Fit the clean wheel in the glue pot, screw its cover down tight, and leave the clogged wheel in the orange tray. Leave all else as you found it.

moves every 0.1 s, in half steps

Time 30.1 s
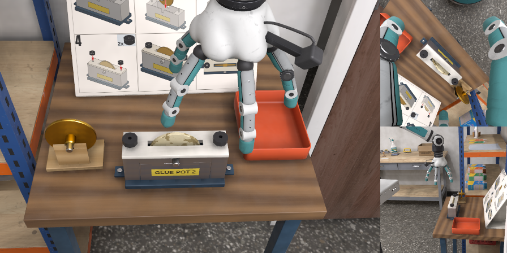C548 R514599353500600500400500508158t500410647i585472647m553573647r447573647l415472647e556490272

R502498499
B504500500
R502498496 B514500500
B526500500
B535500500
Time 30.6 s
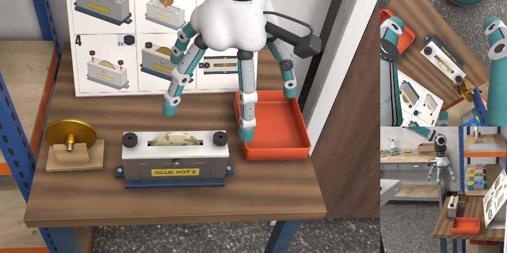C548 R515598359500600500400500508158t500410647i585472647m553573647r447573647l415472647e556490277

B539500500
B538500500
B530500500
B518500500
hold
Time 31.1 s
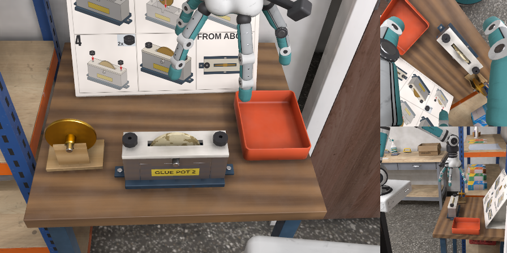C548 R516599376500600499400500508158t500410647i585472647m553573647r447573647l415472647e558490294

hold
hold
hold
hold
hold
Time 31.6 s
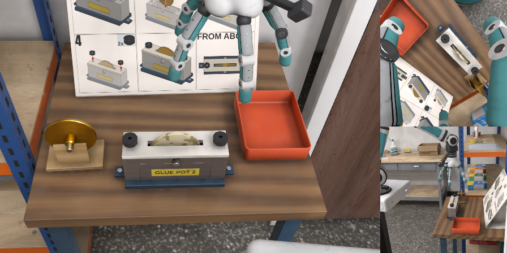C548 R516599375500600500400500508158t500410647i585472647m553573647r447573647l415472647e558490294

hold
hold
R502504496500516500500t500503500i497501500m498498500r502498500l503501500
R502510496500536500500t500506500i494502500m496495500r504495500l506502500
R502518496500560500500t500509500i491503500m494492500r506492500l509503500
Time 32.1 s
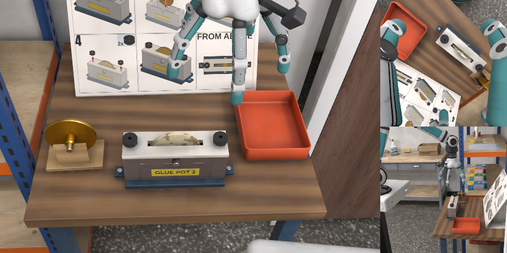C548 R516600375500600500402500520158t500413647i582473647m551570647r449570647l418473647e558490294

R504524495500578500500t500511500i490503500m494491500r506491500l510503500
R504530495500590500500t500509500i490503500m494491500r506491500l510503500
R504532495500598500500t500507500i490503500m494491500r506491500l510503500
R506532494502602499500t500505500i490504500m494491500r506491500l510504500
R506530494502602499500t500505500i490504500m494491500r506491500l510504500
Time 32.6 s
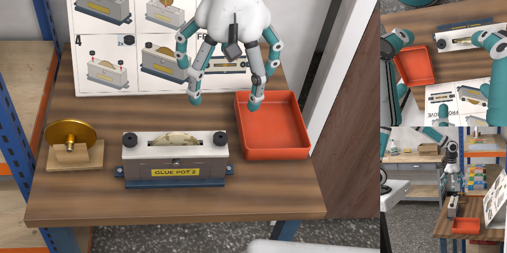C548 R517609374501600500458501591124t500427647i566479647m541556647r459556647l434479647e556491297

R503530494501602502500t500506500i490504500m493491500r507491500l510504500
R503532494501602502500t500507500i489503500m493491500r507491500l511503500
R506532494500602500500t500508500i489503500m493491500r507491500l511503500
R506532494500602500500t500509500i489503500m493491500r507491500l511503500
R504532495500602500500t500509500i489504500m493491500r507491500l511504500
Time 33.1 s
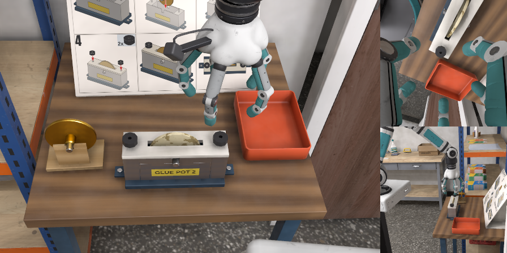C548 R518618373500600499549500587095t500438647i551483647m531543647r469543647l449483647e554492301

R503532494503602501500t500509500i489504500m493490500r507490500l511504500
R505532493502602499500t500509500i489504500m493490500r507490500l511504500
R505532493500602500500t500510500i488504500m493490500r507490500l512504500
R504532495501602502500t500510500i488504500m493490500r507490500l512504500
R504530495501600502500t500511500i489503500m496495500r504495500l511503500
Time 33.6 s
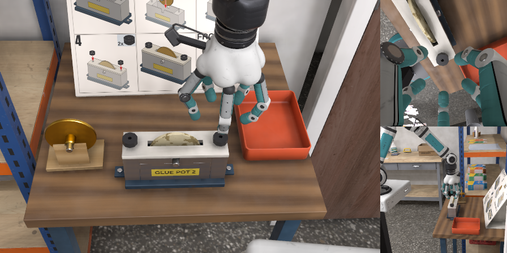C548 R518627372500600500599500511063t500453647i535489647m521529647r479529647l465489647e552495305

R503528494500594500500t500511499i494502499m496495499r504495499l506502499
R503526494500584500500t500512499i496501499m497497499r503497499l504501499
R504520495502564499500t500511500
R504512495502544499500t500506498i488504496m493491496r507491496l511504496
R501504497501522502500t500499500i499500500m500499500r500499500l501500500
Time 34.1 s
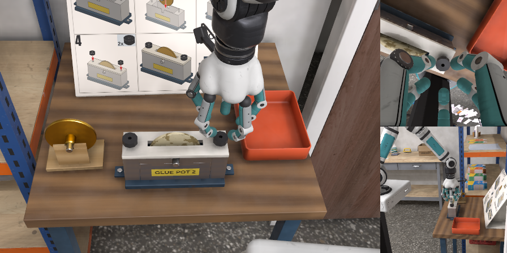C548 R519633371500600500588500453042t500468646i525492645m516522645r484522645l475492645e551496308

Rt500501500
R502498499500500500500t500505499i496501499m498496499r502496499l504501499
Rt500516494i481506491m488484491r512484491l519506491
Rt500500501i502499501m501501501r499501501l498499501
Rt500497502r496506503
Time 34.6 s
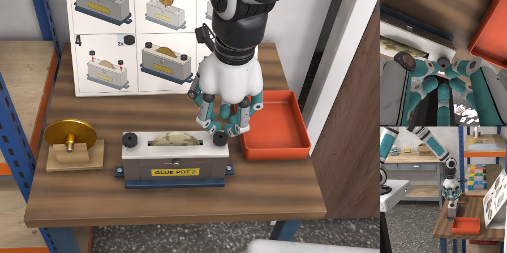C548 R518633371500600500588500452028t500474644i518494643m512516643r488516643l481494643e551496308

Rm508511505
R502496496i507498502
R504496495
hold
Rl499500500
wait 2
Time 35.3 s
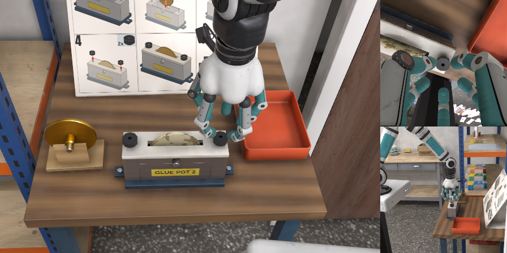C548 R519633371500600500588500452045t500470646i529490647m518525646r483524647l471490647e551496308

R502510499i499500500r501499500l501501500
R502524499t500505498i493502497m496495497r504494497l507502497
R499536498t500501500i499501500m499499500r501499500l501501500
R499538498t500503499i496502498m498497499r503496498l504501498
R501534497t500507498i490503496m494492497r506491496l510503496
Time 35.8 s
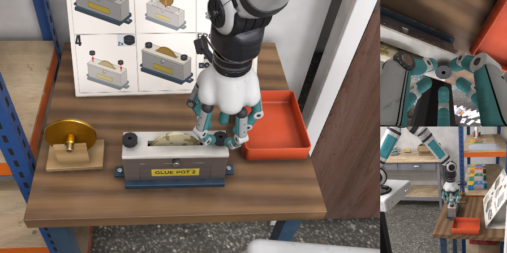C548 R518640371500600500588500452039t500472646i526492646m516523646r485521646l474492646e548499313

R502524499t500499501i501499501m501501501r499501501l499499501
R503512498t500503499i496501499m497496499r502497499l504501499
R502502499t500496502i507498503m503505503r495506503l493498503
hold
R501498497
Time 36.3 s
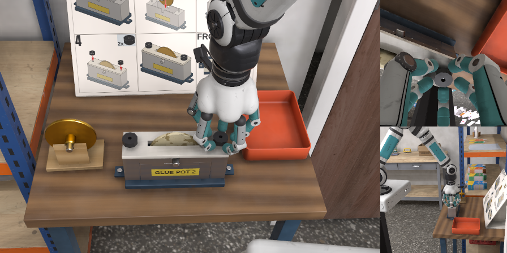C548 R518643371500600500588500452037t500473646i525492646m515522646r485521646l475492646e547501315

Rt500501501i500500501m500499501r500500501l500500501
Rt500505500i496501500m497495500r503497500l504501500
hold
R502498499500498500500t500506500i495502500m496495500r503496500l505502500
Rt500505500i496502500m497495500r503496500l504502500
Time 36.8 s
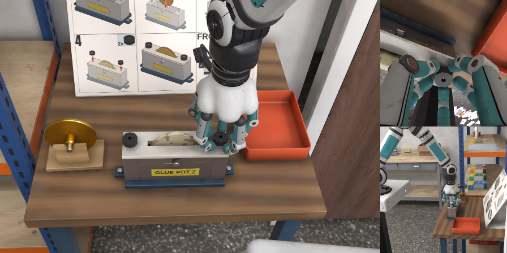C548 R518643371500600500588500452031t500477647i523492646m514519647r486519646l477492646e547501315

Rt500505500i496502500m497495500r503496500l504502500
R502498496500498500500t500505500i495501500m496495499r503496500l505501500
R502498496500494500500t500501500i495501500m499499499r503496500l505501500
R501498497500484500500t500500499i495501500r500500499l500500499
R501498497500450500500t500506497i494502497m494492496r504494497l507503497
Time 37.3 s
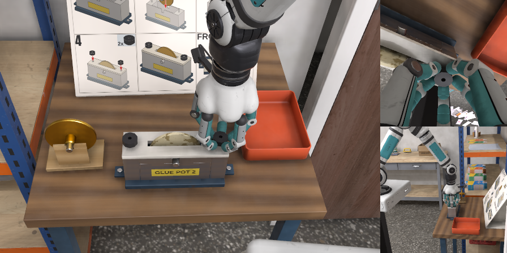C548 R518643371500600500591500458024t500480648i519494648m512517648r488516648l481493648e547501315

R502500499500414500500t500514493i484505490m488483489r510486490l516506490
R503498498500396500500t500519490i477506484m484477484r516479485l524509485
R502498496501394502500t500520488i475506482m483476481r517478482l526510482
R502498496501392502500i475506483
R502498496500392500500r517480483
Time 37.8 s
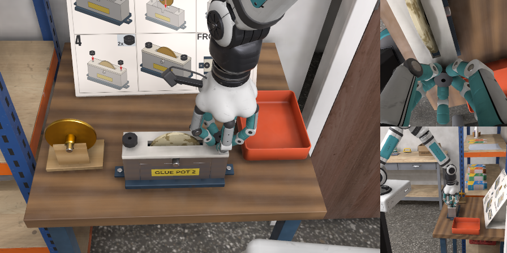C548 R518643371500600500589500545020t500482646i517496646m511514647r489514646l482493646e547501315

R503498498500392500500i475505484
R503496498500392500500l524511484
R503496498500392500500
R502498499500392500500
R502498499500392500500
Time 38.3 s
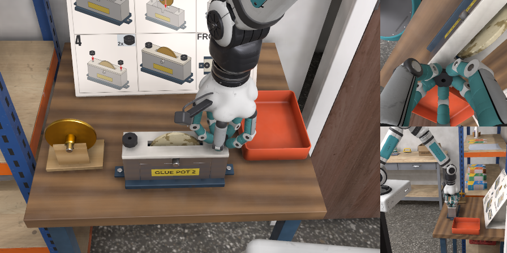C548 R518643371500600500511500599020t500482646i517496646m511514647r489514646l482494646e547501315

R502498499500392500500
R502498499500392500500
R502498499500392500500
R502498499502392499500
R502498499502392499500t500519489i475504483r517480483
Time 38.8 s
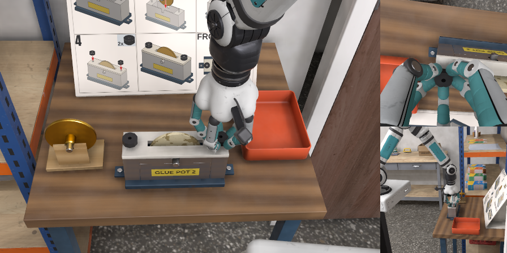C548 R518643371500600500429500571020t500482646i517496646m511514647r489514646l482494646e547501315

R502498499500392500500
R502498499500392500500
R502498499500392500500
R502498499500392500500
R502498499500392500500i474504483m481478482l524511484
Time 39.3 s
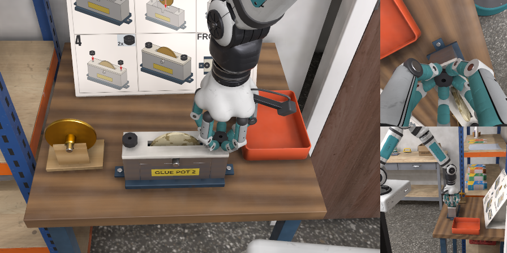C548 R518643371500600500405500469020t500482646i517495646m512514647r489515646l482494646e547501315

R502498499502392499500
R502498499502392499500
R501498497500392500500
R502498499500396500500
R502498499500428500500
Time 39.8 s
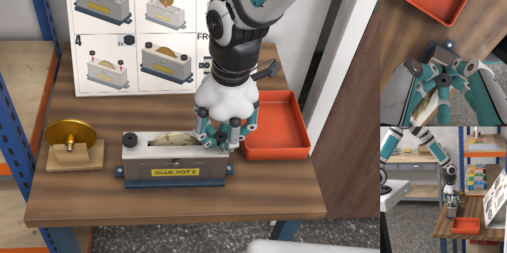C548 R518643371500600500473500404020t500482646i517495646m511514647r489515646l482494646e547501315

R501498497500470500500
hold
R501498497501500502500
hold
hold
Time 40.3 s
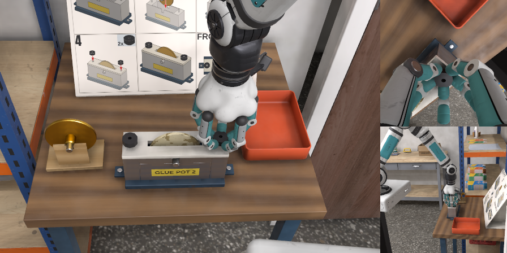C548 R518643371500600500486500401020t500482646i517495646m511514647r489515646l482494646e547501315

R502498499500502500500t500516491i478504486m483481485r515482486l521509487
R502498499500504500500t500507497i490501495m492492495r506492495l509504495
R501498497500508500500t500499500i500500501m500500501r500499500l500500501
R501498497500512500500i501500500m500501500r499500500l499500500
R502498499500522500500r499500500
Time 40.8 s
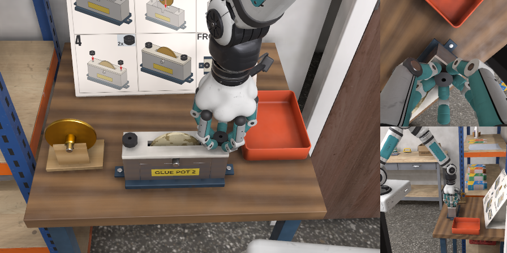C548 R518643371500600500481500402023t500480647i519494647m513515648r489516647l481494647e547501315

R503498498500538500500t500500499i500500499m500501499r499501499l499500499
R502498496500564500500t500498499i501500499m500502499r499501499l498499499
R501498497500590500500t500494499i505498499m503506499r496505499l494498499
R501498497502602499500t500491500i507497500m504508499r495506500l493497500
R502498499502604499500t500493500m503506499r496505500l495498500
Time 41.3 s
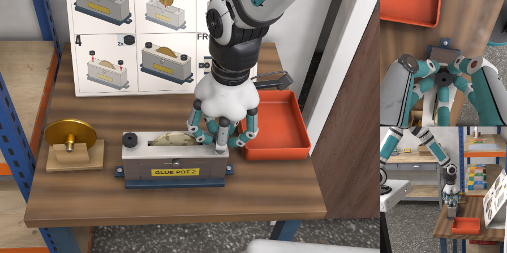C548 R518643371500600500426500433034t500475646i523493646m515520647r486520646l476492646e547501315

R503498498501604502500t500497501m501503500l498499501
R503498498501604502500
R501498497500604500500t500501500m500499500
R501498497500604500500m500499500
R502498499500606500500
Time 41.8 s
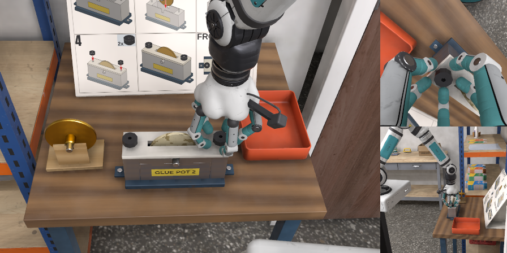C548 R518643371500600500401500513040t500472647i526491646m516523647r484523646l474491647e547501314

R502498499500606500500
R502498499500604500500
R501498497501604502500
R502498496501604502500
R503498498500604500500
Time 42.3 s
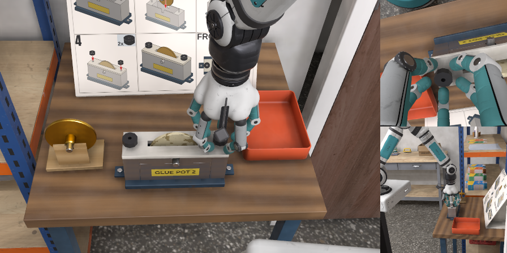C548 R518643371500600500455500589039t500472646i526491646m516522646r484523646l474491647e547500314

R502498499500604500500
R502498499500604500500
R501498497501604502500
R501498497501606502500
R502498496500606500500
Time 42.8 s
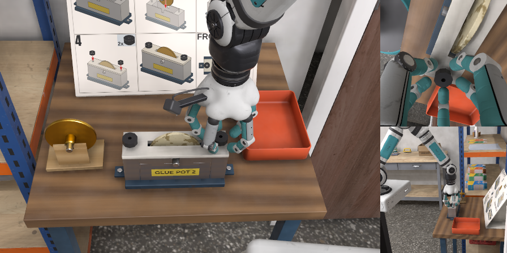C548 R518643371500600500556500583039t500472646i526491646m516522646r484523646l474491647e547501314

R503498498500604500500
R502498499500604500500
R502498499500604500500
R501498497500604500500
R501498497501604502500
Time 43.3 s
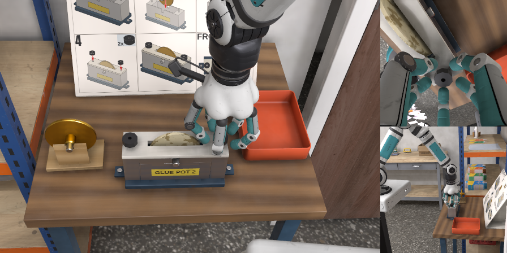C548 R518643371500600500600500501039t500472646i526491646m516522646r484523646l474491647e547501315

R502498496501602502500
R503498498500570500500
R502498499500528500500
hold
R501498497502500499500
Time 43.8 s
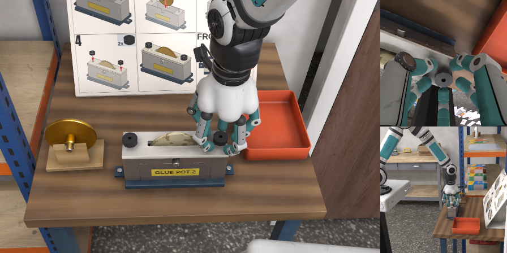C548 R518643371500600500588500452039t500472646i526491646m516522646r484523646l474491647e547501315

hold
R503498498500500500500
R503498498
Rt500501500i499500500l501500500
Rt500504500i496501500m497497500r502497500l504502500
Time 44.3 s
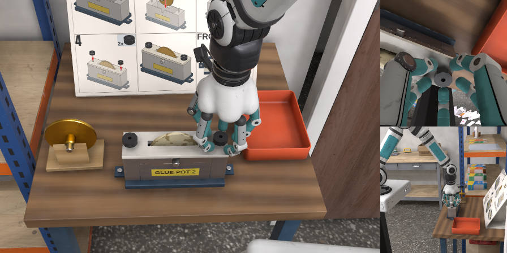C548 R519643371500600500588500452039t500473646i526491646m516522646r484523646l474491647e547501315

Rm497496500l505502500
R502498499500498500500t500504500i496502500l505502500
Rt500505500i496502500m497496500r502497500l505502500
R501498497500498500500i496502500m497496500r502497500l505502500
Rt500505500i495501500m497496500r502497501l505502500
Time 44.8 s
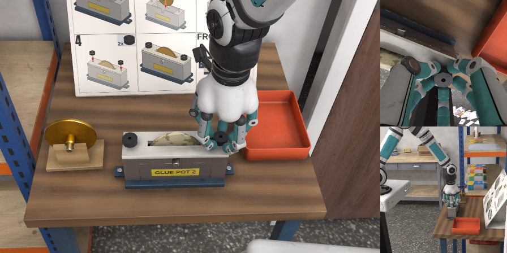C548 R518643371500600500588500453028t500479647i521494647m512517647r486519646l480494647e547501315

R501498497500496500500t500499500i495501500m497496500r502497501l503501500
R503498498500490500500t500499500i495501500m500500499r503496500l501500499
R503498498500458500500i500500499r504495500
R502498499500420500500i500500499r504495499
R501498497500398500500t500503498i494502497m497495498r503496497l506503497
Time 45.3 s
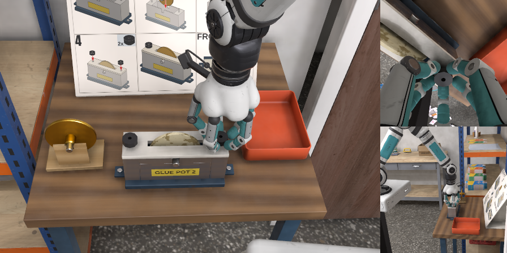C548 R518643371500600500599500483025t500478647i519494647m512517647r489515648l481493647e547501315

R502498499501392502500t500508497i488504495m493490496r506492494l512505495
R502498499501392502500t500511495i482505491m490485492r509488491l517507491
R502498499500392500500t500510495m490486491r510487491l517507491
R501498497500392500500i483504491r510488491
R501498497500392500500
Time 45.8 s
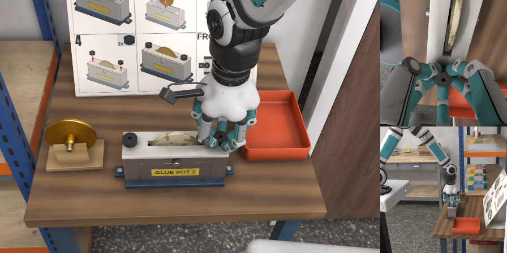C548 R518643371500600500560500580021t500481646i518496647m511516646r488514646l483493647e547501315

R502498499500392500500l516508491
R501498497500392500500
R501498497500392500500
R502498496500392500500
R503498498500392500500
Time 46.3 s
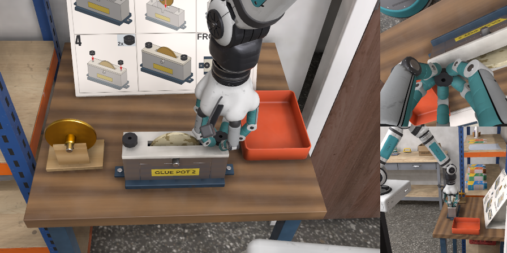C548 R518643371500600500466500594021t500481646i518496647m511516646r489514646l483493647e547501314

R503498498500392500500
R503498498500392500500i483503491r510489492l516509490
R502498499500392500500
R501498497500392500500
R501498497502392499500
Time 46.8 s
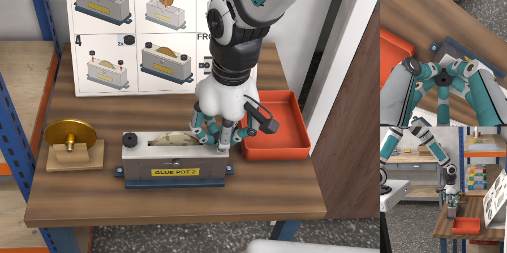C548 R518643371500600500403500522021t500481646i518495647m511516646r489514646l483493647e547501315

R503498498502392499500
R503498498500392500500
R502498499500392500500
R502498499500392500500
R502498499500392500500
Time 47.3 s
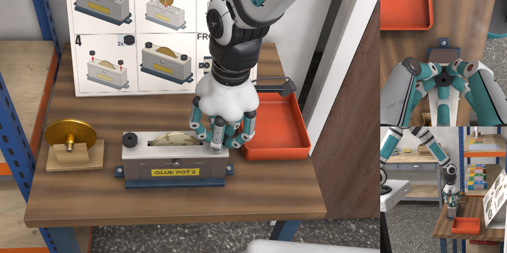C548 R518643371500600500428500430021t500481646i518495647m511516647r489514646l483493647e547501315

R502498499500392500500
R502498499500392500500
R503498498501420502500
R503498498501464502500t500508496m490486490l516510490
hold
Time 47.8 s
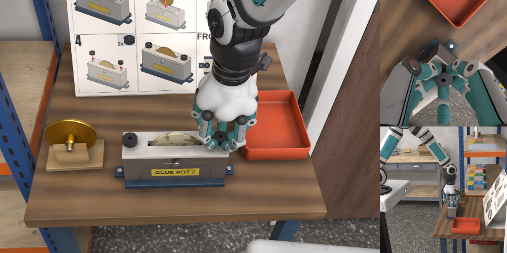C548 R518643371500600500486500401021t500481646i518495647m511516646r489515646l482493647e548501315

hold
Rt500506498i488502494m492490494r507492495l511507494
R502498499502504499500t500502499i496501498m498497498r502498498l503502498
R502498499502508499500t500499500i501500500m501500500r499500500l500499500
R501498497500512500500l500499500
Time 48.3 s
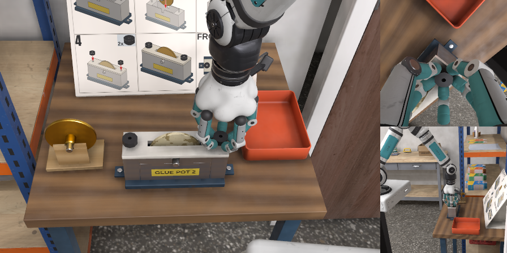C548 R518643371500600500482500402024t500480646i519495647m512517647r488516647l481493647e547500314

R501498497500522500500t500499500i501500500m500500499r499500500l499499500
R502498499500536500500t500499500i501500500m500501500r499500500
R503498498500564500500t500497499i503499499m501503499r498503499l497499499
R503498498501590502500t500492499i507497499m504506499r495506499l493498499
R501498497501602502500t500493500m504505500r495507499
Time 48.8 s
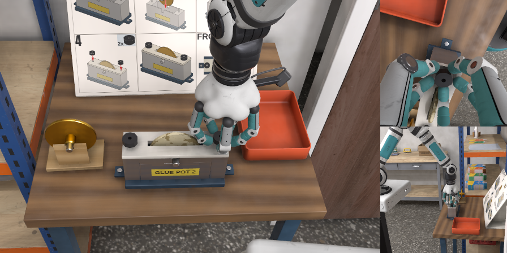C548 R519643371500600500433500426034t500475645i523494646m514520646r485520646l477492646e548500314

R501498497500606500500t500496501m503503501r497505500l495499500
R501498497500606500500r499502501
R502498499500604500500
R502498499500604500500i500499500r501499500
R502498499500604500500
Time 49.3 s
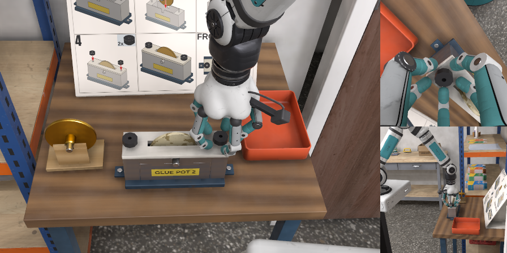C548 R518643371500600500401500514040t500472646i527492646m516522647r483523647l474491646e547500314

R501498497500604500500
R502498496501604502500
R503498498501604502500
R502498499500604500500
R501498497500604500500
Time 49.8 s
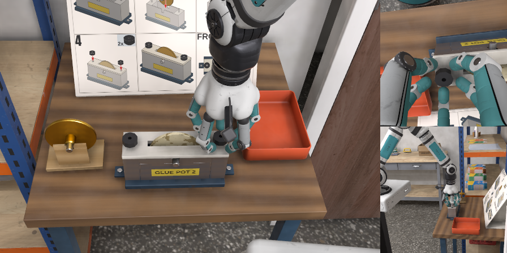C548 R518643371500600500455500589039t500472646i526491646m516522647r484523646l474491646e547500314

R501498497500606500500
R503498498501606502500
R502498499501604502500
R502498499500604500500
R501498497500604500500
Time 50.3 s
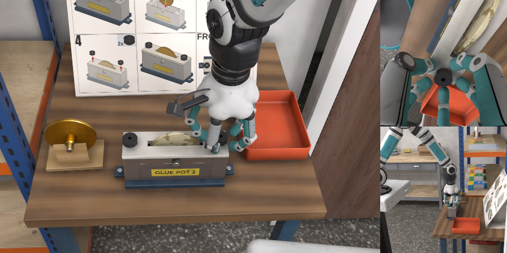C548 R518643371500600500548500588039t500472646i526491646m516522647r484523646l474491646e547501314

R501498497500604500500
R502498496501604502500
R503498498501604502500
R503498498500604500500
R502498499500604500500
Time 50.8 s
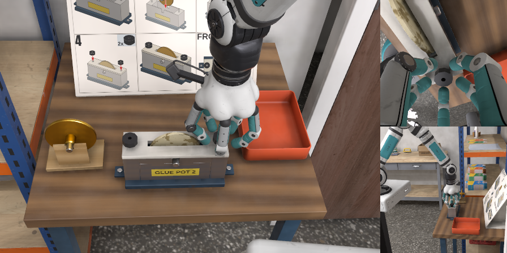C548 R519643371500600500599500511039t500472646i526491646m516522647r484523646l474491646e548500314

R501498497500606500500
R501498497500602500500
R502498499500570500500
R502498499
R501498497500506500500
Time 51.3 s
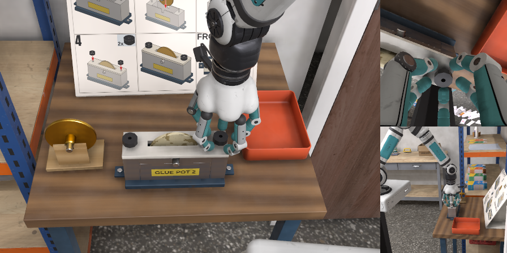C548 R518643371500600500588500452039t500472646i526491646m516522647r484523646l474491646e547501315

hold
hold
R503498498t500501500m499499500
R503498498501498502500t500504500i497501500m497496500r502497500l504501500
Rt500505500i496502500r502496500l504502500
R502498499502498499500m497495499r502496500
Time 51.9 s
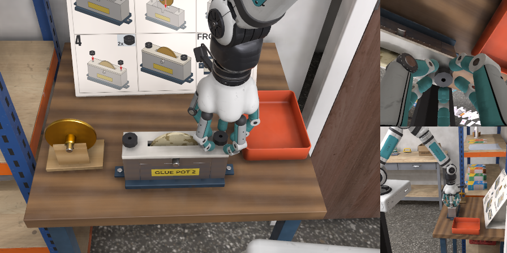C548 R518643371500600500588500452034t500475646i525492646m514520647r485521646l476492646e548500314

Rt500505500i496502500m497495499r503496500l504502500
R501498497500498500500t500505500i496501500m497496500r503496500l504501500
R501498497500494500500i496501500m497497500r503496500l504501500
R503498498500486500500t500499500i496501500m500501500r503496500l505501500
R502498496500450500500t500499500i496501500r500500499l505501500
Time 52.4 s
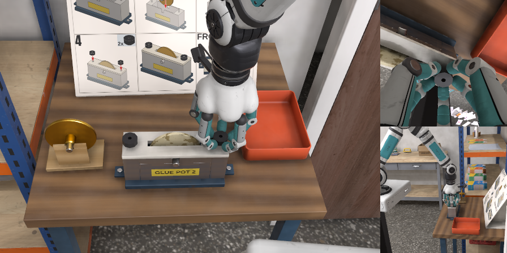C548 R518643371500600500591500458025t500479647i519494646m512516647r487517647l481493647e547500314

R501498497500414500500i496501500r500500499l500500499
R502498499500396500500t500504498i497501498m498496498r503497498l503502498
R502498499500392500500t500508497i491502495m494491496r507491496l508504495
R503498498500392500500t500511494i486504491m491486492r510487492l514506492
R502498499500392500500t500511495i485504492m491486492r510487492l516507491
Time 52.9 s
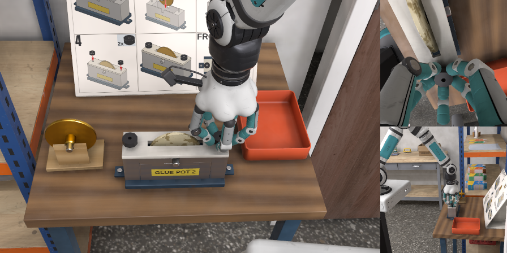C548 R518643371500600500589500545022t500480646i518495646m511516646r489515646l483492646e547500314

R501498497500392500500m491487492l515507492
R501496497500392500500
R502498499500392500500l514507492
R502498499500392500500i486503492
R502498499500392500500
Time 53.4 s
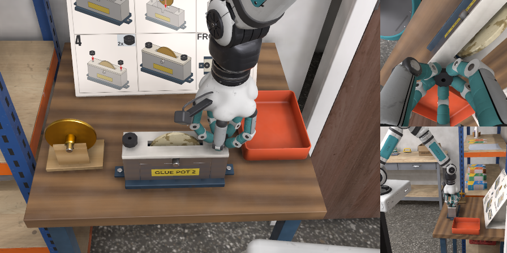C548 R518643371500600500521500598022t500481646i518495646m511516646r489514646l483492646e547500314

R502498499500392500500
R503498498500392500500
R503498498500392500500
R501498497500392500500
R501498497500392500500
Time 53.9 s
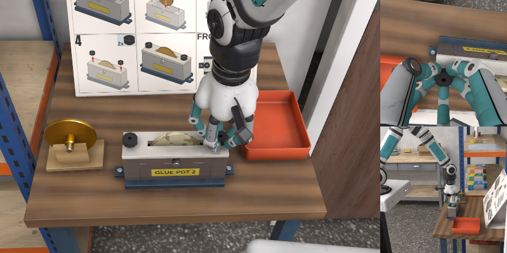C548 R518643371500600500429500571022t500481646i518495646m511516646r489514646l483492646e548500314

R502498499500392500500i486502493m492486492l514508492
R503498498500392500500
R503498498500392500500
R503498498500392500500
R501498497502392499500
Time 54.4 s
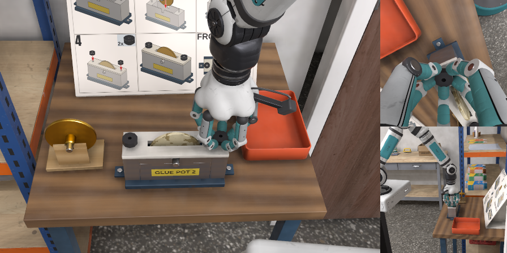C548 R518643371500600500402500479022t500481646i518495646m511516646r489515646l483493646e548500315

R501498497502392499500
R503498498500392500500
R503498498500392500500
R502498499500396500500
R502498499500428500500
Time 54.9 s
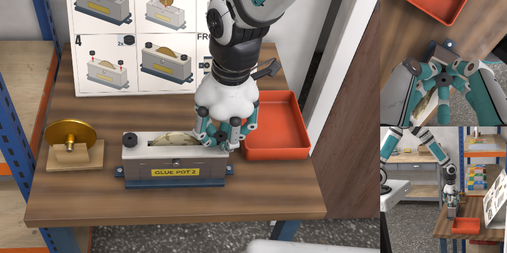C548 R518643371500600500473500404022t500481646i518495646m511516646r489515646l483493646e547500314

R502498499500470500500
Rr509487492
hold
Rt500509496i489502494m493488493r507488493l512506493
Rt500504498i495501497m497495497r503495497l505503497
R503498498501504502500t500499500i501500500m500501500r500501500l499500500
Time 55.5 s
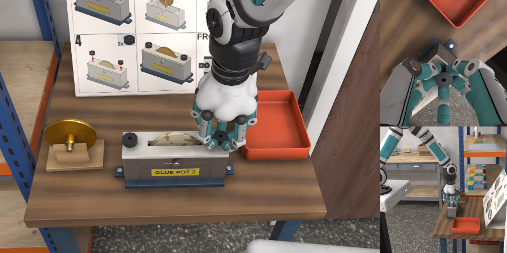C548 R518643371500600500486500401022t500481647i518495646m511516646r489515646l483493646e547501315

R503498498501508502500
R502498499500510500500t500499500m500501500r500501500
R501498497500520500500t500499500i501500500m501500500r499500500l500500499
R501498497500532500500t500498500i502499500m501501500r498501500l498499500
R503498498500558500500t500494500i506498500m504504500r495505500l493498500
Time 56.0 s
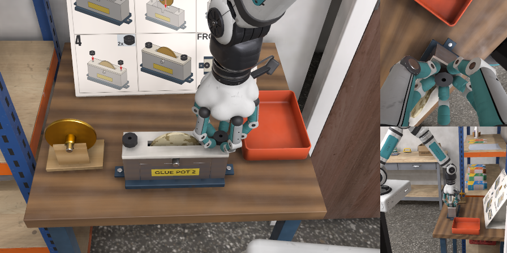C548 R518643371500600500471500404027t500478647i520494647m513517647r488517647l481493646e548500314

R503498498500586500500t500493499i507497499r495506499l493498500
R501498497500602500500t500495500i505498500m503504500r497504500l494499500
R501498497500604500500t500498500l497500500
R502498499500604500500
R502498499500604500500
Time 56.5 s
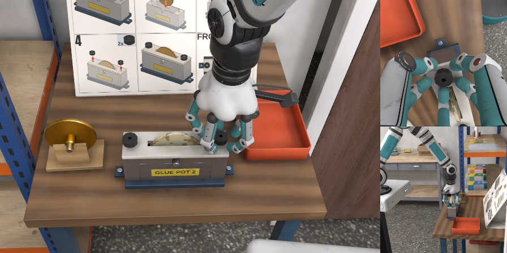C548 R518643371500600500407500462039t500472647i526492646m516522647r484522647l474491646e548500314

R502498499500604500500
R501498497500604500500
R502498496500606500500
R502498496500606500500
R502498499500604500500
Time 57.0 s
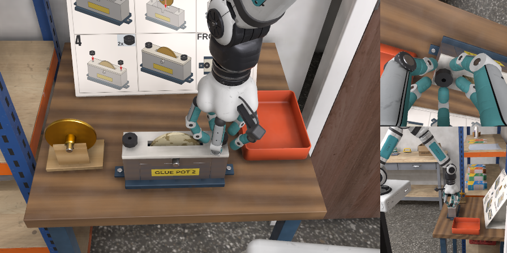C548 R518643371500600500422500563039t500472647i526492646m516522647r484522647l474491646e548500314

R502498499500604500500
R502498499500604500500
R501498497501604502500
R501498497501604502500
R503498498500604500500
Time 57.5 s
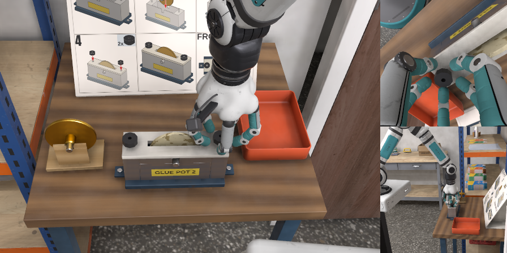C548 R518643371500600500507500600039t500472647i526492646m516522647r484522647l474491646e547500314

R503498498500604500500
R502498499500604500500
R501498497500606500500
R501498497500606500500
R502498496501604502500
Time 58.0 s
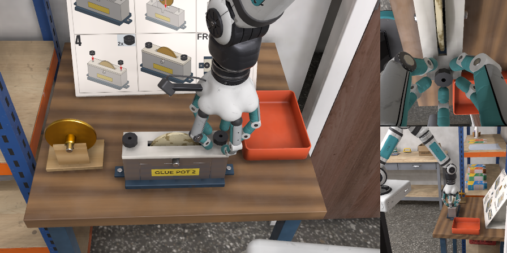C548 R518643371500600500581500558039t500472647i526492646m516522647r484522647l474491646e547500314

R503498498501604502500
R502498499500604500500
R502498499500604500500
R501498497500604500500
R501496497500578500500
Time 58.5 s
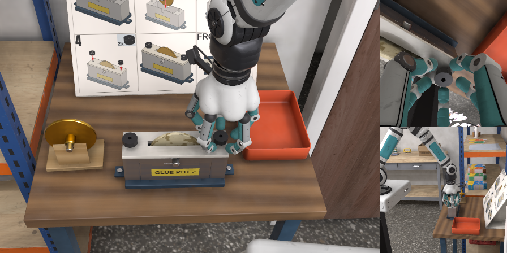C548 R518643371500600500591500460039t500472647i526492646m516522647r484522647l474491646e548500314

R502498499500536500500
R502498499
hold
Rm499499500
Rt500504500i497501500m497497500r503497500l503501500
Rt500505500i496501500m497496500r503496500l504502500
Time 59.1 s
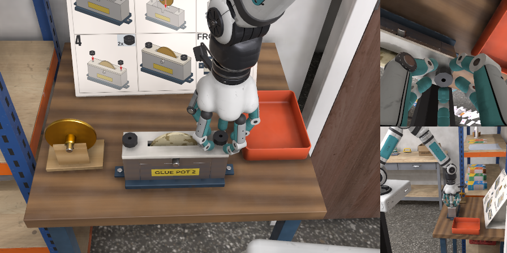C548 R518643371500600500588500452036t500474647i525492646m515521647r485521647l475491646e548500314

Rt500505500i496501500m497496500r503496500l504502500
R502498496500498500500t500505500i495501500m497495500r503495500l505502500
Rt500505500i495501500m497495500r503495500l505501500
R502498499502498499500t500505500i495501500m497495500r503495500l505501500
R502498499502496499500t500501500i495502500m496495500l505502500
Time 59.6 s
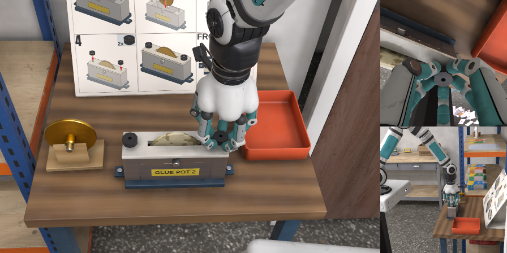C548 R518643371500600500589500454024t500480647i520493647m511516648r488516648l481494647e547500314

R502498499500492500500t500502499i499501499m498498498r502497498l501501499
R502500499500466500500t500506497i493502496m495493495r506493495l507502496
R502500499501426502500t500510495i488504493m492488492r510488492l512504493
R501498497501400502500t500512494i485504492m491486491r512486490l515505491
R501498497500394500500m491486491
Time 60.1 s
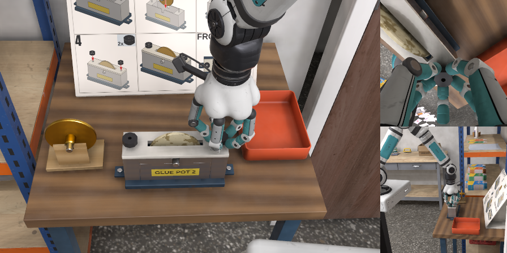C548 R518643371500600500600500509021t500481647i518494646m510515647r488515647l482494646e548500314

R501498497500392500500l514505492
R502496499500392500500i487505493
R502496499500392500500
R501498497500392500500
R501498497500392500500
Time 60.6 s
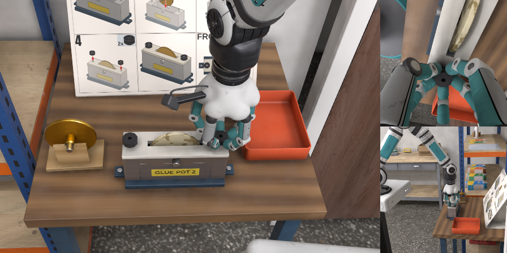C548 R518643371500600500547500588021t500481647i518494646m510515647r488515647l482494646e547500314

R501498497500392500500
R502498499500392500500
R503498498500392500500
R503498498500392500500
R502498496500392500500
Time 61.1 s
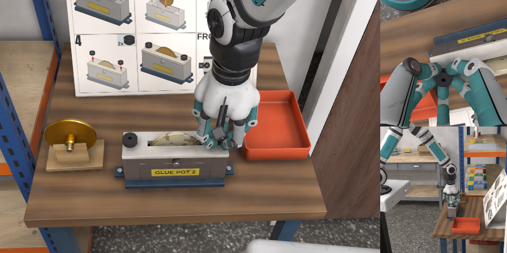C548 R518643371500600500451500587021t500481647i518494646m510515647r488515647l482494646e548500314

R501498497500392500500
R502498499500392500500
R503498498500392500500
R503498498502392499500
R502498499502392499500
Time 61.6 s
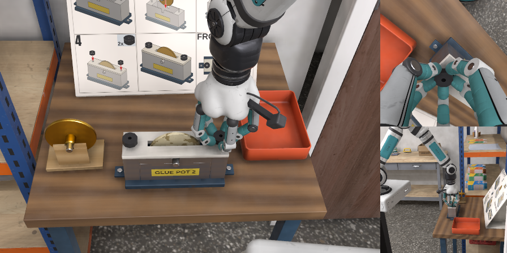C548 R518643371500600500400500506021t500481646i518494646m510515647r488515647l482494646e548500314

R502498499500392500500
R502498499500392500500
R502498499500392500500
R502498499500392500500
R502498499500392500500
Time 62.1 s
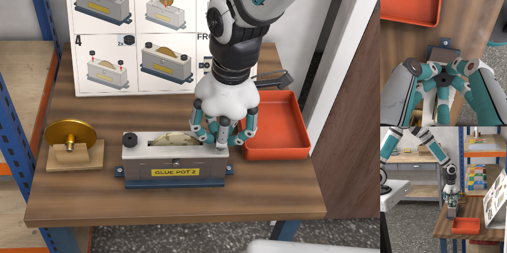C548 R518643371500600500433500426021t500481646i518494646m511515647r488515647l482494646e548501314

R502498496502392499500
R502496496503414501500
R502492499501454502500
R502492499m491486491l513504493
hold
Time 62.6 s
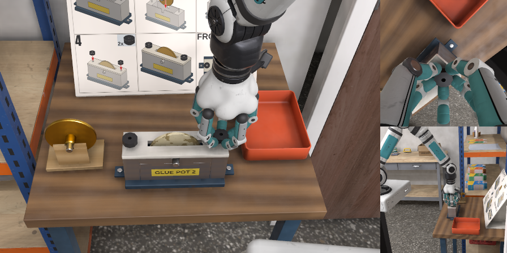C548 R518642371500600500487500401021t500481647i518493646m511514647r489515647l482494646e548500314

hold
hold
R502484496
R502474499500502500500
R499472507500508500500
R495480519500516500500i487507492l513503493
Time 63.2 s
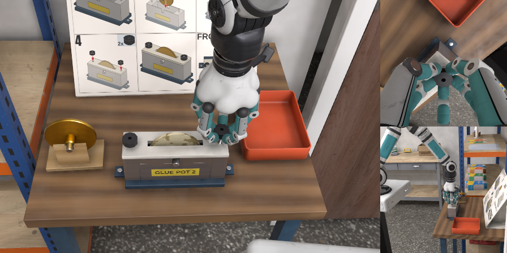C548 R518638372500600500484500401021t500481647i518493646m511514647r489515647l482494646e549499312

R489492536500526500500
R486506547500534500500
R484514553500536500500
R482520554500538500500t500508496i492505495m493490494r509491494l509502496
R483526551500538500500
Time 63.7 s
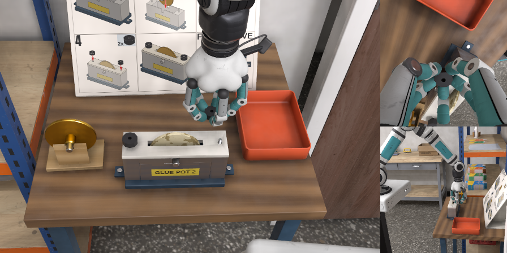C548 R514639383500600500459500409021t500481647i518494646m511514647r488515647l482494646e546505320

R484530548500538500500
R485536546503538501500
R487540542503538501500
R489544536500538500500t500509496i490505495m492489493r509489493l510502495
R489546534500538500500m493489493r509490493
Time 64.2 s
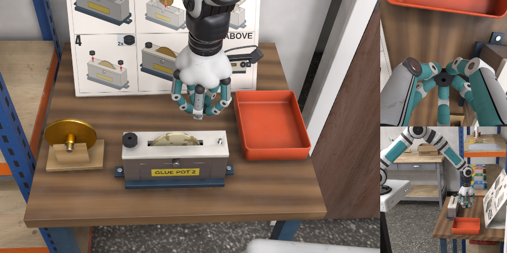C548 R510650397500600499427500431022t500481647i518494646m511515647r489515647l482494646e541516331

R492550526503536501500t500508496i491505496m493490494r509490494l509502496
R495550516503532501500
R499540507501526502500
R501530502501518502500
R502524499
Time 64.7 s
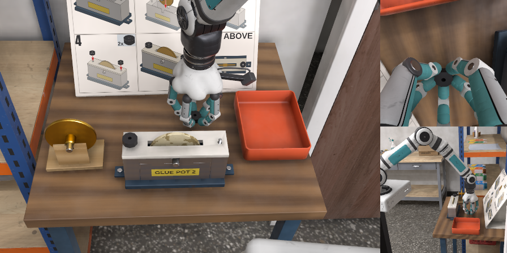C548 R508662402500600500412500452022t500481647i519494646m511515647r489515647l482494646e538525338

R502522499500502500500
R502512499
hold
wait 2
Rt500504498i495503498m497495497r504495497l504501498
Rt500501500i499500500m500499500r500499500l501500500
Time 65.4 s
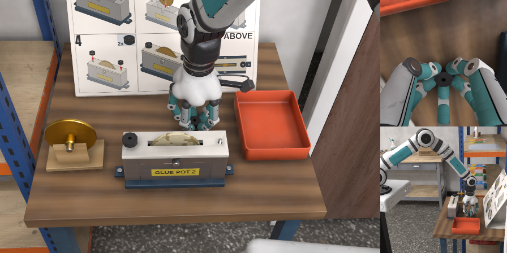C548 R508666402500600500411500454022t500481647i519494647m511515647r489515647l482494646e538528339

R502500499t500499500i501500500m500501500r500501500l499500500
Rm500501500r500501500
Rt500499499i501500499m500501499r500501499l499500499
Rt500499500i501500500m501501500r499501500l499499500
R501498497t500495500i505499500m503504500r497504500l495498500
Rt500492500i509497500m506508499r494508499l492497500
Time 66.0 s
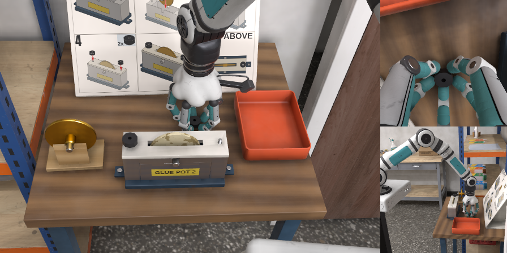C548 R508666402500600500411500454028t500478647i521493647m513517647r487518647l480493646e538528339

Rt500491500i509497500m506508499l491497500
Rt500494500i506498500
hold
Rr500501500
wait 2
R502488499m500499500
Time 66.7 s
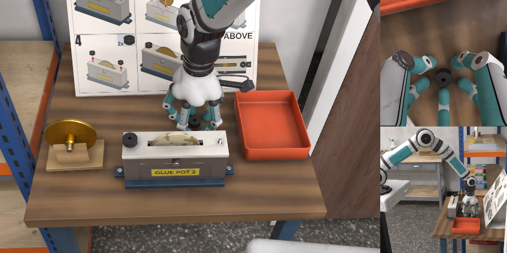C548 R508666402500600500411500454046t500469647i529490647m518525646r482525646l471490646e538528339

R502472499
R502462496500512500500
R502462495500534500500
R499458494500560500500
R495452491500584500500
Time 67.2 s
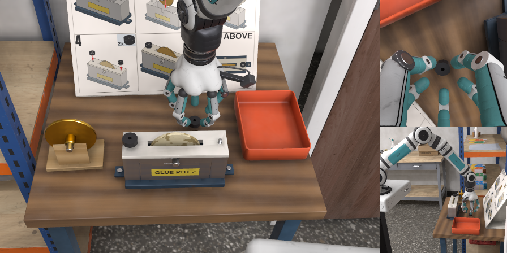C548 R508657401500600500403500477045t500469647i529490647m518524646r482525646l471490646e539522336

R490450487500598500500
R485452481500602500500
R480456477500600500500
R478460473500598500500
R477464472500598500500
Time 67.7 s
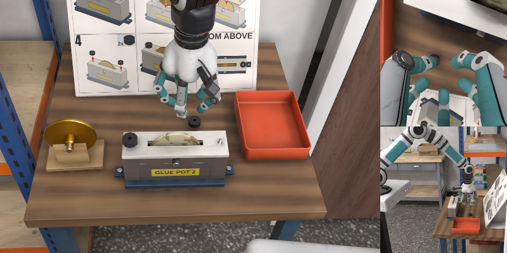C548 R503646397500600501422500563045t500469647i529490647m518524646r482525646l471490646e539515329

R476468470498598501500
R473472469498598501500
R471474466500598500500
R470478464500598500500
R469480465501596502500
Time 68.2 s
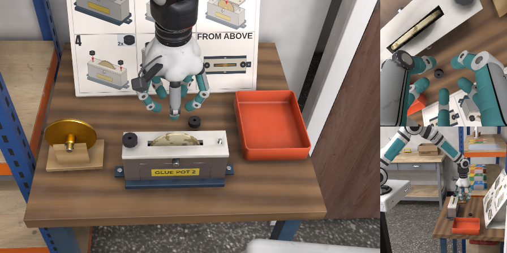C548 R495639388500600500501500600045t500469647i529490647m518524646r482525646l471490646e537510322

R470484464501596502500
R469486462500598500500
R468486463500598500500
R467488461498598501500
R467490461499598503500
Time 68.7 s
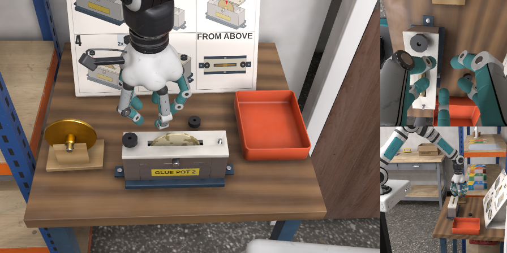C548 R487636380501600500573499568045t500469647i529490647m518524646r482525646l471490646e534507317

R469492462501596502500
R469494462500592500500
R472496467500584500500
R479496475500566500500
R487498482500544500500
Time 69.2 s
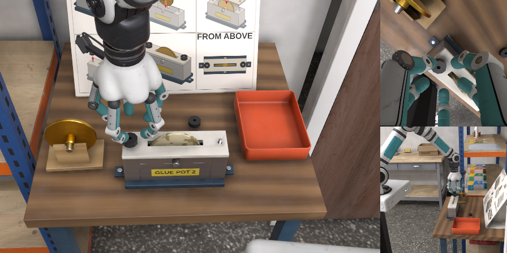C548 R478634371500600500599500488045t500469647i529490647m518524646r482525646l471490646e531506313

R494498490500520500500
hold
hold
R503510498499500503500t500501500i499500500m500501500
R503522498
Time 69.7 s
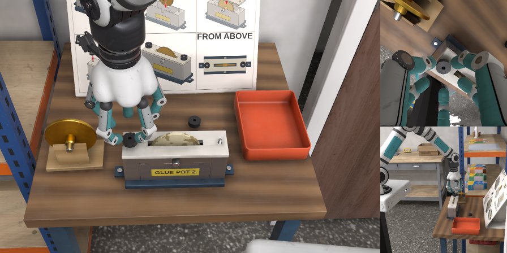C548 R477635369500600500598500479045t500469647i529490647m518524646r482525646l471490646e531506312

R503528498t500505498i494502498m497496498r503495498l505502498
R501528497t500502500i499501500m499500500r500499500l501501500
R501526497t500502500i498501500m499499500r500499500l501501500
R502522496t500504498i494502497m497496498r503496498l505502498
R503510498t500499500i500500501m500500501r500500501l500500501
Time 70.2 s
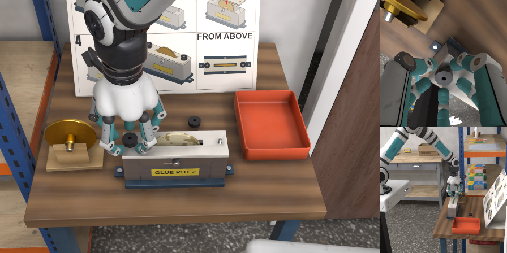C548 R477643369500600500598500479040t500473646i526492646m517523646r483523646l473492646e528510315

Rm500500501
Ri504499502
hold
Rt500501500i498501500m499499500r501499500l502500500
Rt500504500i495502500m497496500r503496500l505501500
hold
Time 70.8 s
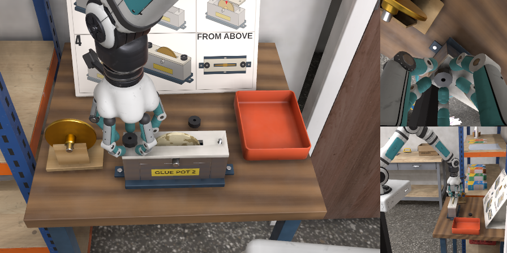C548 R478643369499600500598500479039t500473646i525492647m516522646r484522647l474492647e528510315

R501498497500498500500t500504500i495502500m497496500r503496500l505502500
Rt500504500i494501500m497496500r503496500l505502500
Rt500504500i494501500m497496500r503496500l505502500
R502498499500498500500t500504501i494502500m497496500r503496500l506502500
R503498498500494500500t500504500i499500499m497496500r503495500l506502500
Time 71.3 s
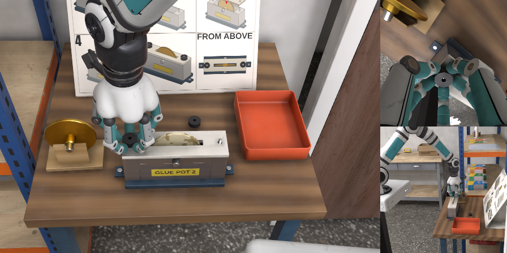C548 R477643369500600500598500480026t500479646i519494648m512517647r488517647l481494647e528510315

R503498498500486500500t500505500m497495500r501499499l501500499
R502500499500450500500t500502499i495502498m499498499r502497498l504501498
R502500499501414502500t500508496i484505493m493490493r508490493l513505492
R502498496501396502500t500515491i476508486m488482486r515481486l523509485
R502498496502392499500t500519488i471509480m485477481r519477481l529511480
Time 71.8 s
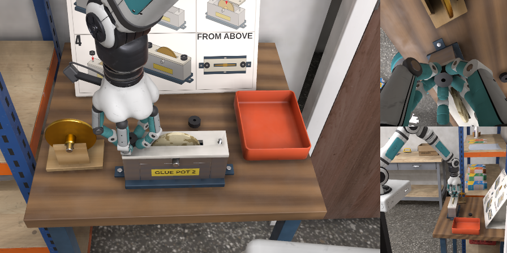C548 R477643369499600500594501534022t500481646i518494647m510515646r488515647l482494647e528510315

R502498496502392499500i472509481m485478482r518478482l528510481
R503498498500392500500m485478483l527509482
R502496499500392500500t500517490i473510482l527508482
R502496499500392500500
R502498499501392502500
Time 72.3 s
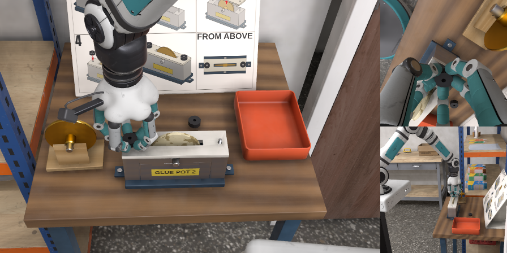C548 R477644369500600500522500597020t500482646i517494647m510515646r488514646l483495647e528510315

R502498499501392502500
R502498499500392500500
R502498499502392499500
R502498499502392499500
R502498499500392500500
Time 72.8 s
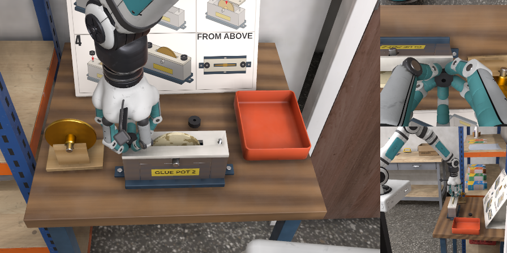C548 R477643369500600500430500572020t500482646i517494647m510515646r488514646l483495647e528510315

R502498499500392500500
R502498499501392502500i473511482r518480483l527507483
R502498499501392502500
R502498499502392499500
R501498497502392499500
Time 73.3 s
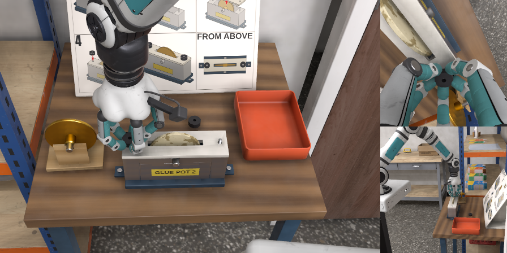C548 R478643369499600500400499490020t500482646i517494647m511515646r488515646l483495647e528510315

R501498497500392500500
R502498499501392502500
R503498498501392502500i473511482m484478482r519480483l527507482
R502498496502392499500
R501498497502392499500
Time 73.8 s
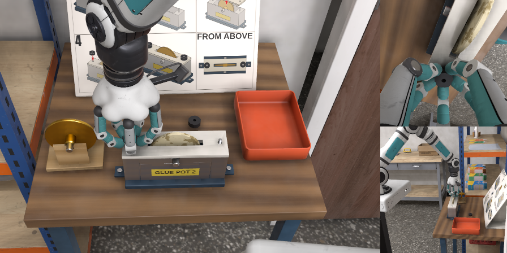C548 R477643369500600500463500407020t500482646i517494647m510515646r488515647l483495647e528510315

R501498497500396500500
R503498498501428502500
R503498498501470502500
hold
hold
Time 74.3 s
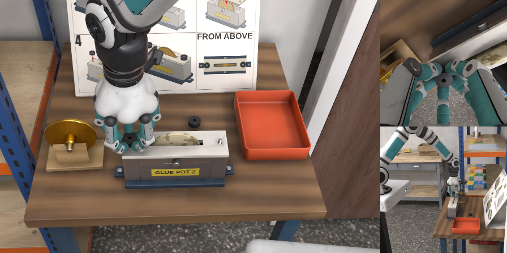C548 R477643369499600500515500401020t500482646i517494647m510515646r488515647l483495647e528510315

R502498496500502500500t500511494i483508490m490486490r512487490l517505490
R502498496500504500500t500502499i497501499m498497499r502498499l503501499
R501498497500508500500t500499500i501500500m500501500r500501500l499500500
R501498497500512500500
R502498499500522500500t500500499m500501499r500500499
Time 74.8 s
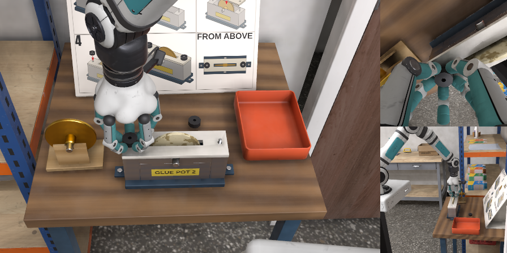C548 R477643369499600500509500400024t500480646i519493648m512516647r487516647l481494647e528510315

R503498498500538500500t500499499i500500499r499500499l500499499
R503498498500564500500t500496499i503499499m502503499r497503499l497498499
R501498497500590500500t500491500i509498499m505507500r495506500l492496499
R501498497500602500500t500493501m504506500r497506500l492496499
R502498499500604500500t500496501i505499500m503504501l494498500
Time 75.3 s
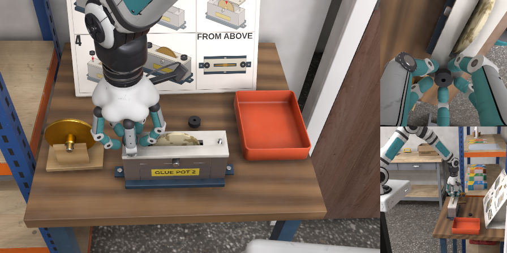C548 R477643369500600500447500415037t500473646i525491646m515521646r484521646l475492646e528510315

R502496499500604500500r500501500l498500500
R502496499498604501500l501500500
R501498497498606501500
R503498498500606500500
R501498497500604500500
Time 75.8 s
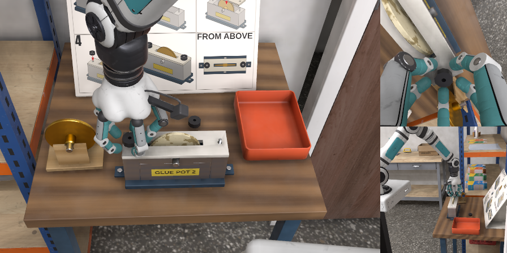C548 R478643369499600500400499495040t500472646i527491646m516523647r484522646l474491646e528510315

R501498497500604500500
R502498499500604500500
R503498498500604500500
R503498498500604500500
R501498497498604501500
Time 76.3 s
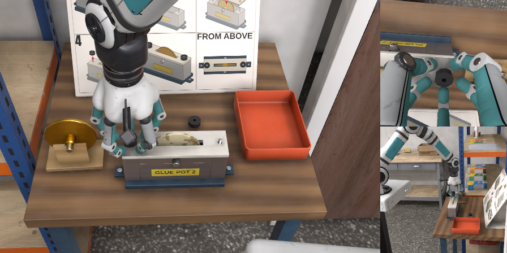C548 R478643369500600500439500579039t500472646i527491646m516523647r484522646l474491646e528510315

R501498497498604501500
R502498499500604500500
R503498498500604500500
R501496497500606500500
R502496499500606500500
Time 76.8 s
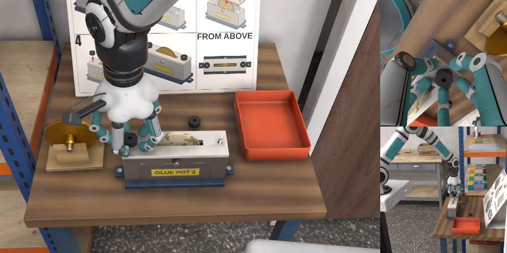C548 R477643369500600500531500595039t500472646i527491646m516523647r484522646l474491646e528510315

R502498499500604500500
R503498498500604500500
R502498496500604500500
R501498497500604500500
R501498497500604500500
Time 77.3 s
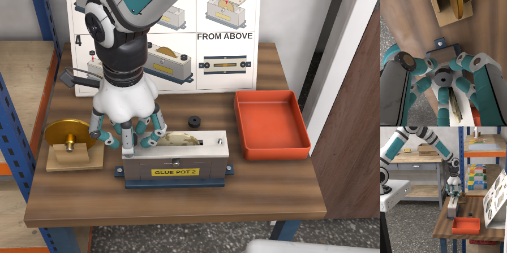C548 R477643369500600500596500529039t500472646i527491646m516523647r484522646l474491646e528510315

R501498497500602500500
R503498498500570500500
R503498498500530500500
hold
hold
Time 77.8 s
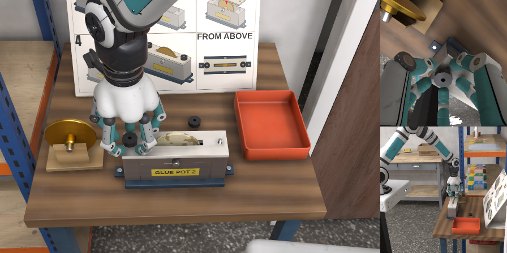C548 R478643369500600500598500478039t500472646i527491646m516523647r484522646l474491646e528510315

R501498497501498502500t500501500m499498499
Rt500504500i496502500m497496500r502497500l503501501
R502496499500498500500t500505500m497495500r503496500
Rt500505500i495502500l504502500
R502498499500498500500t500505500i495502500m497495500r503496500l505502500
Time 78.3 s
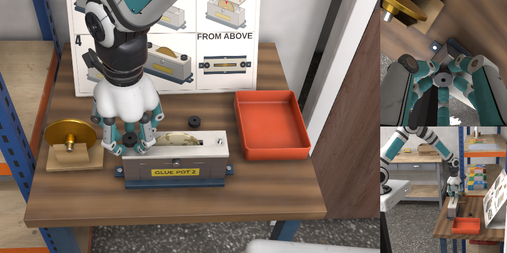C548 R477643369500600500598500479032t500476646i524492647m514519647r485520647l476492647e528510315

R502498496500496500500t500505500i495501500m497495500r503496500l505502500
R502498496500494500500t500505500i495501500m497495500r503496500l505502500
R501498497500486500500t500503500i495502500m496495500r503496500l506502500
R502498499500452500500t500501500i499500500m498498499r501499500l502501499
R503498498501414502500t500505497i493502496m495493495r504495496l507502496
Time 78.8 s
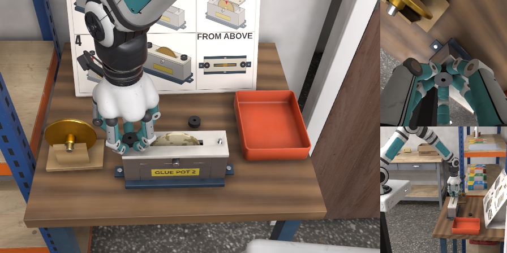C548 R477643369500600500600500496023t500480647i519494648m511516648r488516648l480493648e528510315

R502500496501396502500t500509495i488503493m492488492r508490493l513504492
R501500497502392499500t500512494i484504491m490485490r510488491l516506491
R501498497502392499500t500511494m490486491
R501498497500392500500
R503498498500392500500
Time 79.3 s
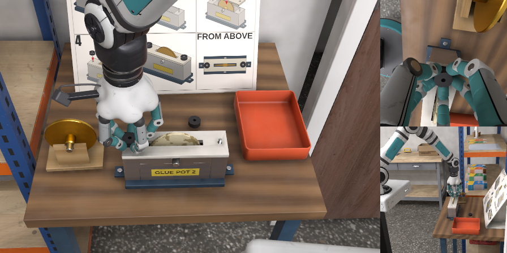C548 R477643369500600500566500575021t500482646i518495646m511515647r489515646l481494647e528510315

R503498498500392500500i485503492l515504492
R503498498500392500500
R503498498500392500500
R502498496500392500500
R502498496500392500500
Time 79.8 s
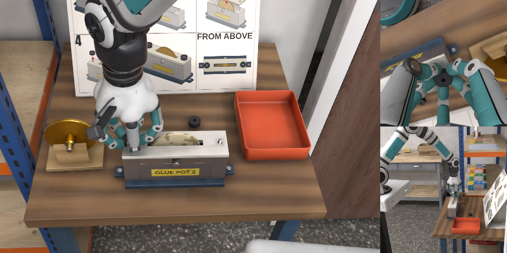C548 R477643369500600500464500593021t500482646i518495646m511515647r489515646l482494646e528510315

R503498498501392502500
R503498498501392502500
R503498498502392499500
R502498499502392499500
R502498499500392500500i485502492r510489493
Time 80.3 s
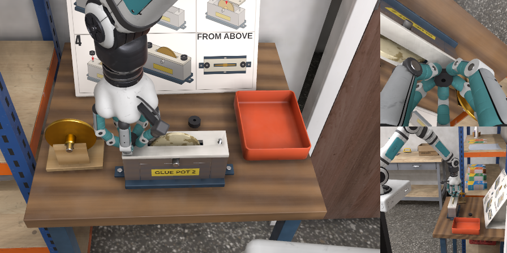C548 R477643369499600500402499520021t500482646i518495646m511515647r489515646l482494646e528510315

R503498498500392500500
R503498498502392499500
R502498499503392501500
R502498499501392502500
R502498499500392500500
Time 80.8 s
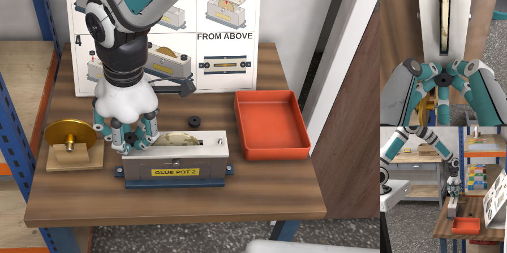C548 R477643369499600500430499429021t500482646i518495646m511515647r489515646l481494647e528510315

R502498499502392499500
R502498499503392501500
R502498499501394502500
R502498499500428500500
R502498499500470500500i485501492r510489492l515503492
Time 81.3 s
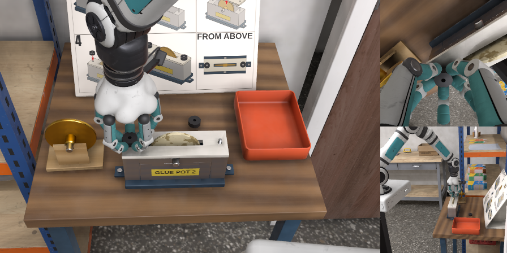C548 R478643369499600500512500401021t500482646i518495646m511515647r489515646l481494647e528510315

hold
hold
R502498499500502500500t500509495i487501493m492488492r509491493l513503493
R502498499500504500500t500504498i494500497m496495497r504496497l506501497
R502498499500508500500t500499500i500501500m500501500r499500500l499500500
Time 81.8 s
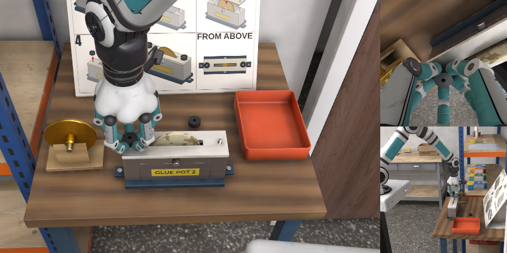C548 R477643369500600499514499401021t500481646i518494646m511514647r489515646l481494647e528510315

R502498499500512500500i501500500r499500500
R502498499500522500500t500499500m500501500r499500500
R501498497500538500500t500499500i501500500r499500500l500499500
R501498497500564500500t500498500i502499500m501502500r499501500l498499500
R502498496500590500500t500494500i505498500m503506499r496505500l494497500
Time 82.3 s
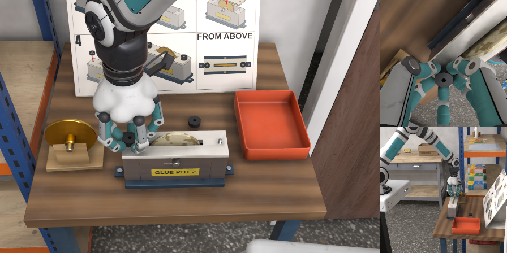C548 R477643369500600499490499400025t500479647i520494647m513516648r488517647l479494647e528510315

R503496498500602500500t500493500i506498500m504508499
R502496499500604500500t500495500i505498500m503506499r497505500
R502498499500604500500m502502500
R501498497500604500500
R502498496500604500500m500499500
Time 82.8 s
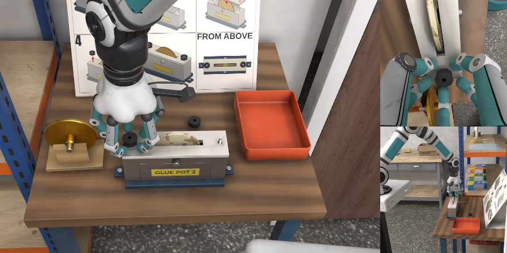C548 R477643369499600500414499449039t500473647i526492647m516523647r484522647l474491647e528510315

R502498496500606500500
R502498499500606500500
R502498499500604500500
R502498499498604501500
R502498496498604501500
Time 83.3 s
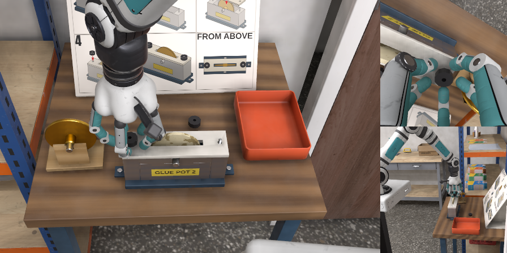C548 R477643369499600500414499551039t500473647i526492647m517522647r484522647l474491647e528510315

R502498496500604500500
R501498497500604500500
R502498499500604500500
R502498499498604501500
R502498499498606501500
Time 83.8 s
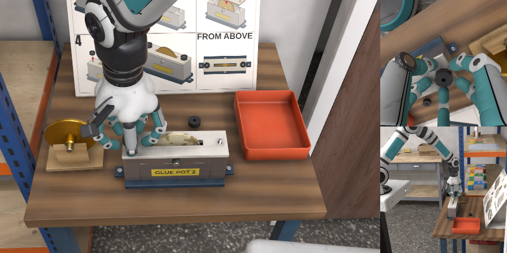C548 R477643369500600500483500598039t500473647i526492647m517522647r484522647l474491647e528510315

R503498498500606500500
R502498496500604500500
R501496497500604500500
R502496499500604500500
R502498499500604500500
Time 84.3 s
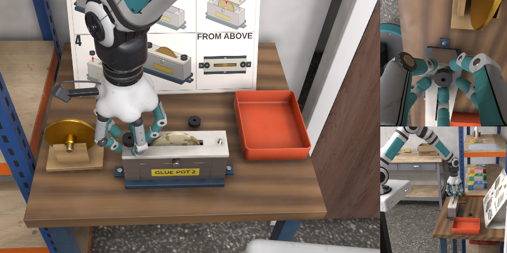C548 R477643369500600500572500570039t500473647i526492647m517522647r484522647l474491647e528510315

R502498496500604500500
R502498496500604500500
R501498497500602500500
R502498499500570500500
R502498499500528500500
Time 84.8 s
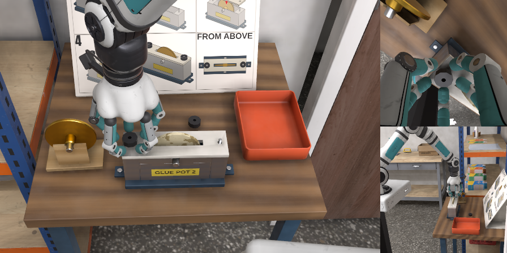C548 R477643369500600500598500481039t500473647i526492647m517522647r484522647l474491647e528510315

R502498499500506500500
hold
hold
Rt500501500i499500500m499499500r501499500l502501500
R502498496501498502500t500504500i496501500m497496500r503496500l505502500
Rt500505500i495502500l506502500
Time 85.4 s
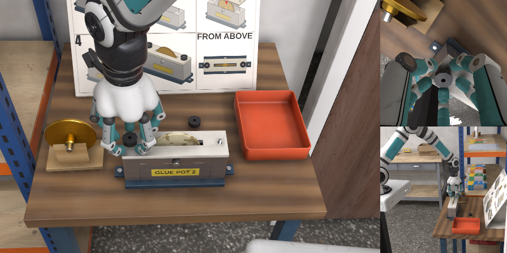C548 R477643369499600500598501479037t500474647i525492647m516521647r485522647l475492647e528510315

R503496498500498500500t500505500i495502500m497496500r503496500l506502500
R502496499t500505500i495502500m497496500r503495500l506502500
R502498499500498500500t500505500i495502500m497496500r503496500l506502500
R501498497500494500500t500505500i495502500m497496500r503495500l504501499
R502498496500484500500t500499500i495502500m499499500r501499500l501500499
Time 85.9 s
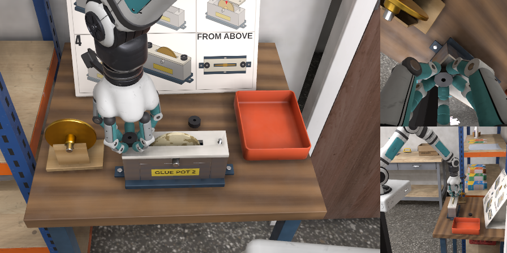C548 R477643369499600500598500481025t500480647i519494647m512517647r488516647l481494648e528510315

R503500498500450500500t500503498i496501498m497496498r503496498l506502497
R503500498500414500500t500507496i491502494m494491494r506492494l512504494
R501498497501396502500t500510495i488503492m493489493r508490493l515506492
R501498497501394502500t500511495i486503492m492488492r509489492l516507491
R502498499502392499500t500511495i484503492m491486492r509488492l516508491
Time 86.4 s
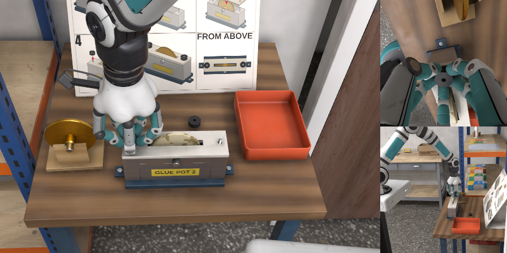C548 R477643369499600500590501543022t500481646i518495646m511516647r489515646l483493647e528510315

R502498499502392499500
R502498499501392502500
R502498499501392502500m491486491r509488492
R502498499500392500500
R501498497500392500500
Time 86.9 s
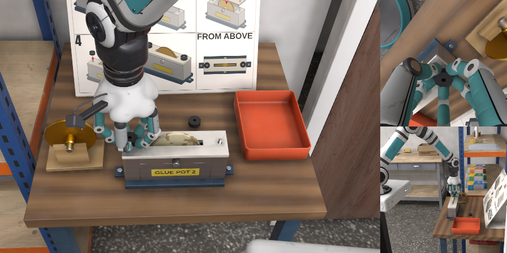C548 R478643369499600500503500600022t500481647i518495647m511516647r489515646l483494647e528510315

R501498497500392500500
R502498499503392501500
R502498499503392501500
R501498497500392500500t500511494i484503491l515509491
R501498497500392500500
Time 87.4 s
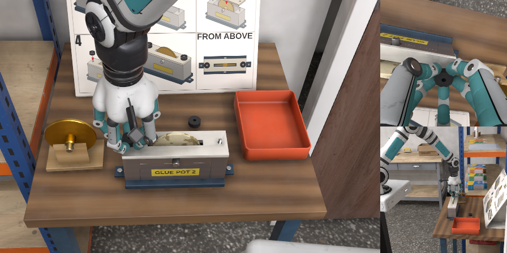C548 R477643369500600500417500556022t500481646i518495647m511516647r489515646l483494647e528510315

R503498498500392500500
R503498498503392501500
R501498497501392502500
R501498497500392500500
R501498497502392499500
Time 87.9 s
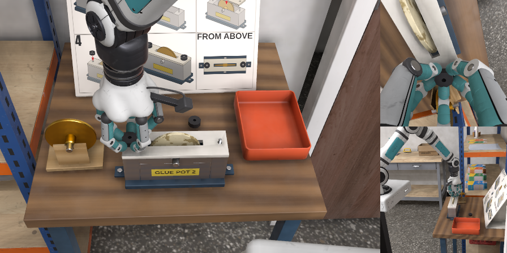C548 R477643369499600499408499461022t500482646i518495646m512516647r490515646l483494647e528510315

R502498496503392501500
R503498498500392500500
R503498498500392500500
R502498496500392500500
R502498496501396502500
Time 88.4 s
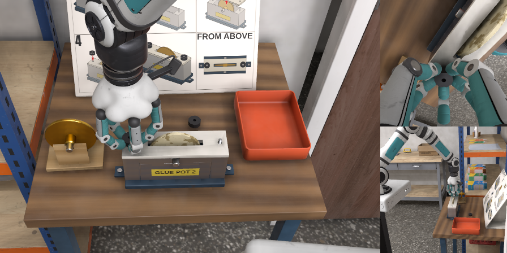C548 R477643369500600500483500402022t500481646i518495646m511516647r489515646l482494647e528510315

R503498498500428500500
R503498498500470500500
hold
Rt500509495i486501492m493487492r507489493l513508492
Rt500508496i488501493m494488493r506490494l512507493
R503498498500502500500t500503499i495501498m497495498r503496498l505503498
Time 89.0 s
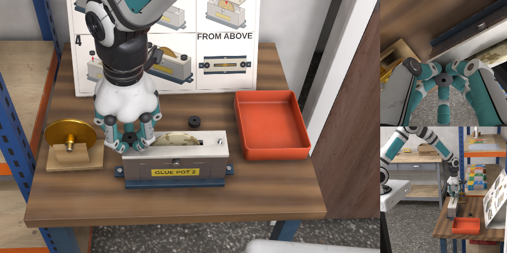C548 R477643369499600500515500401022t500481646i518494646m512515647r489515646l482494647e528510315

R502498499500504500500t500501500i500501500m500501500r500501500l501500500
R502498499500508500500t500499500i501500500l499500500
R503498498500510500500m500501500
R502498496500520500500t500499499i501500499r499500499l499500499
R501498497500532500500t500498499i502499499m501502499r498501499l498499499
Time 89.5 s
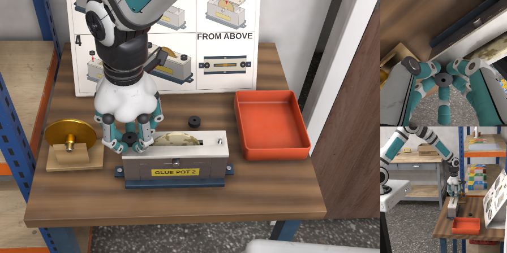C548 R477643369499600499502499400026t500479647i520494646m512517647r488517647l480494647e529510315

R501498497500558500500t500494499i505498500m503505499r496505499l493497499
R502498499500586500500t500492500i506498501m504505500r495506500
R502496499500602500500t500495501i505498501r496504501
R502496499500604500500l498499500
R502498496500604500500
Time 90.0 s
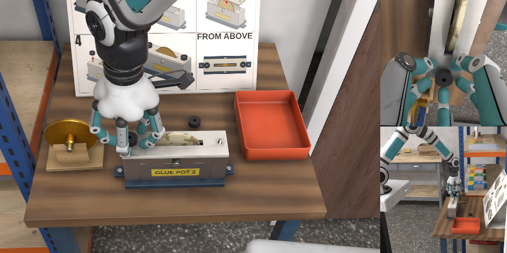C548 R478643369499600500428499431039t500472647i526492647m516522647r483522647l474491646e529509315

R502498496500604500500
R502498499500604500500r501500500
R502498499500604500500
R501498497498606501500
R501498497498606501500
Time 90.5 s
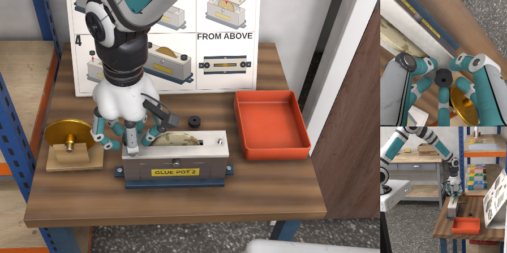C548 R477643369499600500402499520039t500472647i526492647m516522647r484522647l474491646e529509315

R502498499500604500500
R503498498500604500500
R502498496500604500500
R502496499498604501500
R502496499498604501500
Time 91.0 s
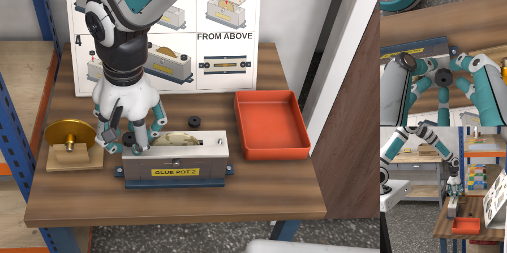C548 R477643369499600500461500592039t500472647i526492647m516522647r484522647l474491646e529509315

R502498499500604500500
R501498497500604500500
R501498497500606500500
R503498498500606500500
R503498498500604500500
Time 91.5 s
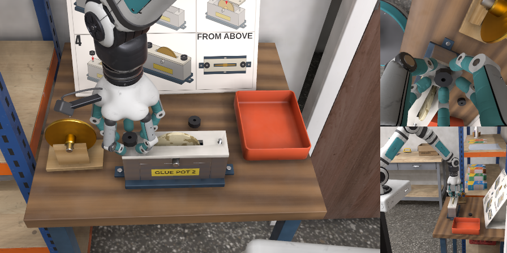C548 R478643369500600500554500584039t500472647i526492647m516522647r484522647l474491646e528510315

R501498497498604501500
R501498497498604501500
R503498498500604500500
R503498498500604500500
R501498497500604500500
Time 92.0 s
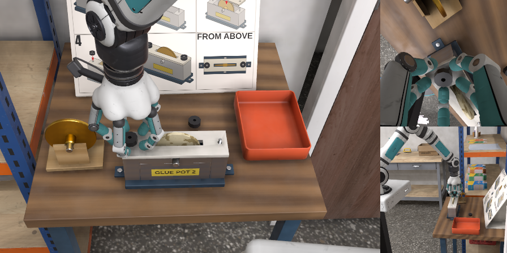C548 R478643369499600500599501514039t500472647i526492647m516522647r484522647l474491646e529510315

R501498497500578500500
R501496497500536500500
hold
hold
Rt500501500i499500500m500499500r500499500
Rt500505500i496501500m497497500r502496500l503501500
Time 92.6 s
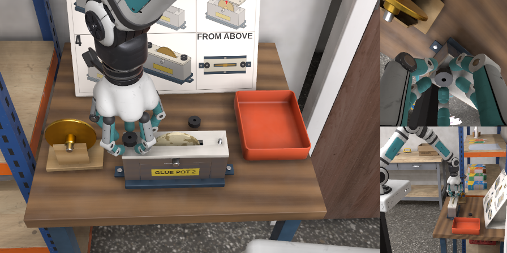C548 R477643369499600500598501479038t500473647i526492647m516522647r484522647l474491646e529510315

Rt500506500i495502500m497496500r503495500l504502500
Rt500506500i495502500m497496500l504502500
R503498498500498500500t500506500i495502500m497495500r504495500l505502500
Rt500506500i494502500m497495500r504495500l505501500
R502498499500498500500t500506500i494502500m497495500l505501500
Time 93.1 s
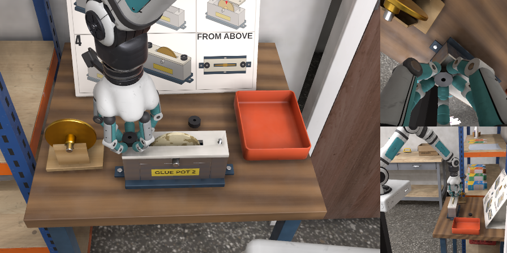C548 R477643369499600500598501480024t500480648i519494648m512516647r488516648l480493647e529509315

R502498499500494500500t500501499i499500499m496495499r501499499l505502500
R502500496500484500500t500502498i497501498m498498498r503497498l501500499
R502500496502450499500t500508496i491502495m495493495r507492495l506502496
R501500497503414501500t500513495i485504493m493489493r510488493l511504494
R501498497501396502500t500515493i482506491m490486491r512485490l515506492
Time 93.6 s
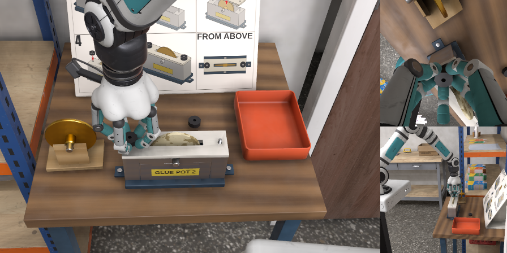C548 R477643369499600500597501525022t500482648i518494647m511515647r488516647l482494646e528509315

R503498498500394500500i483505491l514505492
R503498498500392500500
R503498498500392500500m491486491
R503498498500392500500
R503498498500392500500
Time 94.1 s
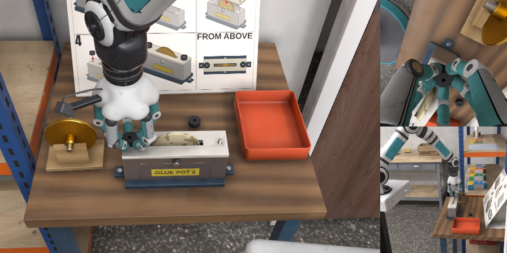C548 R477643369500600500532501595021t500482647i518494647m511515647r488516647l482495646e528510315

R503498498501392502500
R502498499503392501500
R502498499502392499500
R502498499500392500500
R502498499500392500500
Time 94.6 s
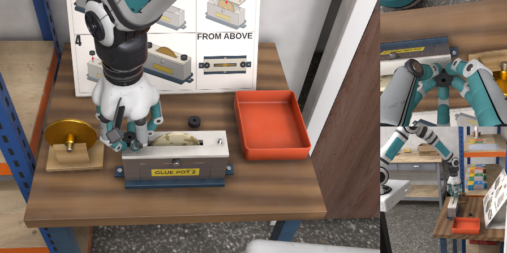C548 R477643369499600499438500578021t500482647i518494647m511515647r488516647l482495646e529510315

R502498499503392501500i484506491l514503493
R502498499503392501500
R502498499500392500500
R502498499500392500500
R502498499500392500500
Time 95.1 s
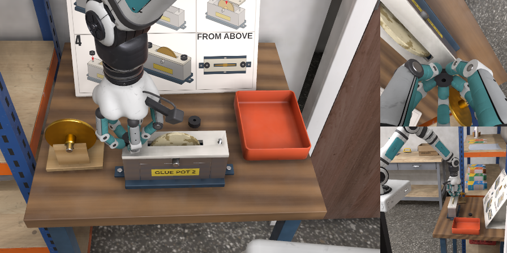C548 R478643369499600500400499490021t500482647i518495647m511515647r488516647l482494646e529510315

R502498499503392501500
R502500499503392501500
R501500497500392500500
R501498497500392500500
R502500499500392500500
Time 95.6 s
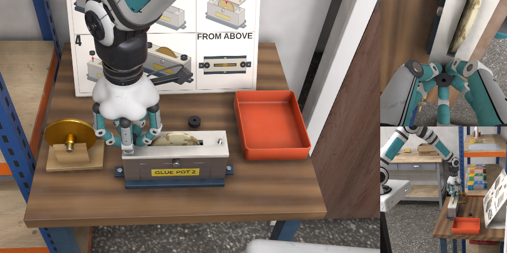C548 R477643369500600500454499411021t500482647i518494647m511515647r488516647l482494646e528510315

R502500499501392502500
R502498496501396502500
R502496496500428500500
R501492497500470500500
hold
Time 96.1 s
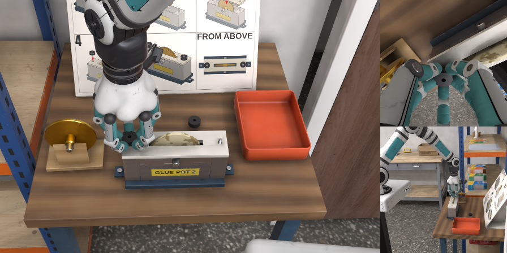C548 R477642369500600499515499401021t500482647i518494647m511515647r488516647l482494646e529509315

Ri484507491
R503496498
hold
hold
hold
R501486497
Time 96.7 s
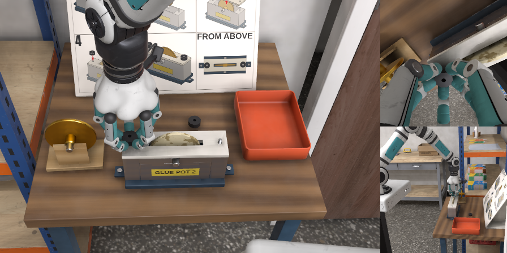C548 R478642369499600499514500401021t500482647i518495647m511515647r488516647l482494646e529509315

R502474499
R502474508502508499500
R501484522500516500500
R499498539500526500500
R500508553500532500500
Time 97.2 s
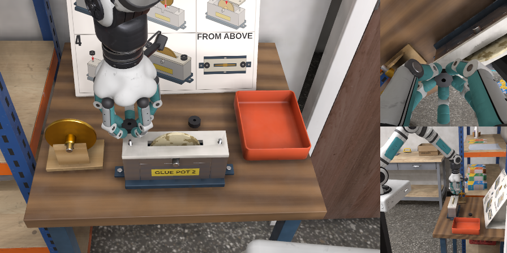C548 R477638374500600500503500400021t500482647i518495647m511515647r488516647l482494646e530509316

R500518557500536500500
R502524556500538500500
R501528555501538502500
R500528553503538501500
R499532551502538499500
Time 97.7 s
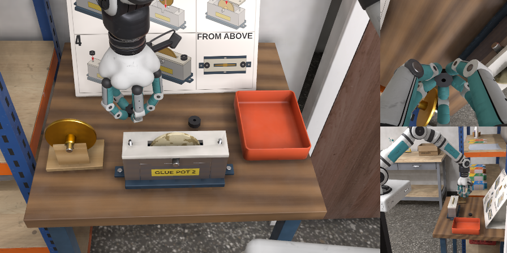C548 R477645390499600500469500405021t500482647i518495647m511515647r488516647l482494646e527519326

R501536550500538500500
R502542547501538502500
R500544541501538502500
R501546534500536500500
R501546527502532499500
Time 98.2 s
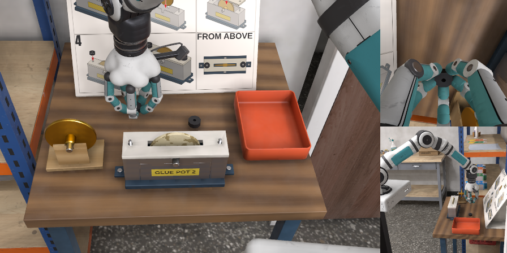C548 R477655401499600499441499420021t500482647i518495647m511515647r488516647l482494646e525533335

R502538515503526501500
R500530504501518502500
R500524500500510500500i485508491m492485491r513486490
R502522499
R502512499
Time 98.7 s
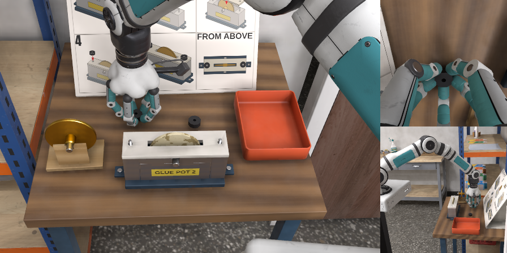C548 R477665405500600499427500431021t500482647i518495647m511515647r489516647l482495646e523540338

hold
R501498497501500502500
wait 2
Rt500510495i488506494m493489494r509488493l510502495
R503500498t500503498i496502498m498496498r503496498l504501498
Rt500499500i501500500m501500500r500501500l499500500
hold
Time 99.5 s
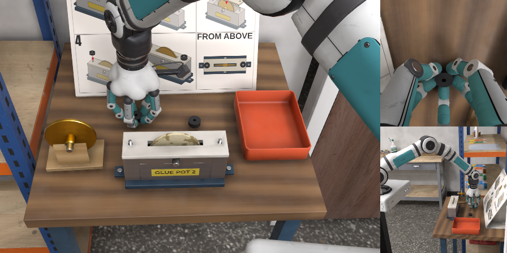C548 R477666405499600500427499431023t500482647i518495647m511516647r488517648l482495646e523540338

Rt500499500m500500499r500501500
Rt500499500i501500500m500500499l499499500
Rt500497500i503499500m502502500r498502500l497499500
Rt500492499i506498499m504505500r496505499l493497500
R501498497t500491499i509497499m506508500r494508498l490496500
Rt500491499r494508498
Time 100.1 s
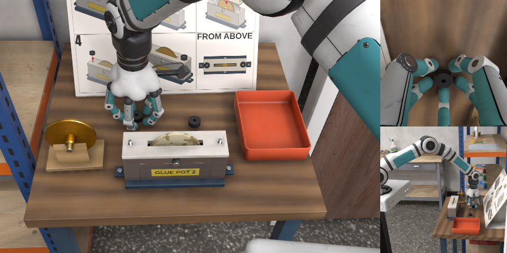C548 R477666405499600500427499431039t500473647i525492646m516522647r484523646l474492646e523540338

Rt500495500i505498500r497504500l495498500
Rt500498500m501502500l499500500
Rr500499501
hold
R502494499
R502480499
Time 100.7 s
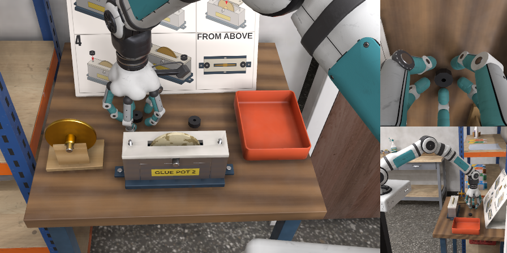C548 R476666405499600500427499431045t500469647i529491647m518525647r482525647l471491646e523540338

R503464498500504500500
R504452495500522500500
R505446493500546500500
R510436485500574500500
R517426474500594500500
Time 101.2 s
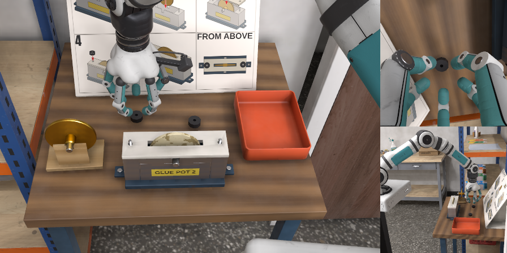C548 R478652403499600500406499467045t500469647i529491647m518525647r482525647l471491646e526531335

R526426460497604499500
R533434449497608499500
R540446441497608499500
R543456434500608500500
R546466430500608500500
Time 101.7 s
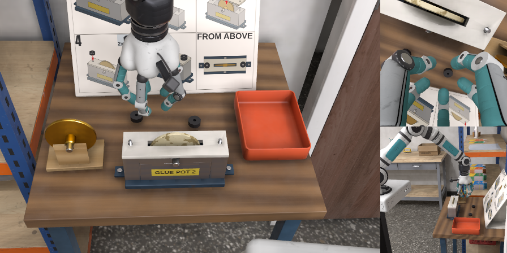C548 R487637388499600501421499561045t500469647i529491647m518525647r482525647l471491646e533513323

R546472428497608499500
R544480431497602499500
R540486436498592501500
R531492450498570501500
R522494467497548499500
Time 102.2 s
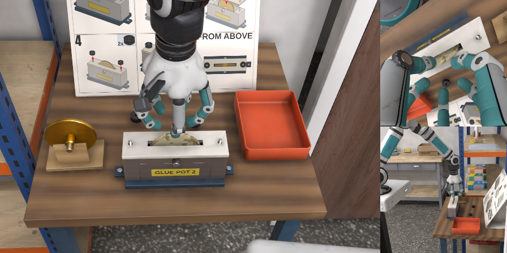C548 R497633373499600500485499599045t500469647i529491647m518525647r482525647l471491646e541501312

R513496483499526498500
hold
hold
hold
Rt500497501i505498502m502502501r499502501l495498502
Rt500483505i517494504m510514504r490514504l482494505
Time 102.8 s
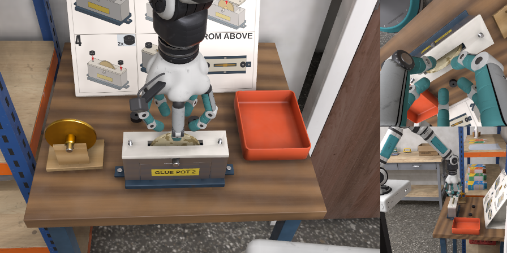C548 R498633371500600500496500600046t500469647i529491647m518525647r482525647l471491647e541500311

Rt500464506i556481500m522530505r478530505l444481500
Rt500453501i566479491m528538501r472538501l434478491
Rt500459496i561480483m526537496r474537496l443481485
Rt500472494i538488480l462488480
Rm509512496
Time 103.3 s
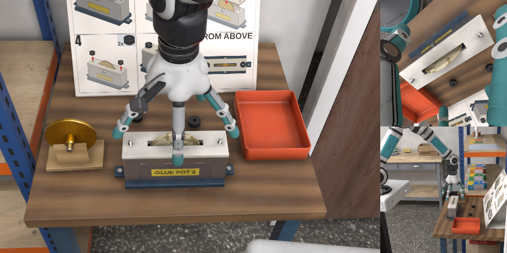C548 R498633371500600500496500600146t500418649i598468641m547565650r453565650l403468641e541500311

Ri509497492r497504498l488496490
Rt500498499i507498493
R501504497t500509500i506498495m498498500r501498500
R502512496t500513500m496495500r504495500
R502518496t500512500m494492500r505492500
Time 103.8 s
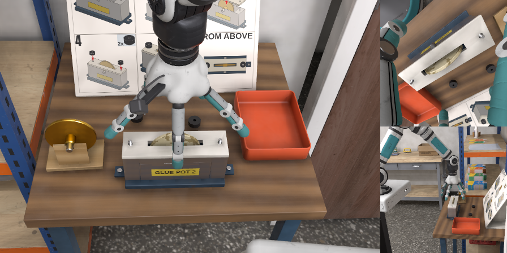C548 R498634371500600500496500600155t500417647i611464631m551570647r449570647l388463629e541501311

R502518496t500509499m494492499r506491499
R501518497t500506499m494492499r506492499
R501516497500498500500t500505500m494492500r506492500
R501516497t500504500m494491500r506492500
R502516496500500500500t500505500m494491500r506491500
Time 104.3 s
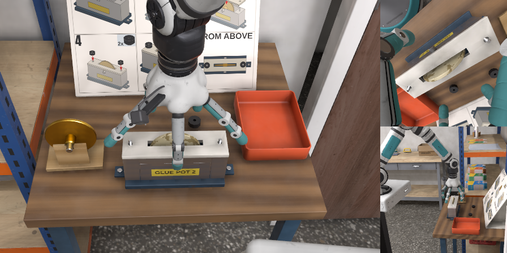C548 R498639371500600500495500600129t500427647i613464629m542559647r457559647l388463629e539503314

R502516496t500506500m493491500r507491500
R502516499t500507500m493491500r507491500
R502516499t500508500m493491500r507491500
R502516499t500508500m494491500r506491500
R501516497t500508500m497496500r503496500
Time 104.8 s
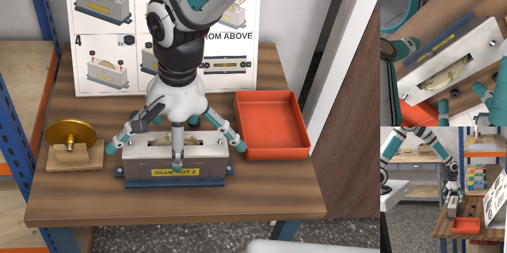C548 R498645371500600500495500600098t500438647i613463629m532544647r468545647l388463629e537505316

R501514497t500508500m498497500r502496500
R502510496t500504500
R503504498t500505500
Rt500501500
Rt500504499i499500501m497496499r503497499l501501501
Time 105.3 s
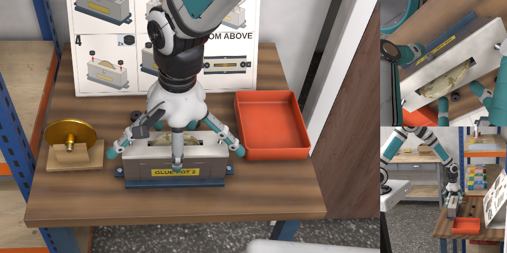C548 R498647371500600500495500600088t500447647i613463629m530542647r470541647l388463629e537507317

Rt500501500i500500499m499499500r501500500l499500500
Rt500504500m498497500r502497500
Rt500504500m497496500r503496500
Rt500505500
Rt500505500m497496500r503496500
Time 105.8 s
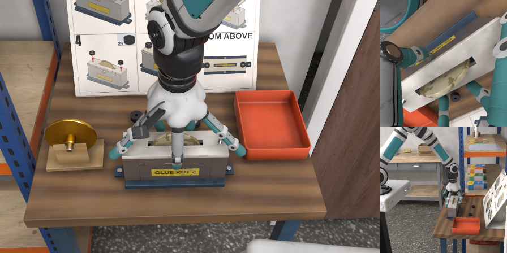C548 R498647371500600500495500600076t500452646i609465633m526537646r473536646l387463629e537507317

Rt500504500m497496500r503496500
Rt500504500m497496500r503496500
Rt500504500m497496500r503496500
Rt500504500m497496500r503496500
Rt500504500m497496500r503496500
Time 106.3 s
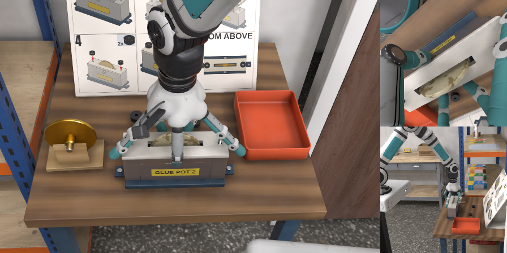C548 R498647371500600500495500600064t500458646i609465633m523532647r477532647l387463629e537507317

Rt500504500m500499500r500500501
Rt500504500r500501500
Rt500504499i504499497m497496499r503496499l501500501
Rt500512496i501500499m492489496r508488495l504501503
Rt500519492i498501502m488483492r512482492l506502505
R501490497t500520492i494502505m488483492l506502505
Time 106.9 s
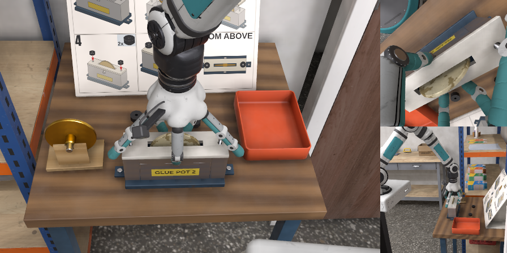C548 R498647371500600500495500600060t500461646i610464632m521531647r479531646l389464631e537507317

R501472497t500521491i494502505m489483492r511483492l506502505
R502456496i494502505m490483493r510483493l506502505
R503448498i494502505l506502505
R500452512500502500500i494502504l506502504
R494464538500504500500i497501502l506502504
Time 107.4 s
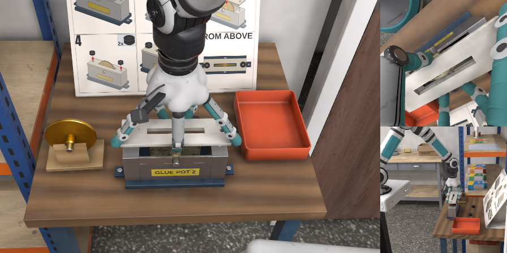C548 R498637372500600500496500600058t500462646i602467639m520530646r480530646l398467638e540502313

R490490563500506500500i497501502l506502504
R486520584500508500500i495501503l507502504
R484546594500510500500
R487562590500510500500
R489570578501508502500i494502504m491483493r509482493
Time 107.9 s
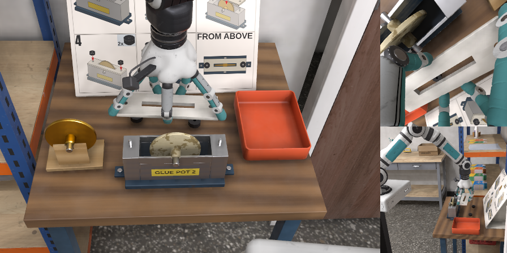C548 R494645394500600499503501600058t500462646i602467639m520530646r480530646l399467639e535516328

R491574561503508501500
R493568541503508501500
R496554521
R499540507
R503530501
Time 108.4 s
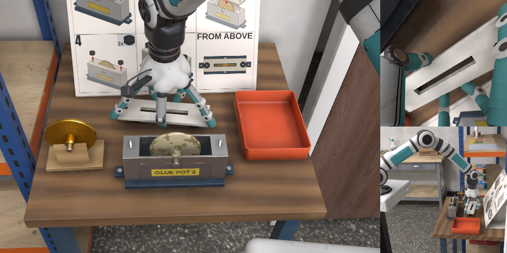C548 R492661404500600499508501600058t500462646i602467639m520530646r480530646l399467639e531531338

R503518498
R501506497500502500500m492482493r508482492
hold
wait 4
Rt500511496i497501502m496491497r504491497l503501502
R502500499t500501500i500501500m500499500r500499500l500500501
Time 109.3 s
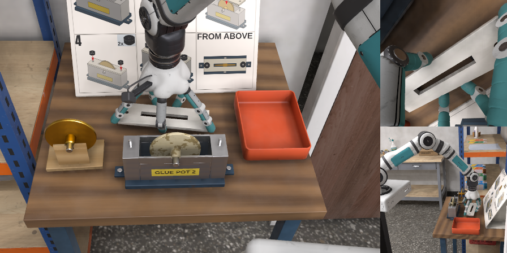C548 R492664404500600499509501600058t500461646i602467639m521530646r480530646l399467639e530532339

Rt500499500i499500500m500501500r500501500l501500500
Ri499500500m501501500r500501500l501500500
Rt500500499r500501500l499500499
Rt500499500i501500500m501501500r499501500l500500499
Rt500496500i501499500m503504500r496504500
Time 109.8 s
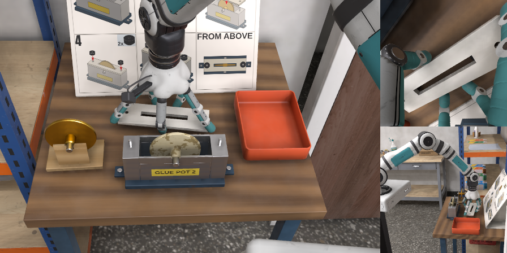C548 R492664404500600499509501600063t500458646i604467637m522532646r479532646l399467639e530533339

Rt500493500i505498497m505506500r494506500l496499496
Rt500494500i506498495r495505500l490497492
Rt500498500i504499496l489497491
Ri504499497l492497493
Ri504499497l490497491
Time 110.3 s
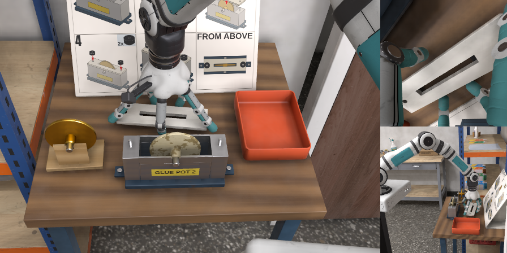C548 R492664404500600499509501600076t500453646i607466635m526537646r473537646l395466636e530533339

R502496496i507497493
Ri504498497
R502488499i503499497l496499496
R502476499l497499497
R502460496500498500500
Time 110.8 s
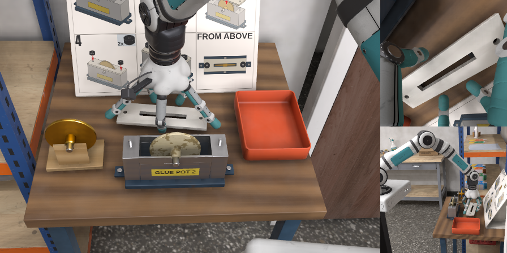C548 R492661404500600499509501600076t500454646i611464631m526538646r473537646l389464631e531531338

R503450494i503499497
R504436486500496500500
R506422474500494500500l498499498
R509418458500492500500i502499498
R512422440500492500500l499499499
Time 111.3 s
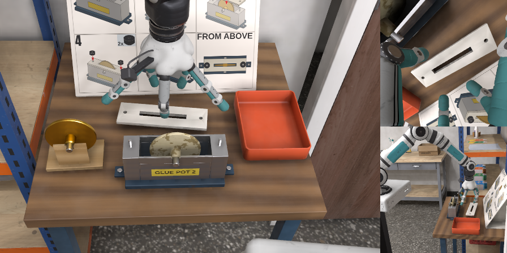C548 R493643397500600500504500600076t500454646i612464630m526538646r473537646l387463629e534518330

R515436425500492500500
R515450413500492500500
R516466410500492500500
R516480415497492499500
R513492430497494499500
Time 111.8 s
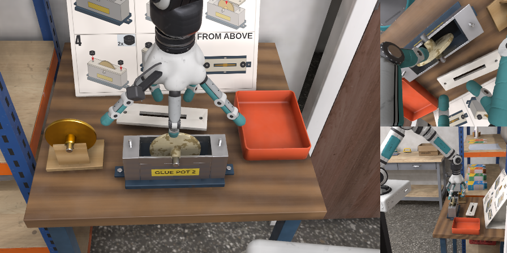C548 R497633375500600500496500600076t500454646i613463629m526538646r473537646l387463629e540503314

R510502453500496500500
R505506472500498500500
hold
hold
hold
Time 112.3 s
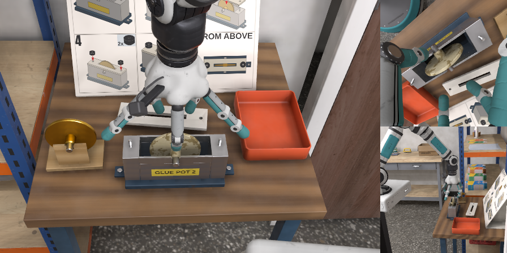C548 R498634371500600500495500600076t500454646i613463629m526538646r473537646l387463629e541501311

R503510498t500502500m499497500r502497500
R505524497t500506500m497494500r504494500
R505534497t500509500m495492500r506492500
R503536498t500511500m493491500r506491500
R502530499t500511500m493491500r507490500
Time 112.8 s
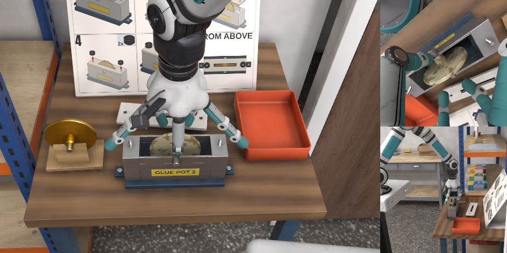C548 R498641371500600500495500600059t500462646i613463629m522531646r478530646l387463629e539503314

R501524497t500511500m493491500r507490500
R501512497t500511500m493491500r507490500
Rt500510500m494492500r503496500
Rt500504500m497496500r503496500
Rt500502500r501499500
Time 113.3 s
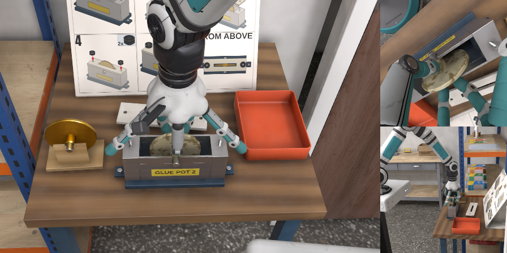C548 R498644370500600500495500600031t500477646i613463629m513519647r486519647l387463629e538505316

Rt500504498i499501501m497496498r504494498l501501501
Rt500501500i499500500m499498500r501498500
Rt500504501m498496500r503496500
Rm498497501r502497501l499500499
R503498498t500504500i503499497m498497500r503496500
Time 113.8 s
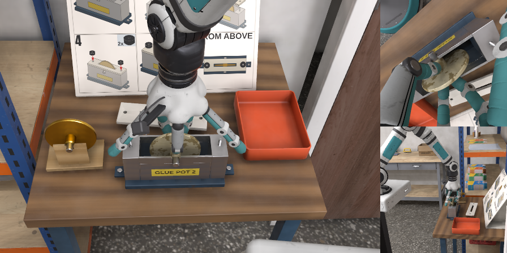C548 R498644370500600500495500600021t500481647i609464633m511515647r489515647l388464630e538505316

Rt500505500m497496500r503496500
Rt500505500m497496500r503495500
Rt500505500m497496500r503496500
Rt500505500m497496500r504495500
Rt500505500m497496500r504495500
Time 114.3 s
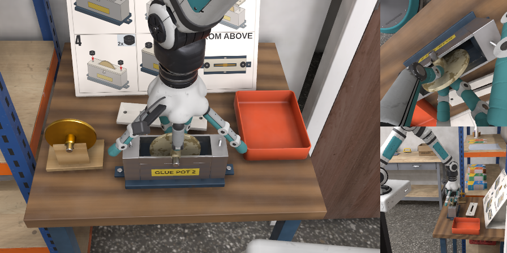C548 R498644371500600500495500600008t500488647i610464632m508510647r493509647l387464629e538505316

Rt500505500m497496500r504495500
Rt500502500m496495500r501499499
Rt500503498r503496497
Rt500515491i501500499m491489491r510487490l503501503
Rt500525481i499501501m485481482r516478482l506502505
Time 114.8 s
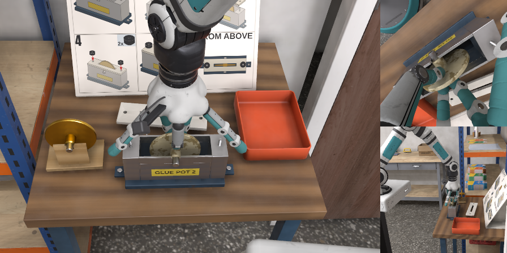C548 R498644371500600500495500600003t500491647i609464633m506508648r494508648l388464630e538505316

R501496497t500531474i496502504m482476475r519474476
R501480497t500530475i495502504m483477477l506502505
R502460499t500529476i495502504l506502505
R502440499i495501503l506502505
R502428499500498500500i495501504m483477478l506502504
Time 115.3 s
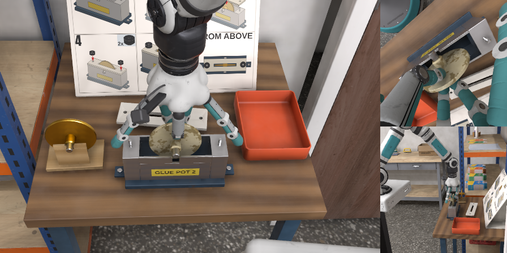C548 R498638370500600500495500600002t500492646i602467638m506507647r495507647l396467637e540502312

R504428500502490499500i495501503l506502504
R511438503506478499500i495502503l507502504
R528460514514450497500i497501502l507502504
R548482523521422493500i497501502l507502504
R558502529524410486500i497501502r518474476l506502503
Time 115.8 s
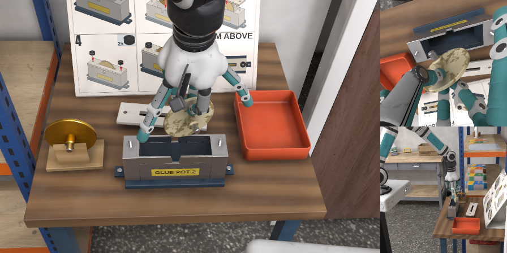C548 R504626374501600509460492591002t500492646i597469642m506507647r495507647l406469643e547496305

R560510528526406481500i498501501
R560514528526406476500
R557516527524408473500
R552516526522416469500i499500500l502500501
R548516523519424469500
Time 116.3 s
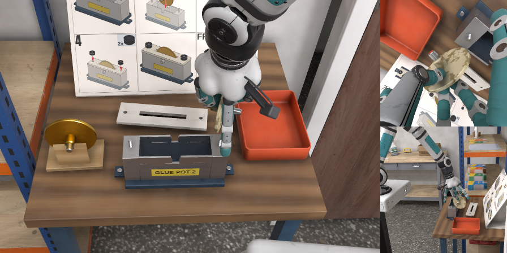C548 R520631384505594535403497522002t500492646i594470643m506507647r495507647l410471645e550495304

R543514519517434470500i498501501
R537512516515444473500t500528477i497501501
R531510514513452474500
R532510512513456474500i497501501
R530512513513456474500
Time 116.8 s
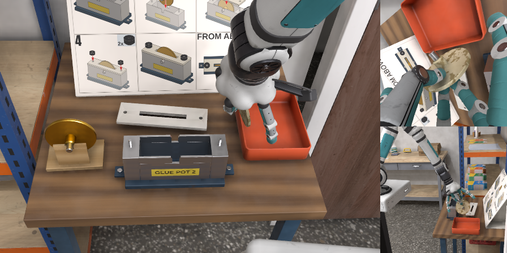C548 R528635388507588547404519478002t500492646i590471644m506507647r495507647l411471645e551496307

R533512513512454472500
R534510515513454470500
R537512516514450464500
R541516520515444454500
R545520523517438449500
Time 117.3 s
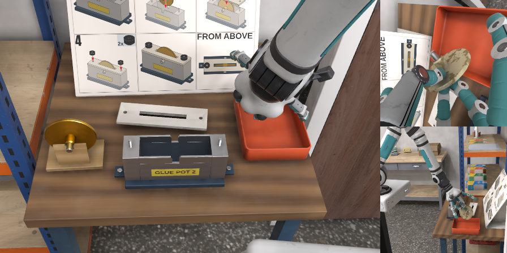C548 R539640395509578562440554441002t500492646i590471645m506507647r495507647l411471645e551499313

R547520522518440446500
R543518519516444447500
R534514515512458456500
R524510509508472470500
R514502504505486485500
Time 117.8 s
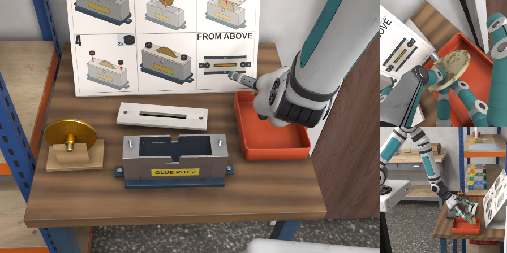C548 R548645400509568573490573433002t500492646i590471645m506507647r495507647l411471645e552505323

hold
R502494496502500499500r518473475
hold
R501496497502500499500
hold
hold
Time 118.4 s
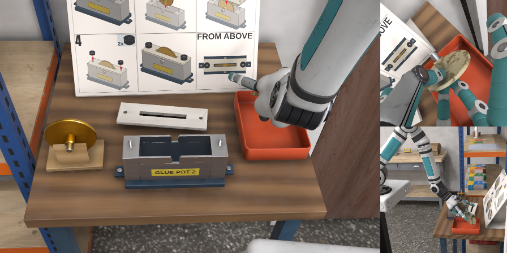C548 R548645400510567573492574433002t500492646i590471645m506507647r495507647l411471645e552506324

R501508497
R501520497
R499530498
R499530498
R500526496
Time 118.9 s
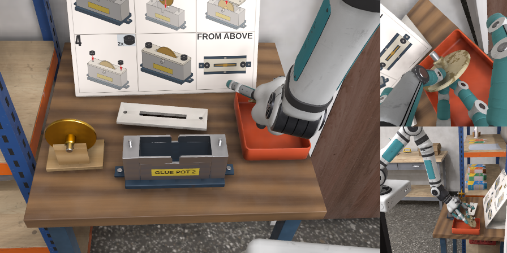C548 R547651400510567573491574433002t500492646i590471645m506507647r495507647l411471645e550510329

R501518497
R501514497
R501512497
Rt501528477m484478479r518473474
hold
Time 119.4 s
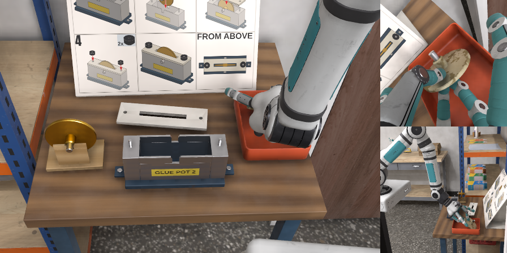C548 R547655400510567573491574433002t500492646i590471645m506507647r495507647l411471645e549514332

hold
R503500498t500515490m491488491r510485489
Rt500501500m499500500r500500501
R502500499t500499500m500501500r500501500
hold
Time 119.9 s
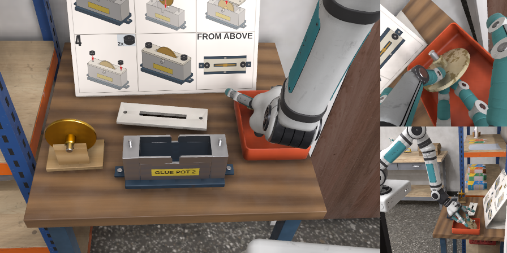C548 R547656400510567574492574433006t500491647i590471645m507510648r494509649l411471645e549514333

Rt500499499m500499498r500499498
Rm500499499r500500499
Rt500495500i502499499m502502499r498502499l498500499
Rt500491500i511496494m504506499r495507499l488496493
Rt500490501i516495491m506508499r494508499l484495491
Ri515495490m505507499r495506499l484495490
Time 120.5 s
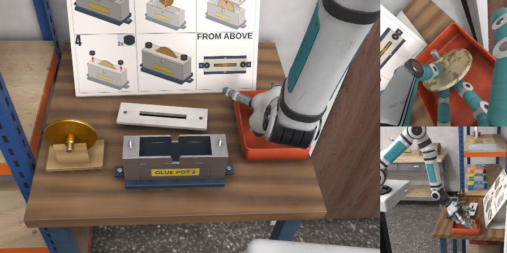C548 R547656400510567574491574434019t500482646i598468640m510514646r490514647l402468641e549514333

Ri512496491m502503500r497503500l488496491
Ri509497493l492498493
Rl493498494
Ri504499497
R501496497
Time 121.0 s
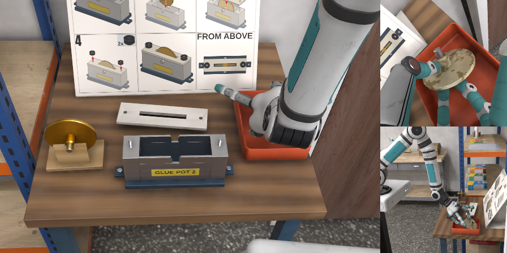C548 R547656400510567574492574433027t500479647i612464630m513517646r487517647l389464631e549514333

hold
R501490490
R500482479
R499472470
R499468466
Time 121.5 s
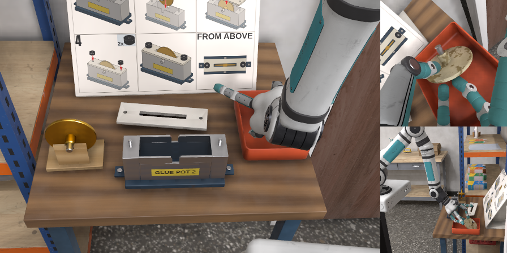C548 R547653396510567574492574433027t500479647i612464630m513517646r487517647l387463629e548511329

R490464471496500500500
R475456480490500499500
R458454487486500499500
R441460490481498499500
R432468490479498500500
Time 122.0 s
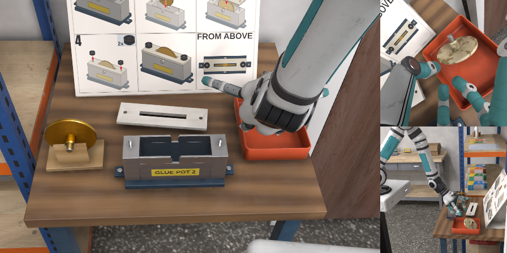C548 R538643391510574567493567427027t500479647i612464630m513517646r487517647l387463629e548501316

R430474489479498500500
R432480490481498499500
R437484490482498501500
R439486491482498501500
R438486492484498500500
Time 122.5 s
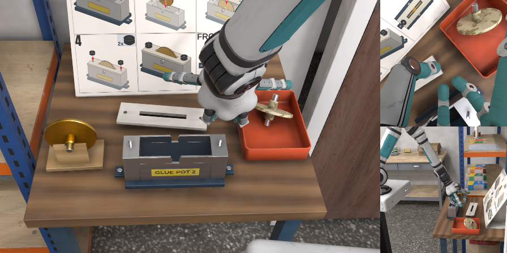C548 R520638389509584553494554416027t500479647i612464630m513517646r487517647l387463629e544499310

R435488491484498500500
R431490488481498499500
R427490489478496501500
R416490486476494507500
R406490484474494515500
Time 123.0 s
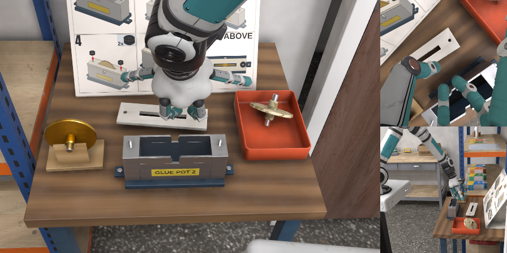C548 R502636386508591540496540409027t500479647i612464630m513517646r487517647l387463629e538501310

R399492484472492520500
R395492486473492525500
R393494485472492527500
R392496483472490527500
R399498484474490526500
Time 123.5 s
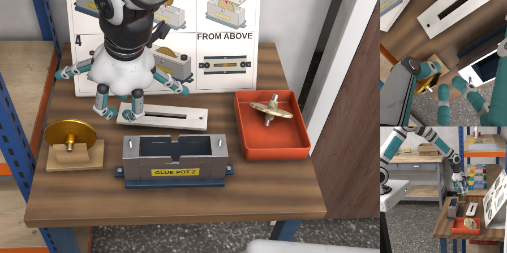C548 R473634382487598516497516401027t500479647i612464630m513517646r487517647l387463629e531507314

R409500485475492525500
R430504489481494523500
R454506492486496515500
R479504496
R496500498498500504500
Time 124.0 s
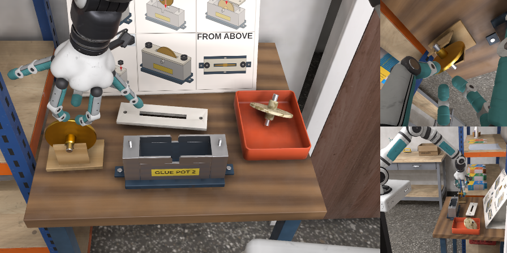C548 R453635379470595498502498400027t500479647i612464630m513517646r487517647l387463629e526514319

hold
R503498498
hold
R502510496
R502522495
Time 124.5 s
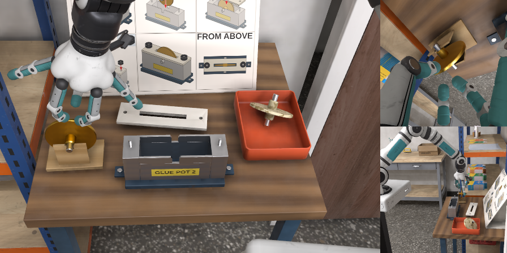C548 R452636379469595497502498400027t500479647i612464630m513517646r487517647l387463629e526515320

R502532495
R501536497
R502532496
R502524499
R502512496
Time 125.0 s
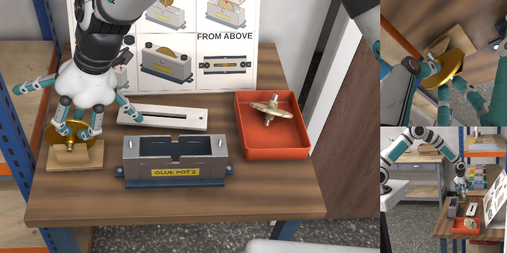C548 R452645379469595497502498400027t500479647i612464630m513517646r487517647l387463629e524519322

hold
hold
R502498499
R502498499t500502500m499499500r501499500
Rt500505500m497496500r503496500
Rt500505500
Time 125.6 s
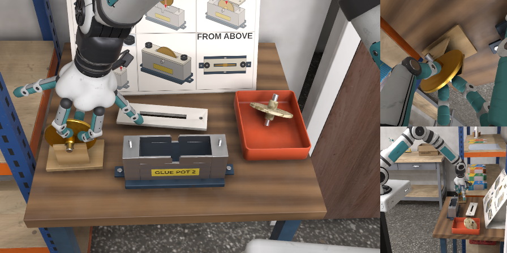C548 R452646378469595497502498400024t500481647i612464630m512516647r488516647l387463629e523519323

Rt500506500m497496500r503496500
Rt500505500m497496500r503496500
Rt500505500m497496500r503496500
Rt500506500m497496500r503496500
Rt500506500m497496500r503495500
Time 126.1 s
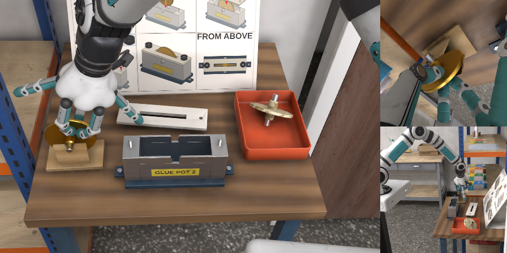C548 R452646378469595497502498400009t500488647i612464630m508511647r492511647l387463629e523519323

Rt500501500m497496500r503495500
Rm496495499r501498499
Rm495494502r501499499
Rt500508496m494493499r505495496
Rt500520488i498500501m490487488r512485490l503501503
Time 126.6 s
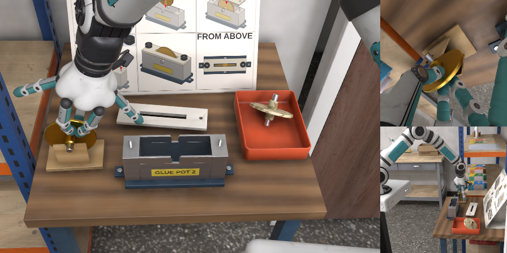C548 R452646378469595497502498400006t500488648i612464630m506508651r493509648l387463629e523519323

Rt500530478i495501504m483478475r517477481l506502505
R502496499t500532474i493502506m482475470r519475477l506502505
R502482499i494502505m482476473l506502505
R503466498t500531475i496501503m483476476l506502505
R503450498t500530476i497501502l506502505
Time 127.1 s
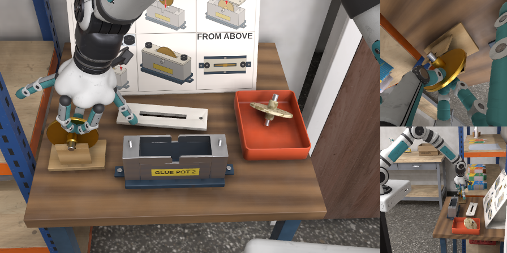C548 R452644379469595497502498400002t500492646i603466638m505507647r495508647l394466635e524518322

R507442496501500497500l506502504
R524436493501500493500r518475477l505502504
R546434488500500488500
R572436485501498486500i502500499m483477478l504501502
R591444483502498483500r518475476l501500500
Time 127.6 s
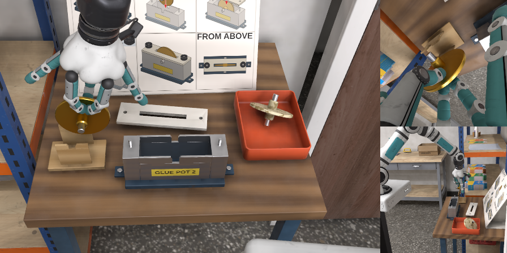C548 R461628377477597498503499400002t500492646i597468642m506507647r495508647l401468641e531508315

R604456480504498482500
R607468478502498483500
R610480479501500481500
R608490480501500481500
R593508482502498483500
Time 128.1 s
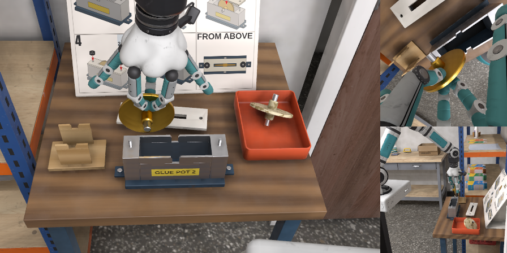C548 R487622372491600500503500400002t500492646i599468641m506507647r495508647l406469644e543498306

R573526484501498486500
R542542490500500488500m483478479r519474475l494498496
R516548496
R503546498
R501536497
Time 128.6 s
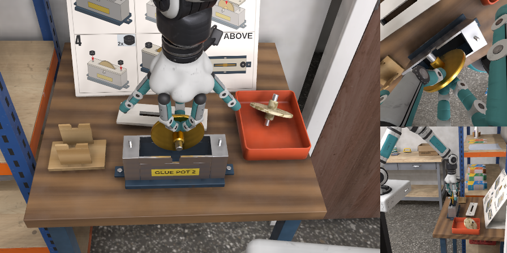C548 R500633370500600500504500400001t500492646i599468640m506507647r495508647l404469642e542500310

R502518496
hold
R503496498
Rt501530476m484478480r519473474
hold
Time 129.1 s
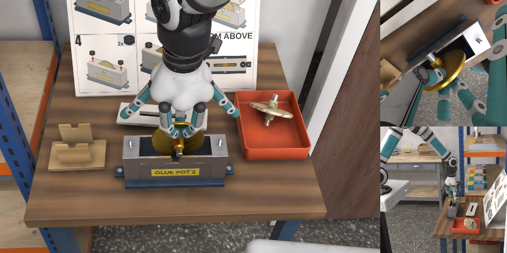C548 R500636370500600500504500400001t500492646i599468640m506507648r495508647l403468642e541501311

R499498498501502502500
R497502499500504500500
R497506499500506500500
R497506499
R501506497t501530476m484479481r520473473
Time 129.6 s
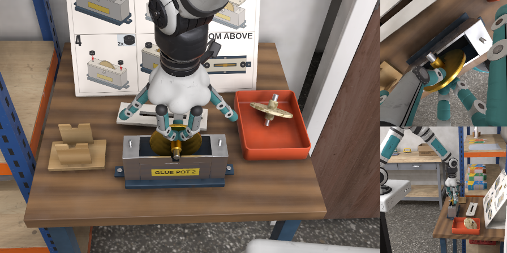C548 R499638370500600500501500400001t500492646i599468640m506507648r495508647l403468642e540502312

R501506497t501530476
R502506499t501530476
R502506499t501530476
R503506498t501530475
R502506496t501530475r520473472
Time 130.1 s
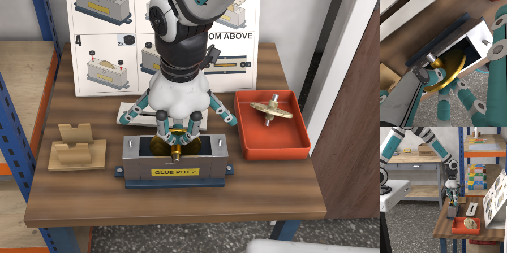C548 R499641370500600500500500400002t500492646i599468640m506507648r495508647l403468642e539503314

R501506497t501530476m484480482
R501508497t501530476
R502506499t502530476r520472472
Rt502530476
Rt502530476
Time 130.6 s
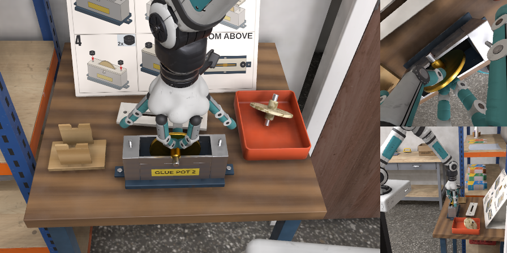C548 R499644370500600500501500400002t500492646i599468640m506507648r495508647l403468642e538504315

Rt502530476
Rt502530475m485480482r520472471
R502500496t501524483m488485488r516478480l498499499
Rt500509495m496495496r506492494l499500500
R501500497t500499500m500501500r499500500
Rl501500501
Rm500500499r500500499
Rt500500499m500500499r500500499
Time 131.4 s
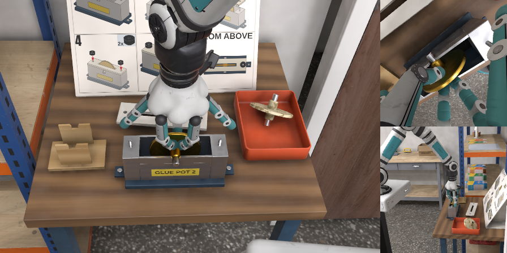C548 R499644370500600500501500400006t500490647i599468640m507509648r494509647l403468642e538504315

R503500498t500498499i501500499m501502499r499502499l498500499
Rt500493499i505498496m503505499r496505499l494498496
Rt500488500i509497493m504507499r494507500l492498494
Rt500487500i508497494m506509499r493508500
Rt500489501m507510500r493509501l491497492
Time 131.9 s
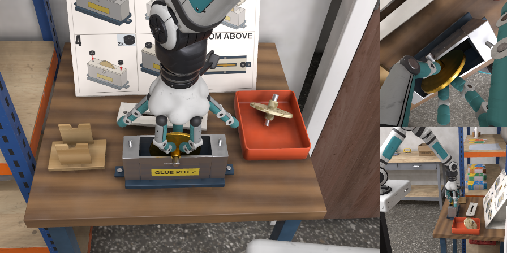C548 R499644370500600500501500400026t500477646i605466636m512516646r488516646l398467639e538504315

Rt500490500i507497494m507510500r493509500l491497492
Rt500490500i507498494m507510500r493510500l492497494
Rt500489500i504499496m507510500r493510500
Rt500488500i504499497m507510500r493510500
Rt500488500m507510500r493510500l495498495
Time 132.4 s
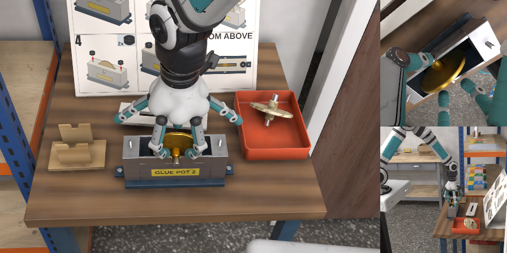C548 R499644370500600500501500400060t500461646i611464631m522530646r478530646l391464633e538504315

Rt500488500m507510500r493510500l496499496
Rt500490500m507509500r493509500
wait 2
Rr499502500
Rm500501500
R501496497
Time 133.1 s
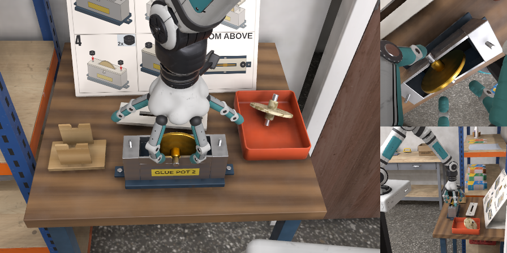C548 R499644370500600500501500400085t500449646i613464629m530540646r471540646l387464629e538504315

hold
R502494499
R503480498
R503462498500502500500
R501454502500512500500
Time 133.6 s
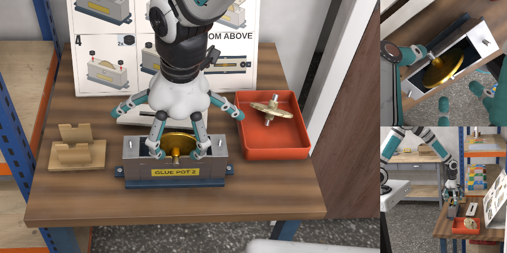C548 R499640370500600500500500400085t500449646i613464629m529541646r471541646l387464629e540503313

R499456507500526500500
R497468523498554501500
R494480538498580501500
R492490546500596500500
R491494549500602500500
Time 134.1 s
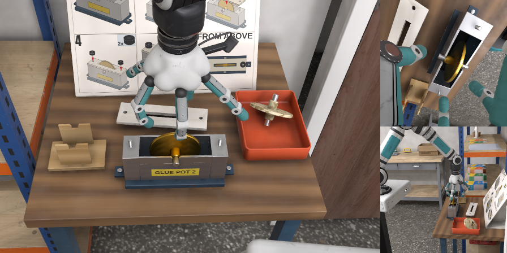C548 R498633376500600500455500411085t500449646i613464629m529541646r471541646l387464629e540503314

R493498548500604500500
R492500551500604500500
R493506548500604500500
R493512548500604500500
R493518545500604500500
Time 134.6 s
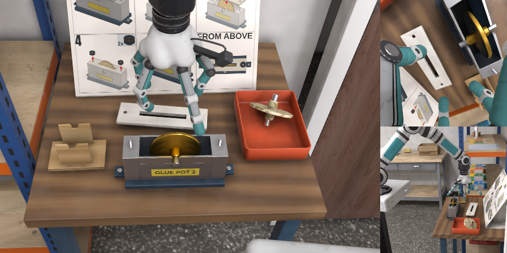C548 R495634391500600499400500496085t500449646i613464629m529541646r471541646l387464629e538510323

R492522543503604501500
R494530538503604501500
R494534533500604500500
R496540525500604500500
R497544520501602502500
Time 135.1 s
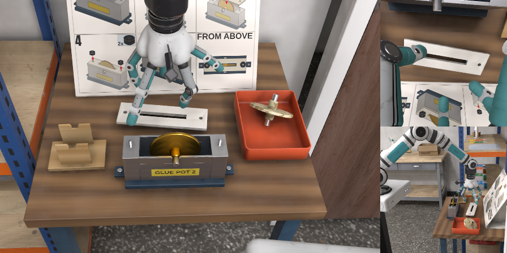C548 R493643402500600500440500580085t500449646i613464629m529541646r471541646l387464629e534520331

R500544512501596502500
R499540507501588502500
R501530502500568500500
R502520499500544500500
R502508499500522500500
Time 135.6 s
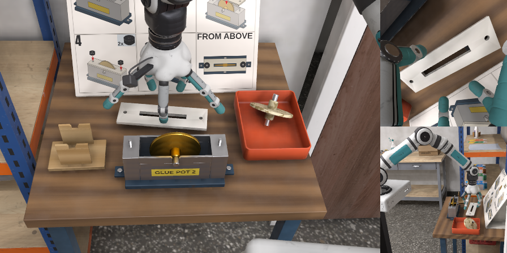C548 R492653404500600499506501600085t500449646i613464629m529541646r471541646l387464629e532526335

hold
hold
hold
R498510497503498501500t500503500m499498500r501498500
R495522496t500506499i499500501m497496499r503496499l501500501
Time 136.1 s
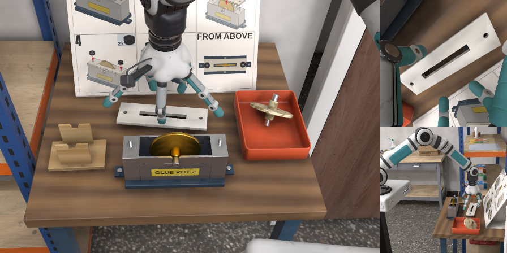C548 R492654404499600500508500600084t500450646i613464629m529541646r471541646l387464629e532527336

R495532496t500501500i500499500m500499500r500499500l500499500
R499534498t500503500i500500501m498497500r502497500l500500501
R502530499t500499501i500500499m501500501r500501501
R503524498
R502512499i501500499
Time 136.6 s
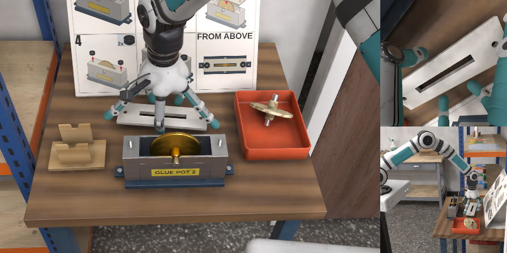C548 R491663404500600500508500600079t500453647i610464631m528538647r472539647l388464630e530532338

Rl498499498
Ri502499498
Ri504499496l498499498
Rt500502500i502499498m498498500r501498500
Rt500505500m496496500r503495500
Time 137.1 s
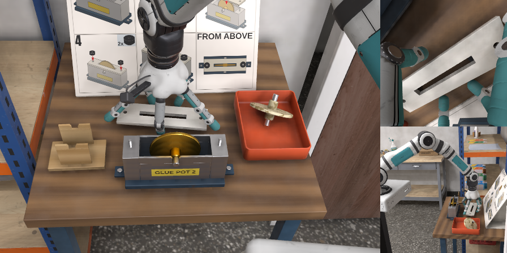C548 R491664404500600501508499600078t500453647i611464631m528538647r473538647l387463629e530532338

Rt500505500
Rt500506500m497496500r503495500
Rt500506500m497495500r503495500
Rt500506500m497495500r503496500
Rt500506500m497495500r503496500
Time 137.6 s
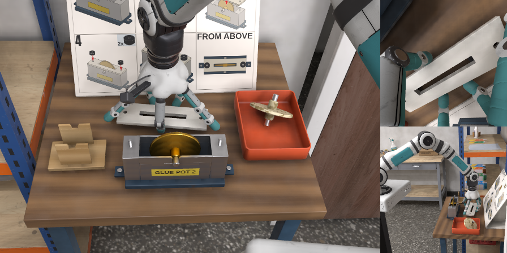C548 R491664404500600501508500600063t500461647i611464631m523532647r477532647l387463629e530532338

Rt500502499m499499499r501499499
Rt500510496i500500499m495493497r505493497l502501501
Rt500518492i498501502m491487494r509487494l504502504
R501496497t500523490i495502505m488483492r512483492l506502505
R501484497i494502505m489483493r511483493l506502505
R502470496i494502505l506502505
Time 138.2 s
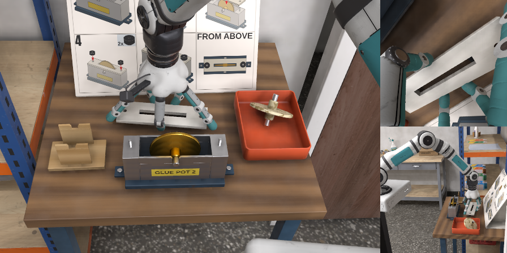C548 R491662404499600501508499600059t500463646i605466636m521531646r479531646l393465635e530532338

R503460494500498500500i494502504l506502505
R505452488500496500500m491484493r509483493l506502504
R506440474500494500500i497501502l506502504
R510428457500494500500i494502504l506502504
R514426439500494500500m491483493l507502504
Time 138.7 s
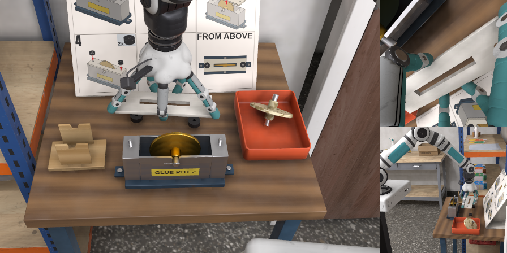C548 R492649399499600501504499600059t500463646i602467638m521531646r479531646l398467638e533520331

R517430428500494500500
R517440421499492498500
R519450416499492498500m492483493r508483493
R518464418497494499500
R516480427498494501500
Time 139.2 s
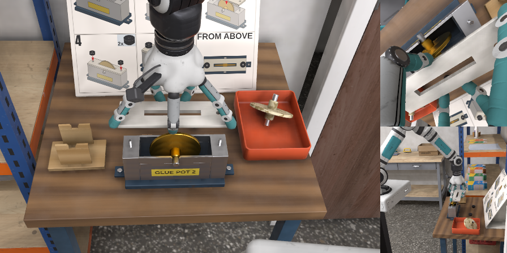C548 R497635377500600501497499600059t500463646i601467639m521531646r479531646l399467638e540504315

R513500449
R508512470499496498500
R504512486r507482494
hold
hold
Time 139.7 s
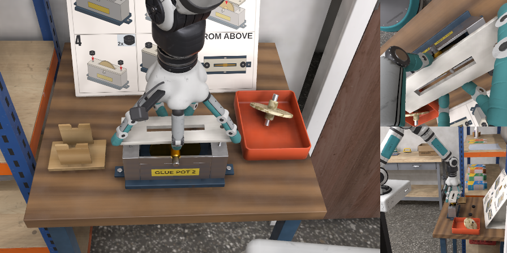C548 R498637371500600501495499600059t500463646i601467639m521531646r479531646l399467638e540502312

hold
R502498499
R502504499498502501500m493482493
R502508499
R502510499
R502508499499500503500
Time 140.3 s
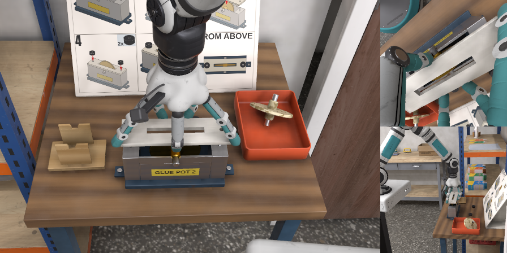C548 R498639371500600499496500600059t500463646i601467639m522531646r479531646l399467638e540503313

R501508497
R501510497
R501510497r506482493
R502508499
R503508498
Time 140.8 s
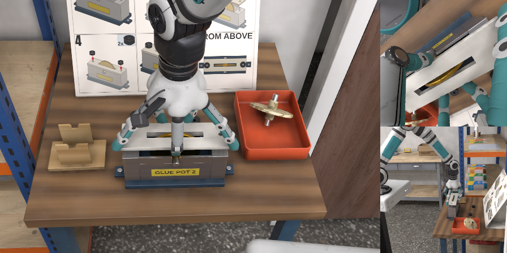C548 R498642371499600499496501600059t500463646i601467639m522530646r478531646l399467638e539504315

R502508496
R501510497
R501510497
R502508499
R502508499m494481493r506481493
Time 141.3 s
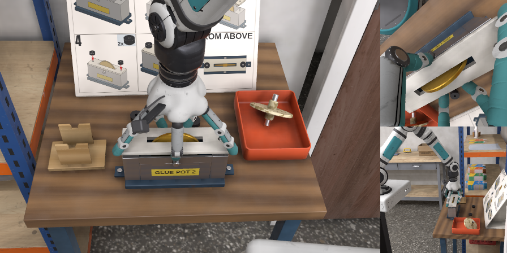C548 R498645371499600499496501600059t500463646i601467639m522530646r478531646l399467638e538505316

R502508499
R502508496
R502508496
hold
R502500499
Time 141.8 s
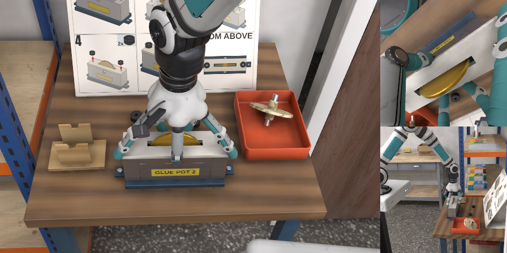C548 R498647371499600499496501600059t500462646i601467639m522530646r478530646l399467638e537507318

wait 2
Rt500517494i496501503m494487496r506487496l505502503
Rt500506498i499500501m498495499r501495499l502501501
R502500499t500499500i499500500m501500500r499500500l500500501
Rr499500500l500500501
Ri497501502m501501500r499501500l501500501
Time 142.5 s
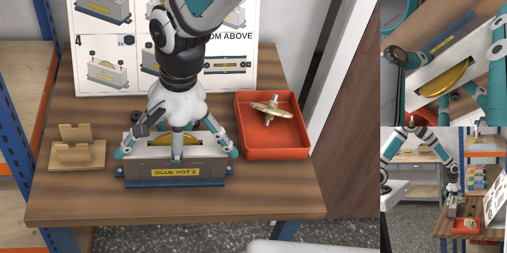C548 R498647371498600499496501600062t500460646i601467639m523531646r478532646l397467638e537507318

Rt500500499i500501500l501500500
Rt500498500i495502503m502502500r498502500
Rt500493500i504499497m505506500r495506500l498499498
Rt500492500i506498495m506508500r494507500l495498496
Rt500494500i511497491m504506500r496505500l491497492
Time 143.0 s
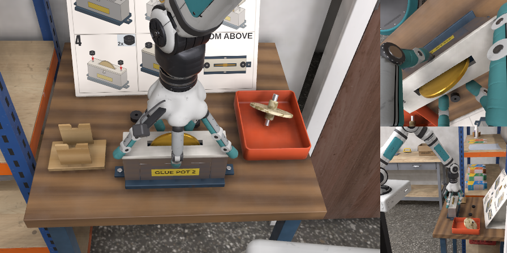C548 R498647371499600499496501600077t500453646i602467638m527538646r473537646l397467638e537507318

Ri510497491m502503500l490496490
R501498497500500500500i508497493l493498493
Ri509497492l496499496
Rl498500498
Ri506498495
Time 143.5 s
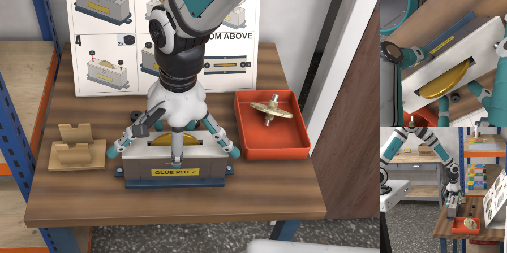C548 R498648371499600499496501600080t500452646i612463630m528539646r472539646l394466636e537507318

Ri502499498l496499497
R502492499l495498496
R502476499
R503460501l496499497
R509442511502500499500l496499496
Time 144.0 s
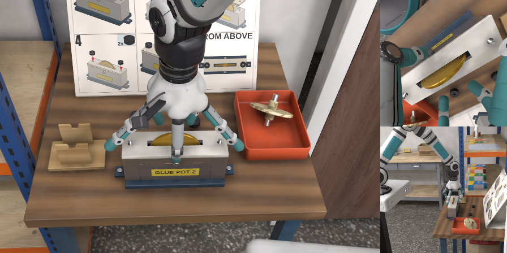C548 R498643372499600499496501600080t500452646i613463629m528539646r472539646l390464632e538505316

R513432527l497499497
R513444532l497499497
R513464527
R508480514l496499496
R504492502502500499500l497499497
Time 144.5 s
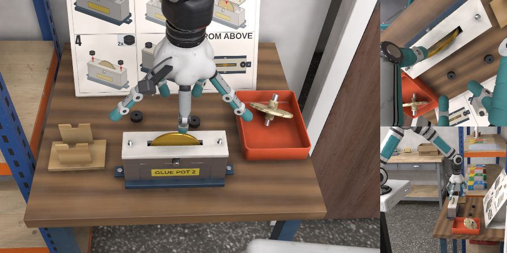C548 R500631378499600499496500600080t500452646i613463629m528539646r472539646l389464631e542502314

hold
hold
R502498499
Rt500494502i496502504m504505502r496505502l501500501
Rt500480504i487504510m512516504r488516504l510503508
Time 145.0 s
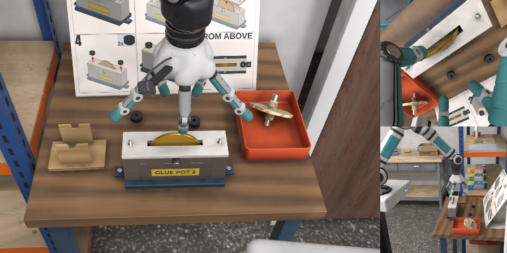C548 R500632379500600500496500600086t500449647i612464630m530541647r470541647l390464632e542502313

Rt500467502i478507515m520527502r480527502l520506513
Rt500468499i476508514m521528498r479529498l523507514
Rt500477496m515520496l517506509
Rt500488497m507510497l509503504
hold
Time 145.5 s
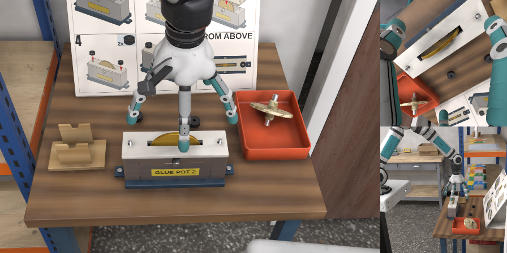C548 R500632378500600500496500600158t500411647i586472646m552572647r448572647l413472646e542502313

hold
hold
R504494502500484500500t500505500i497501501m499499500r501499500l502501500
R504490507500466500500t500508500i494502500m497496500r503496500l506502500
R508486514500444500500t500511500i491503500m495493500r505493500l508503500
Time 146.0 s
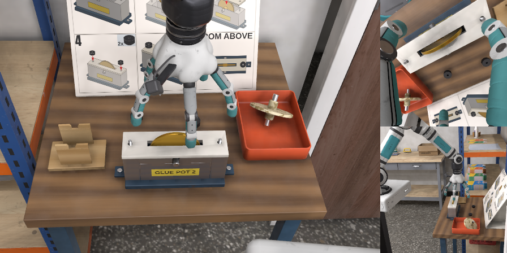C548 R501630380500600500479500598155t500416647i582474647m551570647r450570647l418474647e543502314

R510484522500426500500t500510500i490503500m494492500r506491500l510503500
R511484528500412500500t500508500i490503500m494491500r506491500l510503500
R512486530500404500500t500506500i490503500m494491500r506491500l510503500
R512490530503400501500t500504500i489504500m494491500r507491500l510503500
R515494531503400501500t500504500i489504500m494491500r507491500l511503500
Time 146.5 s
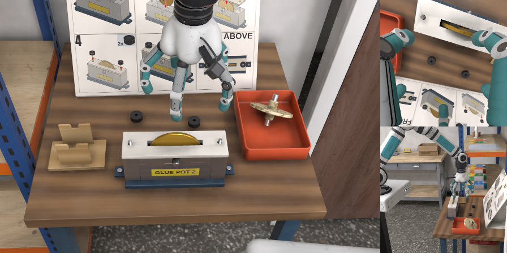C548 R504628388499600500413499549125t500427647i566479647m541556647r459556647l433478647e544503316

R513500532500400500500t500506500i489504500m493491500r507491500l511504500
R513506532500400500500t500507500i489504500m493491500r507491500l511504500
R512512530502400499500t500508500i488504500m493491500r507491500l511504500
R511518524502400499500t500508500i488503500m493491500r507491500l511504500
R509522520503400501500t500509500i488503500m493491500r507490500l511503500
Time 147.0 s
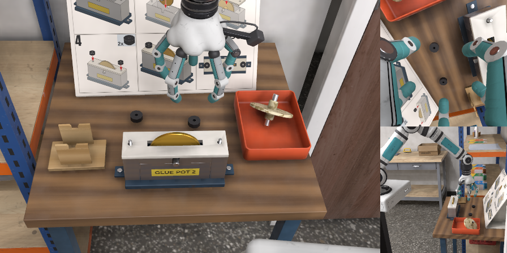C548 R506631396500600500409500459097t500438647i550484647m532544647r469543647l449484647e544507322

R508530518501408502500t500509500i489503500m493491500r507490500l512503500
R511554519500438500500t500509500i489504500m493490500r507490500l512503500
R510578522502470499500t500509500i489504500m493490500r507490500l512504500
R507586517t500510500i489504500m493490500r507490500l511504500
R505580509501498502500t500511500i490503500m493491500r504494500l510504500
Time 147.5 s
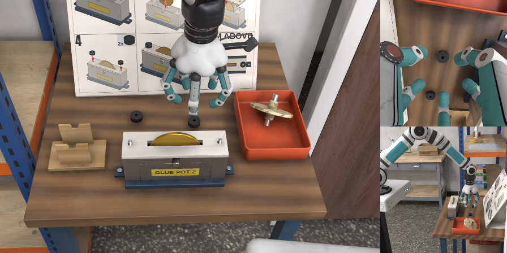C548 R508649401500600500431500427064t500452647i534489647m522530647r479529647l465489647e541517332

R503562501t500512500i495502500m496495500r503495500l505502500
R503540498t500512500i496501500m497496500r502497500l504501500
R502518499t500511500
R502504499t500503499i494502498m496494498r504495498l507502498
Rt500508497i486505494m491487494r509487494l515505494
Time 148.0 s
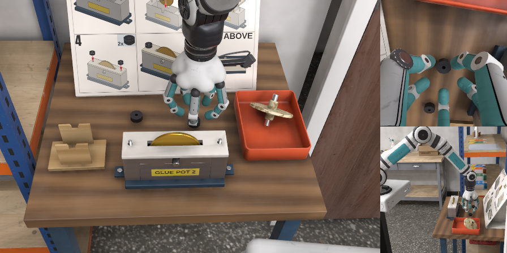C548 R508657402499600500431499427045t500467646i527491646m517523646r483524646l472491646e539522336

Rt500503500i501500500m500500499r501500500l501500500
R502500496t500506499i496501499m498497499r503496499l504501499
R501510497502500499500t500499502i508497503m505507503r495507503l492498503
R501520497t500499501
R502528499
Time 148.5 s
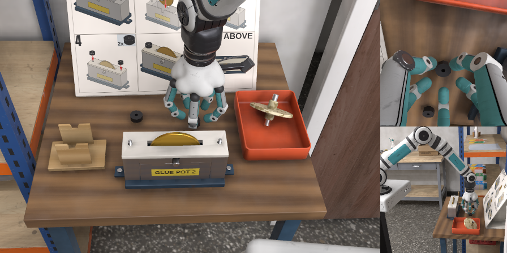C548 R508660401500600500431500427043t500470647i528491646m517523646r483524646l473491646e539523337

R502530499
R502528499
R501520497
R501510497
hold
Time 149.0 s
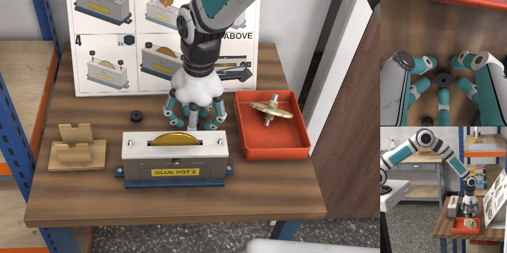C548 R508666402500600500431500427045t500470647i529490646m518524647r482525647l471491646e538528339

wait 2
Rt500504500i497501500m498497500r502497500l503501500
Rt500505500i496502500m497496500r503496500l504501500
Rt500505500m497496500r503496500l505501500
Rt500505500i496502500m497496500r503496500l505501500
Rt500505500i496501500m497496500r503496500l505501500
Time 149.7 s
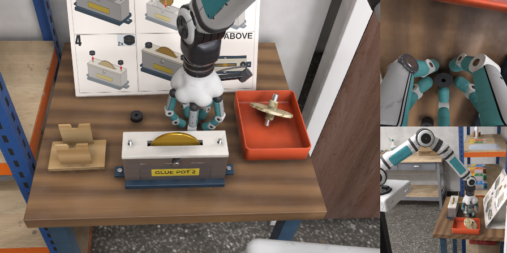C548 R508666402500600500431500427035t500475647i525492646m515520647r485521647l476492647e538528339

Rt500505500i496501500m497496500r503496500l505502500
Rt500505500i495501500m497495500r503495500l505502500
Rt500505500i495501500m497495500r503495500l505502500
Rt500501500i495501500m499499500r503495500l505502500
Ri495502500r501499499l501500499
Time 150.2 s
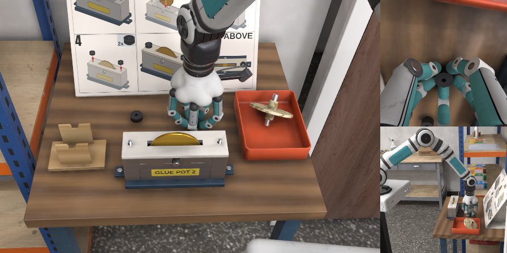C548 R508666402500600500431500427025t500480648i519494647m512517648r488516648l481494648e538528339

Ri497501500l500500499
Rt500507497i495502497m494492496r505493496l507502496
Rt500511495i490503494m491488493r508489494l513505494
hold
R502490499
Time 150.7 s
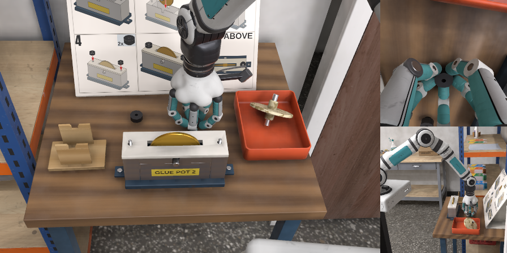C548 R508666402500600500431500427022t500481647i518494646m512516647r489515647l482494647e538528339

R503478498r507489494
R502466496500494500500
R503460494499484498500
R505454488499474498500
R507448480500466500500
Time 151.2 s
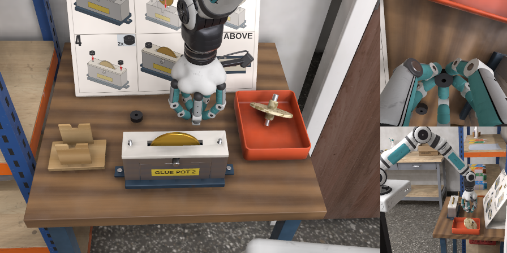C548 R509657400500600500442500418022t500481647i518494646m512516647r489515647l482494647e539522336

R509444472500462500500
R512444465500462500500
R516450459500462500500
R517456453500462500500
R519460448500462500500
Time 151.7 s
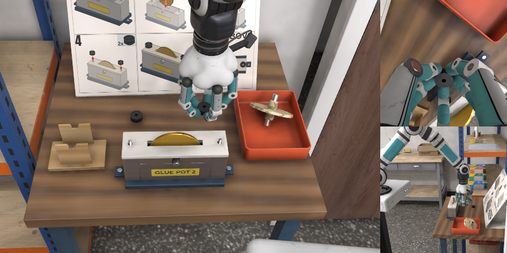C548 R512645391500600501471501404022t500481647i518494646m512516647r489515647l482494647e543510326

R519464445500462500500
R518470443497460499500
R520476442497460499500
R520484442500464500500
R519492448500468500500i490503494l511506494
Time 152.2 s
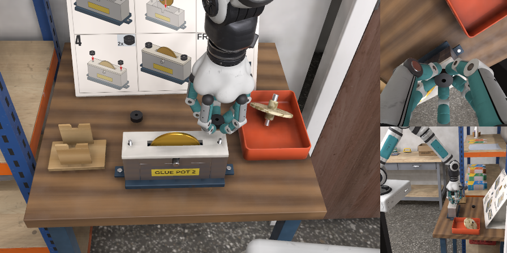C548 R517638375500600501509501400022t500482647i518494646m512516647r489515647l482494647e548500314

R514502460499474498500
R509512476499484498500
R506512490498492501500
R502506496
hold
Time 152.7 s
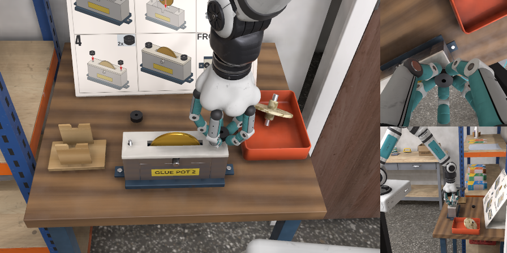C548 R518640371500600500520500402022t500482647i518494646m512516647r489515647l482494647e548499313

hold
R502500499
R503502501
R503506501
R502510499
R501512497
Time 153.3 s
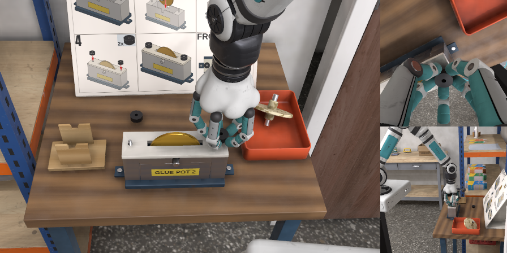C548 R518642371500600500520500402022t500482647i518494646m512516647r489515647l482494647e548500314

R501508497
R502504499
Ri489502495m491488493r508488493l511506494
Rt500510495i488503494m490487492r509487492l513507493
Rt500511495i486503493m490486491r510486491l514507492
R502498499502506499500t500512494i485504492m489485490r510485490l515507491
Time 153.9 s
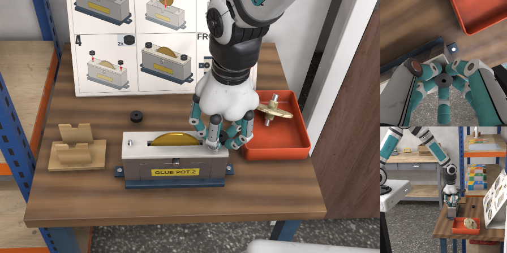C548 R518643371500600500520500402022t500482647i518494646m512516647r489515647l482494647e547501315

R502498499502542499500
R502500499501582502500
R502498499501602502500t500510495i487503493m490487492r508486492l513506493
R502498499500604500500t500511494i486504492m488486491r509485491l515506492
R502498499500604500500
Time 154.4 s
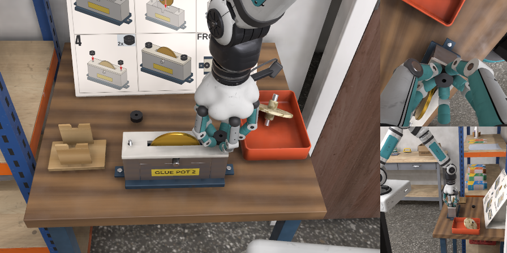C548 R518643371500600500453500412022t500482647i518494646m512516647r490516647l483495647e547501315

R502498499500606500500
R502498499500606500500
R502498499500606500500
R502498499502606499500
R502498499502604499500
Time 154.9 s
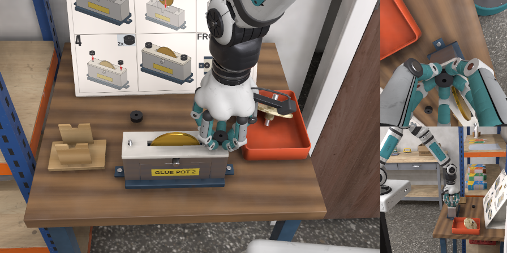C548 R518643371500600500401500489022t500482647i518494646m512516647r490516647l483495647e547501315

R502498499501604502500
R502498499501606502500i485505492r508484491
R502498499500606500500
R500498500500604500500
R502498499500604500500
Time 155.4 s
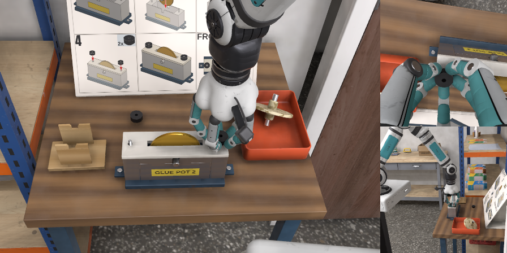C548 R518643371500600500435500576021t500481647i518494646m512515647r490515647l483494647e547501315

R502498499501606502500
R502498499501606502500
R502498499500604500500
R502498499500604500500
R502498499500606500500
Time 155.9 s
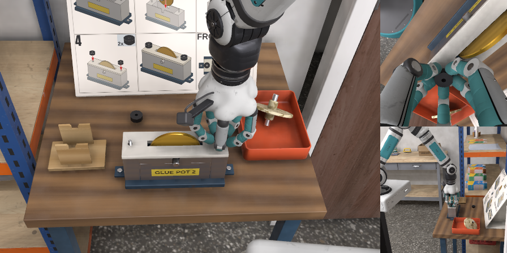C548 R518643371500600500525500597021t500481647i518494646m512515647r489515647l483494647e547501315

R502498499501606502500
R502498499503604501500
R502498499502604499500
R502498499500606500500
R502498499501606502500
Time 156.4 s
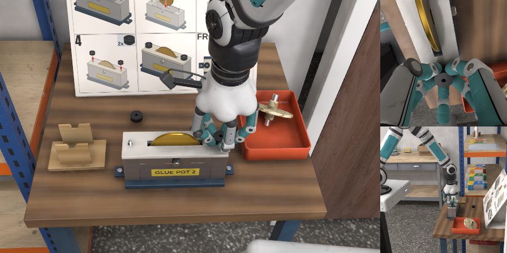C548 R518643371501600500594499533022t500481647i517494646m512515647r489515647l483494647e547501315

R502498499501604502500
R502498499500604500500
R502498499500606500500
R502498499500606500500
R502498499503578501500
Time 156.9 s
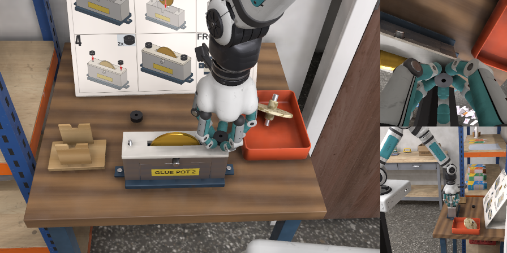C548 R518643371500600500586500449022t500481647i517494646m511516647r489515647l482494647e547501315

R502498499502536499500
hold
R502498499500500500500
Rl515508491
Ri487504492r508486491l514508491
Rt500505497i493502496m495493496r504493496l507504496
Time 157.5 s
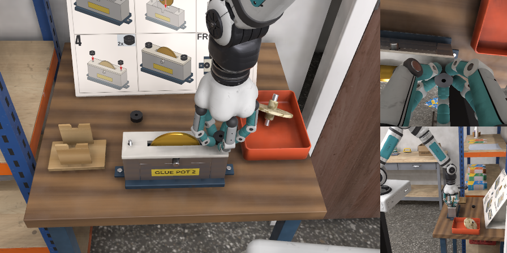C548 R518643371500600500570500429022t500482647i517494646m511516647r489515647l482494647e547501315

R502498499500496500500t500499500i500500501m500500501r500499500l500499500
R502498499500494500500i501500500m500501500r500501500
R503498498501490502500t500499500m500501500l499500500
R503500498501482502500i501499499m501500499r500500499
R502500496500472500500t500499499i501499499m501501499r500501499l499500499
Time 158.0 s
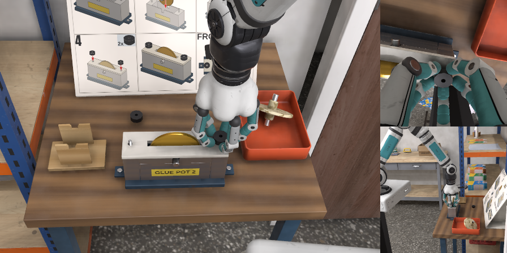C548 R518643371500600500578500437026t500480647i519494646m512517648r487516648l480493648e548501315

R501498497500446500500t500495500i505498500m504504499r497505499l495499499
R501498497500416500500t500493500i507497500m504506499r495508499l492498499
R503498498500400500500i507498501m503505500r496506500
R503498498500394500500i504499501m502502500r498503500l496499500
R501498497500392500500l499500500
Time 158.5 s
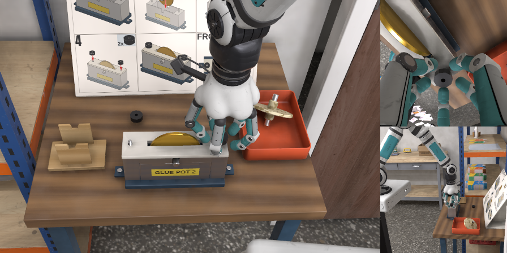C548 R519643371500600500599500514039t500473647i526491647m516522647r483523647l473491646e547501315

R501498497500392500500
R501498497500392500500
R502498499500394500500
R502498499500394500500
R503498498500392500500
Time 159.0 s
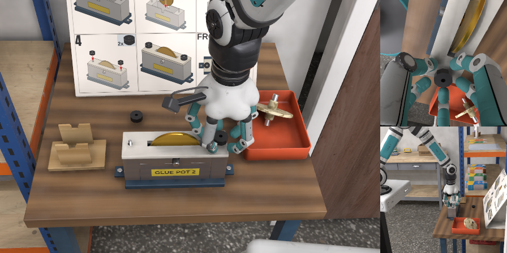C548 R518643371500600500543500590039t500473647i527491647m516522647r483523647l473491646e547501315

R503498498500392500500
R501498497500392500500
R501498497500394500500
R501498497500394500500
R502498499500392500500
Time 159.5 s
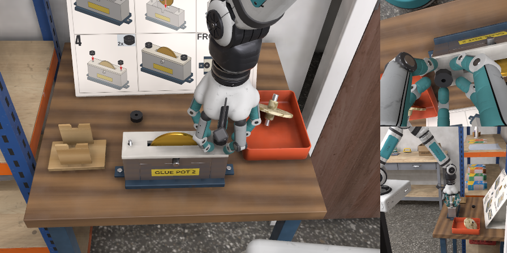C548 R518643371500600500456500590039t500473647i527491647m516522647r483523647l473491646e547500314

R502498499500392500500
R503498498500392500500
R502498496500394500500
R501498497500394500500
R502498499500392500500
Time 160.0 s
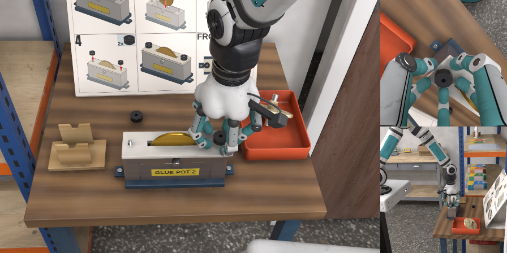C548 R518643371500600500400500503039t500473647i527491647m516522647r483523647l473491646e547501315

R502498499502392499500
R502498499502392499500
R501498497500392500500
R502498496500394500500
R503498498500394500500
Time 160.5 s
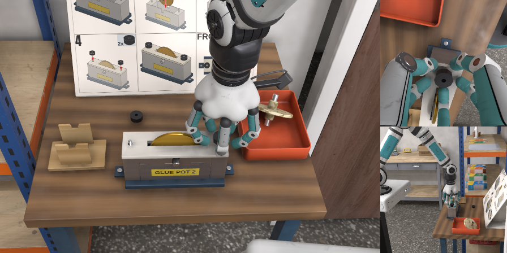C548 R518643371500600500443500418039t500473647i527491647m516522647r483523647l473491646e547501314

R502498499500392500500
R501498497500392500500
R501498497500394500500
R502498499500420500500
R502498499500462500500
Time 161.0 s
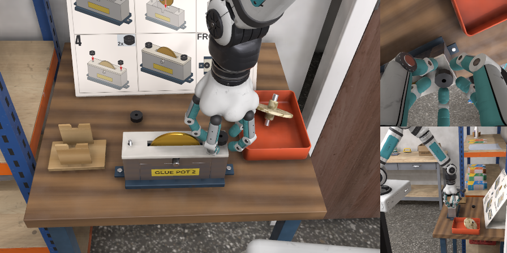C548 R518643371500600500525500403039t500473647i527491647m516522647r483523647l473491646e547501315

hold
hold
Rt500503500i497501500m498498500r501498500l501501500
Rt500506500i494502500m497496500r503496500l504502500
R502498496500502500500m497496500
Rt500506500i494502499m497496500r503496500l504501500
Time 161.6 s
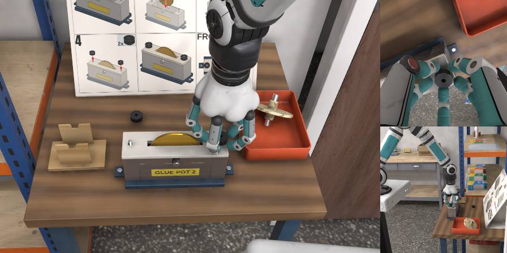C548 R518643371500600500525500403030t500478647i522493647m514519647r486520647l476493646e547501315

R502498499500502500500t500506500i494502499m497496500r503496500l505501500
R502498499503504501500t500506500i494502500m497496500r503496500
R502498499501506502500t500500499i499500500m496495500r503496500l505501500
R502498496500514500500t500499499m499499499r501499499l505502500
R501498497500548500500t500502499i498500499m498498499r501498499l501500500
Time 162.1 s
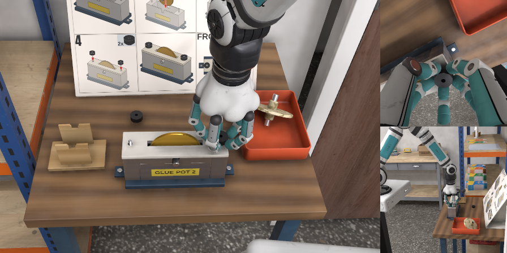C548 R519643371500600500519500402024t500480647i519494647m512515648r488517647l480493647e547500314

R501498497500584500500t500508498i492503497m496495497r504495497l505502497
R502498499500602500500t500511496i487505494m491491494r506491495l510503494
R502498499500604500500t500513494i484506491m489488491r508488493l514504492
R501498497500604500500t500513493i483506490m488487490r509487491l515503491
R501498497501606502500l515503492
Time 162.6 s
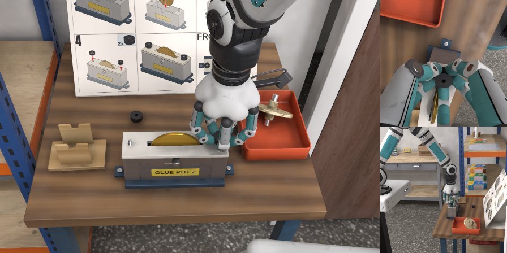C548 R519643371500600500437500422021t500483647i518495647m512515647r489516646l481494646e547501315

R501498497501606502500i484505491r509487492
R501496497500606500500
R501496497500604500500
R500498500500604500500
R500496500501606502500
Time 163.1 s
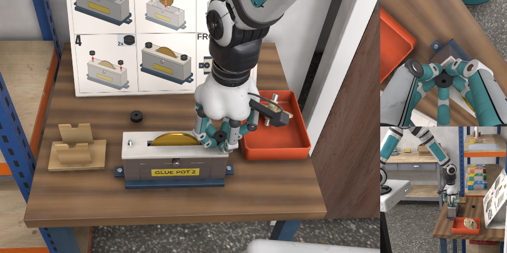C548 R519643371500600500400500508021t500483647i518495647m512515647r489515646l482494646e547501315

R502496499501606502500
R502496499500606500500
R500496500500604500500
R502496499503604501500
R502496499503606501500
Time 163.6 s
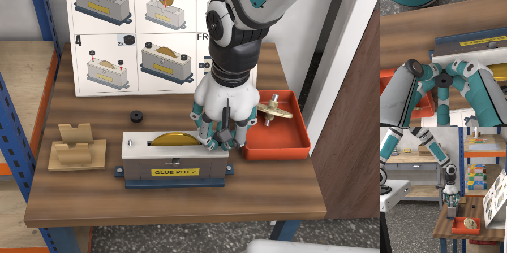C548 R518643371500600501459500591021t500483647i518495647m512515647r489515646l482494646e547501314

R502496499500606500500
R503496501500604500500i484504491m488488491r510488492
R503496501501604502500
R502496499501606502500
R503496498501606502500
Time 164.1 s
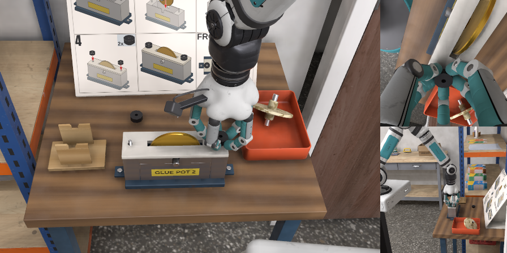C548 R518643371500600500553500585021t500483647i517495647m512515647r489515646l482494646e547501315

R503496498502606499500
R503496498502604499500
R503496498500604500500
R503496498501606502500
R503496498500606500500
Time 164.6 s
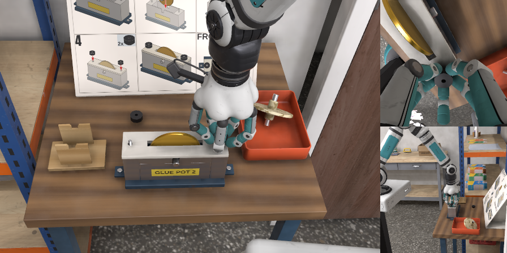C548 R518643371500600500599500514021t500482647i517495647m512515647r489515646l481494646e547501315

R503496498500604500500
R503496498500604500500m487489491
R503496498500606500500
R502496496500578500500
R502496496500536500500
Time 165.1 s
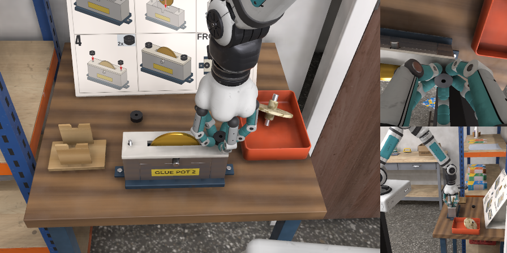C548 R518643371500600500571500430021t500483647i517495647m511515647r489515646l481494646e547501315

Rt500511494i486503493m489490492r509490493l512503493
Rt500512494i485503493m488489492r510489493l514504493
hold
Rt500506498i493502497m494495497r505494497l507502497
R502496496500498500500t500499500i500500499m500500499r500500499l500500499
R502498496500494500500i501500500m500501500r500501500l499500500
R502498496500490500500m500501499
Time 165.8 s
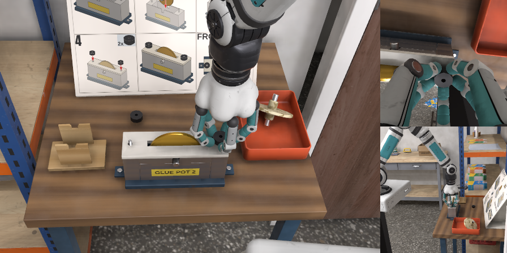C548 R518643371500600500572500430024t500481648i519494647m512516647r488516647l480493647e547501315

R501498497500482500500t500500499i500500499m500501500r500501500
R501498497500470500500t500499499i501499499m501501499r499501499l499500499
R502500499500446500500t500494499i505498499m503504500r497505499l495498499
R502498499500416500500t500490499i508496499m504506500r495507500l492497500
R502498499500398500500t500492499m503505500r496506500l493498500
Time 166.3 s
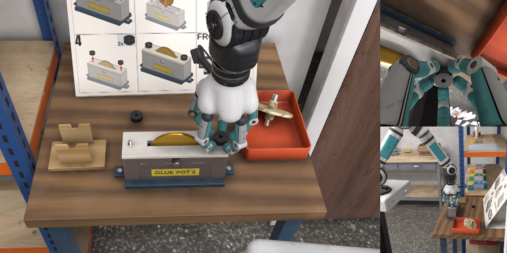C548 R518643371500600500594500465033t500475647i523493646m514519647r485520646l476492646e547501315

R501498497500394500500t500497500i503498500r498503501l497499501
R502498496500394500500l500501500
R503498498500392500500r501499500
R502498499500392500500
R502498499500394500500
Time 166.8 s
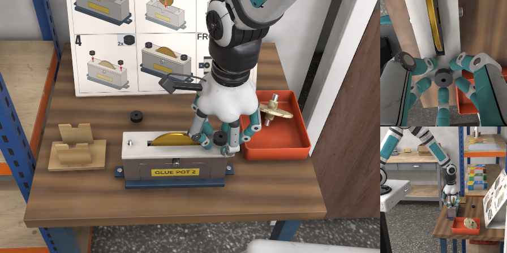C548 R518643371501600500586499551039t500472646i526491646m516522646r483523647l473492646e547501315

R502498499500394500500
R502498499500392500500
R501498497500392500500
R502498496500392500500
R502498496500392500500
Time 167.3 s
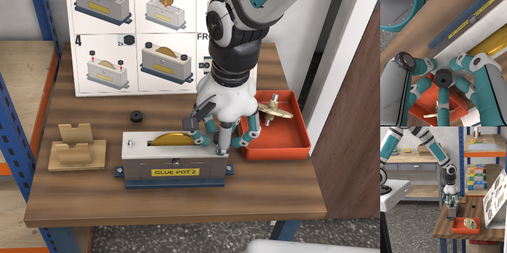C548 R518643371500600501494499600039t500472646i526491646m516522646r484522646l473492646e547501315

R502498499500394500500
R502498499500394500500
R502498499499392498500
R502498496499392498500
R501498497500394500500
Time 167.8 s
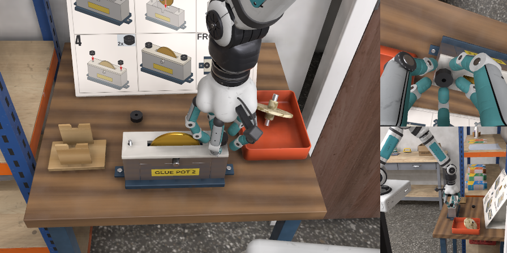C548 R518643371501600500413500550039t500472646i526491646m516522646r484522646l473492646e547501315

R502498499500394500500
R502498499500392500500
R501498497500392500500
R502498496500392500500
R503498498500394500500
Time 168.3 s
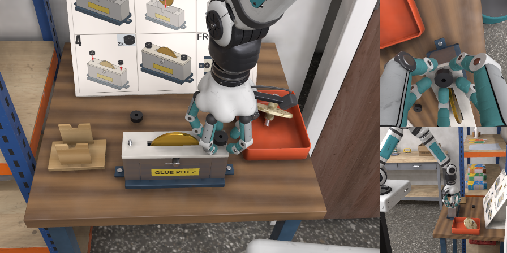C548 R518643371500600500407500464039t500472646i526491646m516522646r484522646l473492646e547501315

R502498499500394500500
R502498499500392500500
R501498497500392500500
R501498497500394500500
R501498497500394500500
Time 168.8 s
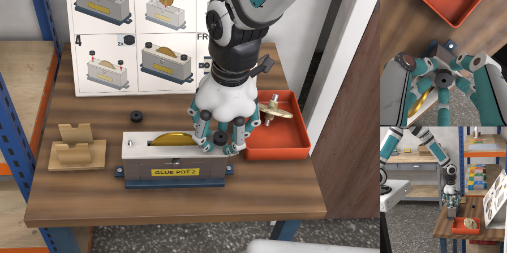C548 R518643371500600500480500402039t500472646i526491646m516522646r484522646l473492646e547501315

R503498498500420500500
R503498498501462502500
hold
R501496497500500500500
hold
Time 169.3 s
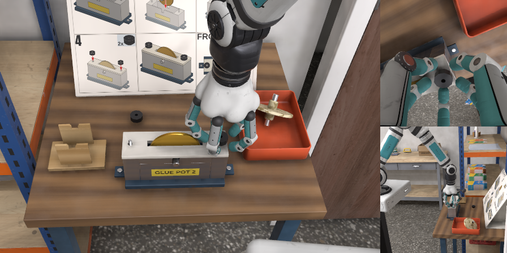C548 R518643371500600500525500403039t500472646i526491646m516522646r484522646l473492646e547501315

R502498499l500499500
Rt500504500i497501500m498497500r502497500l503501500
Rt500505500i496502500m497496500r503496500l504501500
Rt500505500i496502500
R501498497500502500500t500505500i496502500m497496500r503496500l504501500
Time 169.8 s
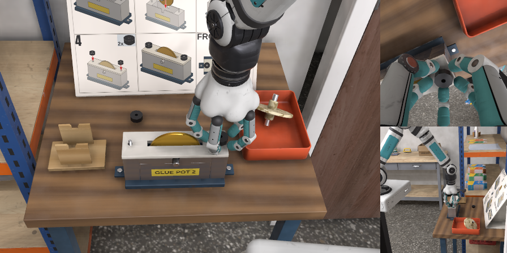C548 R518643371500600500525500403032t500476647i524492646m514520647r486520647l476492646e547501315

Rt500505500i496501500m497496500r503496500l504501500
R501498497500502500500t500505500i495501500m497496500r503496500l504501500
R503498498500504500500t500505500i495501500m497496500r503496500l504501500
R503498498501508502500t500499500i498501500m500499500r500500499l504501500
R502498499501534502500t500499499i500500499m500500499r500500499l504502500
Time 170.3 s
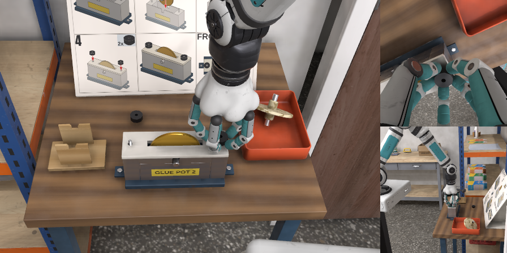C548 R518643371500600500522500403024t500481648i519494647m511516647r488517648l480494647e547501315

R501500497500572500500t500505497i494502497m496494496r504494496l504501497
R501500497500596500500t500510496i489504494m492490494r508489494l510503494
R503498498500604500500t500512495i485506492m490487492r510486492l513503492
R503498498500606500500t500512494i484506491m489487491r510486492l514504492
R501498497500606500500
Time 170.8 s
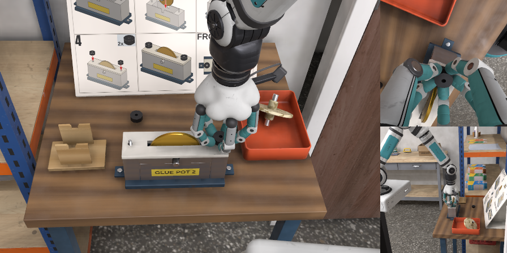C548 R518643371500600500443500418021t500482646i518493646m511515646r489515646l482495646e547501315

R501496497500604500500
R502496499500604500500l514503493
R502498499500606500500
R502496499502606499500
R502496499502604499500
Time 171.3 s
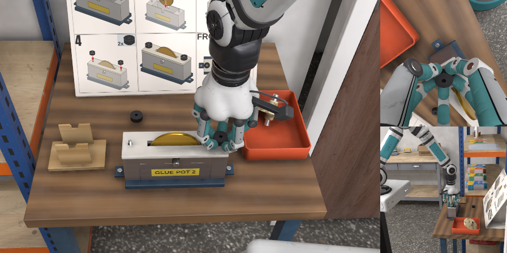C548 R518643371501600500400501501021t500482646i518493646m512515646r489515647l482495646e547501315

R502498499501604502500i486507492l514502493
R502496499501606502500
R502496499500606500500
R502498499500604500500
R502496499501604502500
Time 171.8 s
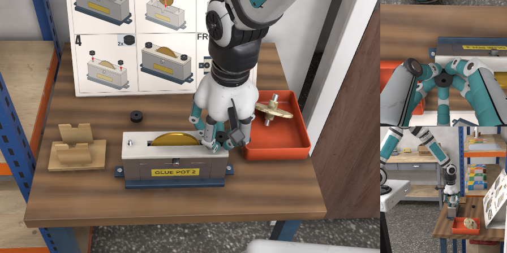C548 R518644371501600500444500583021t500482646i518493646m512514646r489515647l482495646e547501315

R502496499501606502500
R502496499500606500500
R502496499500606500500
R502496499501604502500
R502496499501604502500
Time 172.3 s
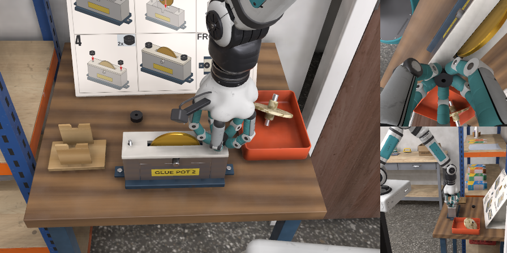C548 R518643371500600500537500593021t500482646i518493646m511514646r489515647l482495646e547501315

R502496499500606500500
R502496499500606500500
R502496499500604500500
R503496498503604501500t500512494i486508492r511487491l513502493
R503496498503606501500
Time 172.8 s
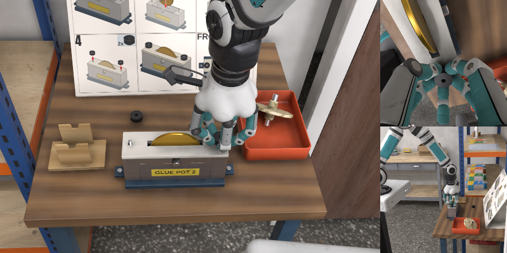C548 R518644371500600500595500532021t500482646i518493646m511514646r488515647l482495646e547501315

R502496499500606500500
R502496499500606500500
R503496498500604500500
R503496498501592502500
R502496499500554500500
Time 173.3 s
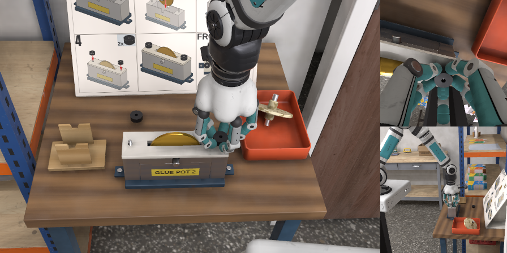C548 R518644371500600500576500434021t500482647i518493646m511515646r488515647l482495646e547501315

hold
hold
Rt500511494i487506492m490489492r511488491l512502494
R502496496503496501500t500505498i494503497m496495497r505494497l505501498
R502496496503492501500t500499500i501500500m501500500r500500501l499500500
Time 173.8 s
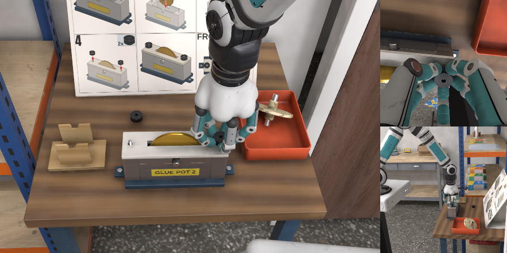C548 R518644371500600500571500430021t500482647i518493646m511515646r488515647l482495646e547501315

R503496498500488500500r500501500
R502498499499478498500m501500500
R501498497500462500500t500500499i501500499m500501499r500501499l500500499
R501498497500434500500t500498499i502499499m501502499r500502499l499500499
R503498498500408500500t500494500i506498500m503505500r498505500l495498500
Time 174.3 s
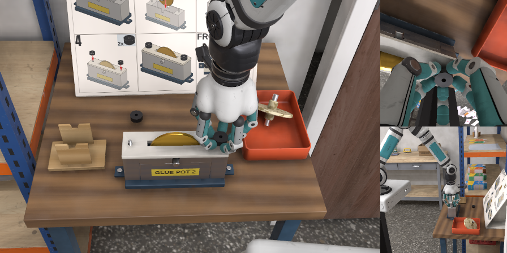C548 R518643371500600500585500448026t500480647i520493646m512517647r486517647l480494646e547501315

R503498498500396500500t500491500i506498500m505506500r496507499l493497500
R502498496500392500500t500493500m504504500r497505500
R501498497500392500500t500497500m502502500l497499500
R502498499500392500500
R502498499500394500500t500501500
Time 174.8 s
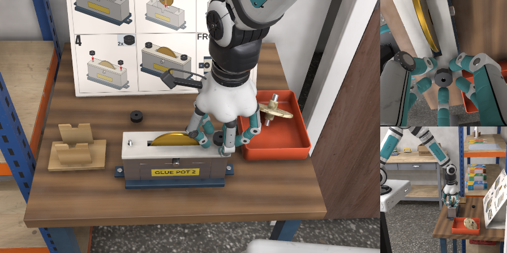C548 R518643371500600500587500550040t500472647i526491646m516522646r483523647l474492646e547501315

R502498499500394500500
R501498497500392500500
R502498496500392500500
R502498496499392498500
R502498499499394498500
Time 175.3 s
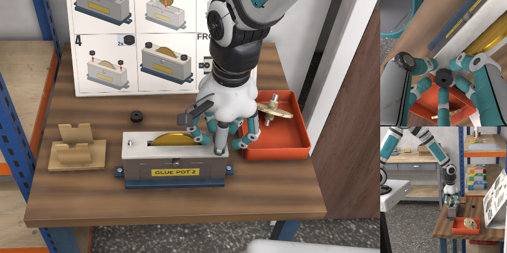C548 R519643371500600500506500600039t500472647i526491646m516522646r483523647l474492646e547501315

R502498499500394500500
R502498499500392500500
R501498497500392500500
R501498497500392500500
R503498498500394500500
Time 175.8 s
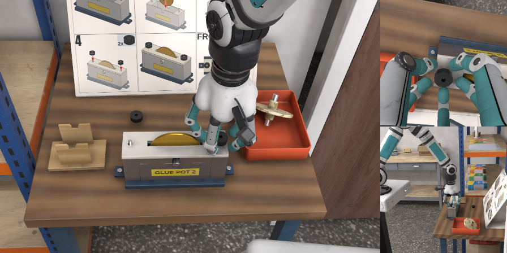C548 R518643371500600500420500560039t500472647i526491646m516522646r483523647l474492646e547501315

R503498498500394500500
R501498497500392500500
R501498497500392500500
R502498499500394500500
R502498499500394500500
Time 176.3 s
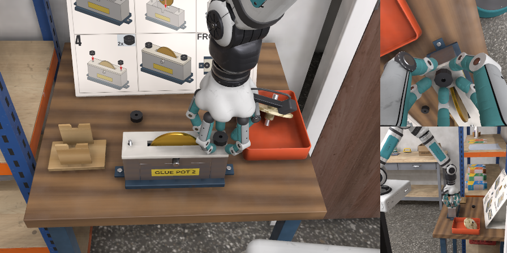C548 R518643371500600500406500466039t500472647i526491646m516522646r483523647l474492646e547501315

R502498499500392500500
R501498497500392500500
R502498496502392499500
R502498496502392499500
R502498499500394500500
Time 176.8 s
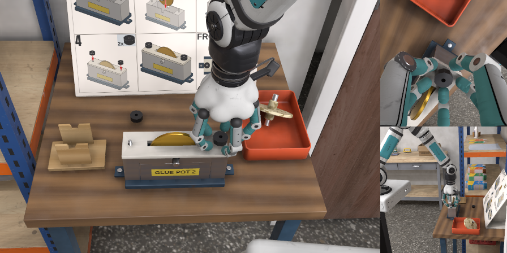C548 R518643371501600501478501402039t500472647i526491646m516522646r483523647l474492646e547501315

R502498499500400500500
R502498499500436500500
hold
hold
hold
Rt500503500i498501500m498498500r502497500l502500500
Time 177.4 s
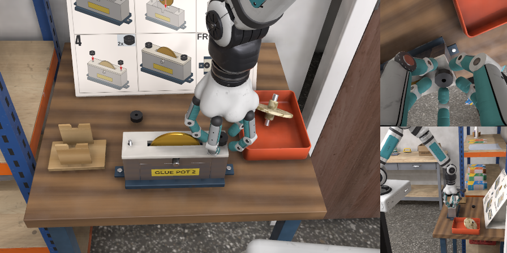C548 R518643371500600500525500403039t500472647i526491646m516522646r483523647l474492646e547501315

Rt500505500i496502500m497497500r503496500l504501500
Rm497496500r503496500l504501501
R502498496500502500500t500505500i496502501m497496500r503496500l504501501
Rt500505500i496501500m497496500r503496500l504501500
R502498499500502500500t500505500i496501500m497496500r503496500l505502500
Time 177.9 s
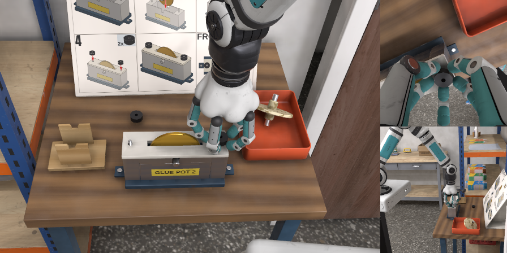C548 R518643371501600500524500403027t500479647i521493647m513518647r487518647l478493647e547501315

R502498499500506500500t500503500i495502500m497496500r503495500l506502500
R502498499500516500500t500499500i495502500m498498500r501499499
R501498497501550502500t500502499i499500499m499498499r502497498l502500499
R502500499501586502500t500510495i489504493m492490493r508488492l512503493
R502500499500604500500t500518490i478507485m486481485r514479485l522507485
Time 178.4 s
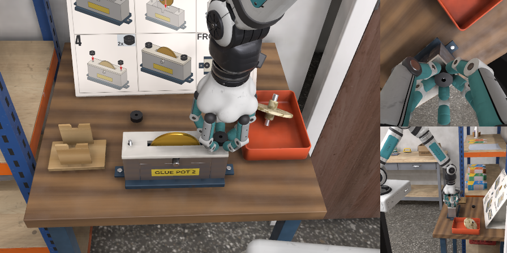C548 R518643371500600500488500401023t500481647i518493647m512515647r489517647l482494647e547501315

R502498499500606500500t500522487i472510480m482476479r518474479l529509479
R501496497500608500500i473510481l528508480
R501496497501608502500t500520488m482477481
R502496496500608500500i475512482m481478481l527506482
R502496496500608500500r517476481
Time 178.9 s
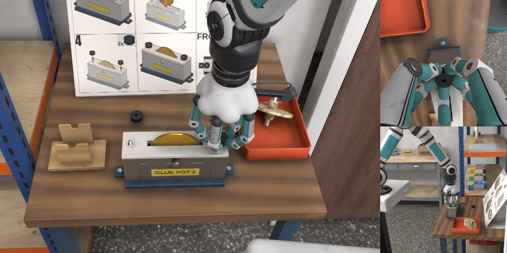C548 R518644371500600500416500447020t500482646i517492646m512514646r490515646l483496646e547501315

R501496497500608500500
R502496499500608500500l528505482
R502496499500608500500
R501496497501608502500
R501496497503600501500
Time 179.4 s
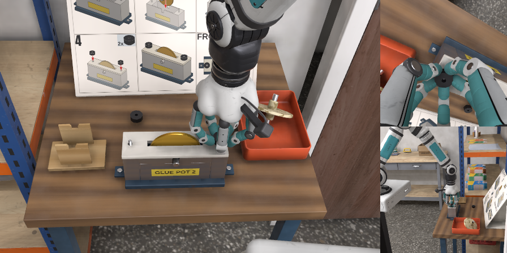C548 R518644371500600500414500551020t500482646i517493646m512514646r489515646l483496646e547501315

R502496499500584500500i475513482m481478481r518476480l528505481
R502496499500572500500
R502496499500568500500
R502496499501566502500
R502496499501566502500i476514482m480479481l528504481
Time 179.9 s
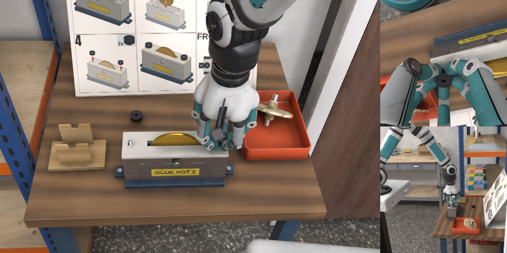C548 R518644371500600500466500594020t500482646i517492646m512514646r490515646l483496646e547501315

R502496499500566500500
R502496499500568500500
R502496499500568500500i476516482r516475480l528502481
R502496499501568502500
R502496499503566501500i477518482m477480480l528500481
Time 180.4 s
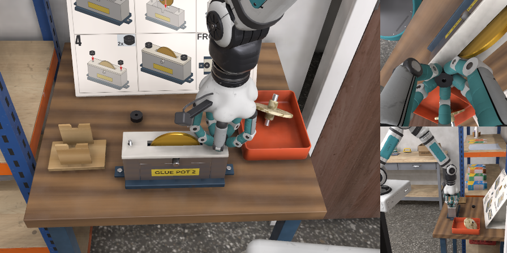C548 R519644371500600500527500596020t500483646i517491646m513513646r491516646l483497646e547501315

R502494499502568499500
R500494500500560500500i477520482m476482481r513474481l528498483
R500496500500542500500
R502494499501530502500i478521482m474483481r511472481l529495483
R502498499500496500500t500520487i478522481m473483480l529494482
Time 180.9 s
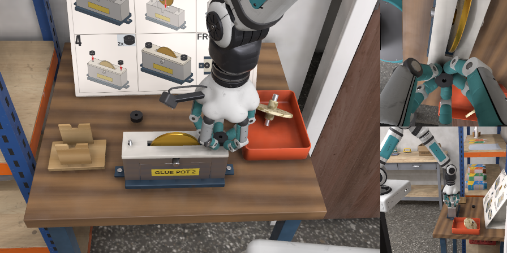C548 R518644371500600500565500576020t500483646i517491646m514512646r493517646l483499646e547501315

hold
Rt501520487i478522481m473484480r511472480l530493481
hold
Rm474484481l530493482
Rt501516491i480514486m481484486r509478486l524498486
Rt500505497i494505496m493495496r503492496l508499496
Rt500499500i500499500m500501500r500501500l499500500
Ri501501500m500501500
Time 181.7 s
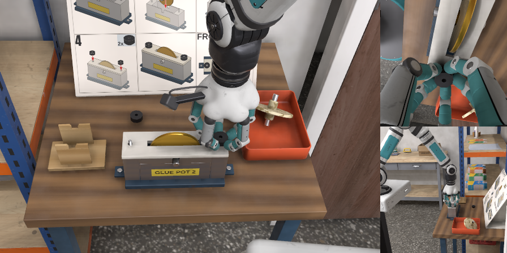C548 R518644371500600500560500580022t500481646i518490646m515513646r492517646l481498646e547501315

R502500496i501502500r499500500
Rt500500499i501502500m499501500r499500500l500499500
Rt500497500i503501500m501503500r498501500l498498500
Rt500492500i507500500m502507500r494505500l493495500
Rt500489500i512499499m504512499r492507499l489493499
R502498499t500492500i513499500m503511500r493506500l492495500
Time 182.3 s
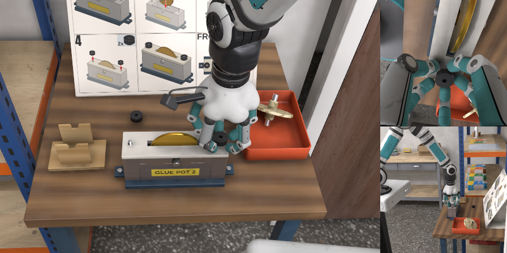C548 R519644371500600500561500580035t500474646i524491646m517519646r487522646l476494646e547501315

Ri508499500m502506500r496503500
Ri501500501
Rm500499501l500499501
Ri497500500r499500500
hold
Ri498500500m499500500
R501494497
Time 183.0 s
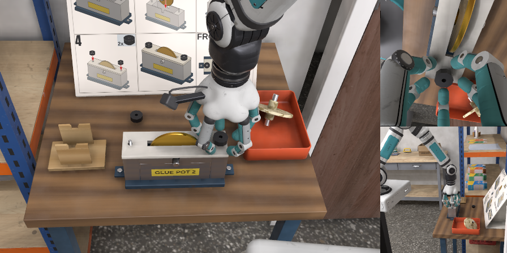C548 R519644371500600500561500580045t500470646i529490646m518525647r482524646l471491647e547501315

R502482496
R502468499500496500500
R495464503500478500500
R485468511500456500500
R472478523500432500500i501500500
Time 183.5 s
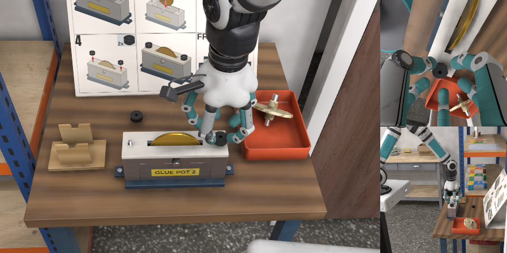C548 R517637372501600500547500588045t500470646i528490647m518525647r482524646l471491647e548499312

R460490532500412500500
R452502537500400500500
R451508539500398500500
R453512538498398501500
R453514538501396502500
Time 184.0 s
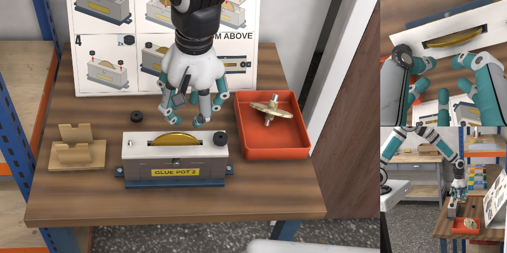C548 R503638383501600499452501588045t500470646i529490647m518525647r482524646l471491647e542505318

R453516538501396502500
R452518537501396502500
R454520536500396500500
R454522536500396500500
R455522537501398502500
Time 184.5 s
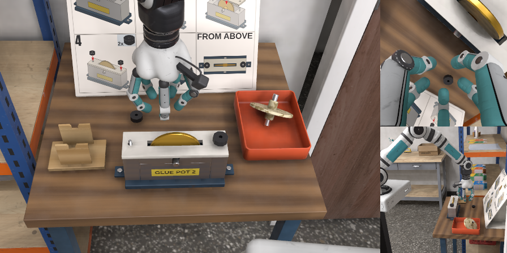C548 R491644393501600499402501520045t500470646i529490647m518525647r482524646l471491647e534516327

R456524536501398502500
R457528534501396502500
R458532531501398502500
R463532528503404501500
R472532523503414501500
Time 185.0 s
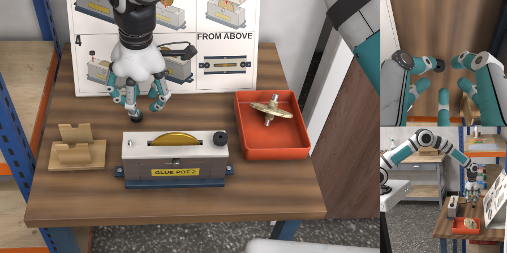C548 R479653403500600500431500428045t500470646i529490647m518525647r482524646l471491647e526529334

R481528515501434502500
R491520508501456502500
R498508501501478502500
R501502497
hold
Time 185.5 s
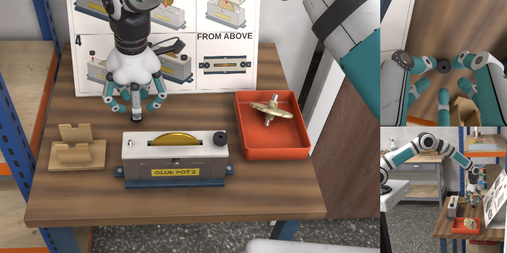C548 R477657405500600500454500411045t500470646i529490647m518525647r482524646l471491647e524535336

R502498499502500499500
hold
hold
R502508496
R502520496498500501500
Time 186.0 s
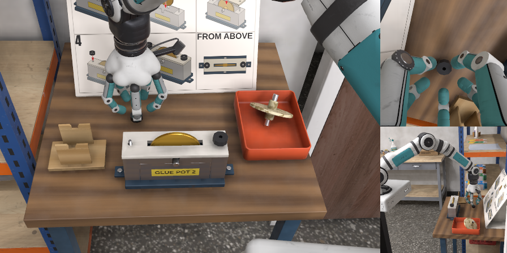C548 R477658405500600500454500411045t500470646i529490647m518525647r482524646l471491647e524535336

R502530496
R501530497
R501526497
R501520497
hold
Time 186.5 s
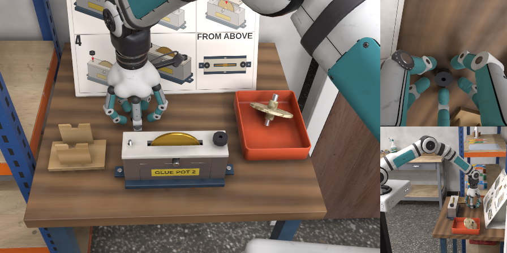C548 R477666405500600499454499411045t500470646i529490647m518525647r482524646l471491647e523540338

hold
R502498499
hold
Rt500501501i498501500m499498500r501499501l502501500
Rt500504501i495502500m497495500r503496500l505502500
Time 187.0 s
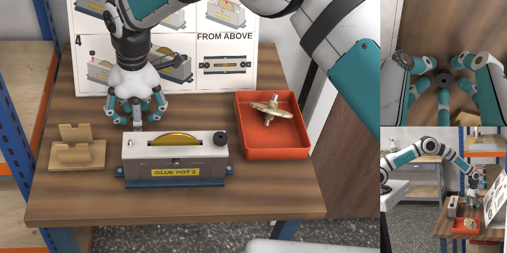C548 R477666405500600500454500411044t500470647i529491647m517524647r482524647l472491647e523541338

Rt500504500l505502500
Rt500506500i495502500m497495500r503495500l505502500
Rt500506500i495501500m496495500r503496500l506502500
Rt500505500i495501500m496495500r503496500l506502500
Rt500505500i495501500m496495500r503496500l506502500
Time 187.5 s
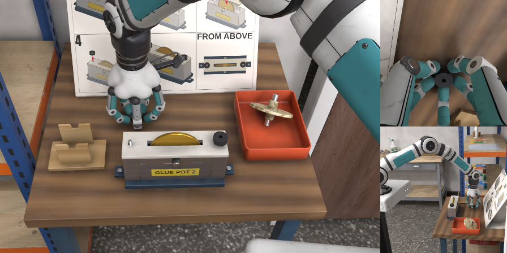C548 R477666405500600500454500411028t500478647i521493647m513517647r487518647l480494647e523541338

Rt500506500i495502500m496495500r503496500l506502500
Ri495502500m499499499r503496500l501500499
Rt500500499i495502500r504495500l501500499
Rt500504498i496501498m496494497r503496498l507502497
Rt500508495i491503494m492488494r506492494l513504494
Rt500513494i486505491m489484491r509488491l518506491
Ri484505490m489484490r510487490
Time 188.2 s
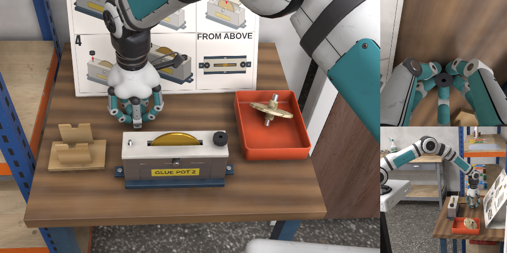C548 R476666405500600499454499411022t500481647i518494647m511516647r489515647l482494647e523541338

R502494496t500512494i485505491r509487491l517506491
R502484496
R501470497501496502500
R502462495500488500500
R503458489500480500500
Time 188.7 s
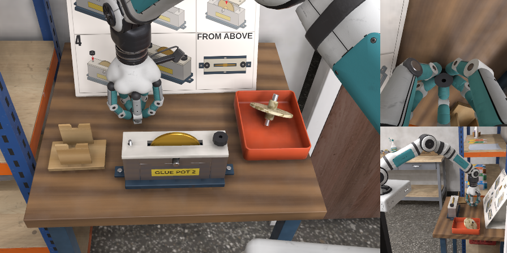C548 R477662404499600500456499410022t500481647i518494646m512516647r489515646l483494647e524537337

R502452478500470500500
R503446464500464500500
R502446455500462500500
R505452451500462500500
R504458450500462500500i485504491l516507491
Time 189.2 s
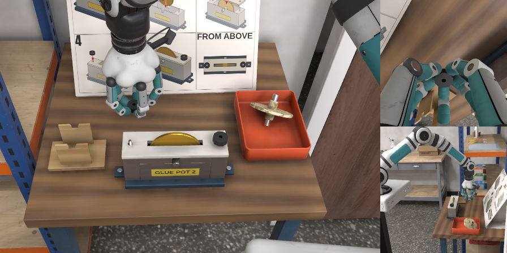C548 R477649395500600500488500401022t500481647i518494646m512516647r489515646l483494647e526524330

R503460445500460500500
R503462441500460500500
R503466441500462500500
R502470439499462498500
R504474438499462498500
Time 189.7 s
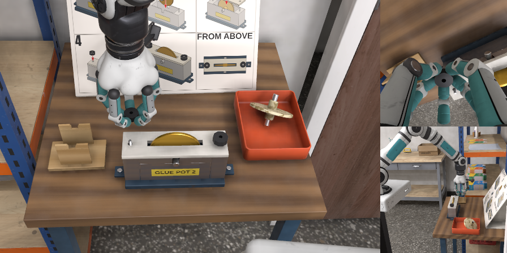C548 R477640380500600500524500403022t500481647i518494646m512516647r490515646l483494647e529512319

R503482441500466500500
R503492448498470501500
R504504466498478501500
R504512482500488500500
R502510492500494500500
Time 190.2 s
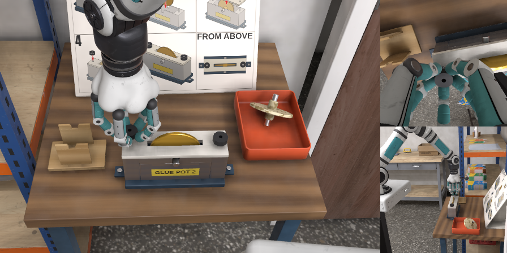C548 R478639370500600500546500411022t500481647i518494646m512516647r490515646l483494647e530508314

hold
hold
hold
R502500499
R500502500
R500508500
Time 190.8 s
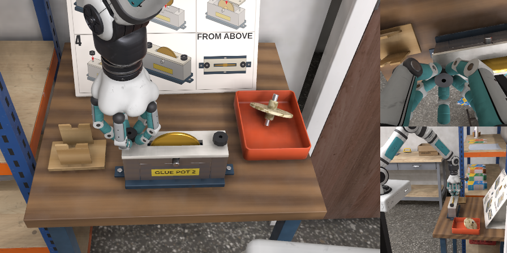C548 R477640369500600500547500412022t500481647i518494646m512516647r490515646l483494647e529508314

R502510499
R502510499
R502508499
hold
R502500499
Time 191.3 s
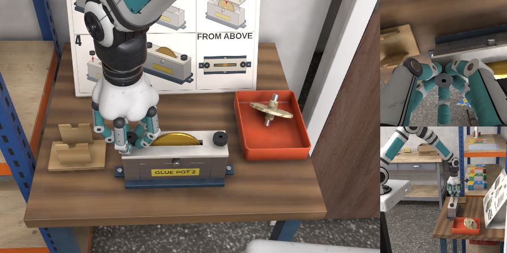C548 R477643369500600500547500412022t500481647i518494646m512516647r489515646l483495647e528510315

Ri485504492r508486491l516507491
hold
R502498499500508500500
R502498499500544500500
R502498499500582500500
R502498499500600500500
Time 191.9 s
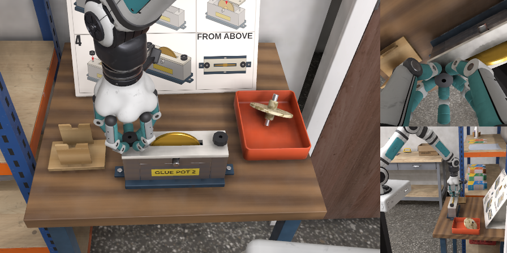C548 R477643369500600500509500400022t500481647i518494646m512516647r490515646l482495647e528510315

R502498499500604500500
R502498499500606500500
R502498499500606500500
R502498499500606500500
R502498499500604500500
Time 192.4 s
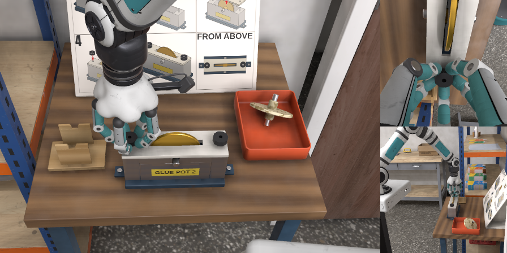C548 R477643369500600500422499437022t500481647i518494646m512515647r490515646l483495647e528510315

R502498499500604500500
R502498499500606500500
R502498499500606500500
R502498499500604500500t501512494i485505491m488485490r506486491
R502498499500604500500
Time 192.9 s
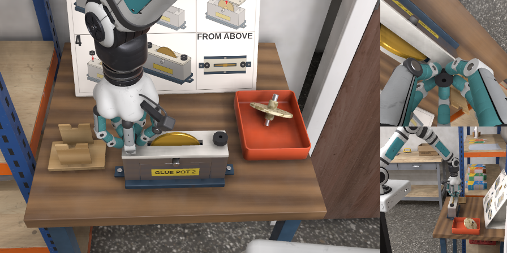C548 R477643369500600500402500519022t500481647i518494646m512515647r490515646l483495647e528510315

R501498497500606500500
R501498497500606500500
R502498499500606500500
R500498500500604500500
R500498500500604500500
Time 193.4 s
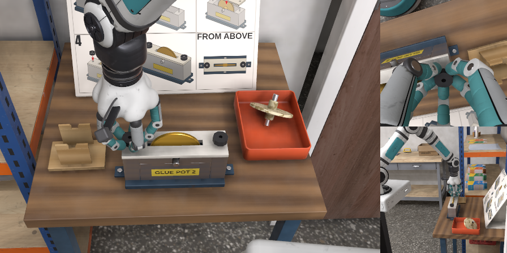C548 R477643369500600500469500595021t500481647i518494646m511515647r489515646l482494647e528510315

R502498499501606502500
R502498499501606502500
R500498500500606500500
R500498500500604500500
R502498499500604500500
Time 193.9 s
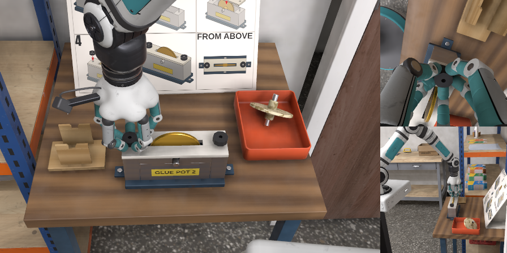C548 R477643369500600500553500585022t500481647i517494646m511516647r489515646l482494647e528510315

R502496499501606502500
R502498499501606502500
R502498499500604500500
R502496499500604500500
R502496499500606500500
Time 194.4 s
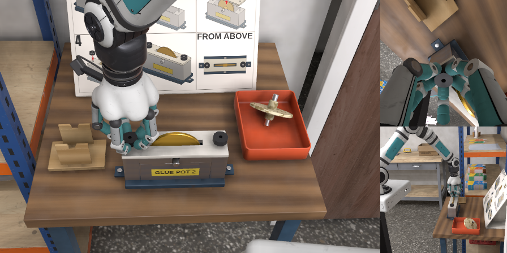C548 R477643369500600500600500495022t500481647i517494646m511516647r489515646l482494647e528510315

R502496499500606500500
R502496499500578500500
R502496499500536500500
hold
hold
Rt500508496i490503495m493489494r506490495l512505494
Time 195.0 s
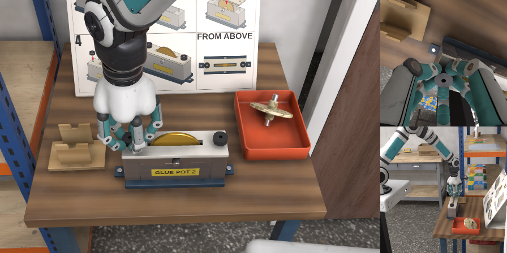C548 R477643369500600499587500451022t500481647i517494646m511516647r489515646l482494647e528510316

R502498499503496501500t500502499i497501499m498497499r502497499l504502499
R502498499503492501500t500499500i501500500m500501500r500501500l499500500
R502498499500488500500
R502498499500476500500t500499499i501499499m501500499r500500499
R503500498500462500500m501500499r500500499l499500499
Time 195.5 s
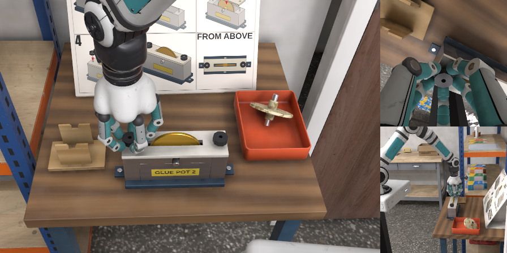C548 R477643370500600500592500461026t500480647i519494646m511518648r487517647l480493648e528510315

R502498496500434500500t500497500i503498500m503502499r499502499l497500499
R503498498500408500500t500493500i506498500m504505499r496506499l492498498
R502498499500396500500i508497501m504505500r495508500l492498499
R501498497500394500500i505498500r497505500l495498500
R502498496500392500500r499502500
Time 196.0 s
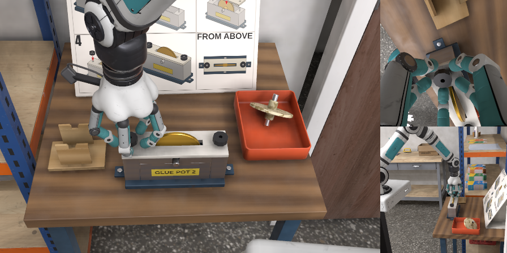C548 R477643370500600500592500539039t500473646i526491647m516522647r483523646l473491646e528510315

R502498496501392502500r501499500l501500500
R502498499501394502500
R502498499500394500500
R502498499500392500500
R502498496500392500500
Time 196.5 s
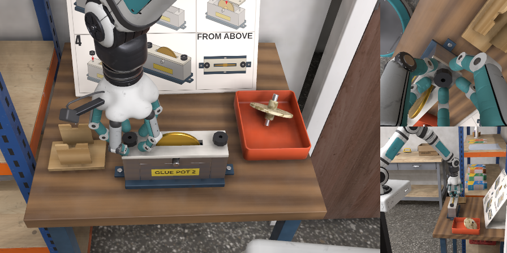C548 R477643370500600500518500598039t500473646i526491646m516522647r484522646l474491646e528510315

R502498496500392500500
R502498499500392500500
R502498499500394500500
R502498499501394502500
R501496497501392502500
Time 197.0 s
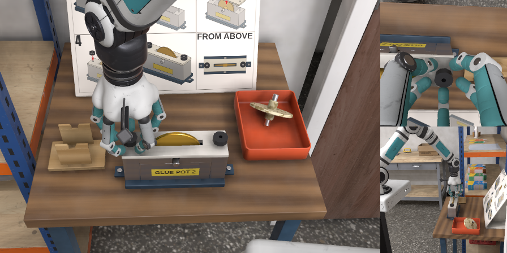C548 R477643370500600500427500569039t500473646i526491646m516522647r484522646l474491646e528510316

R502496496502392499500
R502498496502392499500
R502498499500394500500
R502498499500394500500
R502498499500392500500
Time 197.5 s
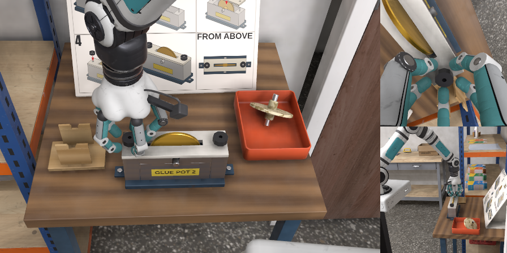C548 R477643370500600500403500477039t500473646i526491646m516522647r484522646l474491646e528510315

R502498496500392500500
R502498496501394502500
R501498497501394502500
R502498499500392500500
R502498499502392499500
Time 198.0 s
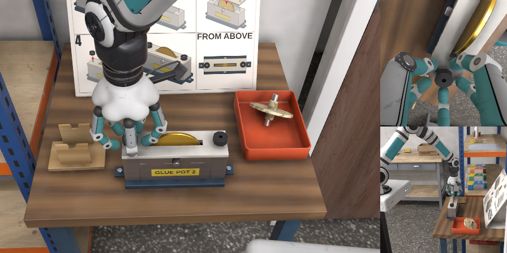C548 R477643369500600500457499410039t500473646i526491646m516522647r484522646l474491646e528510316

R502498499501392502500
R502496496501392502500
R503496498500400500500
R501498497500438500500
R501498497500478500500
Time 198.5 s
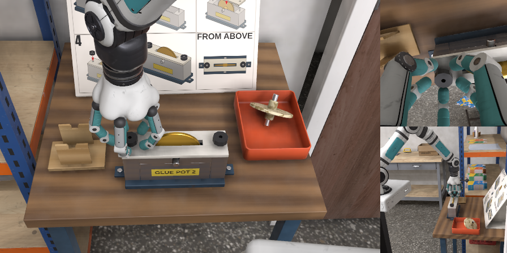C548 R478643370500600500548500412039t500473646i526491646m516522647r484522646l474491646e528510315

hold
R503498498
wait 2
Rt500503500i498501500m498496499r501498500l503501500
Rt500504500i496502500m497495499r502497500l504502500
Rt500504500l504502500
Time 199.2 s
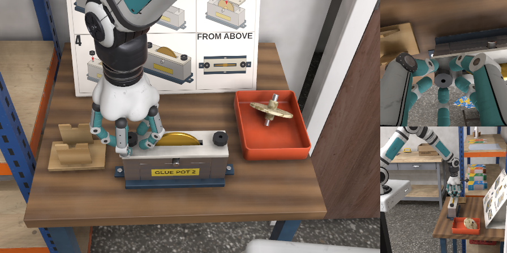C548 R478643369500600500551500414035t500475646i525492646m515520646r485521646l475492647e528510315

Rt500504500i496501500m497497500r503497500l505502500
R501498497500502500500t500504500i496501500m498497500r503497500l505501500
R501498497500504500500t500504500i496501500m498497500l505501500
R502498499500506500500t500504500i496501500m497496500r502497500l505501500
R502496499501514502500t500504500i496501500m500501500r502497500l500500499
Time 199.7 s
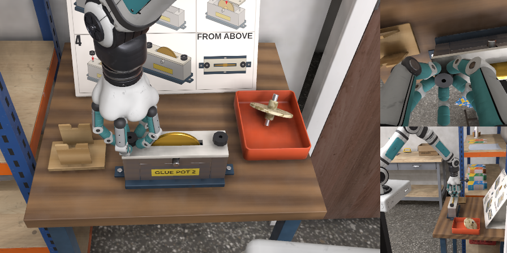C548 R477643369500600499549500413025t500480646i520493646m512516646r488517646l480494647e528510316

R502498499500548500500t500499500i501500500m500501500r502496500l500500499
R503498498500584500500t500503498i496502498m497496497r502497498l506501497
R503498498500602500500t500507496i491503495m492490494r505492495l513503495
R502498499500604500500t500511494i485505492m489486491r508488492l517505492
R502498499500604500500r508488492
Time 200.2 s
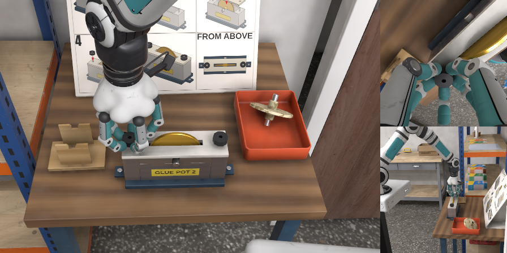C548 R477643369499600500479499402022t500482646i518494646m512515646r489516646l482494647e528510315

R501496497500606500500
R501496497500606500500
R502496499500604500500m489488492
R502496499500604500500r507488493
R502496499500606500500
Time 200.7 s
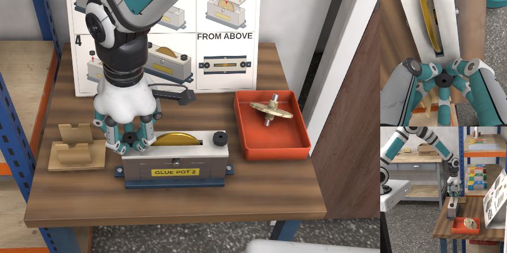C548 R478643369499600500408500462021t500482646i518494646m512515646r490516646l482494646e528510315

R502496499500606500500
R502496499500604500500
R502496499500604500500
R502496499500606500500
R502496499498606501500
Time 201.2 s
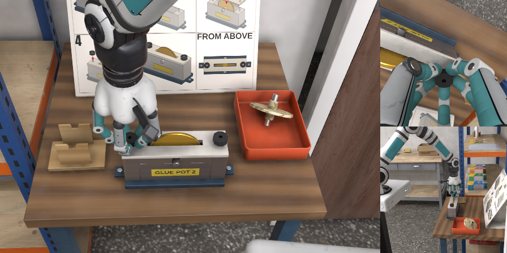C548 R478643369500600500411500546021t500482646i518494646m512515646r490516646l482494646e528510315

R502496499498606501500
R502496499500606500500
R502496499500604500500
R502496499500604500500i487504493m488489492r506488493
R502496499500606500500
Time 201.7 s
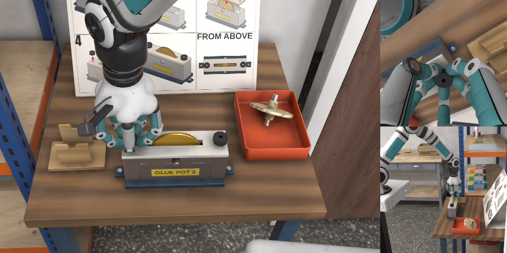C548 R477643369500600500498500600021t500482646i518494646m512515646r490515646l482494647e528510315

R502496499500606500500
R502496499500604500500
R502496499500604500500
R502496499500606500500
R502496499500606500500
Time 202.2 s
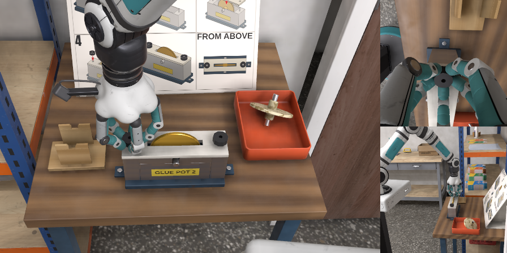C548 R477643369500600499575500566021t500482646i518494646m511515646r489515646l482494647e528510316

R502496499502604499500
R502496499502604499500i487503493l515507491
R502496499501606502500
R502496499501606502500
R502496499500578500500
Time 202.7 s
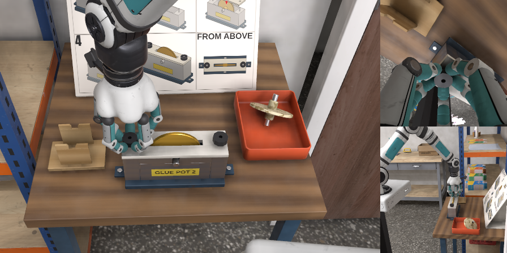C548 R477643369499600500597500475021t500482646i518494646m511515646r489515646l482494647e528510316

R502496499500536500500
hold
hold
Rt500507497i491502496m492492495r506492495l511504495
R502496499500494500500t500502499i497500499m498498499r502498499l503501499
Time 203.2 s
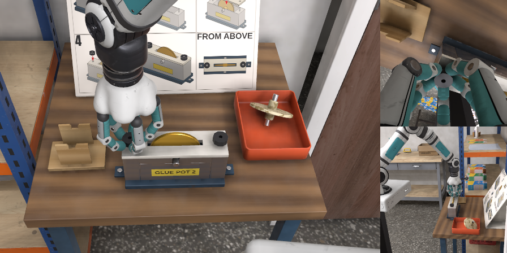C548 R477643369500600500587500451021t500482646i518494646m511515646r489515646l482494647e528510316

R502496499500490500500t500499500i501500500m500501500r499500500l499500500
R503498498502488499500
R502498496502478499500t500499499m501500499r500500499
R502498496500462500500i501499499m501500499r500501499l500500499
R502498499500434500500t500497500i503498500m503502500r499503500l497500500
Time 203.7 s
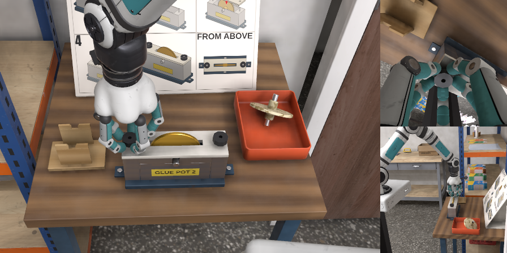C548 R477643369500600500595500468025t500480646i520494646m512517646r487516646l480493647e528510315

R502498499500408500500t500493500i507497500m504505500r497506500l493498499
R502498496500396500500t500493501r497507500
R502498496500394500500i504499500r498504500l496499499
R501498497501392502500l499499500
R502498499501392502500
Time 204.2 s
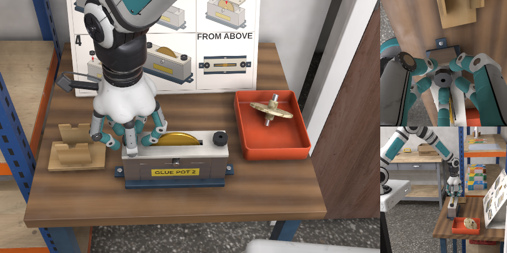C548 R477643369500600500582500557039t500472646i526492646m516521646r484523646l474492646e528510315

R503498498500394500500
R503498498500394500500m500501500
R501498497500392500500
R501498497500392500500
R501498497500392500500
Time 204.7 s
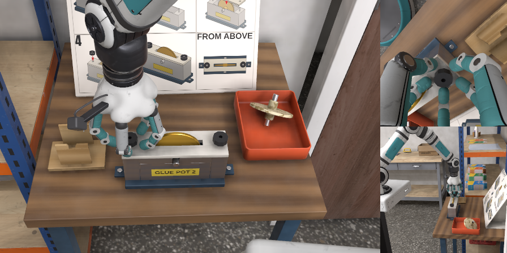C548 R477643369500600500498500600039t500472647i526492646m516522646r484523646l474491646e528510315

R502498499500392500500
R502498499500394500500
R503498498500394500500
R502496496501392502500
R501496497501392502500
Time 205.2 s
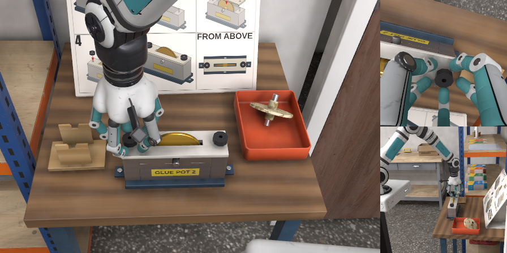C548 R477643369499600500415500553039t500472647i526492646m516522646r484523646l474491646e528510315

R502498499502394499500
R502498499502394499500
R501498497500392500500
R502498496500392500500
R503498498500392500500
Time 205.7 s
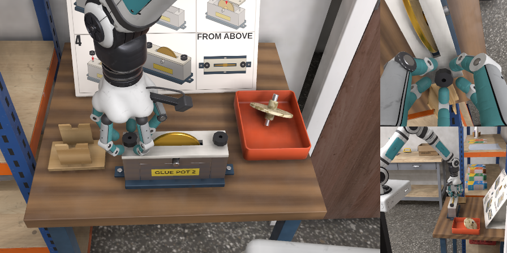C548 R477643369500600500409500458039t500472647i526492646m516522646r484523646l474491646e528510316

R502498499501392502500
R502498499501394502500
R502498496500394500500
R501496497502392499500
R501498497502392499500
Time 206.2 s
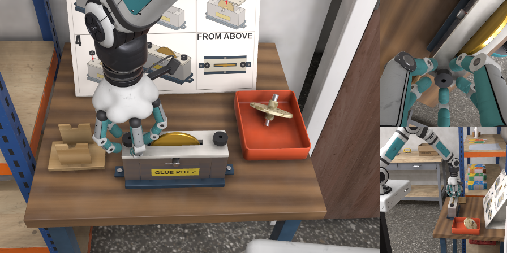C548 R477643369500600500486500401039t500472647i526492646m516522646r484523646l474491646e528510315

R502498499500394500500
R503498498500400500500
R503496498501436502500
hold
hold
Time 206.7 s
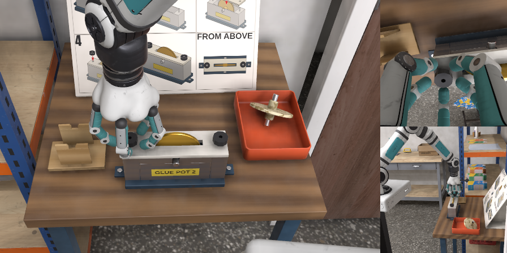C548 R478643369500600500551500414039t500472647i526492646m516522646r484523646l474491646e528510315

R501500497500500500500
hold
R502498499t500502500m500499500r500499500l501501500
Rt500505500i497501500m498497500r502497500l504502500
R502496499500502500500
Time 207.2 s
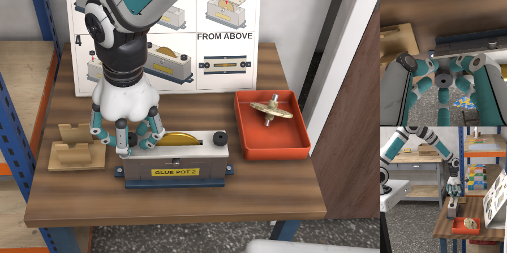C548 R477643370500600500551500414035t500475647i525492646m515521646r485521646l476492646e528510315

Rt500505500i497501500m497497500r502497500l504501500
R501498497500502500500t500505500i496501500m497497500r502496500l504501500
Rt500505500m498497500r502497500l504501500
R502498496500502500500t500505500i496501500m498497500r503497500l504502500
R503498498500506500500t500505500i496501500m498496500r503497500l504502500
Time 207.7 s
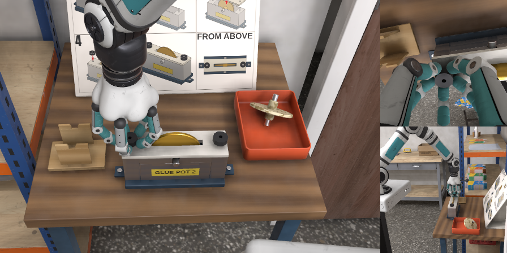C548 R477643370500600500550500413025t500481647i520493646m513517646r487518646l480493647e528510315

R503498498500514500500t500500499m497496500r503496500l505502500
R503498498500548500500t500502499i501500500m500499500r500499500l501500500
R502498496500584500500t500506497i495502497m496495497r503494497l507501496
R502500499500602500500t500511495i489504494m493491493r506490493l512503492
R502500499500604500500t500513493i485506492m490488491r509487491l516504490
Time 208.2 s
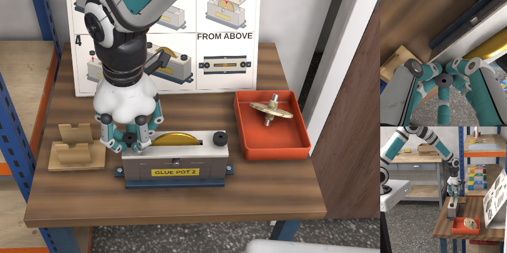C548 R477643370500600500489500401022t500483647i518494646m512515646r489516646l482495646e528510316

R502498496500606500500t500512494l515504492
R502496496500606500500i487505493m490489492l515503492
R501496497500604500500l515502492
R501496497500604500500
R501496497500606500500
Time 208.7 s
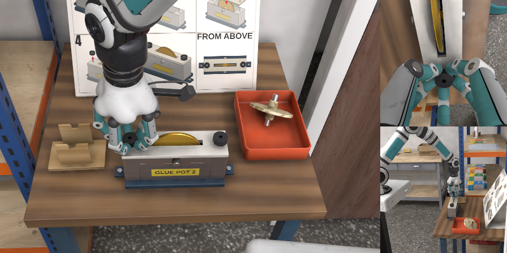C548 R478643369500600500412500453021t500483647i518494646m512515646r488516646l482495646e528510315

R501496497500606500500
R502496499500604500500
R502496499500604500500
R500496500501606502500
R500496500501606502500
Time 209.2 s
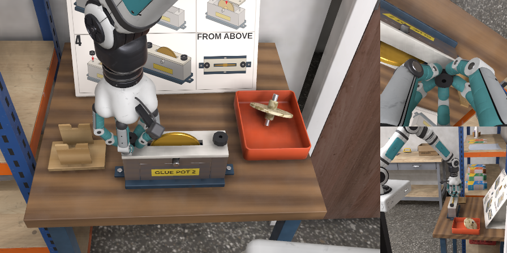C548 R478644369500600500411500546021t500483647i518494646m512515646r489515646l482495646e528510315

R500496500500606500500
R500496500500606500500
R500496500501604502500
R502496499501604502500
R503496501500606500500
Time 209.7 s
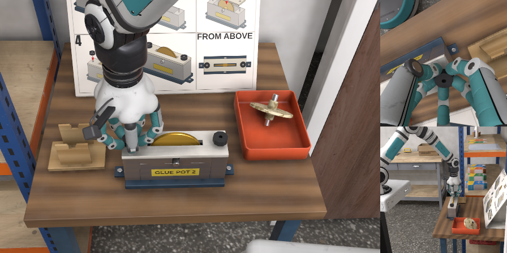C548 R477644369500600500478500598021t500483647i518494646m511515646r488515646l482495646e528510315

R503496501500606500500
R503496501500604500500
R503496501501604502500m490490493r509489493l515501493
R503496501500606500500
R503496501500606500500
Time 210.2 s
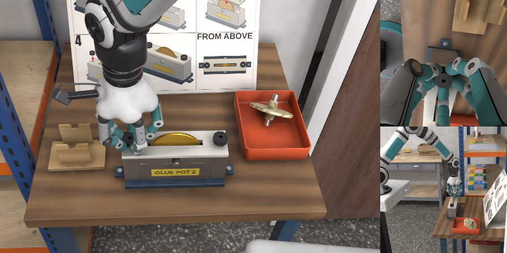C548 R477644369500600499575501566021t500482647i518494646m511515646r488515646l482494646e528510316

R502496499502604499500
R503496498502604499500
R503496498500606500500
R503496498500606500500
R503496498500604500500
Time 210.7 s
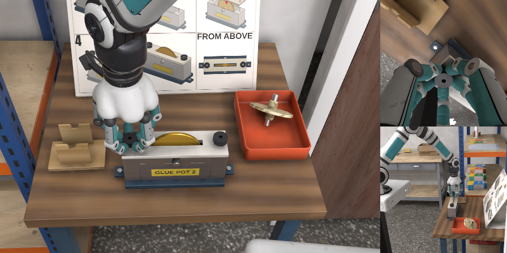C548 R477644369500600500597500475021t500483647i518494646m511515646r488515646l482494646e528510316

R503496498500578500500m491489493l516502492
R503496498500538500500
hold
hold
R503496498502496499500t500508496i491503495m494492495r507493495l511502494
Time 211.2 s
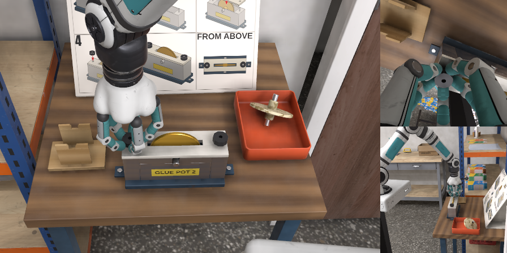C548 R477644369499600500587500451021t500482647i518494646m511515646r488515646l482494647e528510316

R503496498500494500500t500502499i497501499m498498499r502498499l503501499
R503496498500492500500t500499500i501500500m500501500r500501500l499500500
R503496498500488500500m500501500
R501498497500476500500t500499500i501500500m501501500r500501500
R501498497500462500500l500500499
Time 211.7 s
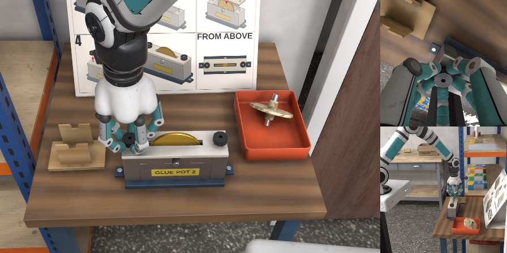C548 R477643369500600500593500464026t500480647i520494646m511517646r486517647l480493647e528510316

R502498496500434500500t500497499i503499499m502502499r499503499l497499499
R503498498500408500500t500492499i507498500m505505500r497507499l493498500
R502498499500396500500t500491498m505506500
R502498499501394502500t500494500m504504501r498504501
R501498497501392502500t500499500i502499501m501502500l498500500
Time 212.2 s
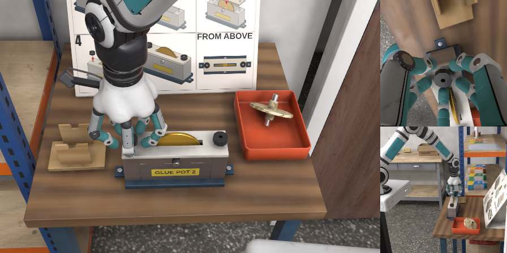C548 R478644369500600500588501548041t500471646i526492646m516522646r483523646l474491647e528510316

R501496497500392500500
R502498499502392499500
R502498499501394502500r500499500
R502498496500394500500
R503498498500394500500
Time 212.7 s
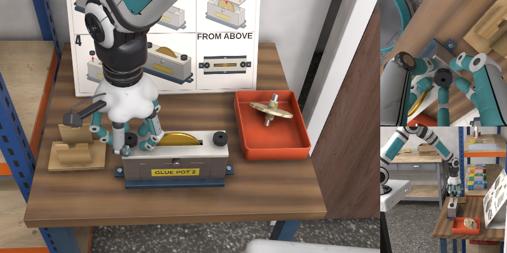C548 R478643369500600500508500600039t500472646i526491647m516523646r483522647l474492647e528510315

R501498497500392500500
R502498499500392500500
R501498497500392500500
R502498499500394500500
R502496499501394502500
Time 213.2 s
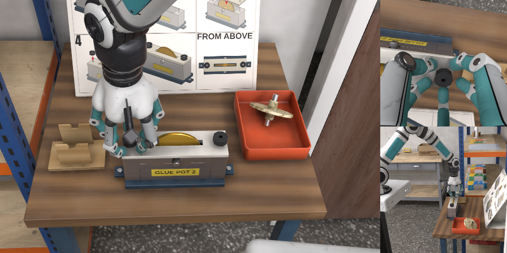C548 R477644370500600500421500561039t500472646i526491647m516523646r483522647l474492647e528510316

R503496498501392502500
R502498496500392500500
R501498497502394499500
R501498497502394499500
R502498499500392500500
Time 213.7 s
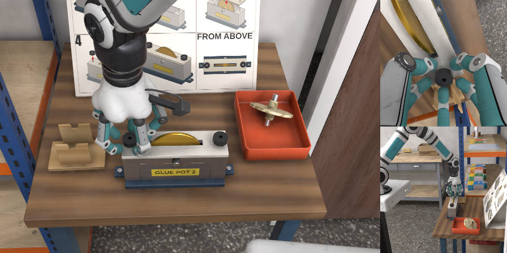C548 R477643369500600500405500467039t500472646i526491647m516523646r483522647l474492647e528510315

R503498498500392500500
R503498498500394500500
R501496497501394502500
R501498497501392502500
R502498499500392500500
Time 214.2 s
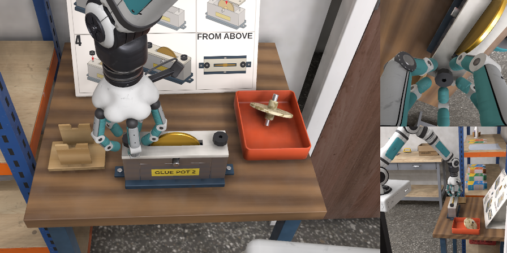C548 R477643369499600500466500406039t500472646i526491647m516523646r483522647l474492647e528510315

R503498498500392500500
R501498497500394500500
R501498497501400502500
R501498497501436502500
R503496498
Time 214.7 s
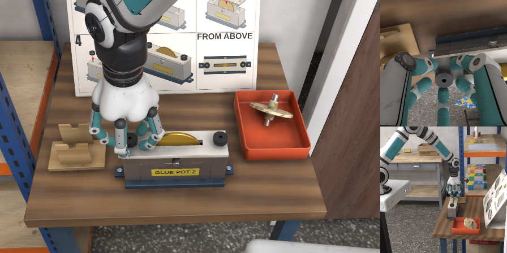C548 R477644369499600500550500413039t500472646i526491647m516523646r483522647l474492647e528510316

hold
R502498499502500499500
hold
R501498497500500500500
hold
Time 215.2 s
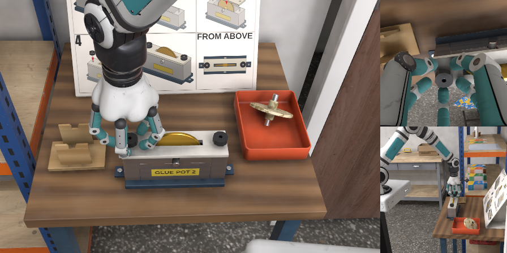C548 R477643369500600500551500414039t500472646i526491647m516523646r483522647l474492647e528510315

hold
Rt500501500i498501500m500499500r502498500l502500500
R503498498500502500500t500504500i495502500m498497500r503496500l505501500
Rt500504500r503496500
R502498499500502500500t500504500i495502500m498497500r504496500l505501500
R501498497t500504500i495502500m498496500r504496500l505502500
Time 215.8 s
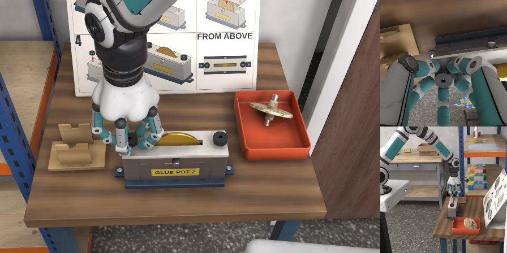C548 R477643370500600500550500413030t500477646i521493647m514520646r487518647l478493647e528510316

R501498497500502500500t500504500i495502500m498497500r503495500l505502500
R502498496500506500500t500504501i495502500m498497501r500499500l505502500
R502498499500514500500t500504500i499500499m497497500l505502499
R502498499500550500500t500499500i499500499m497496500l501500499
R503498498500586500500t500501499i497501499m499499499r502497499l503500499
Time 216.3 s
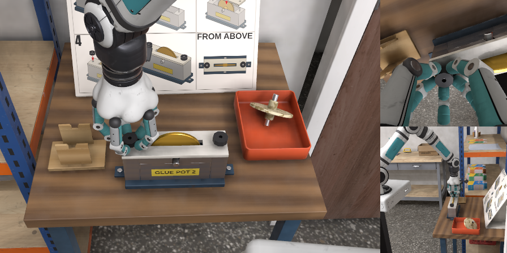C548 R477643370500600500534500406025t500480647i519494647m512517647r487518648l482495647e528510316

R503498498500604500500t500509496i487505494m493491494r508488493l513502494
R502498499500608500500t500517491i477508486m487483487r514480486l523506486
R502498499500608500500t500522487i470511478m482476480r519474478l531509478
R501496497500608500500r518474479
R501496497500608500500i471511479r518475480l530507480
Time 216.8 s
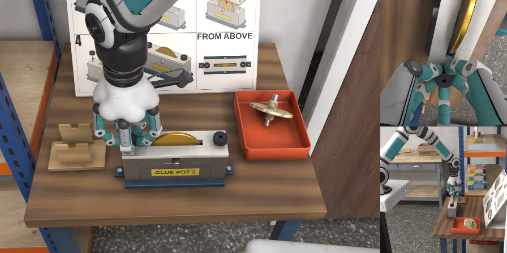C548 R477644370500600500433499426020t500483646i516492646m512514646r489516646l483497646e528510316

R501496497500608500500i472512479l529505480
R501496497500608500500i472513479m481478481
R501496497500608500500
R501496497500608500500
R501496497500608500500
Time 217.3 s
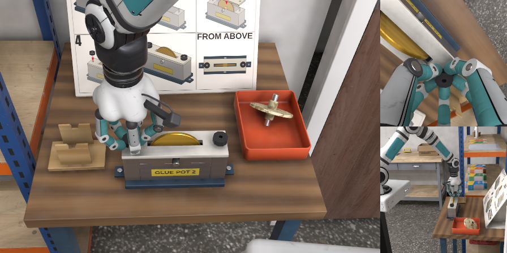C548 R478644369500600500400500506020t500483646i516492646m512514646r490516646l483497646e528510316

R502496499500600500500i472514479m480479481l530504480
R502496499500584500500
R502496499500572500500
R500496500500566500500
R500496500501566502500i472515479r516475481l530503480
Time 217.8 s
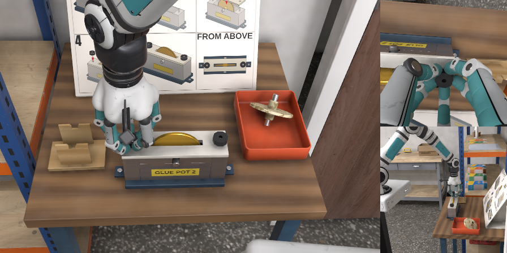C548 R478644369500600500432501573020t500483646i516492646m512514646r490516646l483497646e528510316

R500496500501566502500
R500496500500566500500
R500496500500566500500i473516479m480480481
R500494500500568500500
R502494499501568502500
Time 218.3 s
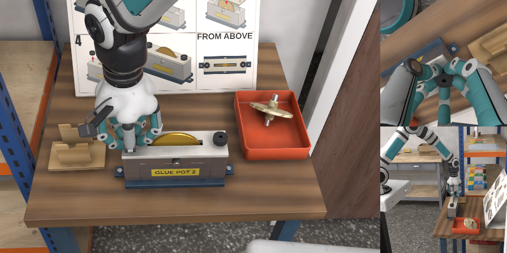C548 R478644369500600499493501600020t500483646i516492646m513513646r491516646l483497646e528510316

R500496500501568502500i473518479m478481481l531501480
R500494500500568500500
R500494500500568500500i474520479m476482481r513474481l531498480
R500496500502568499500i474522478m476483481r512473481l531496480
R501494502502560499500
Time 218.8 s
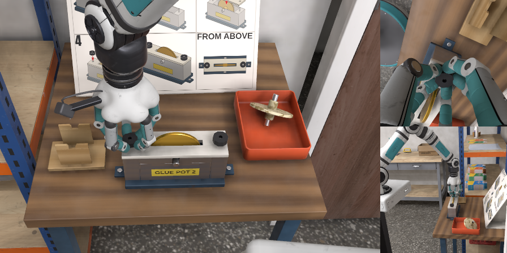C548 R478644369500600500550500586020t500483646i516489646m515512646r493517646l483499646e528510316

R501494502501544502500t501520488i475524478m474485481r509472481l531493480
R501494502501530502500
R501494502500526500500t501520488i475526478m472485482l532491480
R501494502500526500500t501520488r508471482l532490480
R502498499500498500500t501520487i476527477m472486481r507471481l533489479
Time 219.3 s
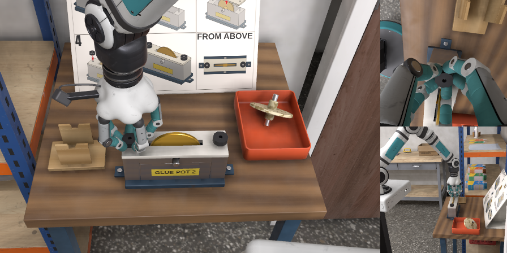C548 R477644369500600499569501573020t500483646i516490647m515511646r493517646l483500646e528510316

hold
Rt501520488i475527477m471487481l533488480
hold
Rt501520488l534488479
Rt501517490i474519479m477484483r507474484l531494480
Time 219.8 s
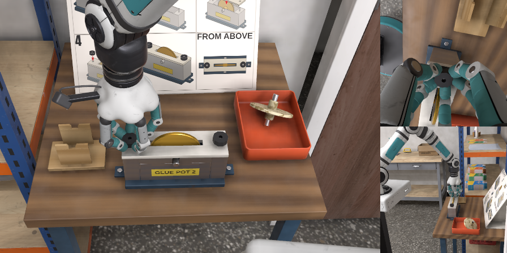C548 R478644369500600499564501577020t500482646i518500646m514512646r492516646l482498646e528510316

Rt500508496i488502494m489495495r504490495l513499494
Rt500500499i500497500m500501500r500501500l500501500
Ri500496500m500501500l499500500
R502500496t500500499i500496500r499500500
Ri500497500m499501500r499500500l500498500
Rt500499500i501496500m500503500r498501500l498498500
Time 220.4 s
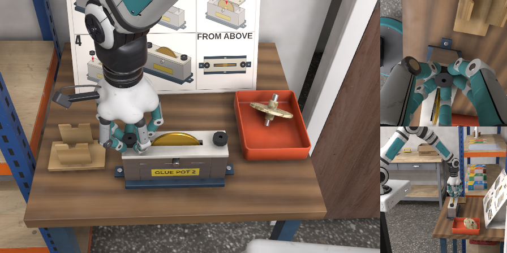C548 R478644369500600499565501576024t500480646i520496647m516513646r491518647l480499647e528510316

Rt500494500i505494500m502507500r495504500l494495500
Rt500489500i509492499m503512499r492507499l489492499
Rt500487500i512494499m505513500r490509500l485490499
Rt500488501i512497500m506512501r490510501l486492500
Rt500489501i511498501m506510501r492509501l489495501
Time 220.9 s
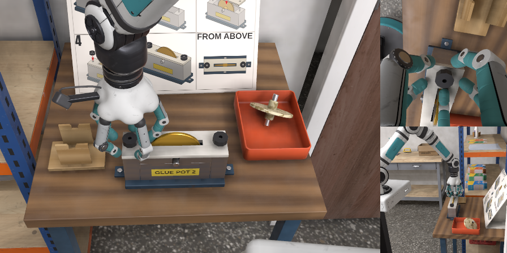C548 R478644369500600499565500576052t500465647i532488646m521528646r481527646l465489646e528510316

Rt500490501i510498501m507510501r492510501l492497501
Rt500493500m504506500r492509500
Rr492508500
Rr493506500
Rr493505501
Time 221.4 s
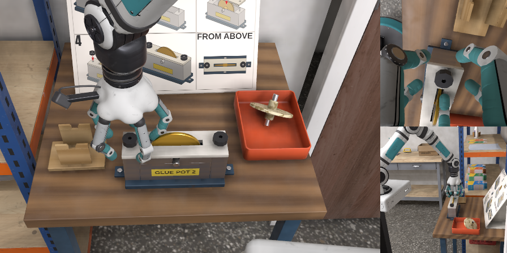C548 R477644369500600499565500576071t500457647i540486647m526535647r475537646l460487647e528510316

hold
hold
R501496497r496500501
R501494497
R502484496r497498500
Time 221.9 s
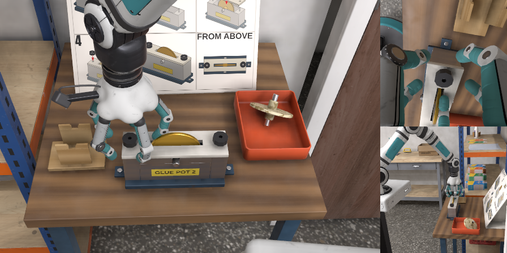C548 R477643369500600499565500576074t500457647i541486647m526535647r472540647l460487647e528510316

R503470498r498497500
R503454498r499495500
R502440496r501496500
R510428485r504498500
R520418475
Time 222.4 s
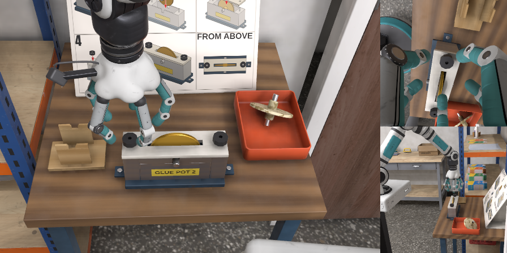C548 R478631368500600499565501576071t500457647i541486647m526535647r472535647l460487647e533504310

R535424457
R546442439
R550462435
R548476438
R539486450
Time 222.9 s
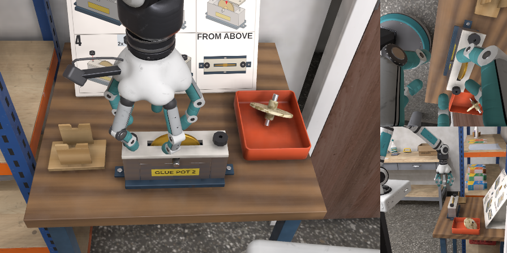C548 R490617353500600500565500576070t500457647i541486647m526535647r474535647l460487647e546493296

R528490464
R516494479
hold
hold
hold
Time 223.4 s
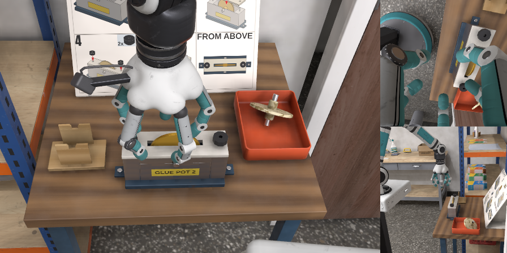C548 R493616349500600499565500576070t500457647i541486647m526535647r474535647l460487647e549491292

hold
hold
hold
R502498499
hold
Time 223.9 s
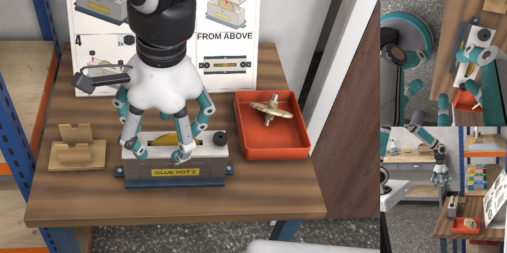C548 R493616349500600499565500576070t500457647i541486647m526535647r474535647l460487647e549491292

hold
hold
hold
hold
hold
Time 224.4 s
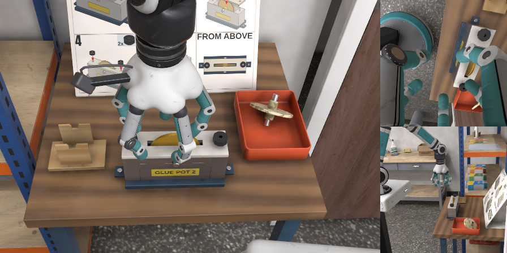C548 R493616349500600499565500576070t500457647i541486647m526535647r474535647l460487647e549491292

done
